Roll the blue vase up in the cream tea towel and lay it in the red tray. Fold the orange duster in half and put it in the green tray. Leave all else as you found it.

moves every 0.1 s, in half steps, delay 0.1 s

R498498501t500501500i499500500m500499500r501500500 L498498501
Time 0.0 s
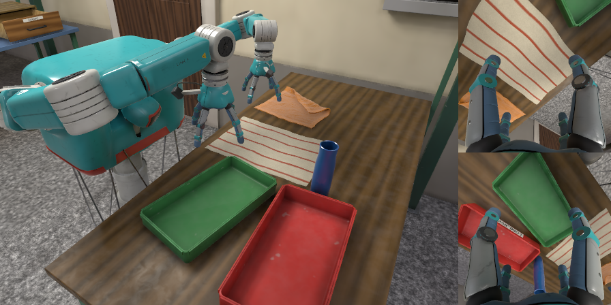C536 R493604420499600500559501580126t500427623i572500623m500572623r428500623e437562377 L530621512499600501440500420126t500573623i573500623m500427623r427500623e519578582

R490498492500502500500t500509500i491500500m500491500r509500500 L499494491500496496500
R477500477500508500500t500512500i488500500m500488500r512500500 L498490478498492489500
R461502458500514500500t500511499i489500499m500489499r511500499 L498484459496486481500
R445502444500518500500t500508499i490500499m500490499r510500499 L498480443493480476500
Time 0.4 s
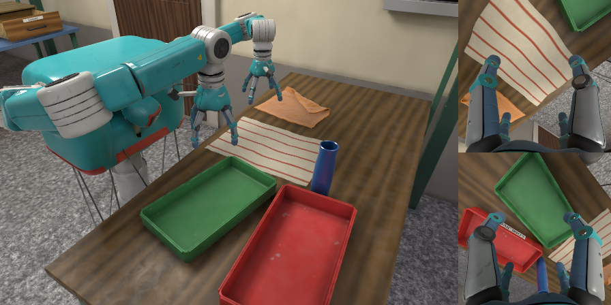C536 R489605416499600500564501577108t500439623i561500624m500561623r439500624e433562372 L530620507507600499445503417126t500573623i573500623m500427623r427500623e522581578

R438502437500520500500t500506500i489500500m500489500r511500500 L497476437491478473500e542512437
R437504435500520500500t500505500i488500500m500488500r512500500 L498476436491478473500e536492436
R437504435500522500500t500505500i488500500m500488500r512500500 L498476436488478472500e530478433
R436504433500522500500t500506500i488500500m500488500r512500500 L498478436488478472500e526470435
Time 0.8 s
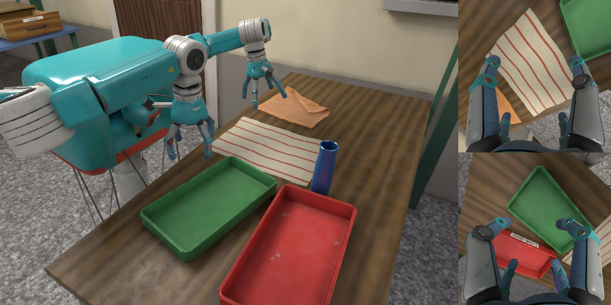C536 R477606403499600500573501568090t500446623i549500623m500549623r451500623e423563362 L531616495525597496458507409126t500573623i573500623m500427623r427500623e529582568

R436502433500520500500t500508500i488500500m500488500r512500500 L497478437486478473500e522470433
R436504436500520500500t500509500i488500500m500488500r512500500 L498478436484478474500e518468429
R436504436500522500500t500509500i488500500m500488500r512500500 L498478436484480474500e513462429
R437504435500522500500t500511500i495500500m500495500r505500500 L499476437483480473500e508458428
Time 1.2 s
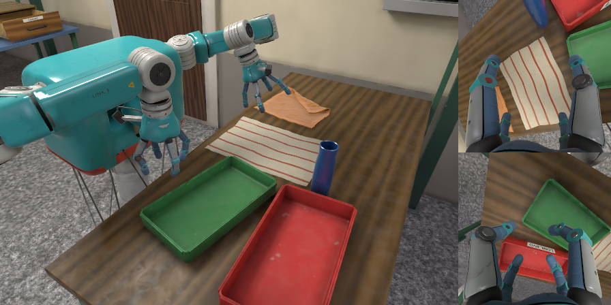C536 R464607389500600500583500556067t500455623i536500623m500536623r464500623e406564352 L531611480544589492475504403126t500573623i573500623m500427623r427500623e534576553

R436504433500520500500t500512500i495500500m500495500r505500500 L497476437482480474500e503458428
R436504433500520500500i499500500m500499500r501500500 L498478436482482474500e498456427
R437504435500522500500t500507498i486500496m500486496r514500496 L499480437480482475500e492456428
R437502435500522500500t500503500i499500500m500499500r501500500 L498480438480482475500e488454430
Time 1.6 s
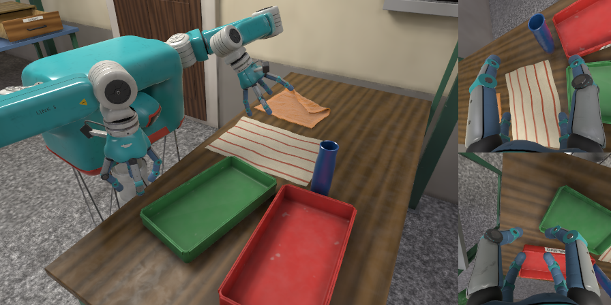C536 R450609375500600500591500542049t500468623i530500623m500530623r470500623e387565346 L531607466562577489488495401126t500573623i573500623m500427623r427500623e535566538

R437502435500520500500t500507498i491500497m500491497r509500497 L500486442478484476500e485462432
R438504437500520500500t500514496i485500494m500485494r515500494 L501494448477484474500e484470435
R448504449498516501500t500500501i504500501m500504501r496500501 L501504455477486474500e485482437
R464500463498512501500 L504512460477488474500e484490439
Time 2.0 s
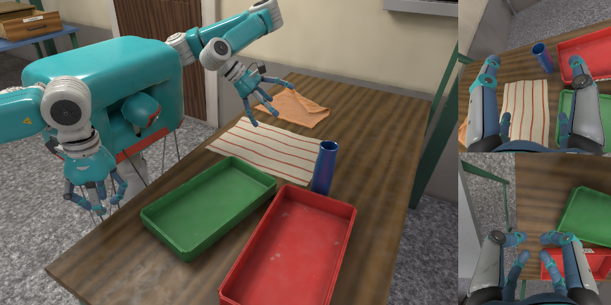C536 R437610361500600500596500527025t500478620i517500619m500517619r483500619e369566346 L532605454577562486498480402126t500573623i573500623m500427623r427500623e532558523

R480498479500508500500i512500504m500512504r488500504 L505522466476488475500e485498441
R490498492 L505532474474488476500e486504443
R497498499 L505542481474490476500e485508441
L506552487474490476500e483514438
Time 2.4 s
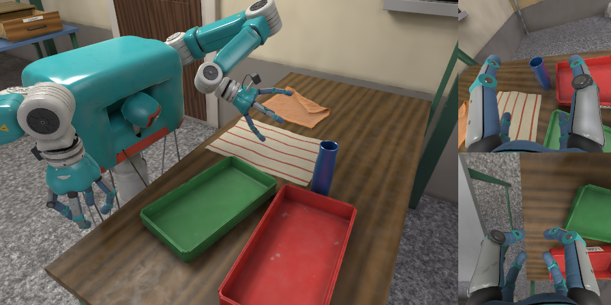C536 R434610357500600500597500523044t500471623i529500623m500529623r471500623e363566347 L534611447590541483501460408126t500573623i573500623m500427623r427500623e528557507

L508560493474492476500e478518434
L508566498474492476500e475526428
L509566499473494474500e475536428
L509568499471496475500e469548425
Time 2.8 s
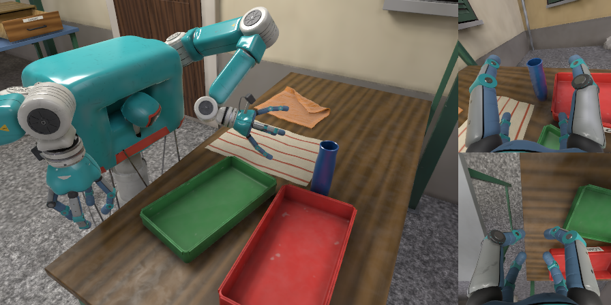C536 R434610357500600500597500523044t500471623i529500623m500529623r471500623e363566347 L536623446596523482498445416126t500573623i573500623m500427623r427500623e524561496

L512568500472496477500e466552429
L515564498472498477500e465560435
L523556495480498482500e469548449
L536546494490498492500e479532469
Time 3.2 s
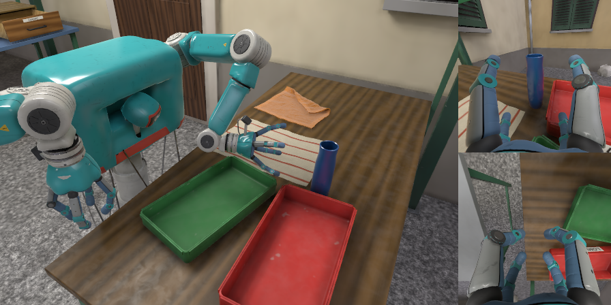C536 R434610357500600500597500523044t500471623i529500623m500529623r471500623e363566347 L539637445598502481488431429126t500573623i573500623m500427623r427500623e517572481

L533528496e494516490
L516512500e498508497
Le499504498
hold
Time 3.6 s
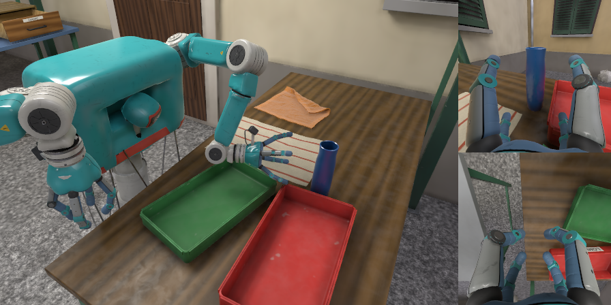C536 R434610357500600500597500523044t500471623i529500623m500529623r471500623e363566347 L545643444598500482487429430126t500573623i573500623m500427623r427500623e514577476

Lt500499500i499500500m500501500r501500500
L512502500t500495500i495500500m500505500r505500500
L530508496i495500500r505500500
L554514493t500495500i495500500m500505500r505500500
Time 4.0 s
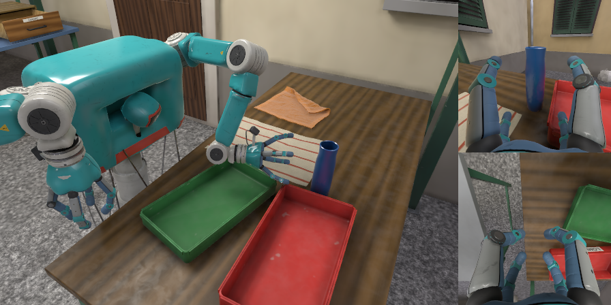C536 R434610357500600500597500523044t500471623i529500623m500529623r471500623e363566347 L546643444598500482487429430125t500569623i569500623m500431623r431500623e515577477

L571516490t500496500i496500500m500504500r504500500
L580510489t500497500i496500500m500504500r504500500
L577502488t500498500i496500500m500504500r504500500
L564498489500502500500t500497500i496500500m500504500r504500500
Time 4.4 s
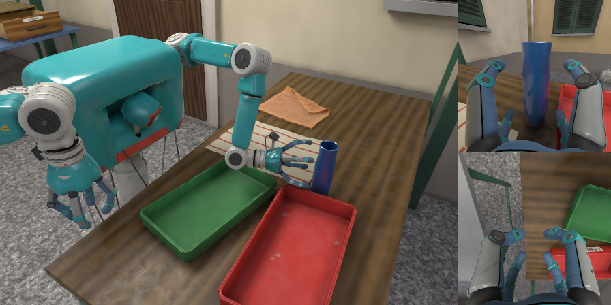C536 R434610357500600500597500523044t500471623i529500623m500529623r471500623e363566347 L562646441598500482487429430115t500565623i564500623m500436623r436500623e518580479

L549496492t500497500i496500500m500504500r504500500
L532496495t500497500i496500500m500504500r504500500
Lt500497500i496500500m500504500r504500500
Lt500497500i496500500m500504500r504500500
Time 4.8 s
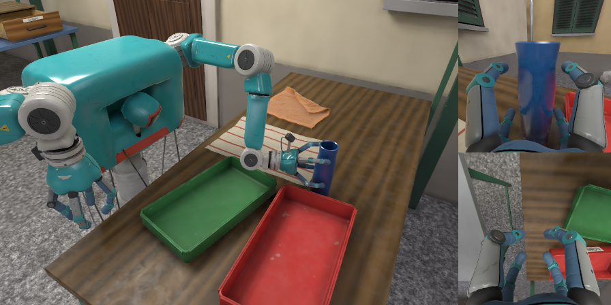C536 R434610357500600500597500523044t500471623i529500623m500529623r471500623e363566347 L571646439598500481487429430106t500561623i559500623m500441623r441500623e520581482

Lt500497500i496500500m500504500r504500500
Lt500497500i496500500m500504500r504500500
Lt500497500i496500500m500504500r504500500
Lt500497500i496500500m500504500r504500500
Lt500496500i496500500m500504500r504500500
Lt500496500i496500500m500504500r504500500
Lt500496500i495500500m500505500r500500499
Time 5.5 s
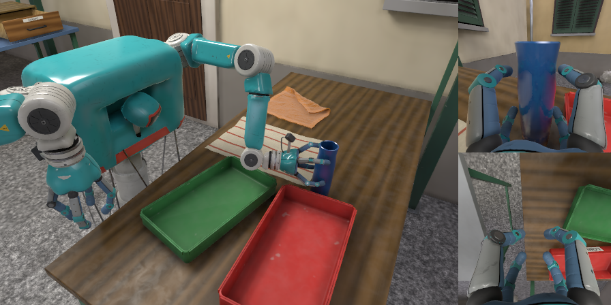C536 R434610357500600500597500523044t500471623i529500623m500529623r471500623e363566347 L571646439598500481487429430093t500554623i552500623m500448623r448500623e520581482

Lt500497500i495500500m500505500r499500500
Lt500497500i495500500m500505500
Lt500497500i495500500m500505500
Lt500497500i495500500m500505500
Lt500501500i495500500m500499500
Li495500500
Li499500500
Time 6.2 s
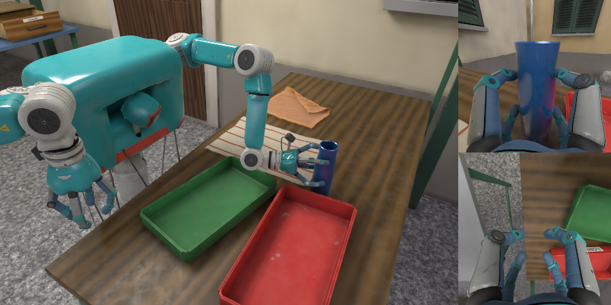C536 R434610357500600500597500523044t500471623i529500623m500529623r471500623e363566347 L571646439598500481487429430083t500550623i542500623m500454623r447500623e520581482

Lt500486499i483500497m500519497r519500499
Lt500474495i467500489m500536490r536500493
Lt500467491i457500480m500544482r546500486
Lm500542483
L498496501i459500481m500541483
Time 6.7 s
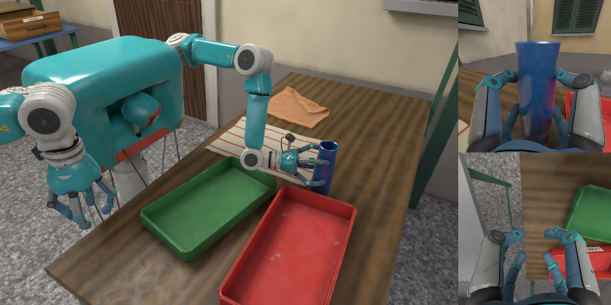C536 R434610357500600500597500523044t500471623i529500623m500529623r471500623e363566347 L571646439598500481487429430075t500546623i539500623m500458623r451500623e520581482

hold
hold
L497470502
L497440502e498450508
L498412501e493426511
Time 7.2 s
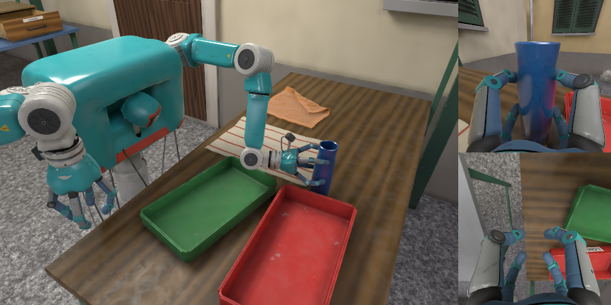C536 R434610357500600500597500523044t500471623i529500623m500529623r471500623e363566347 L571643440598501481487429430074t500546623i539500623m500458623r451500623e520575483

L498406501e491422517
L498414501e491430520
L498436501
L498464501
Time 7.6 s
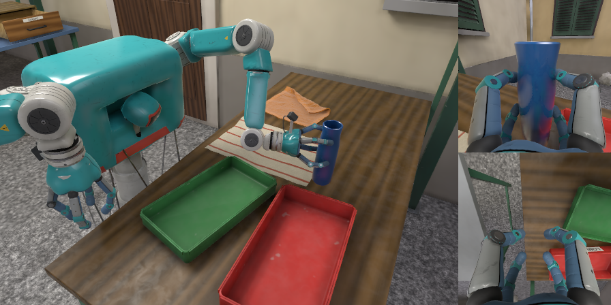C536 R434610357500600500597500523044t500471623i529500623m500529623r471500623e363566347 L571626440598500482487429430074t500546623i539500623m500458623r451500623e518561487

L498484501
hold
hold
B499500501
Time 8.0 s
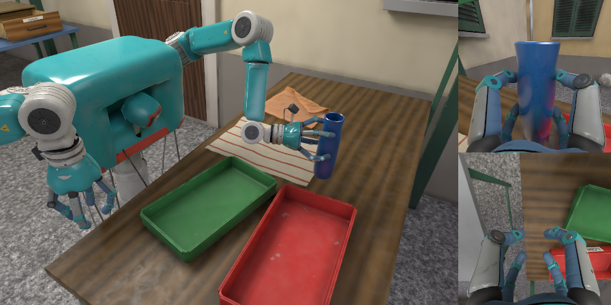C536 R434610357500600500597500523044t500471623i529500623m500529623r471500623e363566347 L571623440598500482487430430074t500546623i539500623m500458623r451500623e518560487

B493500506
B480500517
B467499529
L492490510 B455499539
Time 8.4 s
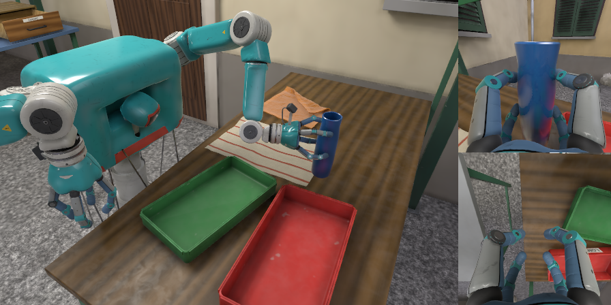C536 R433611361500600500597500526044t500471623i529500623m500529623r471500623e361566349 L568624447599501484489430430074t500546623i539500623m500458623r451500623e511560496

R498496504 B446500548
L499496503 B441500555
Li460501482m501541483 B439501561
R498498501500498500500 L499496503 B440502563
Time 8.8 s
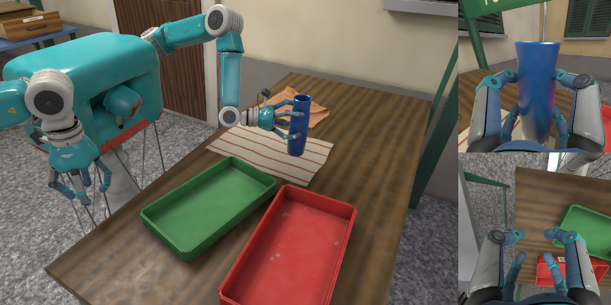C536 R427610374500600500594500535044t500471623i529500623m500529623r471500623e358566355 L553623473600500494496429429074t500546623i539500623m500458623r451500623e494560513

R498498501 B446502564
B455503563
B467504554
B480504543
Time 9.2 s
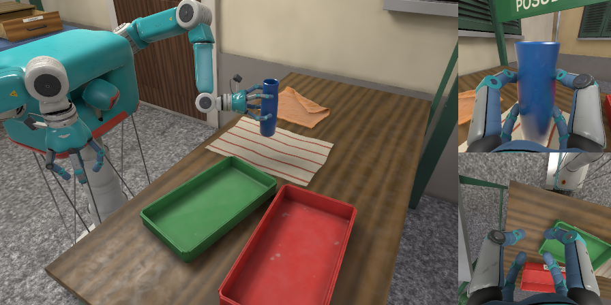C536 R418610390500600500589500546044t500471623i529500623m500529623r471500623e353566363 L532623503600500506504429429074t500546623i539500623m500458623r451500623e468560538

Li460501482m501541484r544501486
R503500498 L503500498i460501482m501541484r544501486
Li460501482m501541484r543501486
R492496498500502500500 L494494494i460501482m501541483r543501486
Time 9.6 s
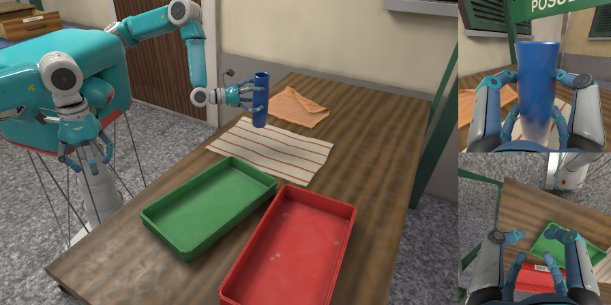C536 R424610394500600500585500552044t500471623i529500623m500529623r471500623e359566363 L529624514599501512509430430074t500546623i539500623m500458623r451500623e464560544

L493490500499500498500i460501482m501541484r543501486
Li460501482m501541484r543501486
Li460501482m501541484r543501486
Li460501482m502541483r543501486
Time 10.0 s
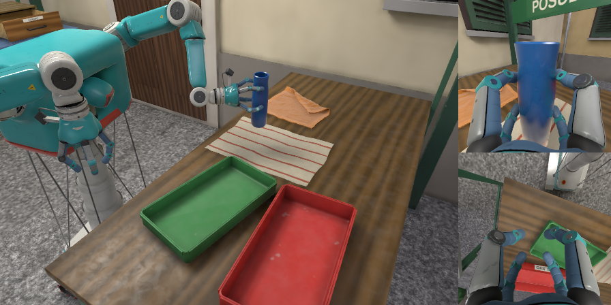C536 R422610395500600500586500552044t500471623i529500623m500529623r471500623e358566363 L528623514599500512509429430074t500546623i539500623m500458623r451500623e464560544

Li460501482m502541483r543501486
Li460501482m502541484r543501486
L498498501497500502500i460501482m502541484r543501486 B500500500
L499504503492502507500i460501482m502541484r543501486
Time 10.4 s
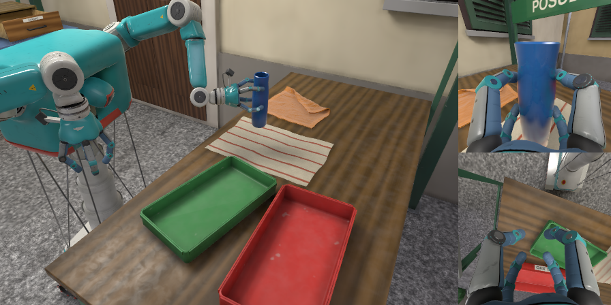C536 R423610394500600500586500552044t500471623i529500623m500529623r471500623e358566363 L528623514599500512509429430074t500546623i539500623m500458623r451500623e464560544

L499508505486502515500i460501482m502541483r543501486
L501514506481502523500i460501482m502541483r543501486
L503518505476502526500i460501482m502541483r543501486
L501520506474500527500i460501482m502541483r543501486
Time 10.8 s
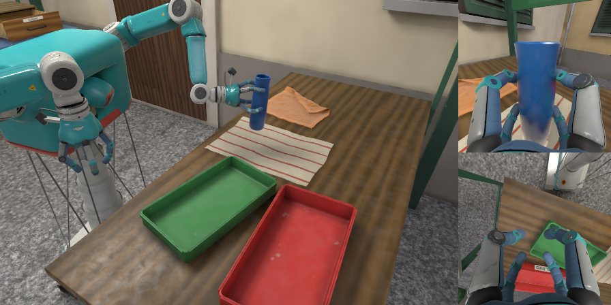C536 R423610394500600500586500552044t500471623i529500623m500529623r471500623e358566363 L529627515598515510518423438074t500546623i539500623m500458623r451500623e465558551

L500520507475498529500i460501482m502541483r543501486
L501520506477498528500i460501483m502541484r543501486e510504552
L502520508477498528500i460501483m502541484r543501486e512512558
L503520510477496528500i460501482m502541484r543501486e507508550
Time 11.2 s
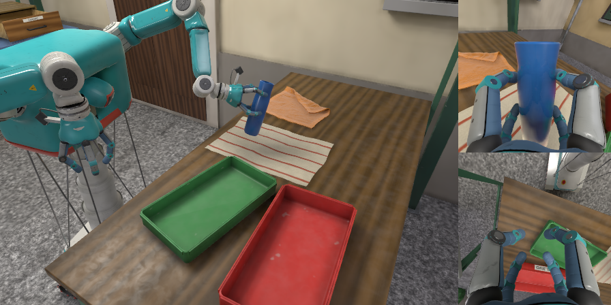C536 R423610394500600500586500552044t500471623i529500623m500529623r471500623e358566363 L529633516593536507535419453074t500546623i539500623m500458623r451500623e467559561

L502520508475496529500i460501482m502541483r543501486e503504540
L501518506477494528500i460501483m502541484r543501486
L502518508478492530500i460501483m502541484r543501486
L502520508479492531500i460501482m502541483r543501486
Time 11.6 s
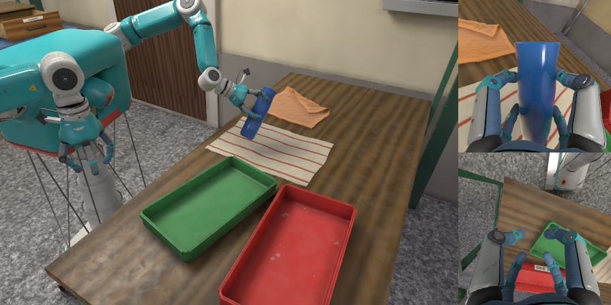C536 R423610394500600500586500552044t500471623i529500623m500529623r471500623e358566363 L530638518584554503552421466074t500546623i539500623m500458623r451500623e468560567

L504520507479492531500i460501482m502541483r543501486
L501520506480490529500i460501482m502541483r543501486
L501520506481490530500i460501483m502541484r543501486
L502522508482490532500i460501483m502541484r543501486
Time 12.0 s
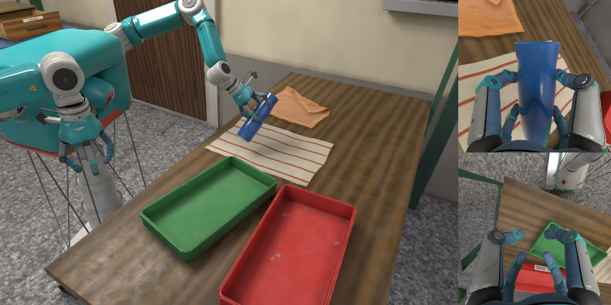C536 R423610394500600500586500552044t500471623i529500623m500529623r471500623e358566363 L531644519568574499573433484074t500546623i539500623m500458623r451500623e468563574

L504520507483488529500i460501482m503541483r543501486e504514507
L504520507485486530500i460501482m503541483r543501486e505518501
L504520507485486530500i460501482m503541484r543501486e508526505
L504520507484486531500i460501482m503541483r543501486e508532509
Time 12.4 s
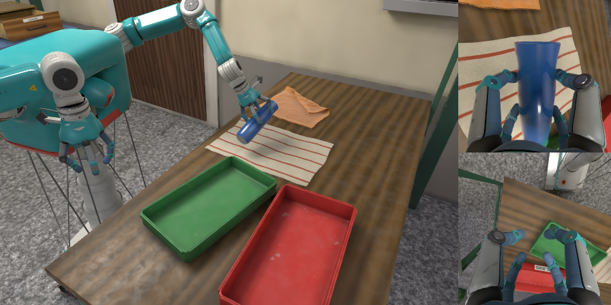C536 R423610394500600500586500552044t500471623i529500623m500529623r471500623e358566363 L532650521549587495587451498074t500546623i539500623m500458623r451500623e470567575

L503520510486484532500i460501482m503541483r543501486
L502520508487484533500i460501482m503541484r543502486
L503520505489486532500i460501482m503541484r543502486
L503522505492486528500i460501482m503541483r543502486
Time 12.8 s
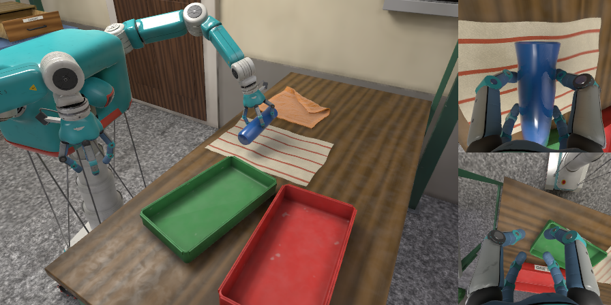C536 R423610394500600500586500552044t500471623i529500623m500529623r471500623e358566363 L532655522531595491595470511074t500546623i539500623m500458623r451500623e471573575

L500528504494490520500i460501482m503541483r543502486
L498538504497494511500i460501482m503541484r543502486
L498536504i460502482m503541484r543502486
Li460502483m503541484r543502486
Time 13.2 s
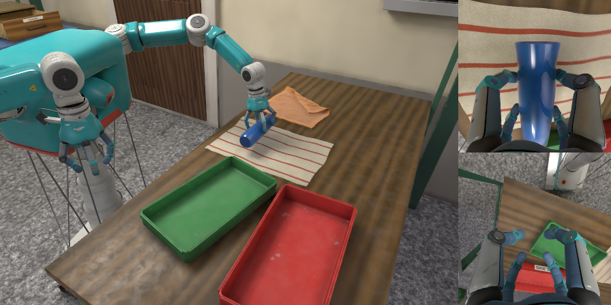C536 R423610394500600500586500552044t500471623i529500623m500529623r471500623e358566363 L532664523516598489597486519074t500546623i539500623m500458623r451500623e473584572

L498498501i460502483m503541484r543502486
Li460502482m503541484r543502486
Li459502482m503541484r543502486
L500498500i459502482m503541484r543502486
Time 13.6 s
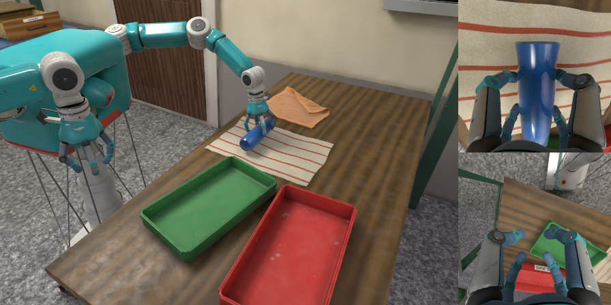C536 R423610394500600500586500552044t500471623i529500623m500529623r471500623e358566363 L532665523516598489597486519074t500546623i539500623m500458623r451500623e473584572

L500502500i459502482m503541484r543502486
L497506499i460502483m503541484r543502486
L498506501i460502483m503541484r543502486
L498506501i460502482m503541484r543502486
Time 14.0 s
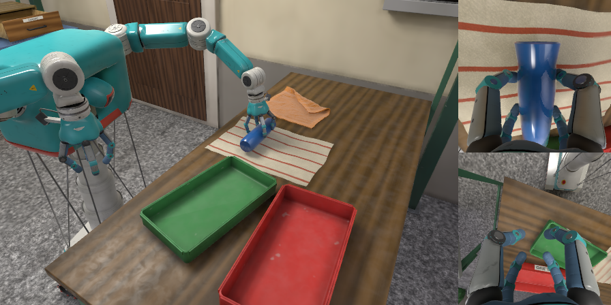C536 R423610394500600500586500552044t500471623i529500623m500529623r471500623e358566363 L533667522516598489597486519074t500546623i539500623m500458623r451500623e473585572

L498506501i459502482m503541484r543502486
L497506499i459502482m503541484r543502486
L498506501i460502483m503540484r543502486
L498506501i460502483m503540484r543502486
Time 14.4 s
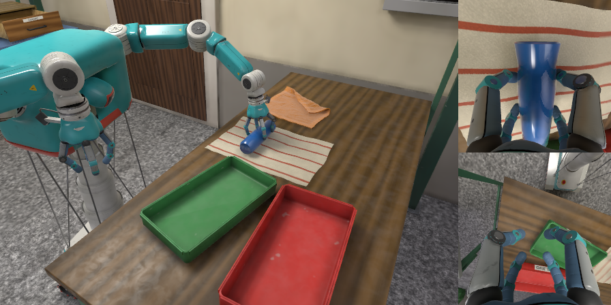C536 R423610394500600500586500552044t500471623i529500623m500529623r471500623e359566363 L533669523516598489597486519074t500546623i539500623m500458623r451500623e473586571

L497508502i460502483m503540484r543502486
L498494501i459502482m503540484r543502486
L498494501i459502482m503540484r542502486
Li460502483m504540484r542502486
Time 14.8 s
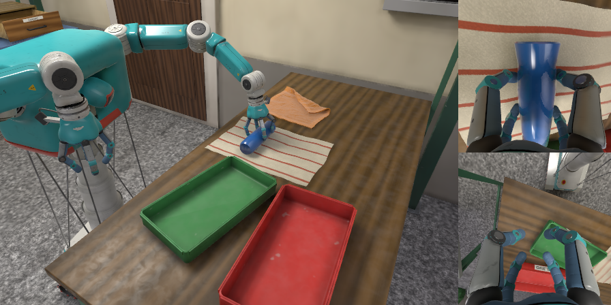C536 R423610394500600500586500552044t500471623i529500623m500529623r471500623e359566363 L533670523516598489597486519074t500546623i539500623m500458623r451500623e473587571

Li460502483m504540484r542502486
Li460502483m504540484r542502487
Li460502483m504540484r542502487
L497496499t500481497i474501492m502526493r527501495
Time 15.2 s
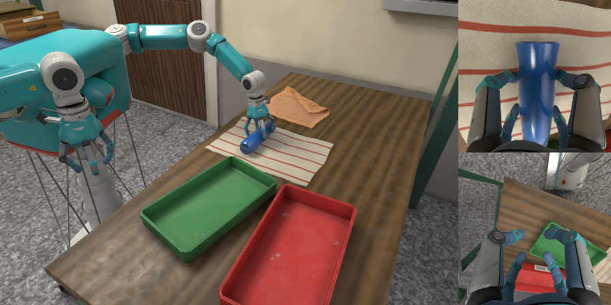C536 R423610394500600500586500552044t500471623i529500623m500529623r471500623e359566363 L533670523516598489597486519074t500546623i539500623m500458623r451500623e473587571

Lt500497500i495500500m500505500r505500500
Lt500501500i501500500m500499500r499500500
L498496501t500502500i502500500m500498500r498500500
Lt500503500i503500500m500497500r497500500
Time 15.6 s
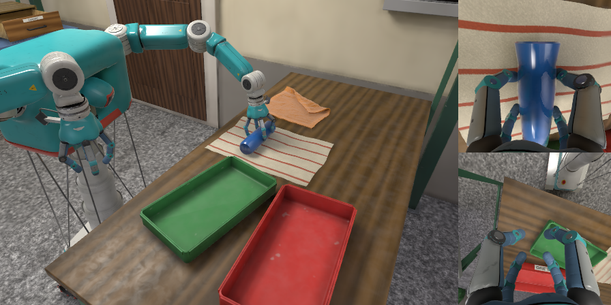C536 R423610394500600500586500552044t500471623i529500623m500529623r471500623e359566363 L533670522516598489597486519078t500548623i541500623m500457623r449500623e473587571

Lt500505500i508500500m500492500r495500500
Lt500515500i521500500m500482500r486500500
Lt500511500i518500500m500485500r487500500
Lt500506500i511500500m500491500r492500500
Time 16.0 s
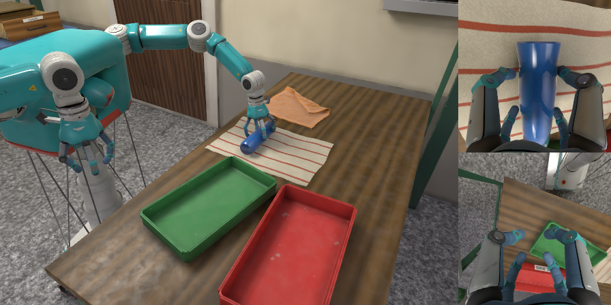C536 R423610394500600500586500552044t500471623i529500623m500529623r471500623e359566363 L533670522516598489597486519094t500555623i550500624m500448623r443500623e473587571

Lr500500499
Lt500499500r504500500
Lr504500500
hold
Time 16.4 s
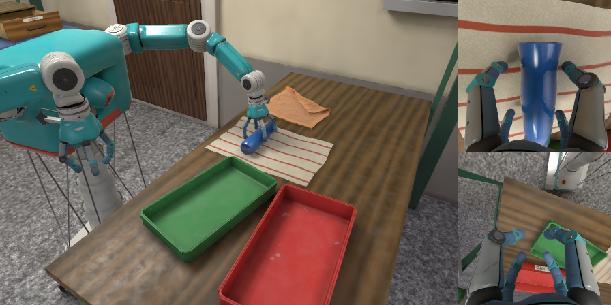C536 R423610394500600500586500552044t500471623i529500623m500529623r471500623e359566363 L532670522516598489597486519109t500561623i561500624m500439623r437500623e473587571

hold
L498496501
hold
hold
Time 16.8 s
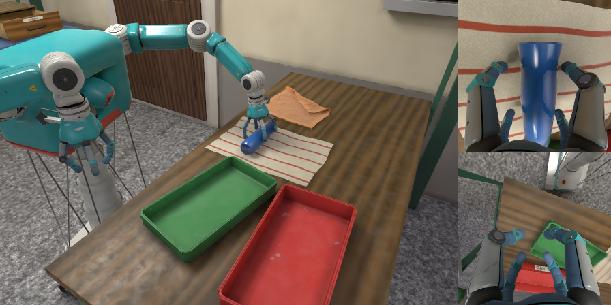C536 R423610394500600500586500552044t500471623i529500623m500529623r471500623e358566363 L532670523516598489597486519108t500561623i561500624m500439623r439500623e473587571

hold
L498488501
L498472501
L498452501
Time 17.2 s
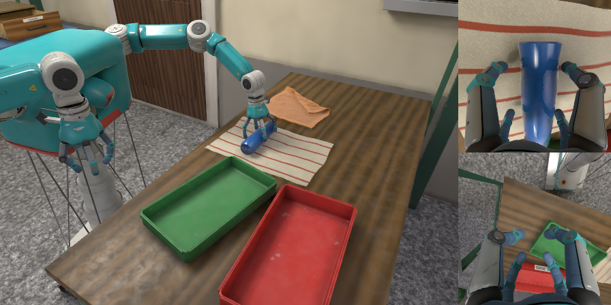C536 R423610394500600500586500552044t500471623i529500623m500529623r471500623e358566363 L532669523516598489597486519108t500561623i561500624m500439623r439500623e473586572

L497434499
L497432499
L497442499
L498460501
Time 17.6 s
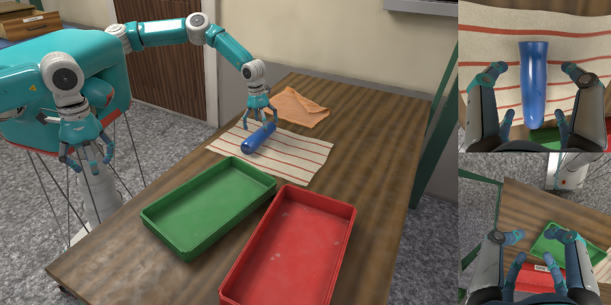C536 R423610394500600500586500552044t500471623i529500623m500529623r471500623e358566363 L532656523517598489597486519108t500561623i561500624m500439623r439500623e472578574

L498480501
hold
hold
B501500502
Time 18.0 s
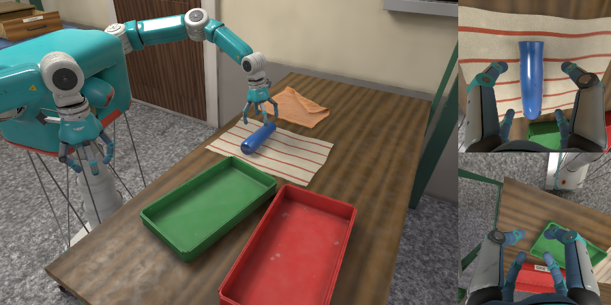C536 R423610394500600500586500552044t500471623i529500623m500529623r471500623e359566363 L532652523516598489597486519108t500561623i561500624m500439623r439500623e472577574

B505500509
L500498500 B511500521
B517501535
R504498502 L502500503 B523502545
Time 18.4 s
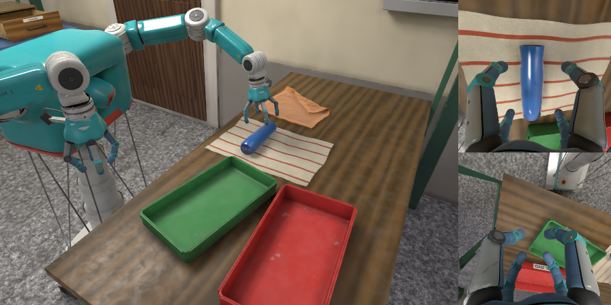C536 R427610395500600500584500554044t500471623i529500623m500529623r471500623e364566362 L534652526517598490597486522108t500561623i561500624m500439623r439500623e472577576

B528504553
L501500502 B533505557
B537507557
L500498500 B540509556
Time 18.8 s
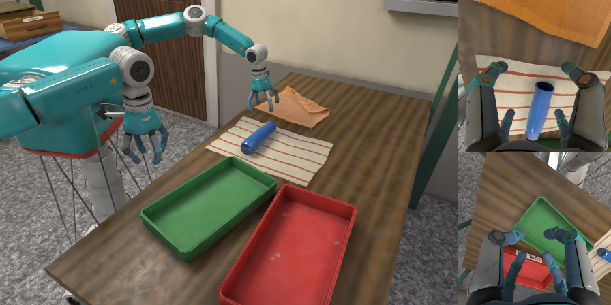C536 R458610405500600500573500568044t500471623i529500623m500529623r471500623e402566360 L538652553518598493591486539108t500561623i561500624m500439623r439500623e468577591

B541510557
R501498502 B541513556
B541515553
B541517549
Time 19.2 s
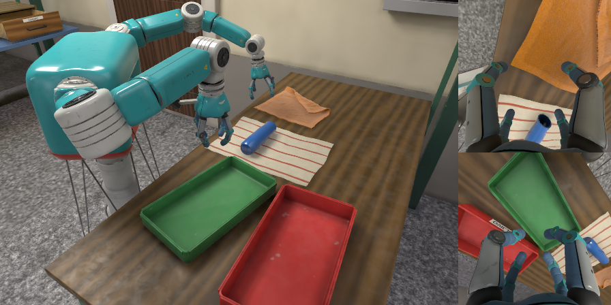C536 R495610424500600500555500583044t500471623i529500623m500529623r471500623e451566368 L539652587519598497579486559108t500561623i561500624m500439623r439500623e462577608

B539518545
B534520538
B529521527
R493496497 B523523516
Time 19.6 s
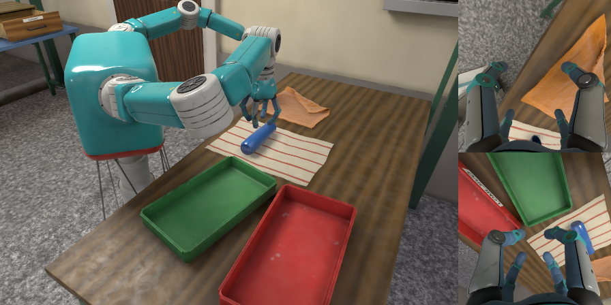C536 R525610447500600500538500593044t500471623i529500623m500529623r471500623e493566383 L536653615520598501566486574108t500561623i561500624m500439623r439500623e456577620

B517524505
L498496497 B510526493
hold
R494496494
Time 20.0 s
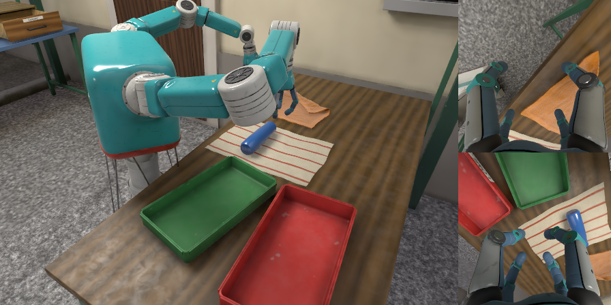C536 R537610458500600500530500595044t500471623i529500623m500529623r471500623e509566392 L534653627519598502560486579108t500561623i561500624m500439623r439500623e454577626

L498494497
R499498503
L499500503
hold
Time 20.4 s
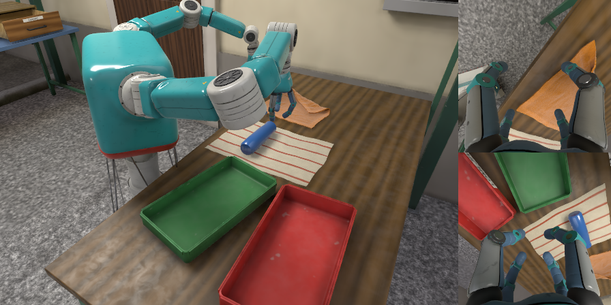C536 R534610454500600500534500594044t500471623i529500623m500529623r471500623e505566389 L538653623520598502563486577108t500561623i561500624m500439623r439500623e459577624

hold
hold
hold
hold
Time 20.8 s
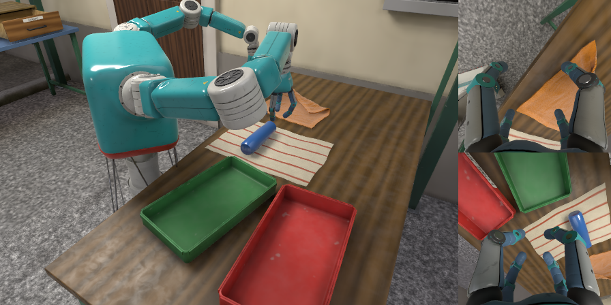C536 R534610454500600500534500594044t500471623i529500623m500529623r471500623e505566389 L538653623520598502563486577108t500561623i561500624m500439623r439500623e459577624

R488510519500496500500 L494496478501506502500t500493500i494500500m500507500r507500500 B500500500
R478524544500490500500 L487498456502514503500t500489500i489500500m500511500r512500500
R468538564500484500500 L484500435504520507500t500490500i489500500m500511500r512500500
R460546573500482500500 L481500418504524507500t500493500i489500500m500511500r512500500
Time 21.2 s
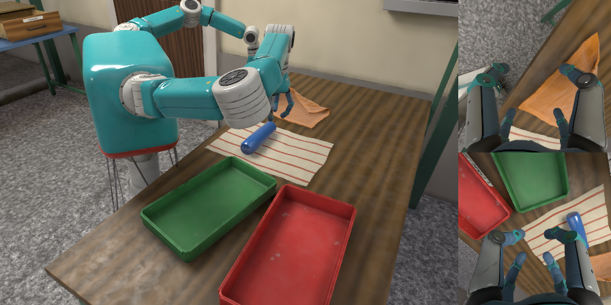C536 R533613459500600500530500595044t500471623i529500623m500529623r471500623e508567391 L537653619518598502566486573097t500555623i556500624m500444623r445500623e459576624

R455548576500482500500 L477496411502528508500t500496500i489500500m500511500r512500500
R455550576500480500500 L477500411502528508500t500496500i489500500m500511500r512500500
R454550575502478499500 L479500412502528508500t500494500i488500500m500512500r512500500
R450550572502478499500e539522572 L478500410502528508500t500493500i488500500m500512500r512500500
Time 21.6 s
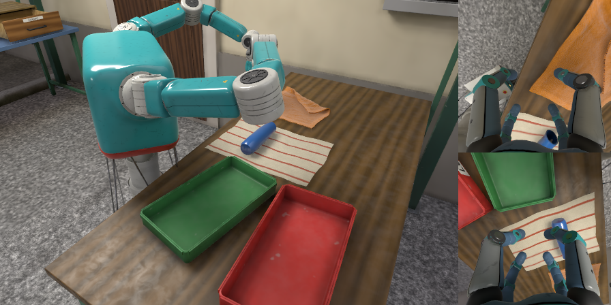C536 R524624475500600499517501599044t500471623i529500623m500529623r471500623e518572403 L533653601513599501580489559076t500547623i543500624m500457623r459500623e461572620

R445550568500482500500e536520574 L477498408501526509500t500489500i493500500m500507500r505500500
R442550566500484500500 L477498411501526509500t500488500i494500500m500506500r505500500
R437550562500486500500 L478500413501528509500t500496500i497500499m500503499
R433550555500486500500 L478500413501528509500t500493498i484500496m500515496r515500496
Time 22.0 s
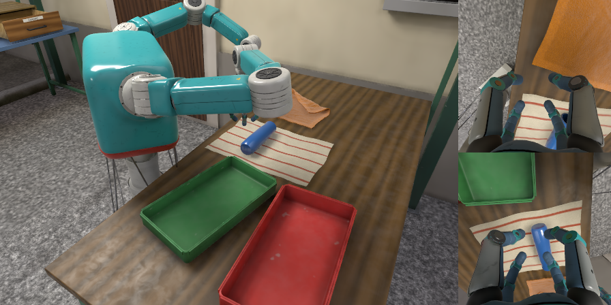C536 R513635490500600500502500600044t500471623i529500623m500529623r471500623e526577419 L528654582507600501591493542055t500536623i533500624m500468624r468500623e466571614

R428550551502484499500 L477500416500528507500t500496500i498500500m500502500r501500500
R426550547502482499500 L479504424500526507500t500493499i492500498m500508498r508500498
R424550544500482500500 L486518446500518504500t500499500i505500501m500495501r494500501
R431552540500482500500 L493526469m500496501
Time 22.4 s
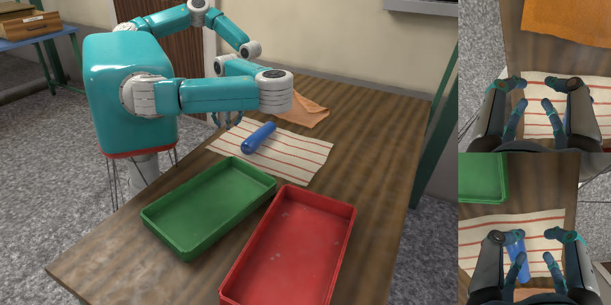C536 R498646501500600500490500600044t500471623i529500623m500529623r471500623e530584437 L524654564501600500598499522041t500529623i525500622m500475622r475500622e471571606

R449550528500488500500 L496518489
R472544515 L498504497500500500500t500500501
R487526506501498502500
hold
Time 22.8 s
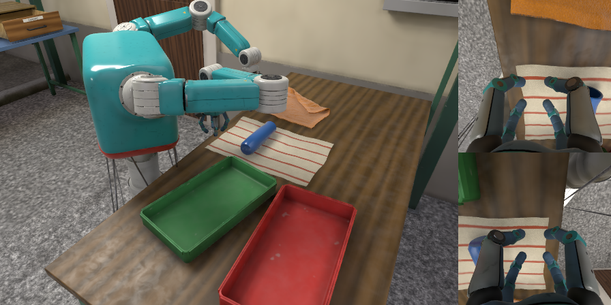C536 R487657507500600500482501598044t500471623i529500623m500529623r471500623e529593450 L523659560500600500598500519044t500529623i528500623m500471623r471500623e473574603

hold
hold
hold
hold
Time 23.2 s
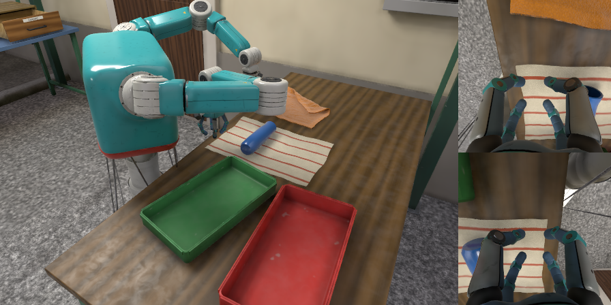C536 R487659508499600500481500598044t500471623i529500623m500529623r471500623e529594450 L523659560500600500598500519044t500529623i529500623m500471623r471500623e473574603

R499494498
hold
hold
hold
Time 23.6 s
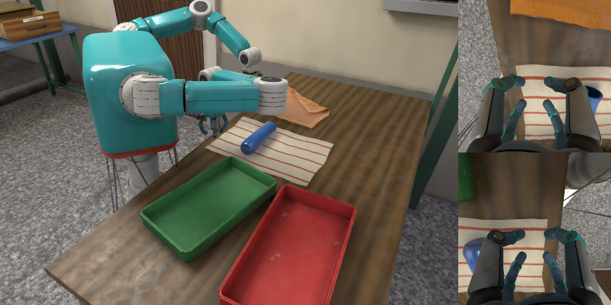C536 R487658508499600500481500598044t500471623i529500623m500529623r471500623e529594450 L523659560500600500598500519044t500529623i529500623m500471623r471500623e473574603

R501510502 L494508501
R504530507 L484530505
R508546509 L481546507
R508552509 L483552506
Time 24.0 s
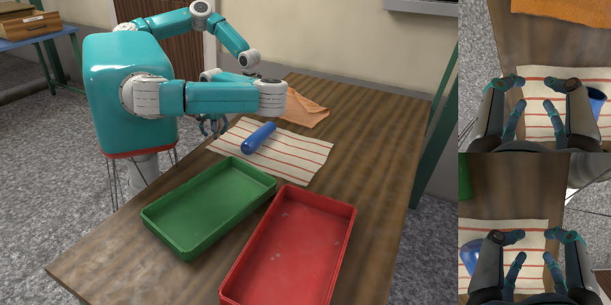C536 R487661508500600500481500598044t500471623i529500623m500529623r471500623e529596450 L521662561500600500598500519044t500529623i529500623m500471623r471500623e472575604

R503548505 L490548503
R501544502 L494542501
R500532500 L497528499
R497516499 L497516499
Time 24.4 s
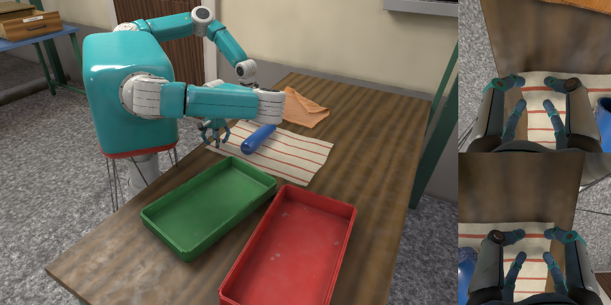C536 R489673509499600500481500598044t500471623i529500623m500529623r471500623e528604451 L519673562500600500598500519044t500529623i529500623m500471623r471500623e473582604

R499506498 L499506498
R499502498 L500504500
R499502498 L500504500
R499504498 L497506499
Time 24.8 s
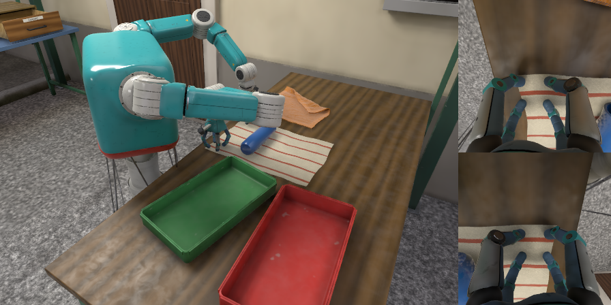C536 R489675509499600500481500598044t500471623i529500623m500529623r471500623e528604451 L519675562500600500598500519044t500529623i529500623m500471623r471500623e474583604

hold
L498504501
Rt500499500i501500500 Li501500501m500499501
hold
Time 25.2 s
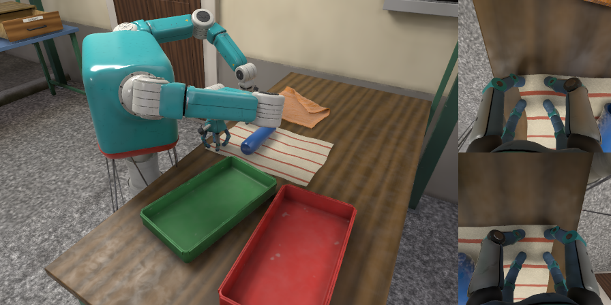C536 R489675509500600500481500598044t500471623i529500623m500529623r471500623e528604451 L519675562500600500598500518044t500529623i529500623m500471623r471500623e474583604

Rr499500500
Rm500501500 Lt500501500
Ri501500501
Rt500504500i496500500m500496500r504500500 Lt500495500i496500501m500504501r504500501
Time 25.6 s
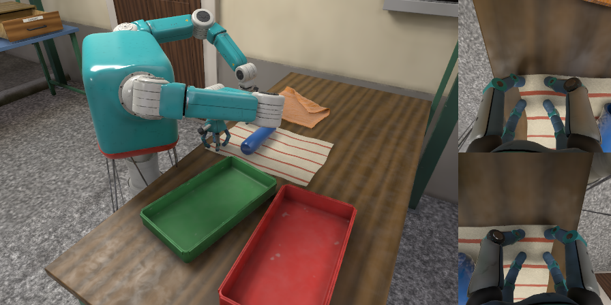C536 R489675509500600500481500598044t500471623i529500623m500529623r471500623e528604451 L519675562500600500598500519044t500529623i529500623m500471623r471500623e474583604

R499502498
Ri496500500m500496500r505500500 Lt500495500i495500500m500505500r505500500
Rt500504500i496500500m500495500r505500500 L500504500t500494500i494500500m500506500r506500500
Rt500504500i496500500r505500500 Lt500495500i495500500m500506500r506500500
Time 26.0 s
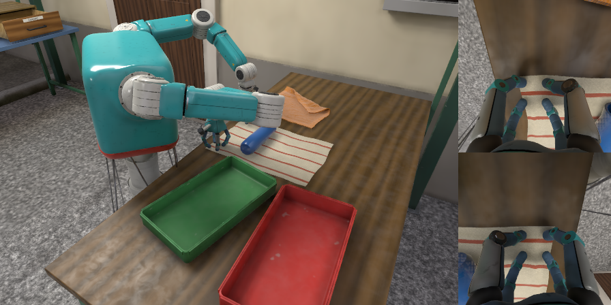C536 R489675510500600500481500598040t500474623i526500623m500527623r473500623e528604451 L519675562500600500598500519038t500524623i525500623m500473623r474500623e474583604

Rt500504500i496500500m500495500r505500500 L500502500t500494500i495500500m500506500r505500500
Rt500504501i496500501m500494500r506500500 Lt500494500i495500500m500501500r506500500
Rt500504501i496500501r506500500 Lt500494500i495500500r506500500
Rt500505500i495500500m500498499r506500499 L499504503t500494500i495500500r506500500
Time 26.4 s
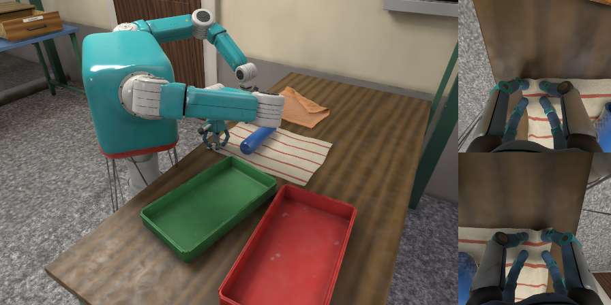C536 R489675510500600501481499598033t500479623i522500623m500525624r476500624e528604451 L519675561500600500598500519028t500518624i520500623m500476624r480500624e474583604

Rt500506499i494500499m500499499r507500499 Lt500494500i494500500r506500500
Rt500506500i494500500r506500500 Lt500494500i494500500r506500500
Rt500505500i495500500r505500500 Lt500494500i494500500r507500500
Rt500505500i496500500r505500500 Lt500494500i494500500r507500499
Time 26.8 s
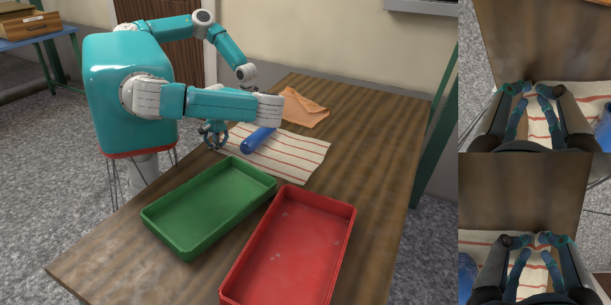C536 R489675509500600500481500598025t500485623i515500623m500524623r483500624e528604451 L519675561500600500598500519021t500510624i514500624m500475624r486500624e474583604

R497502499500500500500t500505500i495500500r506500500 Lt500494500i494500500r504500499
Rt500505500i495500500r501500499 L498504504t500493499i493500499r502500499
R497504499t500506500i495500500 Lt500494497i493500497m500505498r508500496
Rt500506499i494500500 L498504501t500488493i484500491m500515495r517500491
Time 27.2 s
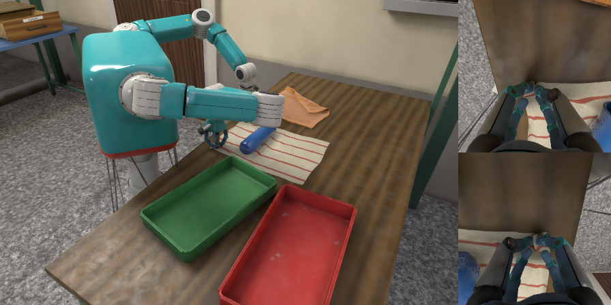C536 R489675509500600500481500598021t500489624i511500623m500524623r485500624e528604451 L519675561501600500598499519017t500507625i511500625m500476624r488500625e474583604

Rt500501499i494500499 Lt500483489i477500486m500521491r525500486
R497504499t500503498i497500498r502500499 Lt500482488i475500484m500520490r526500484
R499502498t500509496i489500494m500491497r510500496 Lm500513493
R499502498t500515492i481500489m500483493r518500491 L497504502i476500484
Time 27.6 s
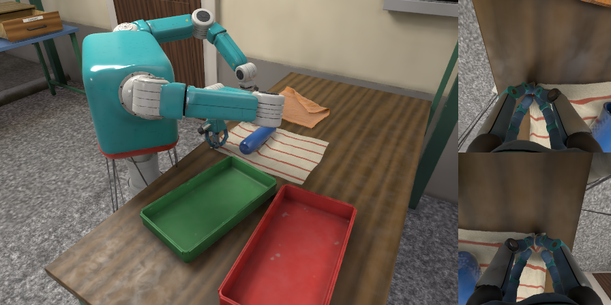C536 R489674510500600500481500598020t500490624i510500624m500524623r484500623e528604451 L519675561501600500598499519005t500506624i510500624m500488620r491500624e474583604

Rt500518489i477500484m500479490r522500487
Ri477500485m500486493
Rt500517490r517500489
R496502498m500495497
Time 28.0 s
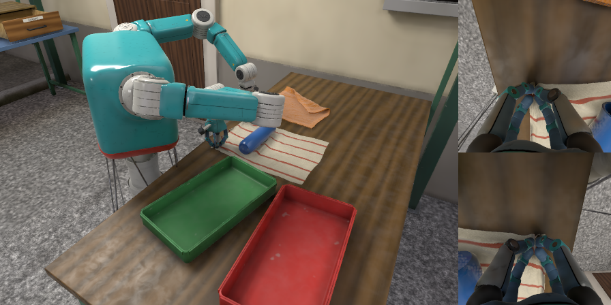C536 R489675510500600500481500598003t500492624i509500624m500509617r490500621e528604451 L519675561501600500598499518005t500506624i510500624m500488620r491500624e474583604

hold
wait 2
R506482491 L512484493500500496500
R516462483 L525464483499500491500
R524446478 L538444474497500488500
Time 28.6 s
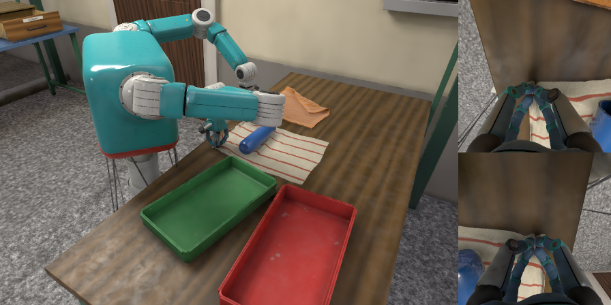C536 R491671508500600500481500598003t500492624i509500624m500509617r490500621e529602449 L522672560503600499598497518005t500506624i510500624m500488620r491500624e474581603

R528440476 L542438472497498483500
R534442475 L545440470497498483500
R540444469 L549444468497500483500
R548450464 L554448465497500483500
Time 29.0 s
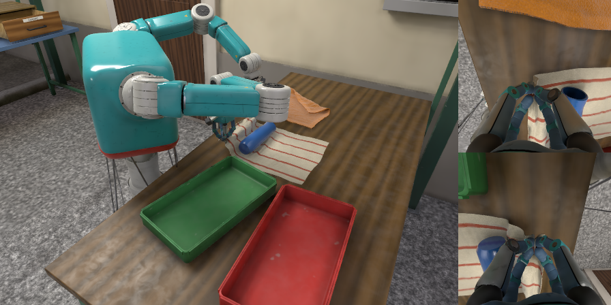C536 R497661504500600500481500598003t500492624i509500624m500509617r490500621e530595442 L530662554513599497597488519005t500506624i510500624m500488620r491500624e474577600

R552458462 L555456464497500483500
R552472462 L554470465498500485500
R550486463 L552482466498500485500
R547498465 L549494468496498486500
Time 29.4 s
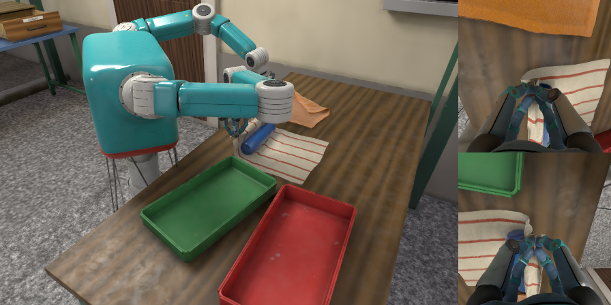C536 R508653496500600500481500598003t500492624i509500624m500509617r490500621e529588429 L542654546524597495596478519004t500506624i510500624m500488620r491500624e477576594

R541506468 L544504473497498488500
R535510472 L537510480498500489500
R528514476 L530510484499500491500
R524516481 L525512487499498491500
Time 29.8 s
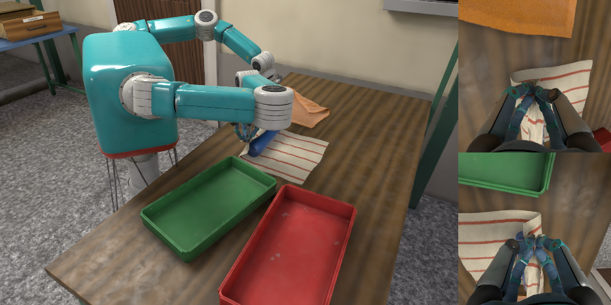C536 R517655490500600500481499598003t500492624i509500624m500509617r490500621e527587421 L551656540531595493594471519004t500506624i510500624m500488620r491500624e479580586

R522516482497500499500 L523514488499498491500
R522516482 L523516488499500491500
R518516484 L522514489
R510512489 L513508494500498496500
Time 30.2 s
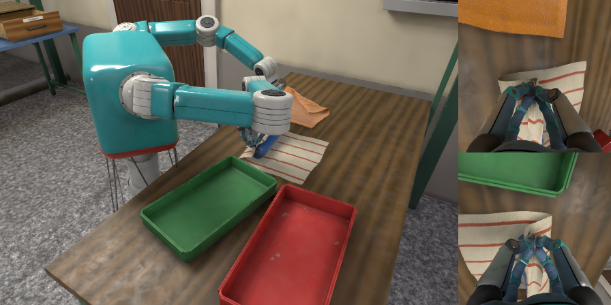C536 R522658487500600500481500598003t500492624i509500624m500509617r490500621e526588417 L555660536536593492592466519004t500506624i510500624m500488619r491500624e480584582

hold
hold
hold
hold
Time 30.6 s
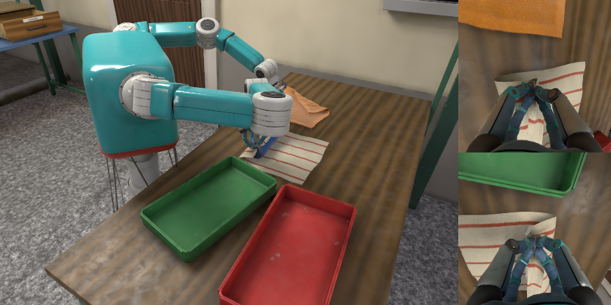C536 R523659486500600500481500598003t500492624i509500624m500509617r490500621e526589416 L557661535537592491591465520004t500506624i510500624m500488619r491500624e481586580

hold
R510500489 L514494496
R521502480e494494483 L526494489
R526504477e494492483 L530496484
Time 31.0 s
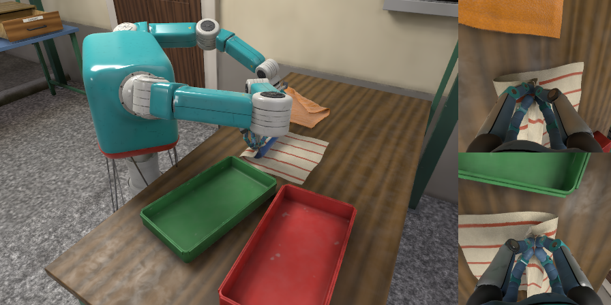C536 R525659485500600500481500598003t500492624i509500624m500509617r490500621e526589416 L558660535537592492591465520004t500506624i510500624m500488619r491500624e481587579

R524504478 L528494485
R515502486 L517496494
hold
hold
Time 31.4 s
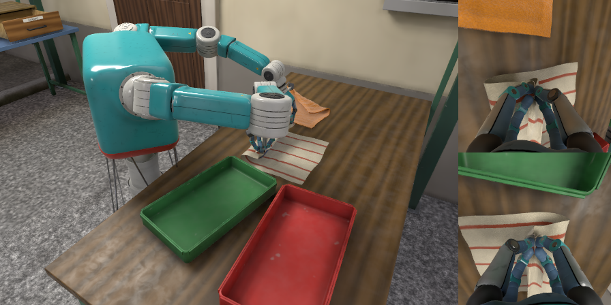C536 R530660482500600500481500598003t500492624i509500624m500509617r490500621e524588413 L563660531537592492592465520004t500506624i510500624m500488619r491500624e481592570

hold
R496500498
Rt500511493i483500489m500499500r511500494 Lt500486491i480500487m500509495r521500486
R498498497t500485503i511500502m500521508r487500504 L502494503t500501496i495500494m500499499r505500494
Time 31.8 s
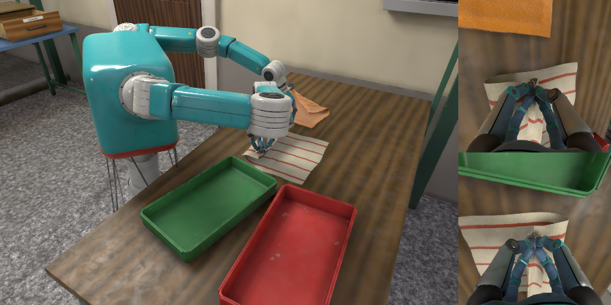C536 R529660482500600500481500598003t500492624i509500624m500509617r490500621e524588412 L563660531537592491591465520004t500506624i510500624m500488619r491500624e481592570

R500498496t500460503i544500502m500546508r457500504 L504494502t500517499i513500498m500488503r487500498
R502496496t500449501i553500500m500552504r448500502 L503494501t500518499i519500499m500484503r480500499
Ri545500497 L501494497t500522501i520500501m500485504r479500501
R502496499t500478496i524500496m500526496 L502494499t500512500i512500501m500491502r488500501
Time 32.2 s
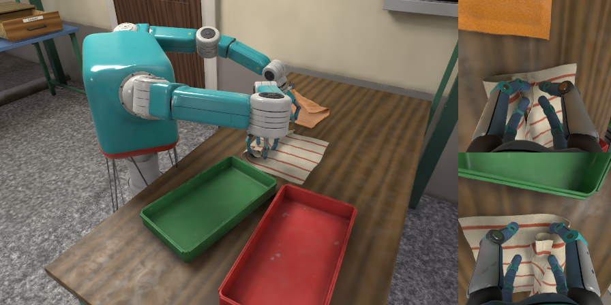C536 R530660481500600499481501598086t500450627i548500627m500550626r450500626e524587412 L564660532538592492591465520031t500521623i522500622m500477622r479500622e481592569

Rt500491497m500515496 L503494498i504500501m500496501
R502496499m500504499 L502494496t500501500m500499500
R502494499m500499500r498500499
R502494496m500497501 L501494497
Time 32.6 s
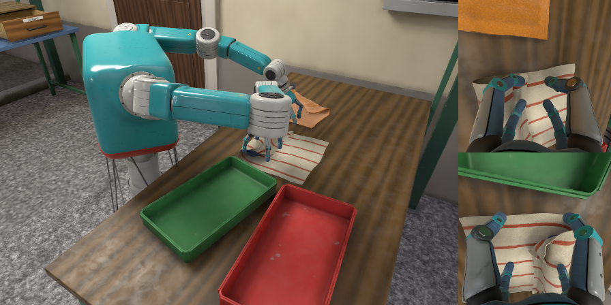C536 R530660481500600499481501598118t500436623i563500624m500567622r437500624e524587412 L564659531538592492591464520046t500530623i529500623m500471623r471500623e481592568

R502482496 L501478497
R501460497 L502450496
R499436503 L495424503501502502500
R501420509499500498500 L480412514501504502500
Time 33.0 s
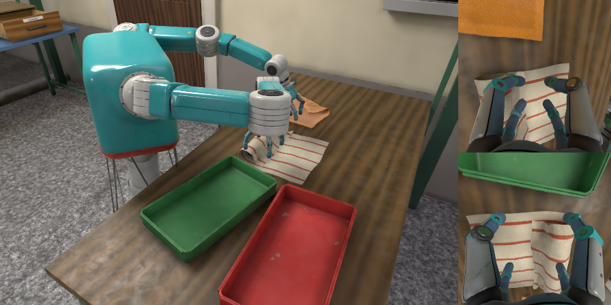C536 R531654480500600499481501598115t500436623i564500624m500565623r436500623e524585411 L565653531538592492591465520045t500530623i529500623m500471623r471500623e481590567

R503430524495500491500 L462426534504508502500
R502464541489500481500 L438458556506512506500
R502492557483500475500 L423482570508516509500
R503506566482502474500 L419490575508518509500
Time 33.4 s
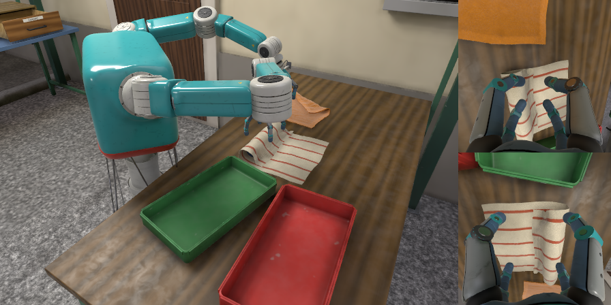C536 R532643487509599494481508598115t500436623i564500624m500565623r436500623e525579417 L555640540534594493593467513045t500530623i529500623m500471623r471500623e480576582

R504512568482502474500 L420494572508518509500
R502512569482500474500e509498611 L419492570508518509500e460464580
R502512569482500471500 L420492572508518509500e455468576
R502512569482500471500 L420492572508516509500e450470572
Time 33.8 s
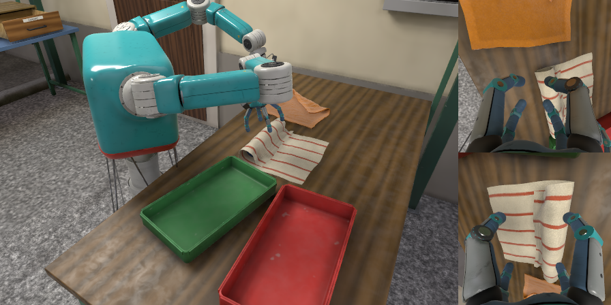C536 R534646503531593479486527595115t500436623i564500624m500565623r436500623e529579445 L536639558527596494596473497045t500530623i529500623m500471623r471500623e469565606

R501512560486500476500 L420494572506516510500
R502508546489500481500 L420492572506516510500
R500502528493500488500 L420492572506518510500
L420492572506518510500
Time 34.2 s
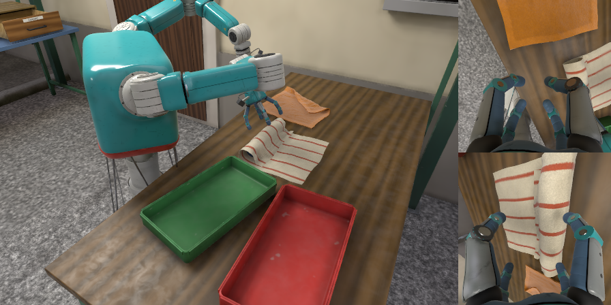C536 R535648513543586471490537593115t500436623i564500624m500565623r436500623e527580460 L521638572520598496597479486045t500530623i529500623m500471623r471500623e460562617

R498498501 L421492574505516509500
L421492574505516509500
L421492574506518510500
L420492572504518511500e423492542
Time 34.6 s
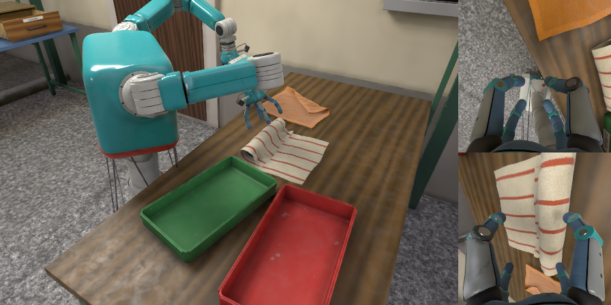C536 R535648514543585470491537592115t500436623i564500624m500565623r436500623e526581462 L504637588513599497595486473045t500530623i529500623m500471623r471500623e445560631

L420492572503518510500e418492538
L421492574505518509500
L421494574505516509500
L422492573503516510500
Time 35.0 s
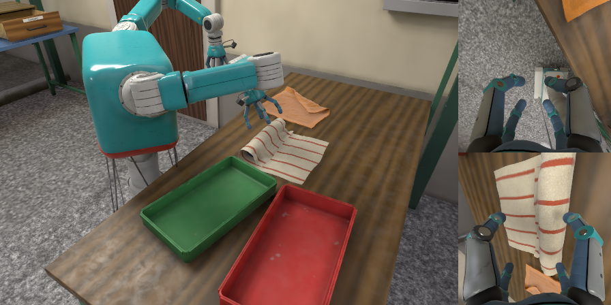C536 R535648513543585470491537592115t500436623i564500624m500565623r436500623e526581462 L485636605506600499591495458045t500530623i529500623m500471623r471500623e422560641

L434492561503514510500
L451494543502510508500
L471496525500506504500
hold
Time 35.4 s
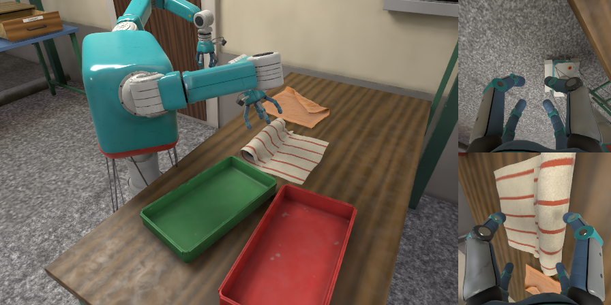C536 R535649513543585470491537592115t500436623i564500624m500565623r436500623e526581462 L474635616500600500587500451045t500530623i529500623m500471623r471500623e410561644

hold
hold
hold
R496516500
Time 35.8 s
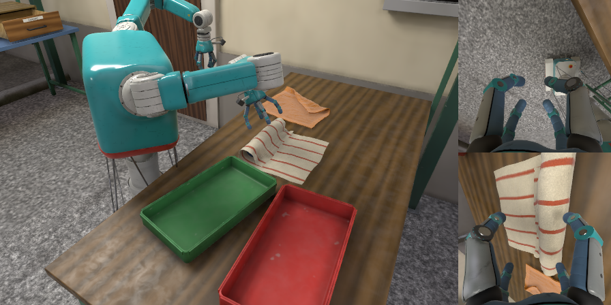C536 R535649513543585470491537592115t500436623i564500624m500565623r436500623e526581462 L474635616500600500587500451045t500530623i529500623m500471623r471500623e409561644

R494538501
R490558503500498500500
R489566504
R490558503500498500500
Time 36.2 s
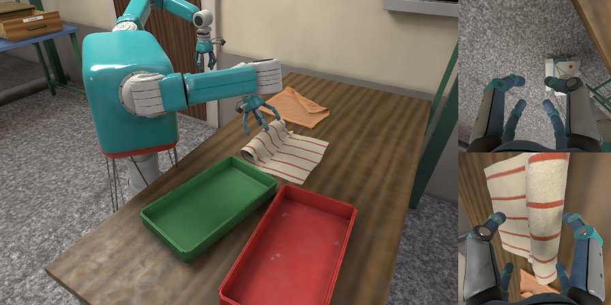C536 R534658514544585471490537592115t500436623i564500624m500565623r436500623e526585464 L474635616500600500587500451045t500530623i529500623m500471623r471500623e410561644

R496542500500498500500
R513526490
R526512482
R526496482
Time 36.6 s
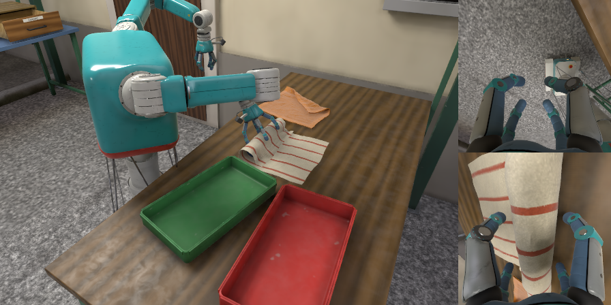C536 R535667513544585471489537592115t500436623i564500624m500565623r436500623e526592465 L474635616500600500587500451045t500530623i529500623m500471623r471500623e410561644

R517484485
R514474489
R518472487
R525472483
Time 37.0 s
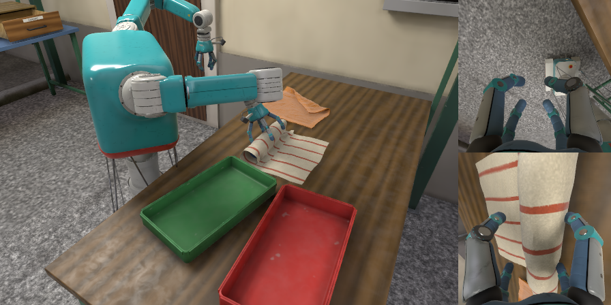C536 R539664510544585471489537592116t500436623i564500623m500565623r436500623e527590461 L474635616500600500587500451045t500530623i529500623m500471623r471500623e410561644

R528472481
R533472478
R537472473
R542476470e504478472
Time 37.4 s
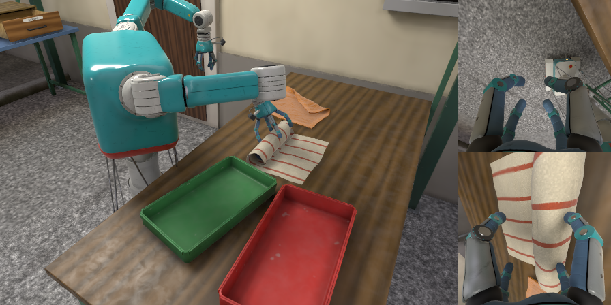C536 R547658505543585471489537592116t500436623i565500623m500565623r436500623e529585453 L474635616500600500587500451045t500530623i529500623m500471623r471500623e410561644

R544480469 Le501496497
R548488467
R551490464
R549486466
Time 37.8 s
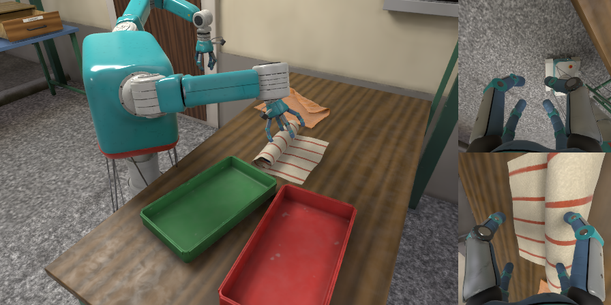C536 R556655499543585471489537592116t500436623i564500623m500565623r436500623e529582449 L474635616500600500587500451045t500530623i529500623m500471623r471500623e410561643

R541476471
R526466482
R511464491
R503476498
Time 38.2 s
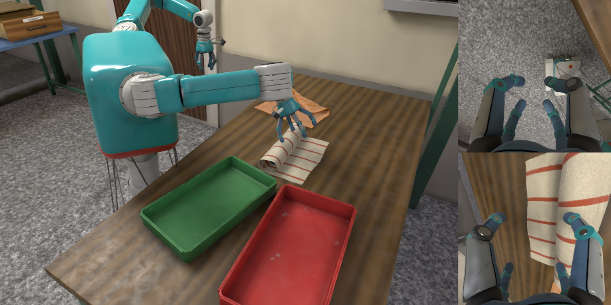C536 R564649494543585471489537592116t500436623i564500623m500565623r436500623e529579442 L474635616500600500587500451045t500530623i529500623m500471623r471500623e410561643

hold
R499496498
hold
hold
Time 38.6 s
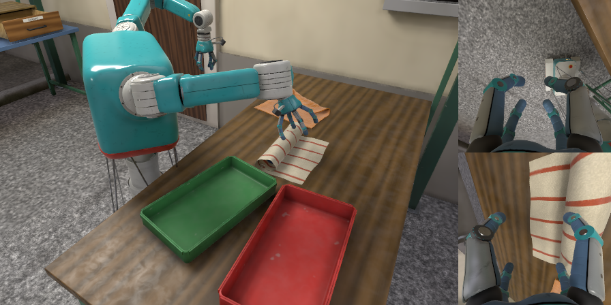C536 R564648494543585471489537592116t500436623i564500623m500565623r436500623e529579442 L474635616500600500587500451045t500530623i529500623m500471623r471500623e410561643

hold
hold
hold
hold
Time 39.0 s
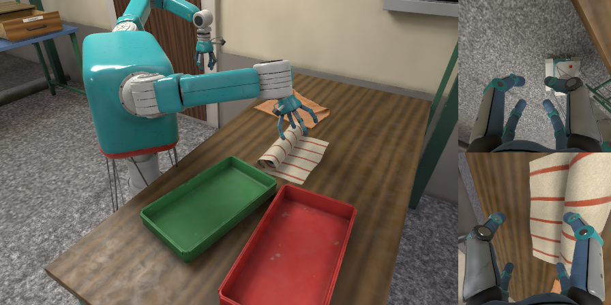C536 R564648494544585471489537592116t500436623i564500623m500565623r436500623e529579442 L474635616500600500587500451045t500530623i529500623m500471623r471500623e410561643

hold
hold
hold
hold
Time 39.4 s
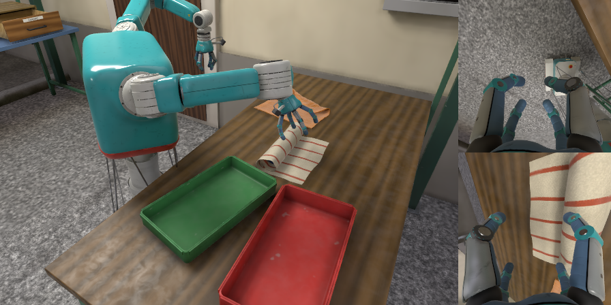C536 R564648494544585471489537592116t500436623i564500623m500565623r436500623e529579442 L474635616500600500587500451045t500530623i529500623m500471623r471500623e410561643

hold
R478500513500496500500
R454502528500492500500
R435506539500488500500
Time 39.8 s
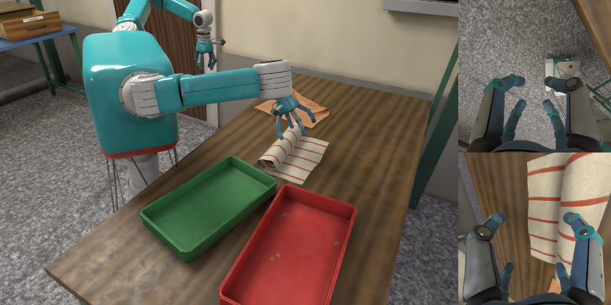C536 R561649496544585472487537592115t500436623i564500623m500565623r436500623e529579443 L474635616500600500587500451045t500530623i529500623m500471623r471500623e410561643

R432518541500488500500
R452548529500492500500
R476574514e501544525
R493572504e500540516
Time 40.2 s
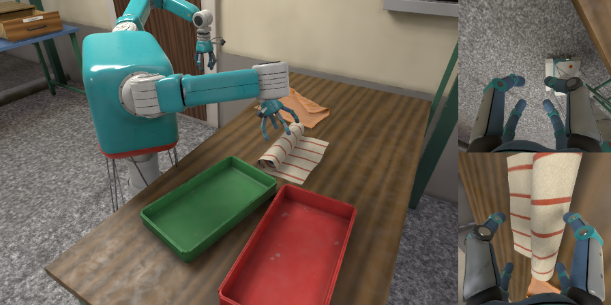C536 R550658503546585475481537591115t500436623i564500623m500565623r436500623e529585450 L474635616500600500587500451045t500530623i529500623m500471623r471500623e410561643

R500554500e500532507
R514532489e501520497
R529516482
R529496482
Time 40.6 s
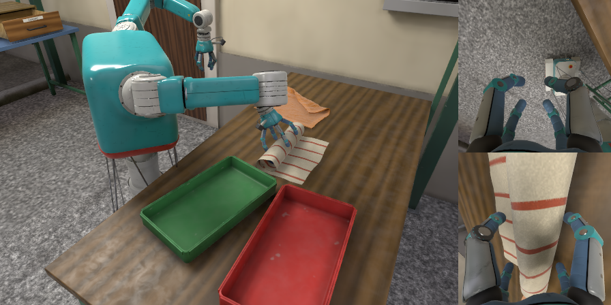C536 R552667502546585475481537591115t500436623i564500623m500565623r436500623e529589451 L474635616500600500587500451045t500530623i529500623m500471623r471500623e410560643

R519482489
R515474491
R519474489i499500500
R526472484
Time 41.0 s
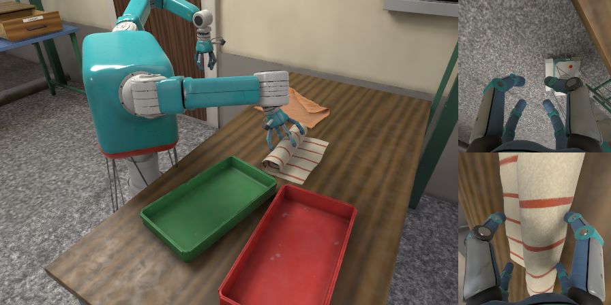C536 R556664499546585475481537591115t500436623i565500623m500565623r436500623e529588448 L474635616500600500587500451045t500530623i529500623m500471623r471500623e410561643

R531470481
R534470479
R539474476
R544478476
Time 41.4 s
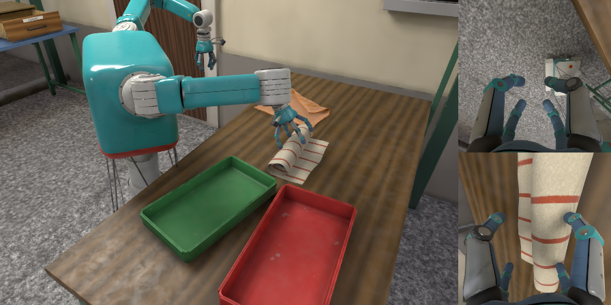C536 R564658495546585475481537591116t500436623i564500623m500565623r436500623e530584444 L474635616500600500587500451045t500530623i529500623m500471623r471500623e410561643

R547480474
R551486472
R554490470
R550486470
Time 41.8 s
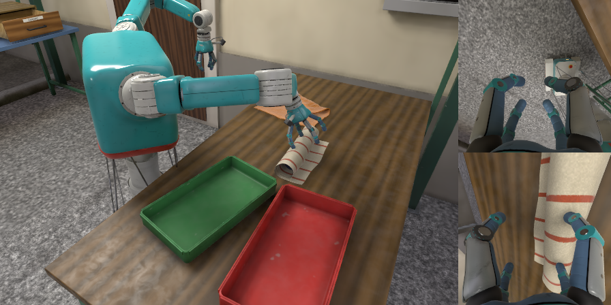C536 R574655490545585475481537591116t500436623i565500623m500565623r436500623e529583440 L474635616500600500587500451045t500530623i529500623m500471623r471500623e410561643

R543478474
R527468483
R512462493e497476495
R503474498
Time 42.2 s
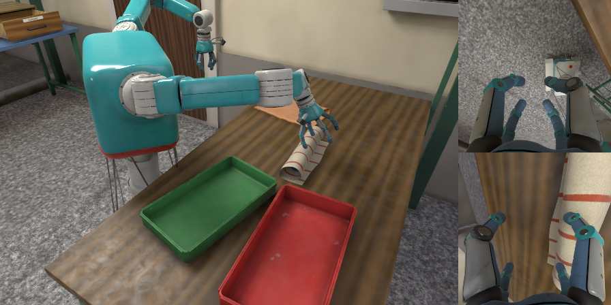C536 R582650485545585475481537591116t500436623i564500623m500565623r436500623e529582437 L474635616500600500587500451045t500530623i529500623m500471623r471500623e410561643

hold
hold
hold
hold
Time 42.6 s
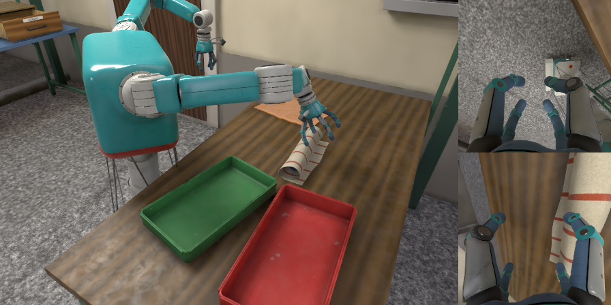C536 R583648485546585475481537591116t500436623i564500623m500565623r436500623e529579437 L474635616500600500587500451045t500530623i529500623m500471623r471500623e410560643

hold
hold
R497496499
hold
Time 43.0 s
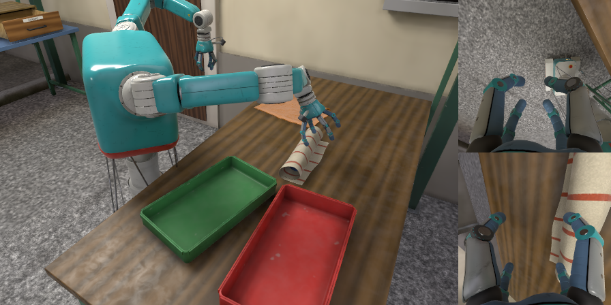C536 R583648485546585475481537591116t500436623i564500623m500565623r436500623e529579437 L474635616500600500587500451045t500530623i529500623m500471623r471500623e410560643

R497496499
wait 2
R492496502504500507500t500491500i509500500m500508500r492500500
R484496505510498517500
R479496508514498524500t500494500
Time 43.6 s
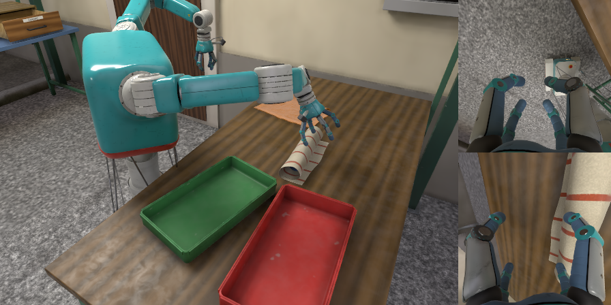C536 R582648486544586476480536591120t500433623i566500623m500567623r433500623e529579436 L474635616500600500587500451045t500530623i529500623m500471623r471500623e410560643

R474494511515498528500
R473494514516498530500
R472494512517498532500
R474494511517498532500
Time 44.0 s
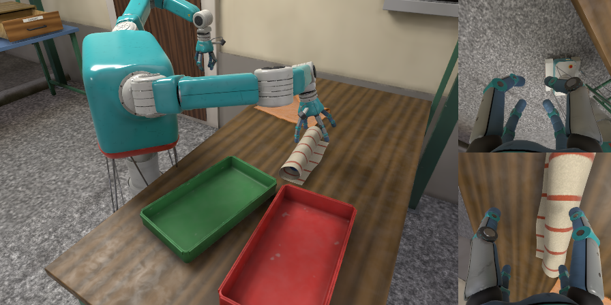C536 R576648488526596486473521594126t500427623i573500623m500573623r427500623e529580434 L474635616500600500587500451045t500530623i529500623m500471623r471500623e410560643

R474494511518498529500
R478496511514498524500
R484496508511498519500
R489496504
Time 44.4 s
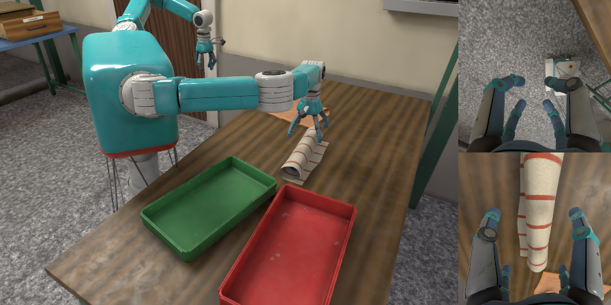C536 R571648491505600498469503595126t500427623i573500623m500573623r427500623e529582432 L474635616500600500587500451045t500530623i529500623m500471623r471500623e410560643

R496496500502500503500
hold
hold
hold
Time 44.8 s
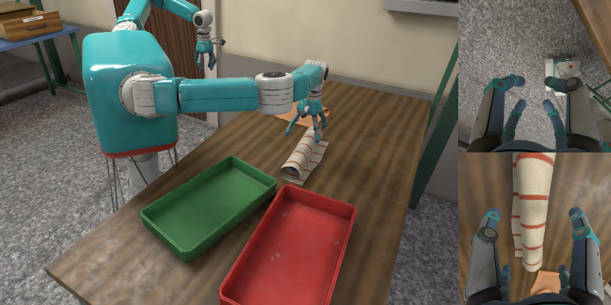C536 R570647492500600501469499595126t500427623i573500623m500573623r427500623e529583432 L474635616500600500587500451045t500530623i529500623m500471623r471500623e410560643

hold
R501522497t500505500i495500500m500495500r505500500
R502546496499498498500
R502558496500496500500i495500500m500495500r505500500
R503556498t500503500i496500500m500496500r504500500e502528508
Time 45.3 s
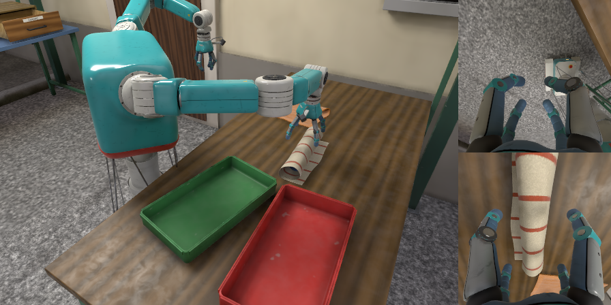C536 R570653491500600500468500595124t500431624i569500623m500569623r432500623e529586433 L474635616500600500587500451045t500530623i529500623m500471623r471500623e410560643

R502556499t500503500i496500500m500495500r505500500e502526511
R500552500t500503500i496500500m500496500r504500500
R499548498t500503500i496500500m500496500r504500500
R497544499t500503500i496500500m500496500r504500500
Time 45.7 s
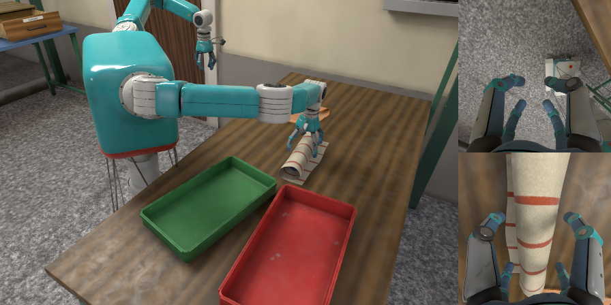C536 R571665491500600501467499594114t500435624i564500623m500563623r437500623e529592434 L474635616500600500587500451045t500530623i529500623m500471623r471500623e410561643

R497524499t500503500i496500500m500496500r504500500
Rt500503500i496500500m500496500r504500500
Rt500503500i496500500m500496500r504500500
Rt500503500i496500500m500496500r504500500
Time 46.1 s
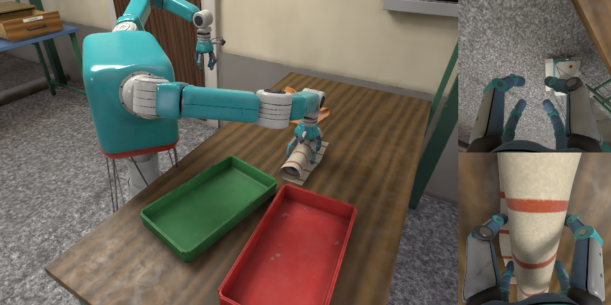C536 R570671491500600501467499594105t500440624i559500623m500558623r442500623e529596435 L474635616500600500587500451045t500530623i529500623m500471623r471500623e410561643

Rt500503500i496500500m500496500r504500500
R500496500t500503500i496500500m500496500r504500500
Rt500504500i496500500m500496500r505500500
Ri496500500m500495500r505500500
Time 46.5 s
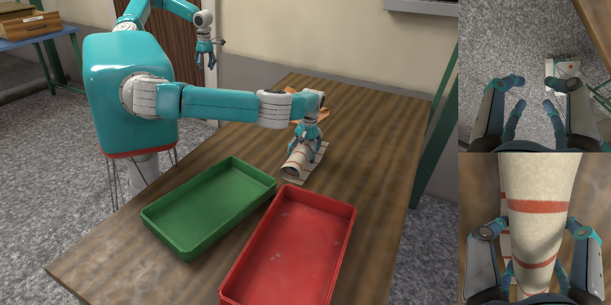C536 R570671491500600501467499594095t500444624i554500623m500553623r447500623e529596435 L474635616500600500587500451045t500530623i529500623m500471623r471500623e410561643

Rt500504500i495500500m500495500r505500500
Rt500504500m500495500r505500500
Ri495500500m500495500r505500500
Rt500503500i495500500m500495500
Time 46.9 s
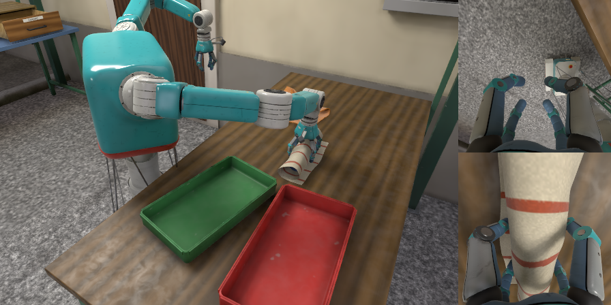C536 R570671491500600501467499594088t500448624i552500623m500550623r448500623e529596435 L474635616500600500587500451045t500530623i529500623m500471623r471500623e410561643

Rt500503500i495500500
Rt500503500i495500500m500495500
Rt500503500r501500500
Rt500504500
Ri499500500m500500499r501500500
Rr501500500
hold
Rt500505499i490500500m500490500r510500500
Rt500518497i472500496m500472496r528500496
Rt500530493i456500487m500457487r543500488
Rt500533491i453500483m500454483r547500484
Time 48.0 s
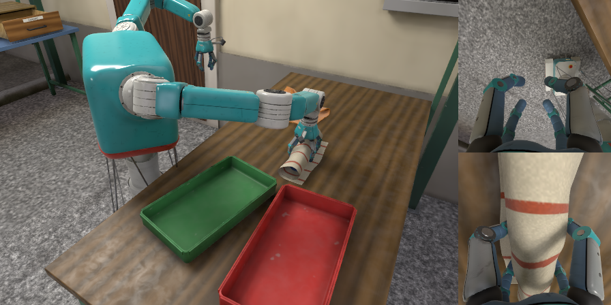C536 R570671491500600501467499594081t500452623i549500623m500547623r451500623e529596435 L474635616500600500587500451045t500530623i529500623m500471623r471500623e410561643

Rt500533491i452500483m500454483
Rt500533491r546500484
Rm500453482
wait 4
R499494498
hold
hold
hold
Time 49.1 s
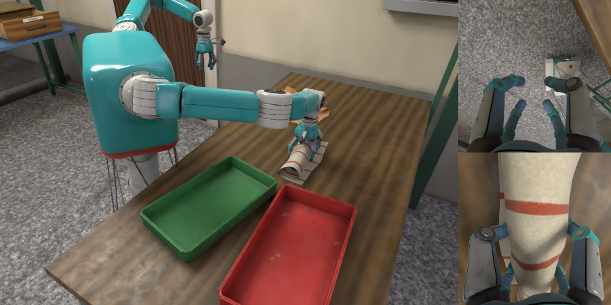C536 R571671491500600501467499594080t500454623i549500623m500547623r452500623e529596435 L474635616500600500587500451045t500530623i529500623m500471623r471500623e410561643

R496464493
R496430486
R496402479499502498500i452500482r546500483
R492390472e494438464
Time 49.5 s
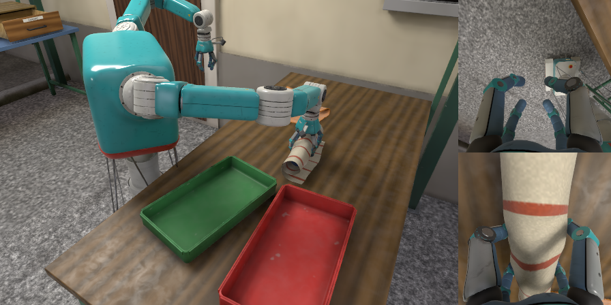C536 R570662489500600501467499594079t500454623i548500623m500547623r452500623e529592432 L474635616500600500587500451045t500530623i529500623m500471623r471500623e410561643

R490392457e489436455
R486406438
R482434415499502503500 L497496499
R482456401
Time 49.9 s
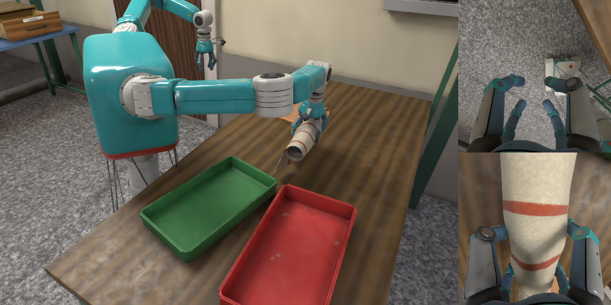C536 R568641476500600500468500595079t500454623i548500623m500547623r452500623e525578418 L474635616500600500587500451045t500530623i529500623m500471623r471500623e409561643

R481476392500502500500
R479486389e453480411
R479490389
R479490389
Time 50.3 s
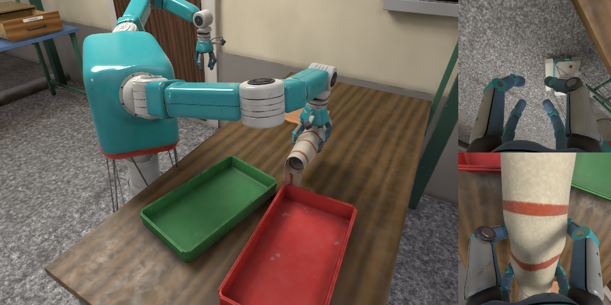C536 R564638453501600500469500595079t500454623i548500623m500547623r452500623e516574399 L474635616500600500587500451045t500530623i529500623m500471623r471500623e410561643

R480490390498502501500
R482488389
R481488388
R479488389500502500500
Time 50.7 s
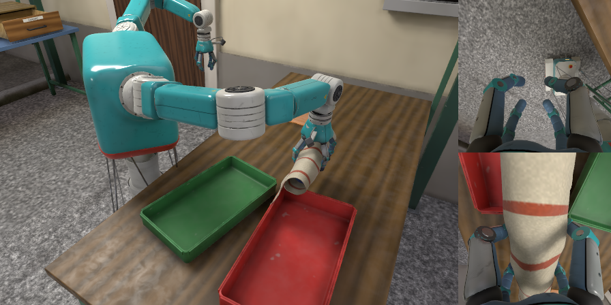C536 R560637429500600500470500595079t500454623i548500623m500547623r452500623e503573385 L474635616500600500587500451045t500530623i529500623m500471623r471500623e410561643

R480488390
R480490390
R479490389497502499500
R479490389
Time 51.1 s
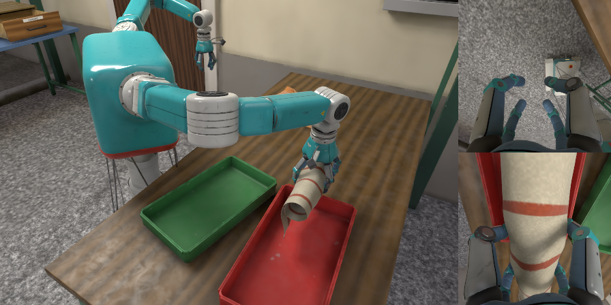C536 R556635405500600500471500596079t500454623i548500623m500547623r452500623e491570376 L474635616500600500587500451045t500530623i529500623m500471623r471500623e410561643

R479490389
R480496390
R483514398500502500500
R485538409
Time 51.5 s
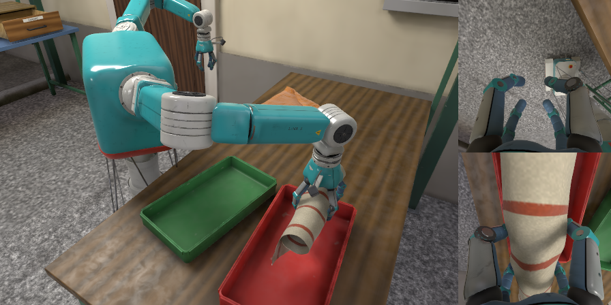C536 R552636382500600500472500596079t500454623i548500623m500547623r452500623e482568372 L474635616500600500587500451045t500530623i529500623m500471623r471500623e410561643

R489568443
R495586477
R494574501
R486550508
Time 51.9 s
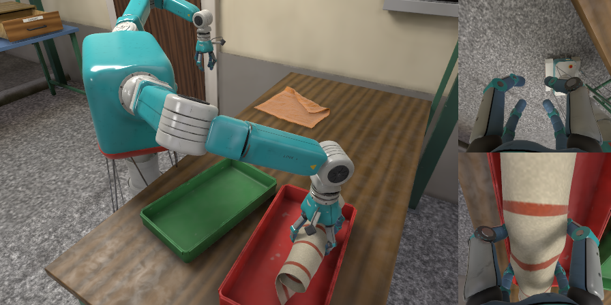C536 R551651374500600500472500596079t500454623i548500623m500547623r452500623e483570372 L474635616500600500587500451045t500530623i529500623m500471623r471500623e409561643

R478532511
R475526513
R476526514
R475526513
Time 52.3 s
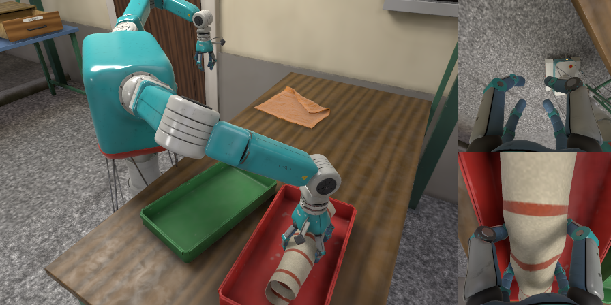C536 R546660377500600500472500596079t500454623i548500623m500547623r452500623e482571371 L474635616500600500587500451045t500530623i529500623m500471623r471500623e409561643

R477526512
R478522511
R485512507
hold
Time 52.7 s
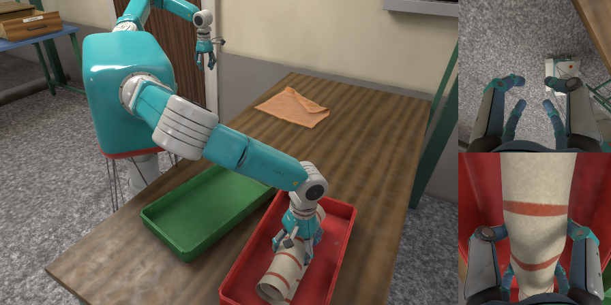C536 R542665379500600500472500596079t500454623i548500623m500547623r452500623e482571371 L474635616500600500587500451045t500530623i529500623m500471623r471500623e410561643

R500496500
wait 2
R497500499
R497504499
R498508501
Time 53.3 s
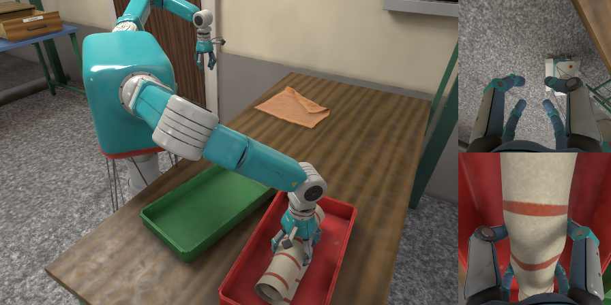C536 R542666379500600500472500596079t500454623i548500623m500547623r452500623e482572371 L474635616500600500587500451045t500530623i529500623m500471623r471500623e410561643

R500508500
R500508500
R499506498
R497506499
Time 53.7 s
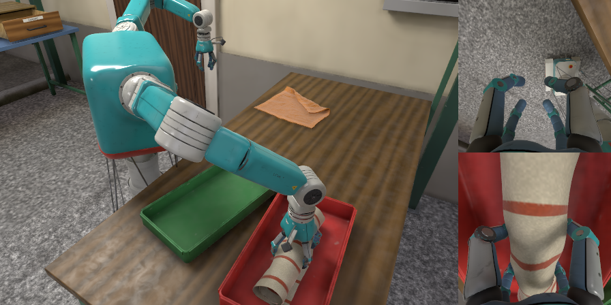C536 R542669379500600500472500596079t500454623i548500623m500547623r452500623e483573371 L474635616500600500587500451045t500530623i529500623m500471623r471500623e410561643

R498506501
R498508501
R498496501t500533490
hold
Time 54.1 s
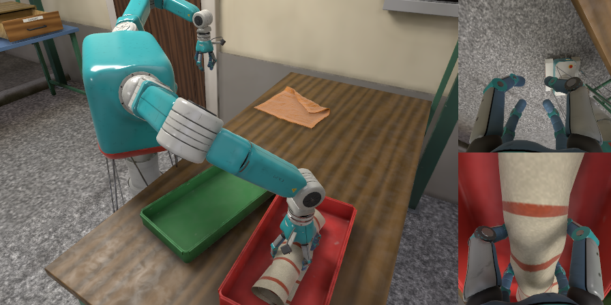C536 R542670379501600500472500596078t500454622i548500623m500546622r453500623e484573371 L474635616500600500587500451045t500530623i529500623m500471623r471500623e410561643

Rr546500483
hold
hold
R499496498
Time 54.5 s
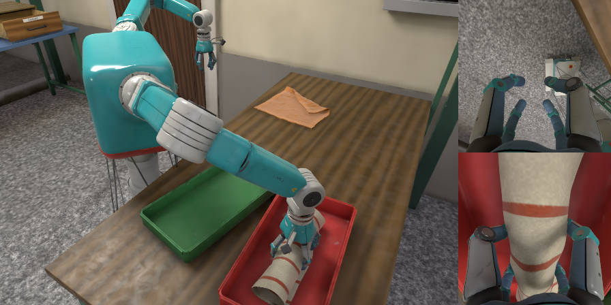C536 R542670380500600500472500596078t500455622i548500623m500546622r453500623e484573371 L474635616500600500587500451045t500530623i529500623m500471623r471500623e410561643

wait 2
Rt500526495i460500489m500461489r538500490
Rt500507500i484500499m500485499r515500499
Rt500490501i506500501m500508501r493500501
Rt500487500i511500500m500512500r489500500
Rt500487500i512500500m500513500r488500500
Rt500493499i508500499m500508499r492500499
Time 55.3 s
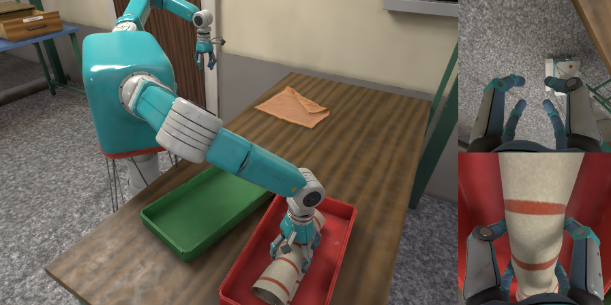C536 R542670379500600500472500596101t500442623i557500624m500557623r443500624e484573371 L474635616500600500587500451045t500530623i529500623m500471623r471500623e410561643

Rt500499500i502500500m500503500r497500500
Rr501500500
Ri499500500m500499500r501500500
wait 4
R500496500
hold
hold
hold
R499494498
R497470499
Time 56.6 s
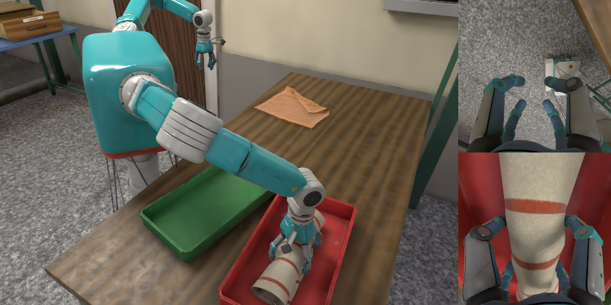C536 R542669379500600500472500596104t500441623i559500623m500559623r441500623e484573371 L474635616500600500587500451045t500530623i529500623m500471623r471500623e410561643

R498442501
R498414501
R497400499
R497406499
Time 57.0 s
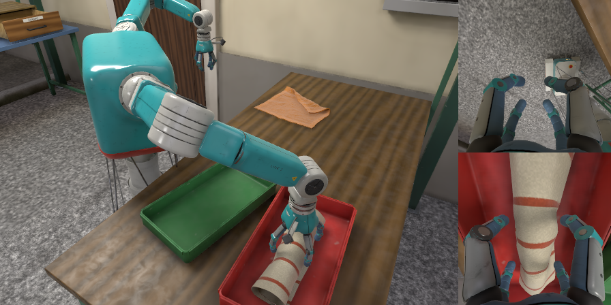C536 R542659379500600500472501596104t500441623i559500623m500559623r441500623e479569371 L474635616500600500587500451045t500530623i529500623m500471623r471500623e410561643

R498422501
R500452500
hold
R499496498
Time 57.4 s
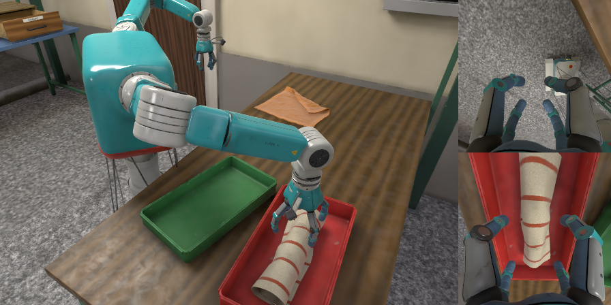C536 R541643380500600500472500596104t500441623i559500623m500559623r441500623e474565370 L474635616500600500587500451045t500530623i529500623m500471623r471500623e410561643

hold
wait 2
R500500500
R500502500
hold
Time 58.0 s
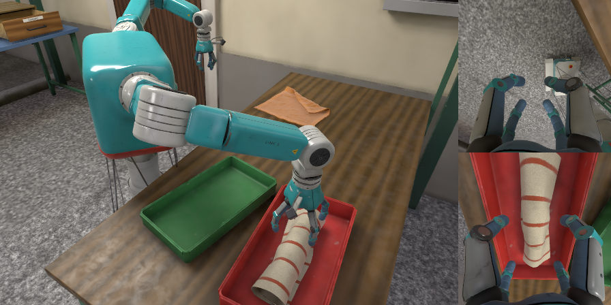C536 R542643380500600500472500596104t500441623i559500623m500559623r441500623e474565370 L474635616500600500587500451045t500530623i529500623m500471623r471500623e410561643

hold
hold
B502500503
B508500514
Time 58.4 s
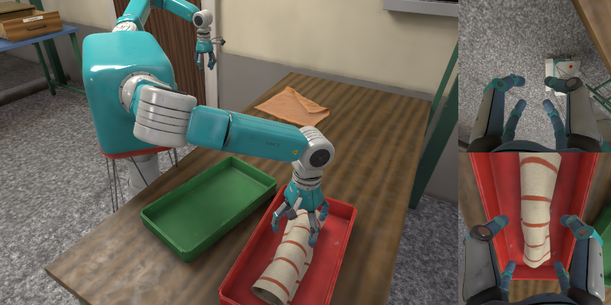C536 R542643380500600500472500596104t500441623i559500623m500559623r441500623e474565370 L474635616500600500587500451045t500530623i529500623m500471623r471500623e410561643

B517500532
R505498504 L502500503 B525501549
R506498506 L500500504 B531502562
B534503567
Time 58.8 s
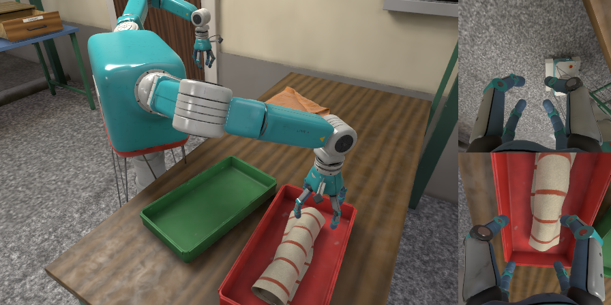C536 R565643400500600500461500592104t500441623i559500623m500559623r441500623e499565382 L469635626500600500593500462045t500530623i529500623m500471623r471500623e401561645

B534504562
B530505549
B523506531
R497498495 B513508507
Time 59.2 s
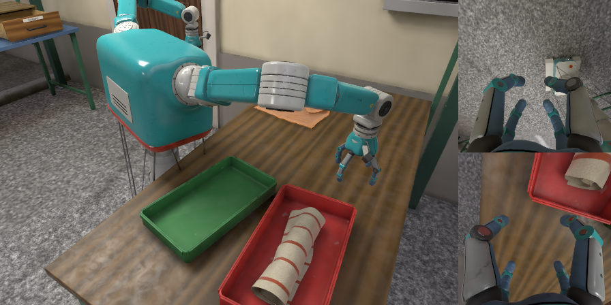C536 R593643432500600500445500583104t500441623i559500623m500559623r441500623e528565400 L458635637500600500598500479045t500530623i529500623m500471623r471500623e389561644

R495496491 L500496496
hold
hold
hold
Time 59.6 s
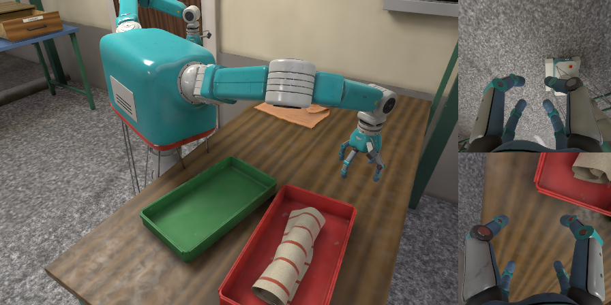C536 R594643432501600500445500584104t500441623i559500623m500559623r441500623e532565403 L460635638500600500598500479045t500530623i529500623m500471623r471500623e390561645

hold
hold
hold
hold
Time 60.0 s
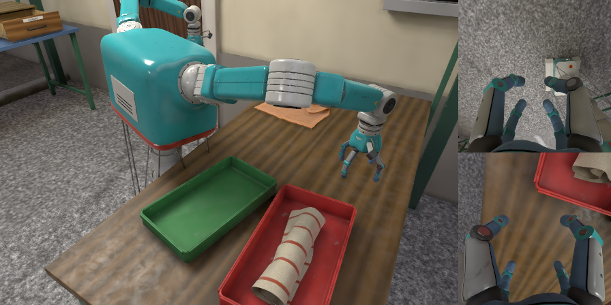C536 R594643432500600500446500584104t500441623i559500623m500559623r441500623e532565403 L461635638500600500598500479045t500530623i529500623m500471623r471500623e391561646

hold
R497500525500504500500t500504500i496500500m500496500r504500500 L514502489500498500500 B500500500
R494502555500506500500t500511500i489500500m500488500r512500500 L532506476500496500500
R496508586500508500500t500511500i489500500m500488500r512500500 L556512466500494500500
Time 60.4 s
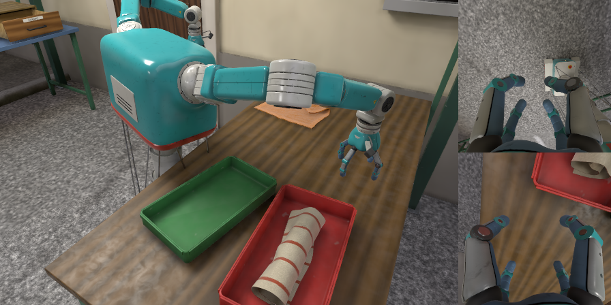C536 R594643438501600500448501585095t500446623i555500623m500554623r445500623e534566404 L465636636500600500598500480045t500530623i529500623m500471623r471500623e396561647

R491508601500512500500t500508500i489500500m500488500r512500500 L566514455500492500500
R486506609500514500500t500505500i488500500m500488500r512500500 L569514449500492500500
R488508612501514502500t500504500i488500500m500488500r512500500 L572516449500492500500e593498495
R492510615501512502500t500505500i488500500m500488500r512500500 L575516450499490498500e592500489
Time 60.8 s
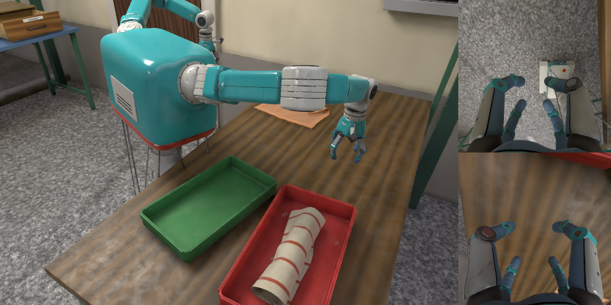C536 R592645457501600499455501589074t500454623i543500623m500542623r458500623e541570408 L477639627499600500599501485045t500530623i529500623m500471623r471500623e409561647

R491508613502512499500t500508500i488500500m500490500r511500500 L572516449499490498500e588504484
R488506612502514499500t500512500i495500500m500495500r505500500 L572516449499492498500
R489506609501514502500t500512500i495500500m500496500r504500500 L572514449500492500500
R490508611501512502500t500503499i492500498m500493498r508500498e552524578 L572516449500492500500
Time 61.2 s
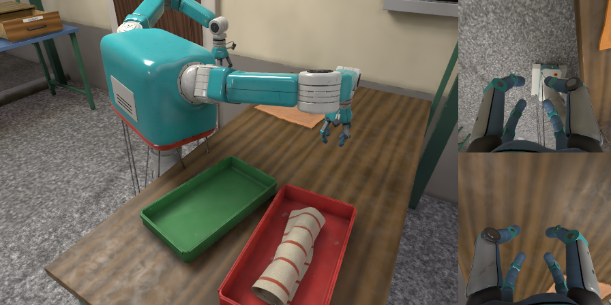C536 R590648481500600500463500593053t500465623i532500623m500531623r469500623e553576419 L493643616500600500600500491045t500530623i529500623m500471623r471500623e429561644

R490510611500512500500t500510496i479500493m500480493r520500493 L572516449500492500500
R490506611500514500500t500503499i496500499m500496499r504500499 L570516450499492498500
R489506609502514499500t500510498i491500497m500492497r508500497 L570514450499490498500
R489508609502514499500t500498502i511500503m500510503r490500503 L572516449500490500500
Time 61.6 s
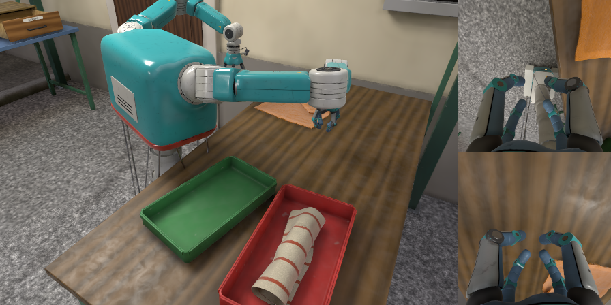C536 R588650505500600499473500596034t500473621i520500620m500520620r480500620e563582436 L509647606500600500600500498045t500530623i529500623m500471623r471500623e446565637

R489508609500512500500m500509503r491500503 L572516449500492500500
R490508611500512500500 L570516450500492500500
R487506610500512500500i504500501 L570516450499492498500
R489508609502514499500 L570518450499492498500e561526435
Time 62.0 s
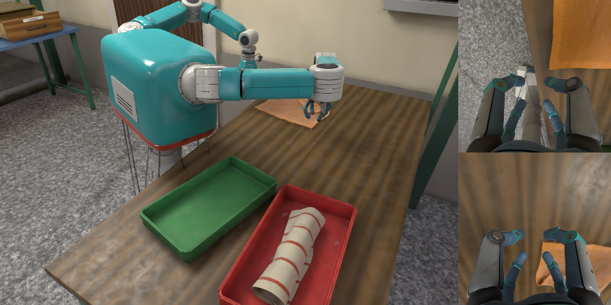C536 R587652529500600499482501598044t500471623i528500623m500528623r472500623e568587457 L524651595499600500600501504045t500530623i529500623m500471623r471500623e461571626

R489510605502514499500 L564522454500492500500e554528435
R492522580500510500500 L546526468502494499500e538536454
R493532551 L525530483e523532472
R496524521502502499500 L508520493
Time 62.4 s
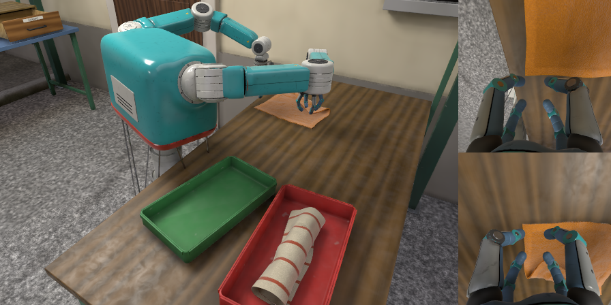C536 R585657549500600499490501599045t500471623i529500623m500529623r471500623e567591479 L536657587499600500600501509045t500530623i529500623m500471623r471500623e473578614

L501506497
L499496498
hold
hold
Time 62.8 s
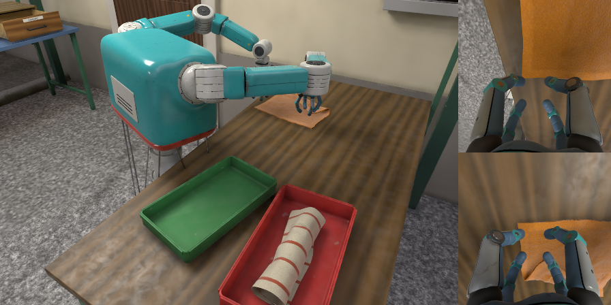C536 R585659550500600500491500600045t500471623i529500623m500529623r471500623e566593481 L537659586500600500600500509045t500530623i529500623m500471623r471500623e474580612

hold
R503506501 L502506503
R513524506 L510524513
R521540511 L516540518
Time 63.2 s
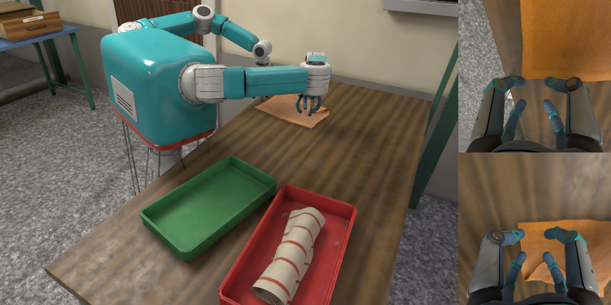C536 R585660551500600500490500600045t500471623i529500623m500529623r471500623e566594482 L538660587500600500600500509045t500530623i529500623m500471623r471500623e474580612

R520548514 L518548522
R514546508 L512548516
R507540503 L504542507
R502530499 L501530502
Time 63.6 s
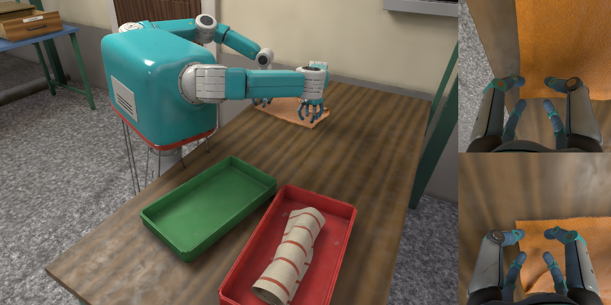C536 R590672553500600500490500600045t500471623i529500623m500529623r471500623e564601487 L541672591500600500600500509045t500530623i529500623m500471623r471500623e476591609

R497516499 L500516500
R497506499 L499506498
R499504498 L497502499
R499504498 L497504499
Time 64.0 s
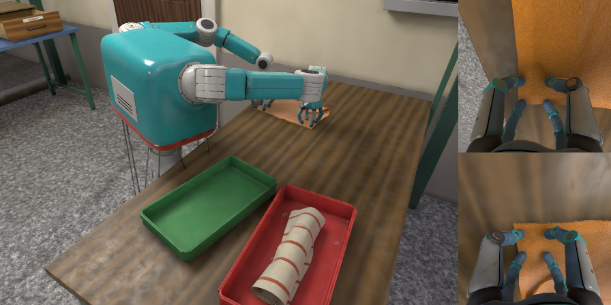C536 R589674553500600500490500600045t500471623i529500623m500529623r471500623e564603488 L541674591500600500600500509045t500530623i529500623m500471623r471500623e476593609

R500504500 L499504498
R500506500r499500500
R499504498
Lt500499500
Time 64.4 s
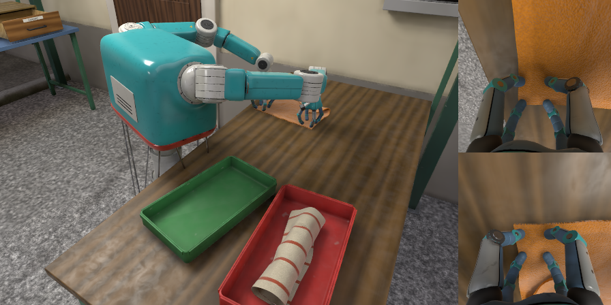C536 R589675553500600500490500600045t500471623i529500623m500529623r471500623e564603488 L541674591500600500600500509045t500530623i529500623m500471623r471500623e476593609

Rt500500501i501500501
Li501500500r500500501
Rt500504500i496500500m500495500r504500500 Lt500496500i495500499m500505500r504500500
Rt500505500 L499504498i495500500
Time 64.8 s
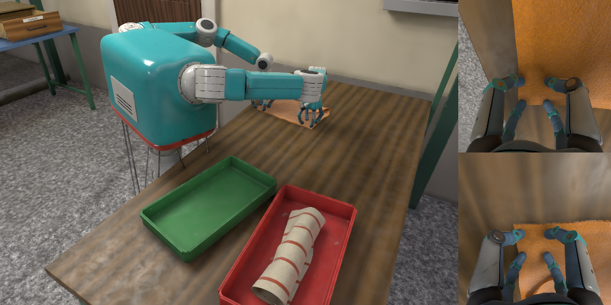C536 R589675553500600500490500600045t500471623i529500623m500529623r471500623e564603488 L541675591500600500600500509044t500529623i529500623m500471623r471500623e476593609

Rt500505500i495500500r505500500 Lt500496500r505500500
Rt500505500i495500500m500495500r504500500 Lt500495500i496500500m500505500r505500500
Rt500505500m500495500r504500500 Lt500495500i495500500r505500500
Rt500505500i495500500m500494500r505500500 Lt500495500i495500500m500505500r505500500
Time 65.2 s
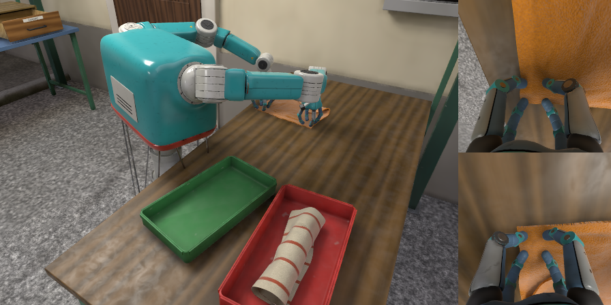C536 R589675553500600500490500600035t500477623i525500623m500525624r476500623e564603488 L541675591500600500600500509035t500525623i524500623m500476623r474500623e476593609

R501506497t500505500i495500500m500494499 Lt500494500i495500500m500505500r506500500
Rt500505500i494500500m500493499r505500500 Lt500494499i495500500
Rt500505500i494500500m500493499r505500500 L497504502t500493499i495500500m500505500r507500499
R502504496t500505500i493500499m500493499r505500500 Lt500493499i495500500m500505500r507500499
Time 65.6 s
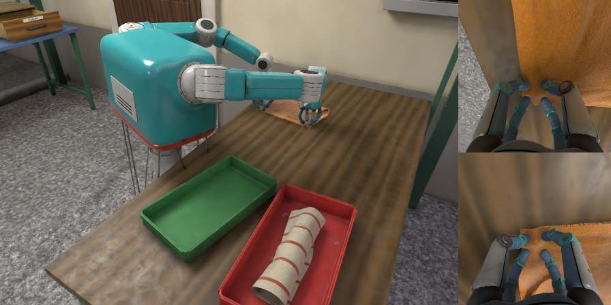C536 R589675553500600501490499600025t500483623i523500624m500522624r480500623e564603488 L542674591501600500600499509026t500521624i519500623m500481623r477500624e476593609

Rt500505500i498500499m500493499r505500500 Li495500500m500505500r507500499
R502506496t500505500i499500499m500493499r505500500 Lt500499499i494500500m500505500r507500499
Rt500505500m500494500r506500500 Li494500499m500505500r502500499
Rt500505500m500494499r506500499 Li494500500m500505500
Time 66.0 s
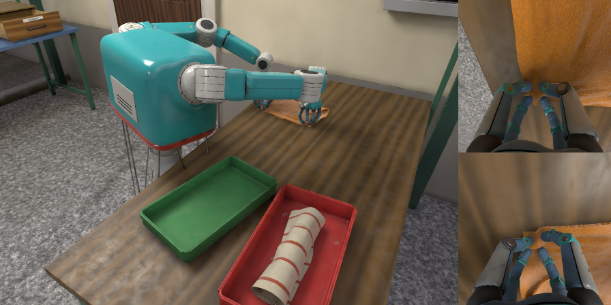C536 R589675553500600501490499600013t500490623i523500624m500516624r485500624e564603488 L542674591501600500600499509017t500518623i514500624m500487623r480500624e476593609

Rt500505500m500493499r507500499 Li494500500m500505500
Rt500505500m500493499r507500499 Li494500499m500506499
Rt500506499m500493499r503500499 Li498500499m500507499
R500506496t500501499m500492499 Lm500507499
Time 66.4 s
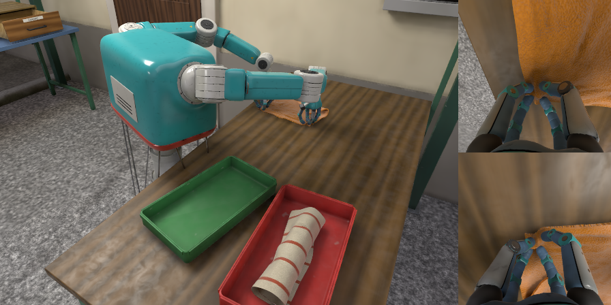C536 R589674554500600501490499600007t500492625i523500624m500513625r486500625e564603488 L541674591501600500600499509016t500519623i512500624m500489624r479500624e476593609

Rt500502498m500495498r505500498 Lt500497498i492500496m500507496r507500497
R502506496t500509495i490500496m500488493r513500494 L497504499t500491496i484500491m500515491r515500493
Rt500514492i482500492m500481488r521500489 Lt500486493i477500486m500522485r522500489
R501504495t500518489i477500488m500476484r526500484 Lt500487493i476500485m500522484r520500489
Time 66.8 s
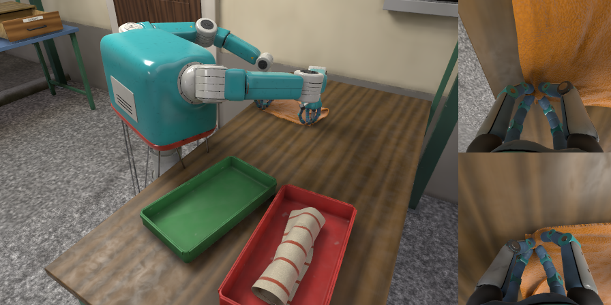C536 R589674554500600501490499600004t500493624i520500623m500511624r487500624e564603488 L541674591500600500600500509010t500515621i510500623m500491624r484500622e476593609

Ri482500491m500477485 Lt500490495m500522485r516500491
Ri487500493 L497502502
hold
hold
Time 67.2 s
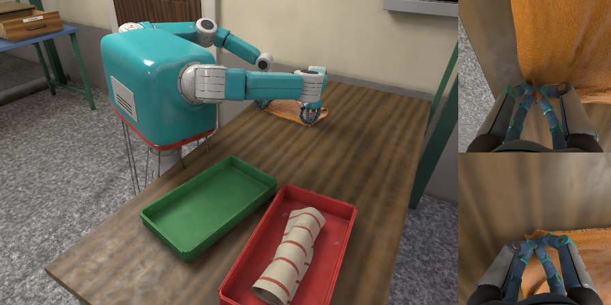C536 R589674554500600501490499600002t500494623i513500620m500510624r488500624e564603488 L541675591500600500600500509008t500513621i510500623m500492623r486500621e476593609

R502474499498504501500 L500472507502502499500
R502440503498506501500r524500485 L504438514501504497500
R502408508500506500500i493500496 L509406518500506493500
R500392507500506500500 L508392516502508492500
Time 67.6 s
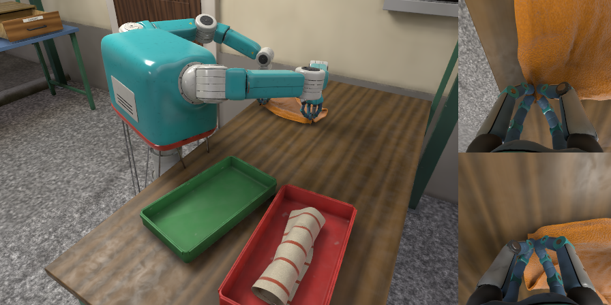C536 R590667554500600500493500600002t500494623i508500617m500510623r488500624e564600488 L542667593502600500600498507008t500513621i510500623m500492623r486500621e475589610

R496386505500508500500e504440502 L506386513502508492500
R494388501500510500500e501438495 L503388510503508493500
R488388496500508500500 L500388507503510493500
R482390490498508501500 L494390501500510493500
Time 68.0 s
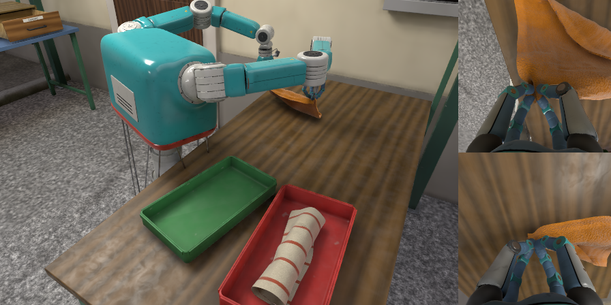C536 R589643555500600500499500600002t500494623i508500617m500510623r488500624e565588487 L544643596508600502600492501008t500513621i510500623m500492623r487500621e472575614

R477390486500508500500 L491388496500508493500
R475390482500508500500 L490390495502508492500
R475390478500508500500 L489390493503508493500
R473390479498508501500e491442485 L488392491503508493500
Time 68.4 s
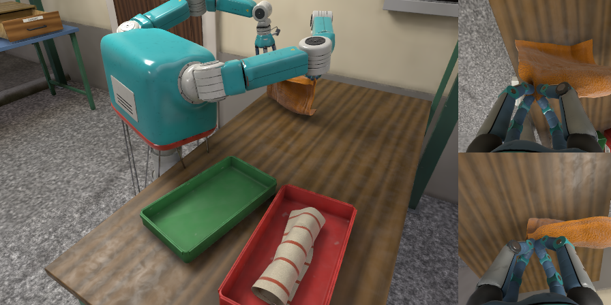C536 R585620552500600500505500600002t500494623i508500617m500510623r488500624e565577484 L543620596513599502599487495008t500513621i510500623m500492623r487500621e467562616

R469394476498508501500 L484396489502508492500
R463398469500510500500 L481400484503510493500
R450414456500514500500e490444457 L473414474503514501500
R438430444500518500500e490446441 L466428462501518509500
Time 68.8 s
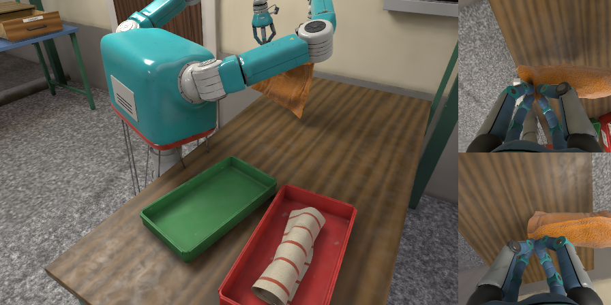C536 R578598547500600500512500599002t500494623i508500617m500510623r488500624e563566480 L540599593518598503598483488008t500513621i510500623m500492623r487500621e462551615

R427450434500520500500e494462431 L459450455501520513500t500491495
R420468429499520503500e495478426 L456468450500520516500
R418482426499520503500 L455484448500520516500
R419490428500518500500 L456490447499520514500
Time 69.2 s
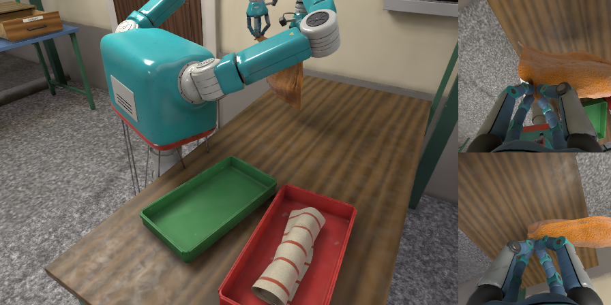C536 R562589533500600500526501596002t500494623i507500617m500509623r488500624e561557466 L531590584508600501596493474007t500512621i510500623m500491623r487500621e460545612

R428494439500516500500 L460494454498516513500
R443496453498512501500 L469496465499512510500
R470498474499508503500 L484498482499506505500
R489498490 L494498494e496494498
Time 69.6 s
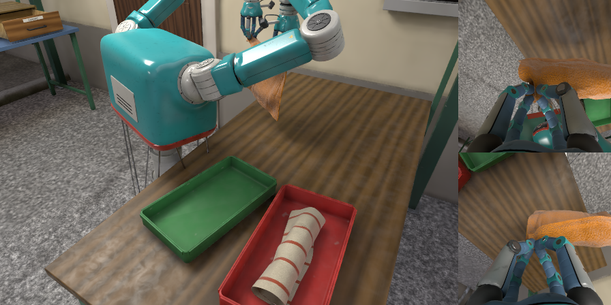C536 R549589521500600499536500593002t500494623i507500617m500509623r488500624e560555453 L523589575500600501593500463007t500512621i509500623m500491623r487500621e460544610

hold
hold
hold
R500498500
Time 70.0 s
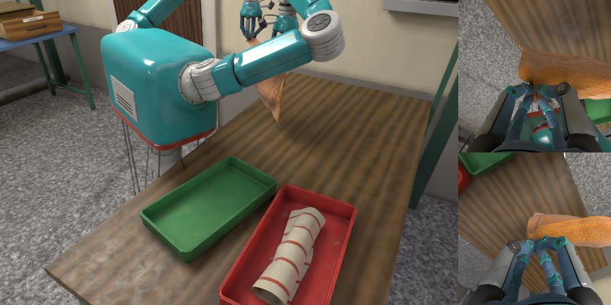C536 R548589520499600499537501593002t500494623i507500617m500509623r488500624e559555452 L523589575500600500593500463007t500512621i509500623m500491623r487500621e460543610

hold
hold
B499500497
B498500491
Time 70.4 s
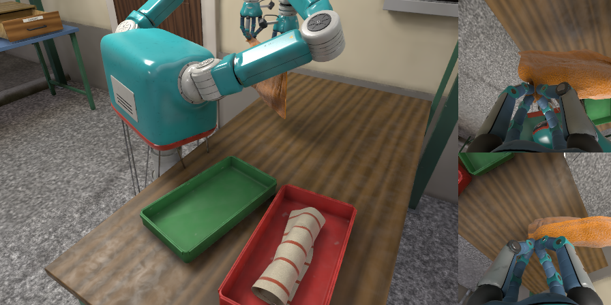C536 R549589520499600499537501593002t500494623i507500617m500509623r488500624e560555452 L523589575499600500593500464007t500512621i509500623m500491623r487500621e460543610

B496500482
B494500473
R497496495 L497496495500502500500 B492499465
B490498458
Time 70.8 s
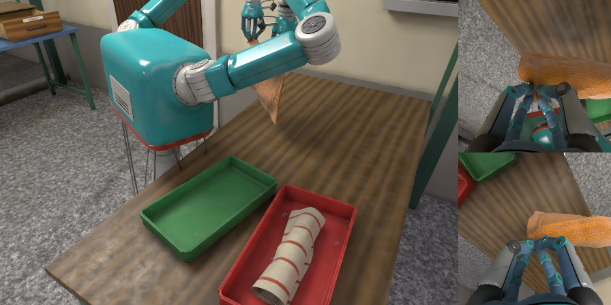C536 R547589514499600499542501591002t500494623i507500617m500509623r488500624e555555446 L524589569499600500591500458007t500512621i509500623m500491623r487500621e462543608

B489497450
R499498498 B487496441
B485494433
B484493423
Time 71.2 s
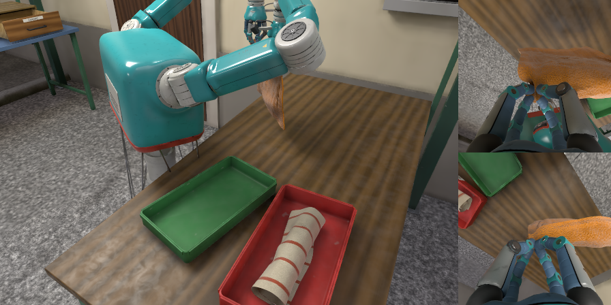C536 R541589498499600500553501585001t500494623i507500617m500509623r488500624e542555431 L526589557499600500585501447008t500512621i509500623m500491623r487500621e469543603

L499496498 B483492412
R501498497 L501498497 B483490402
B483489395
R499498498 B482487390
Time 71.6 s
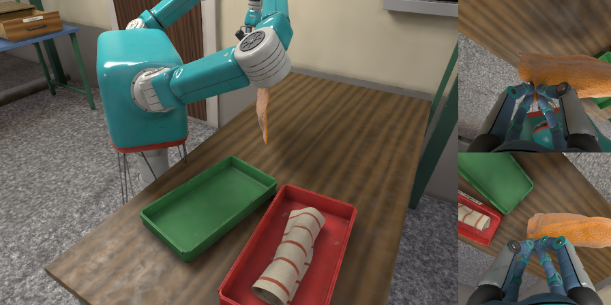C536 R529589477499600500568501573001t500494623i507500617m500509623r488500624e519555412 L525589537499600500573501432008t500512621i509500623m500491623r487500620e477543594

L500498500 B481485389
Lt500491495 B481483389
B481481389
R502498499 L500498500 B482479388
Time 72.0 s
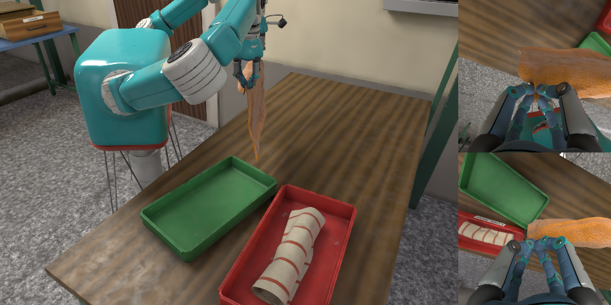C536 R511589454499600500584501555001t500494623i507500617m500509623r488500624e485555394 L521589514499600500555501416008t500512621i509500623m500491623r488500620e488543580

B482477390
B481474393
B482472397
B483469402
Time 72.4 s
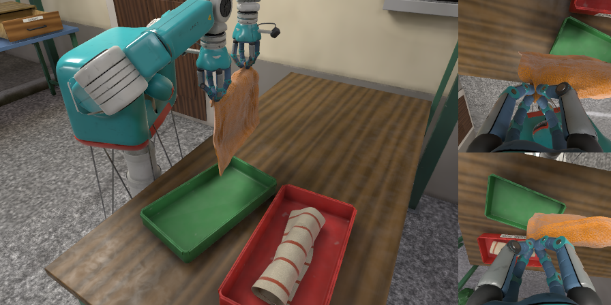C536 R489589437499600500594501534001t500494623i507500617m500509623r488500624e450555384 L513589492499600500534501406008t500512621i509500623m500491623r488500620e497543564

B483467407
B484466412
B485463418
Lr514500492 B487461426
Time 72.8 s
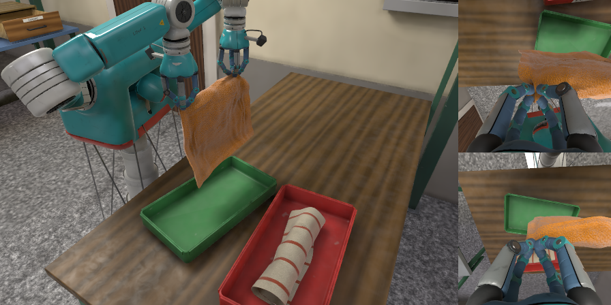C536 R470589427499600500599501516001t500494623i507500617m500509623r488500624e420555382 L504589476500600500516501401008t500512621i509500623m500491623r488500620e501543550

B488460434
B490458446
R501498502 B491456462
B493454475
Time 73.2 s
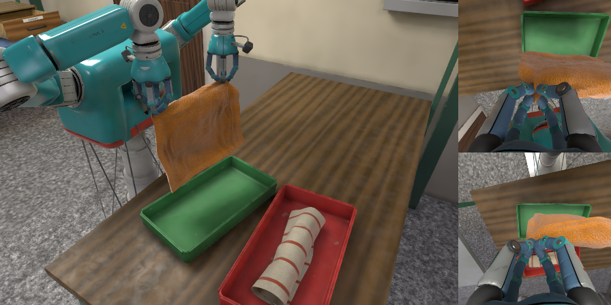C536 R456589421499600500600501502001t500494624i507500617m500509623r488500624e399555384 L496589465500600501502501400008t500512621i509500623m500491623r488500620e504543538

L501498502 B494453486
R498496501
L498496504
hold
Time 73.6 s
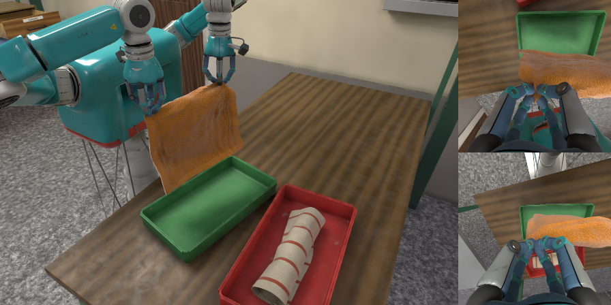C536 R453589420499600500600501499001t500494624i507500617m500509623r488500624e394555385 L495589464500600501499501400008t500512621i509500623m500491623r488500620e504543535

hold
hold
hold
hold
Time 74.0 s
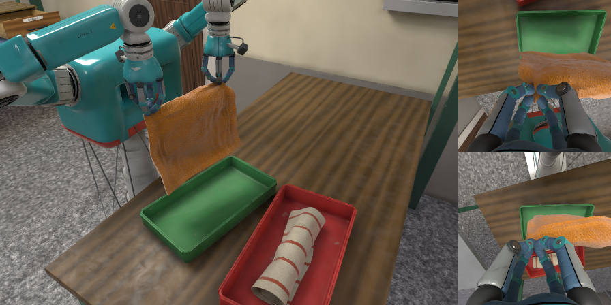C536 R453589420499600500600501499001t500494624i507500617m500509623r488500624e393555385 L494589464500600501499501400008t500512621i509500623m500491623r488500620e504543536

hold
hold
B500500501
hold
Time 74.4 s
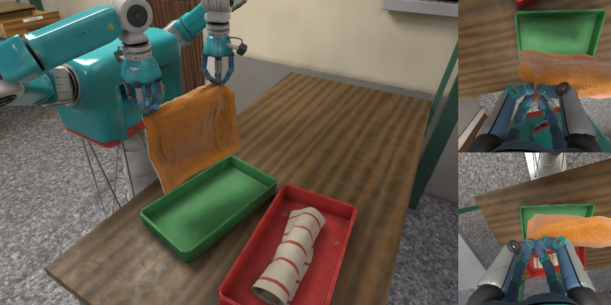C536 R452589420499600500600501499001t500494624i507500617m500509623r488500624e392555385 L494589463500600501499501400008t500512621i509500623m500491623r488500620e504543535

hold
hold
hold
hold
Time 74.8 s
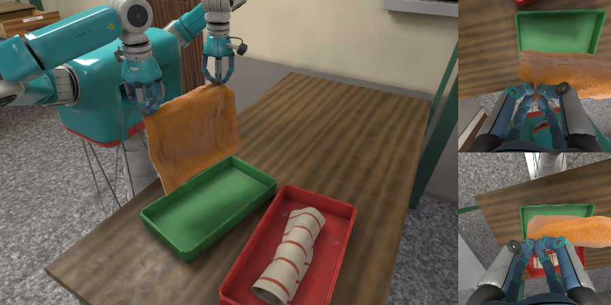C536 R452589420499600500600501499001t500494624i507500617m500509623r488500624e393555385 L494589464500600501499501400008t500512621i509500623m500491623r488500620e504543535

hold
hold
hold
hold
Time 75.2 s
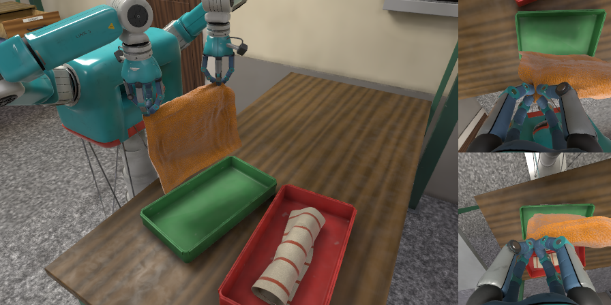C536 R452589420499600500600501499001t500494624i507500617m500509623r488500624e393555385 L494589463500600501499501400008t500512621i509500623m500491623r488500620e504543535

hold
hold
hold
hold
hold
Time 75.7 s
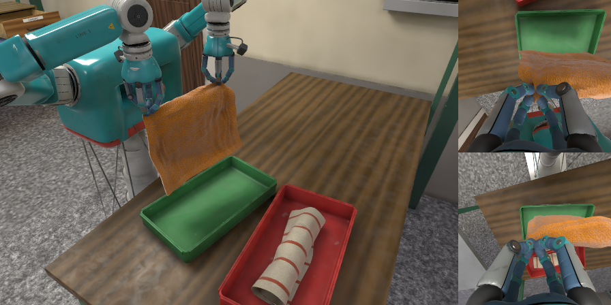C536 R452589420499600500600501499001t500494624i507500617m500509623r488500624e393555385 L494589463500600501499501400008t500512621i509500623m500491623r488500620e504543535

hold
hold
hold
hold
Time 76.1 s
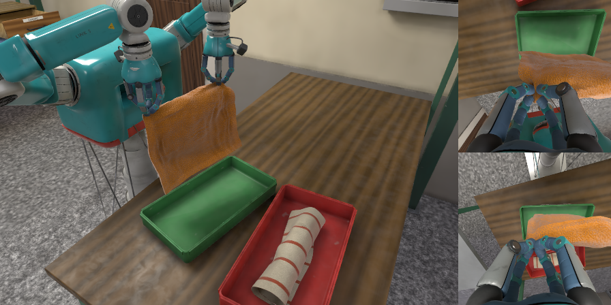C536 R452589420499600500600501499001t500494624i507500617m500509623r488500624e393555385 L494589463500600501499501400008t500512621i509500623m500491623r488500620e504543535

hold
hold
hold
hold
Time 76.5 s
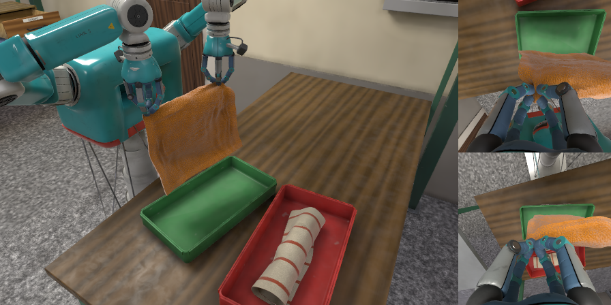C536 R452589420499600500600501499001t500494624i507500617m500509623r488500624e393555385 L494589463500600501499501400008t500512621i509500623m500491623r488500620e504543535

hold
R493522500 L493522500
R486548497 L486548497
R481566495499500498500 L481564495
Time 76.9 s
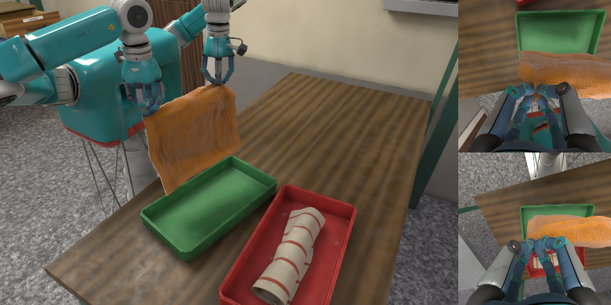C536 R452591420499600500600501499001t500494624i507500617m500509623r488500624e392556385 L494591463500600501499501400008t500512621i509500623m500491623r488500620e504544535

R483570491 L481568493497500499500
R499572482 L500572484493500497500
R521570469 L522570470490500495500
R540568457500498500500 L540568457486500492500
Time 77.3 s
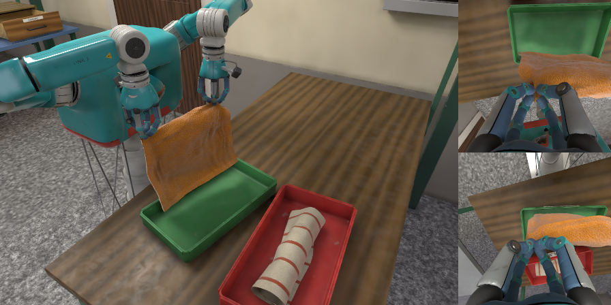C536 R450606418500600500600500499001t500494623i507500617m500509623r488500624e388562382 L491606461501600499499499400008t500512621i509500623m500491623r488500620e507549533

R550566451 L550566451483500491500
R553566449e530532496 L553566452483500491500
R552564450e531532497 L554564454483500491500
R546562453e529532499 L546562456483500491500
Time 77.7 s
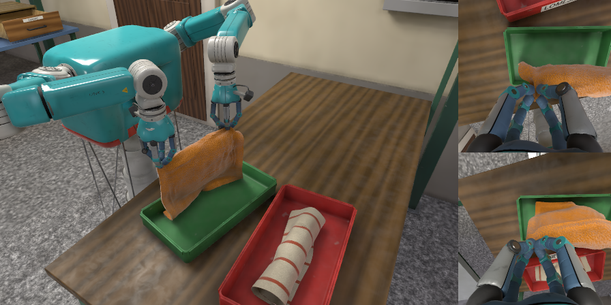C536 R461623406500600500600500500001t500494624i507500617m500509623r488500624e395571380 L503623450507599486498486401008t500513621i508500623m500491623r488500620e510561528

R541560459e528530500 L542558461483500491500
R537558464 L538556466485500490500
R536556467 L535558469486500492500
R536556467 L534560468486500492500
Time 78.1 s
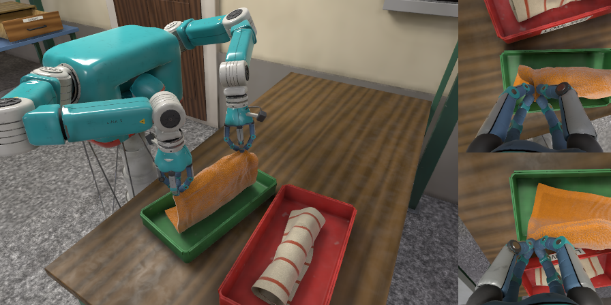C536 R470636397500600500600500500001t500494623i507500617m500509623r488500624e401578380 L512636441512596475497476403008t500513621i508500623m500491623r488500620e511570525

R534556468 L534556468486498492500
R527550472 L530550472487500494500
R523540477 L523540479490500495500
R513522487 L513520490
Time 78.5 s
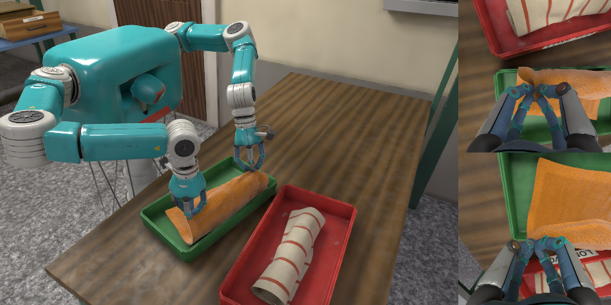C536 R476647391500600500600500500001t500494623i507500617m500509623r488500624e406583381 L518647435516593467496468405008t500513621i508500623m500491623r488500620e511577523

L502504496
hold
hold
hold
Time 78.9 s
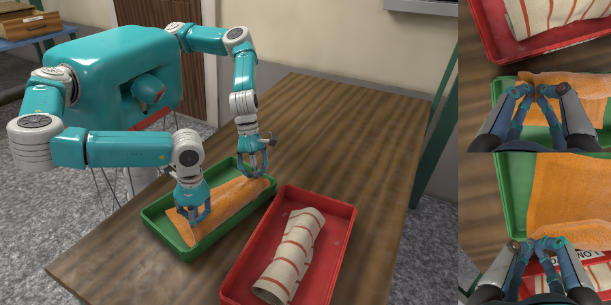C536 R478650390500600500600500500001t500494623i507500617m500509623r488500624e407585382 L520650433517592465496466406008t500513621i508500623m500491623r488500620e510580522

hold
hold
R497494502
hold
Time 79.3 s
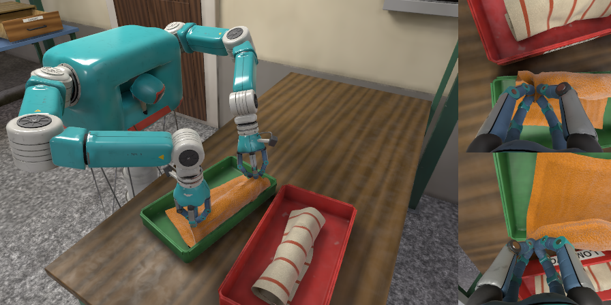C536 R478650390500600500600500500001t500494623i507500617m500509623r488500624e407585382 L520650433517592465496466406008t500513621i508500623m500491623r488500620e510580522

hold
hold
hold
R486504523500506500500 L493502516505504501500
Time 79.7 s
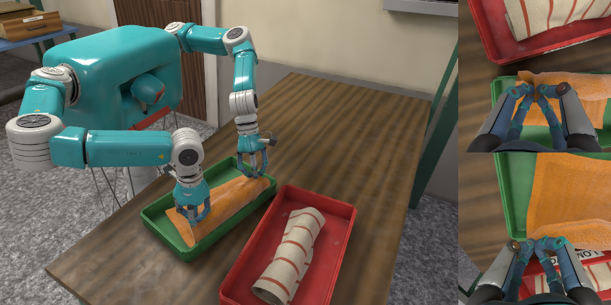C536 R478650390500600500600500500001t500494623i507500617m500509623r488500624e407585382 L520650433517592465496466406008t500513621i508500623m500491623r488500620e510580522

R474510546500510500500 L486508532512506504500
R467512562500510500500 L483512541518508506500
R463514567500510500500e488498496 L479514543520508506500
R463518567500512500500e491498496 L479514543521510508500
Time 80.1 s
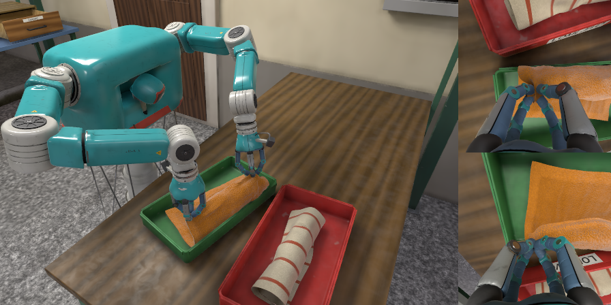C536 R474652398500600500600500495001t500494623i507500617m500509623r488500624e405586381 L518652439514595472493473404008t500513621i508500623m500491623r488500620e511580523

R463520567500512500500 L478518544521512508500
R463526562500512500500 L472526547525512511500
R465532554500510500500 L468530547525512511500
R473536537501508502500 L472536538522510510500
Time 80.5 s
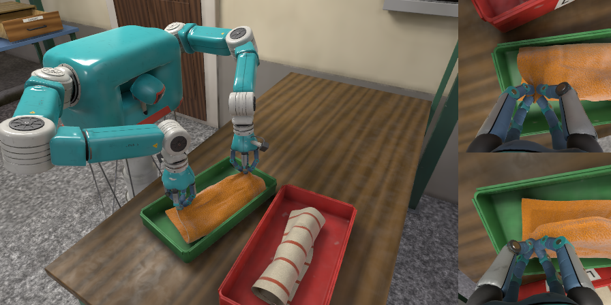C536 R465658413500600499599500485001t500494623i507500617m500509623r488500624e403587380 L512658450505599490486491401008t500512621i508500623m500491623r488500620e513582525

R484536524503506501500 L483538522517508509500
R495536508 L498538504
R501534495 L505534492503502501500
R503520493 L505520492
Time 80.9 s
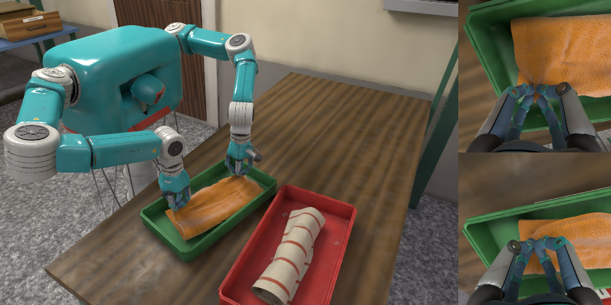C536 R463665417500600500598500482001t500494624i507500617m500509623r488500624e404591380 L509665454500600500481499402008t500512621i508500623m500491623r488500620e512587523

R501506497
hold
hold
hold
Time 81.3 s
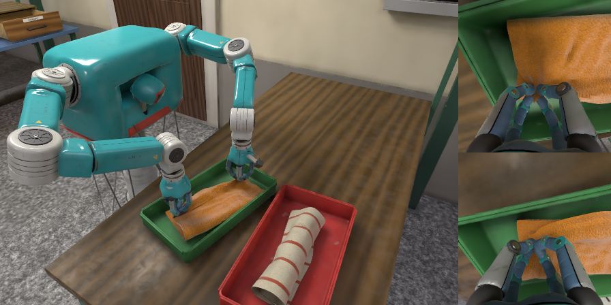C536 R463668416500600500598500482001t500494623i507500617m500509623r488500624e404593380 L510668453500600500481500402008t500512621i508500623m500491623r488500620e510589521

L500496500
L500496500
hold
hold
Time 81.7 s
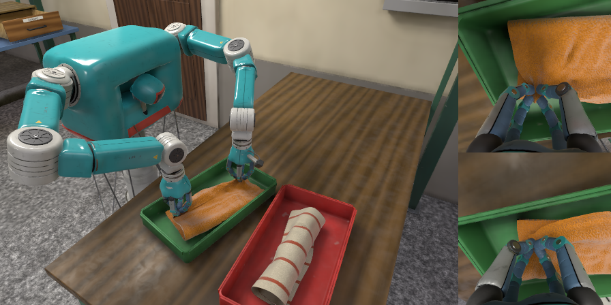C536 R463668416500600501598500482001t500494623i507500617m500509623r488500624e404593380 L510668453500600500481500402008t500512621i508500623m500491623r488500620e510589521

R498498501t500516490m500480486 Li479500486
R498498504t500506495i502500500m500490492r514500491 L497496502t500498498i489500492m500512491r506500496
R496498505t500487500i516500505m500509499r494500498 L496496505t500511502i509500499m500492499r490500502
R496498505t500472501i525500506m500523500r480500499 Lt500520503i523500500m500478500r480500503
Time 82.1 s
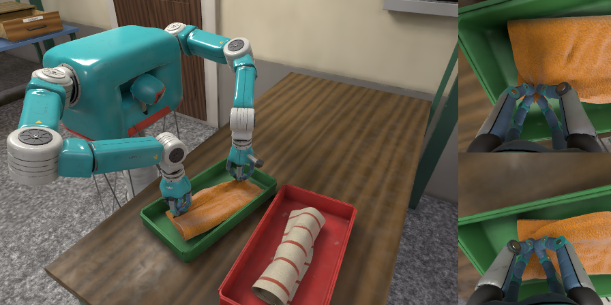C536 R463668416500600500598500482002t500493623i508500617m500509622r488500624e404593380 L510668453500600500481500402010t500513620i509500623m500490623r488500620e511589522

Rt500474500i525500505m500527501r478500499 L498498504t500521502i526500500m500476500r478500503
R498498504t500482499i518500502m500519501r482500500 L495498503t500512501i520500501m500481500
R496496505t500494499i507500500r492500500 L496498505i509500500m500491500r493500500
R496496505i502500500 L496496505m500497500r498500500
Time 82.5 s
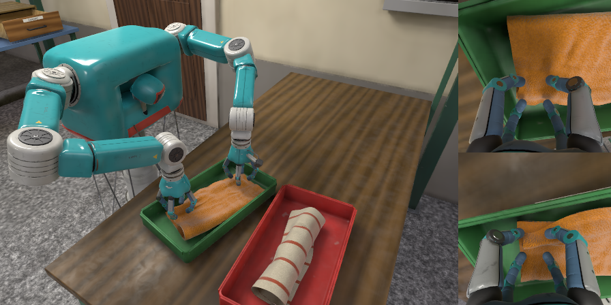C536 R463668417500600500598500482050t500468623i532500623m500531623r469500623e404593380 L510668453500600500481500402051t500533623i531500623m500469623r468500623e511589522

R495496503
Rt500501500 L497498502
R498498504 L497498502
R499498503
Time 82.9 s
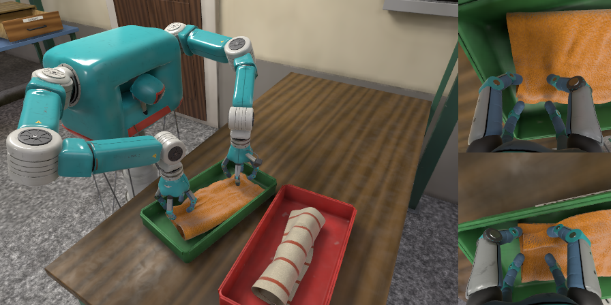C536 R462668418500600500598500482055t500466623i534500623m500534623r466500623e404593380 L509668454500600500481500402055t500534623i534500623m500466623r466500623e511589522

hold
hold
R498472501 L498472501
R497444502 L499446503e503462505
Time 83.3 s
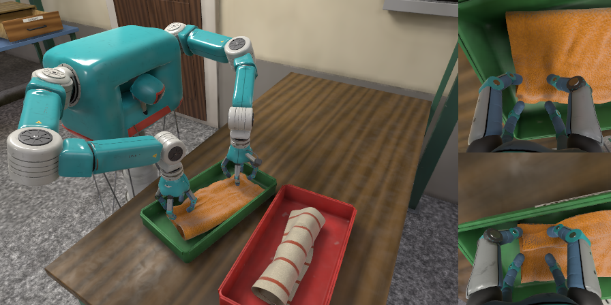C536 R462668418500600501598500482054t500466623i534500623m500534623r466500623e404593380 L509668454500600500481500402055t500534623i534500623m500466623r466500623e511589522

R494420501 L499422505
R488408503 L496410509
R474408504e472446496 L497408523
R458414504e460444496 L498412536
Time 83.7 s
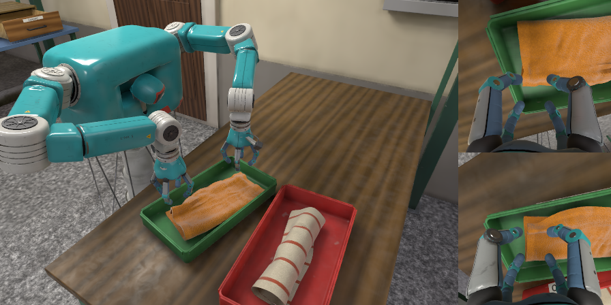C536 R460651418500600500598500482054t500466623i534500623m500534623r466500623e401585380 L509651455500600500481500402055t500534623i534500623m500466623r466500623e512579525

R442422505 L501420551
R433430505 L500428558
R442444505 L499442552
R457458503 L498458539
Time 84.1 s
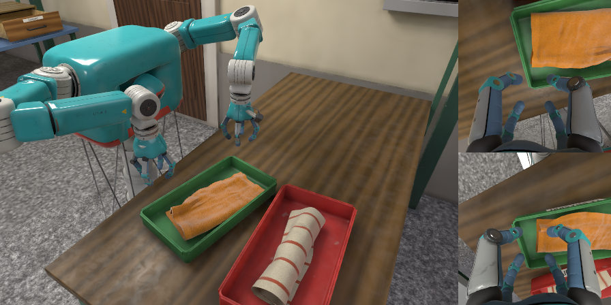C536 R448636419500600500598500482054t500466623i534500623m500534623r466500623e390574379 L509636466500600500481500402055t500534623i534500623m500466623r466500623e517567536

R477478500 L501476521
hold
L498498501
hold
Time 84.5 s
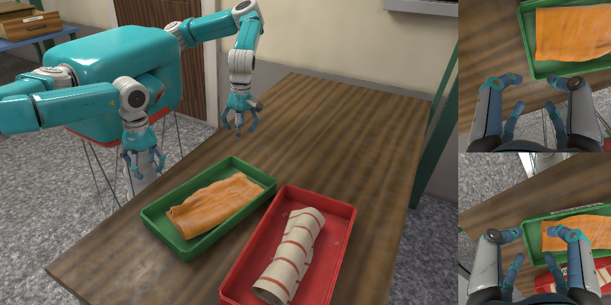C536 R444632419500600500598500482054t500466623i534500623m500534623r466500623e385571379 L510632470500600500481500402055t500534623i534500623m500466623r466500623e518563541

hold
hold
hold
hold
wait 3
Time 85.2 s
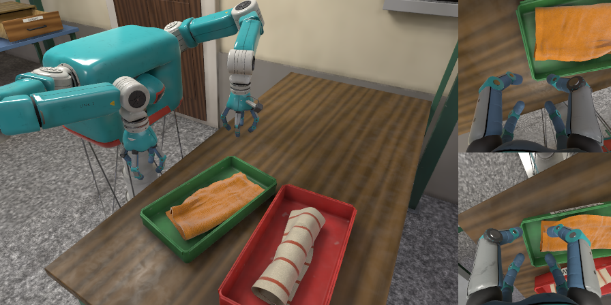C536 R444632419500600500598500482054t500466623i534500623m500534623r466500623e385572379 L509632470500600500481500402055t500534623i534500623m500466623r466500623e518563541

hold
hold
hold
hold
hold
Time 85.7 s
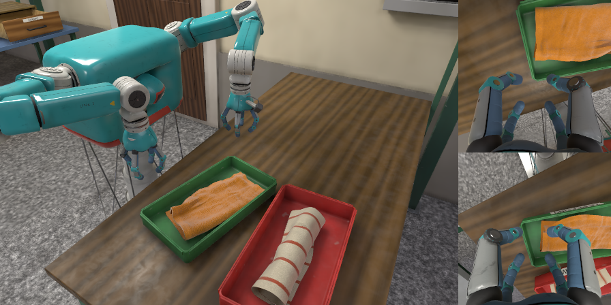C536 R444632419500600500598500482054t500466623i534500623m500534623r466500623e385572379 L509632470500600500481500402055t500534623i534500623m500466623r466500623e518563541

done
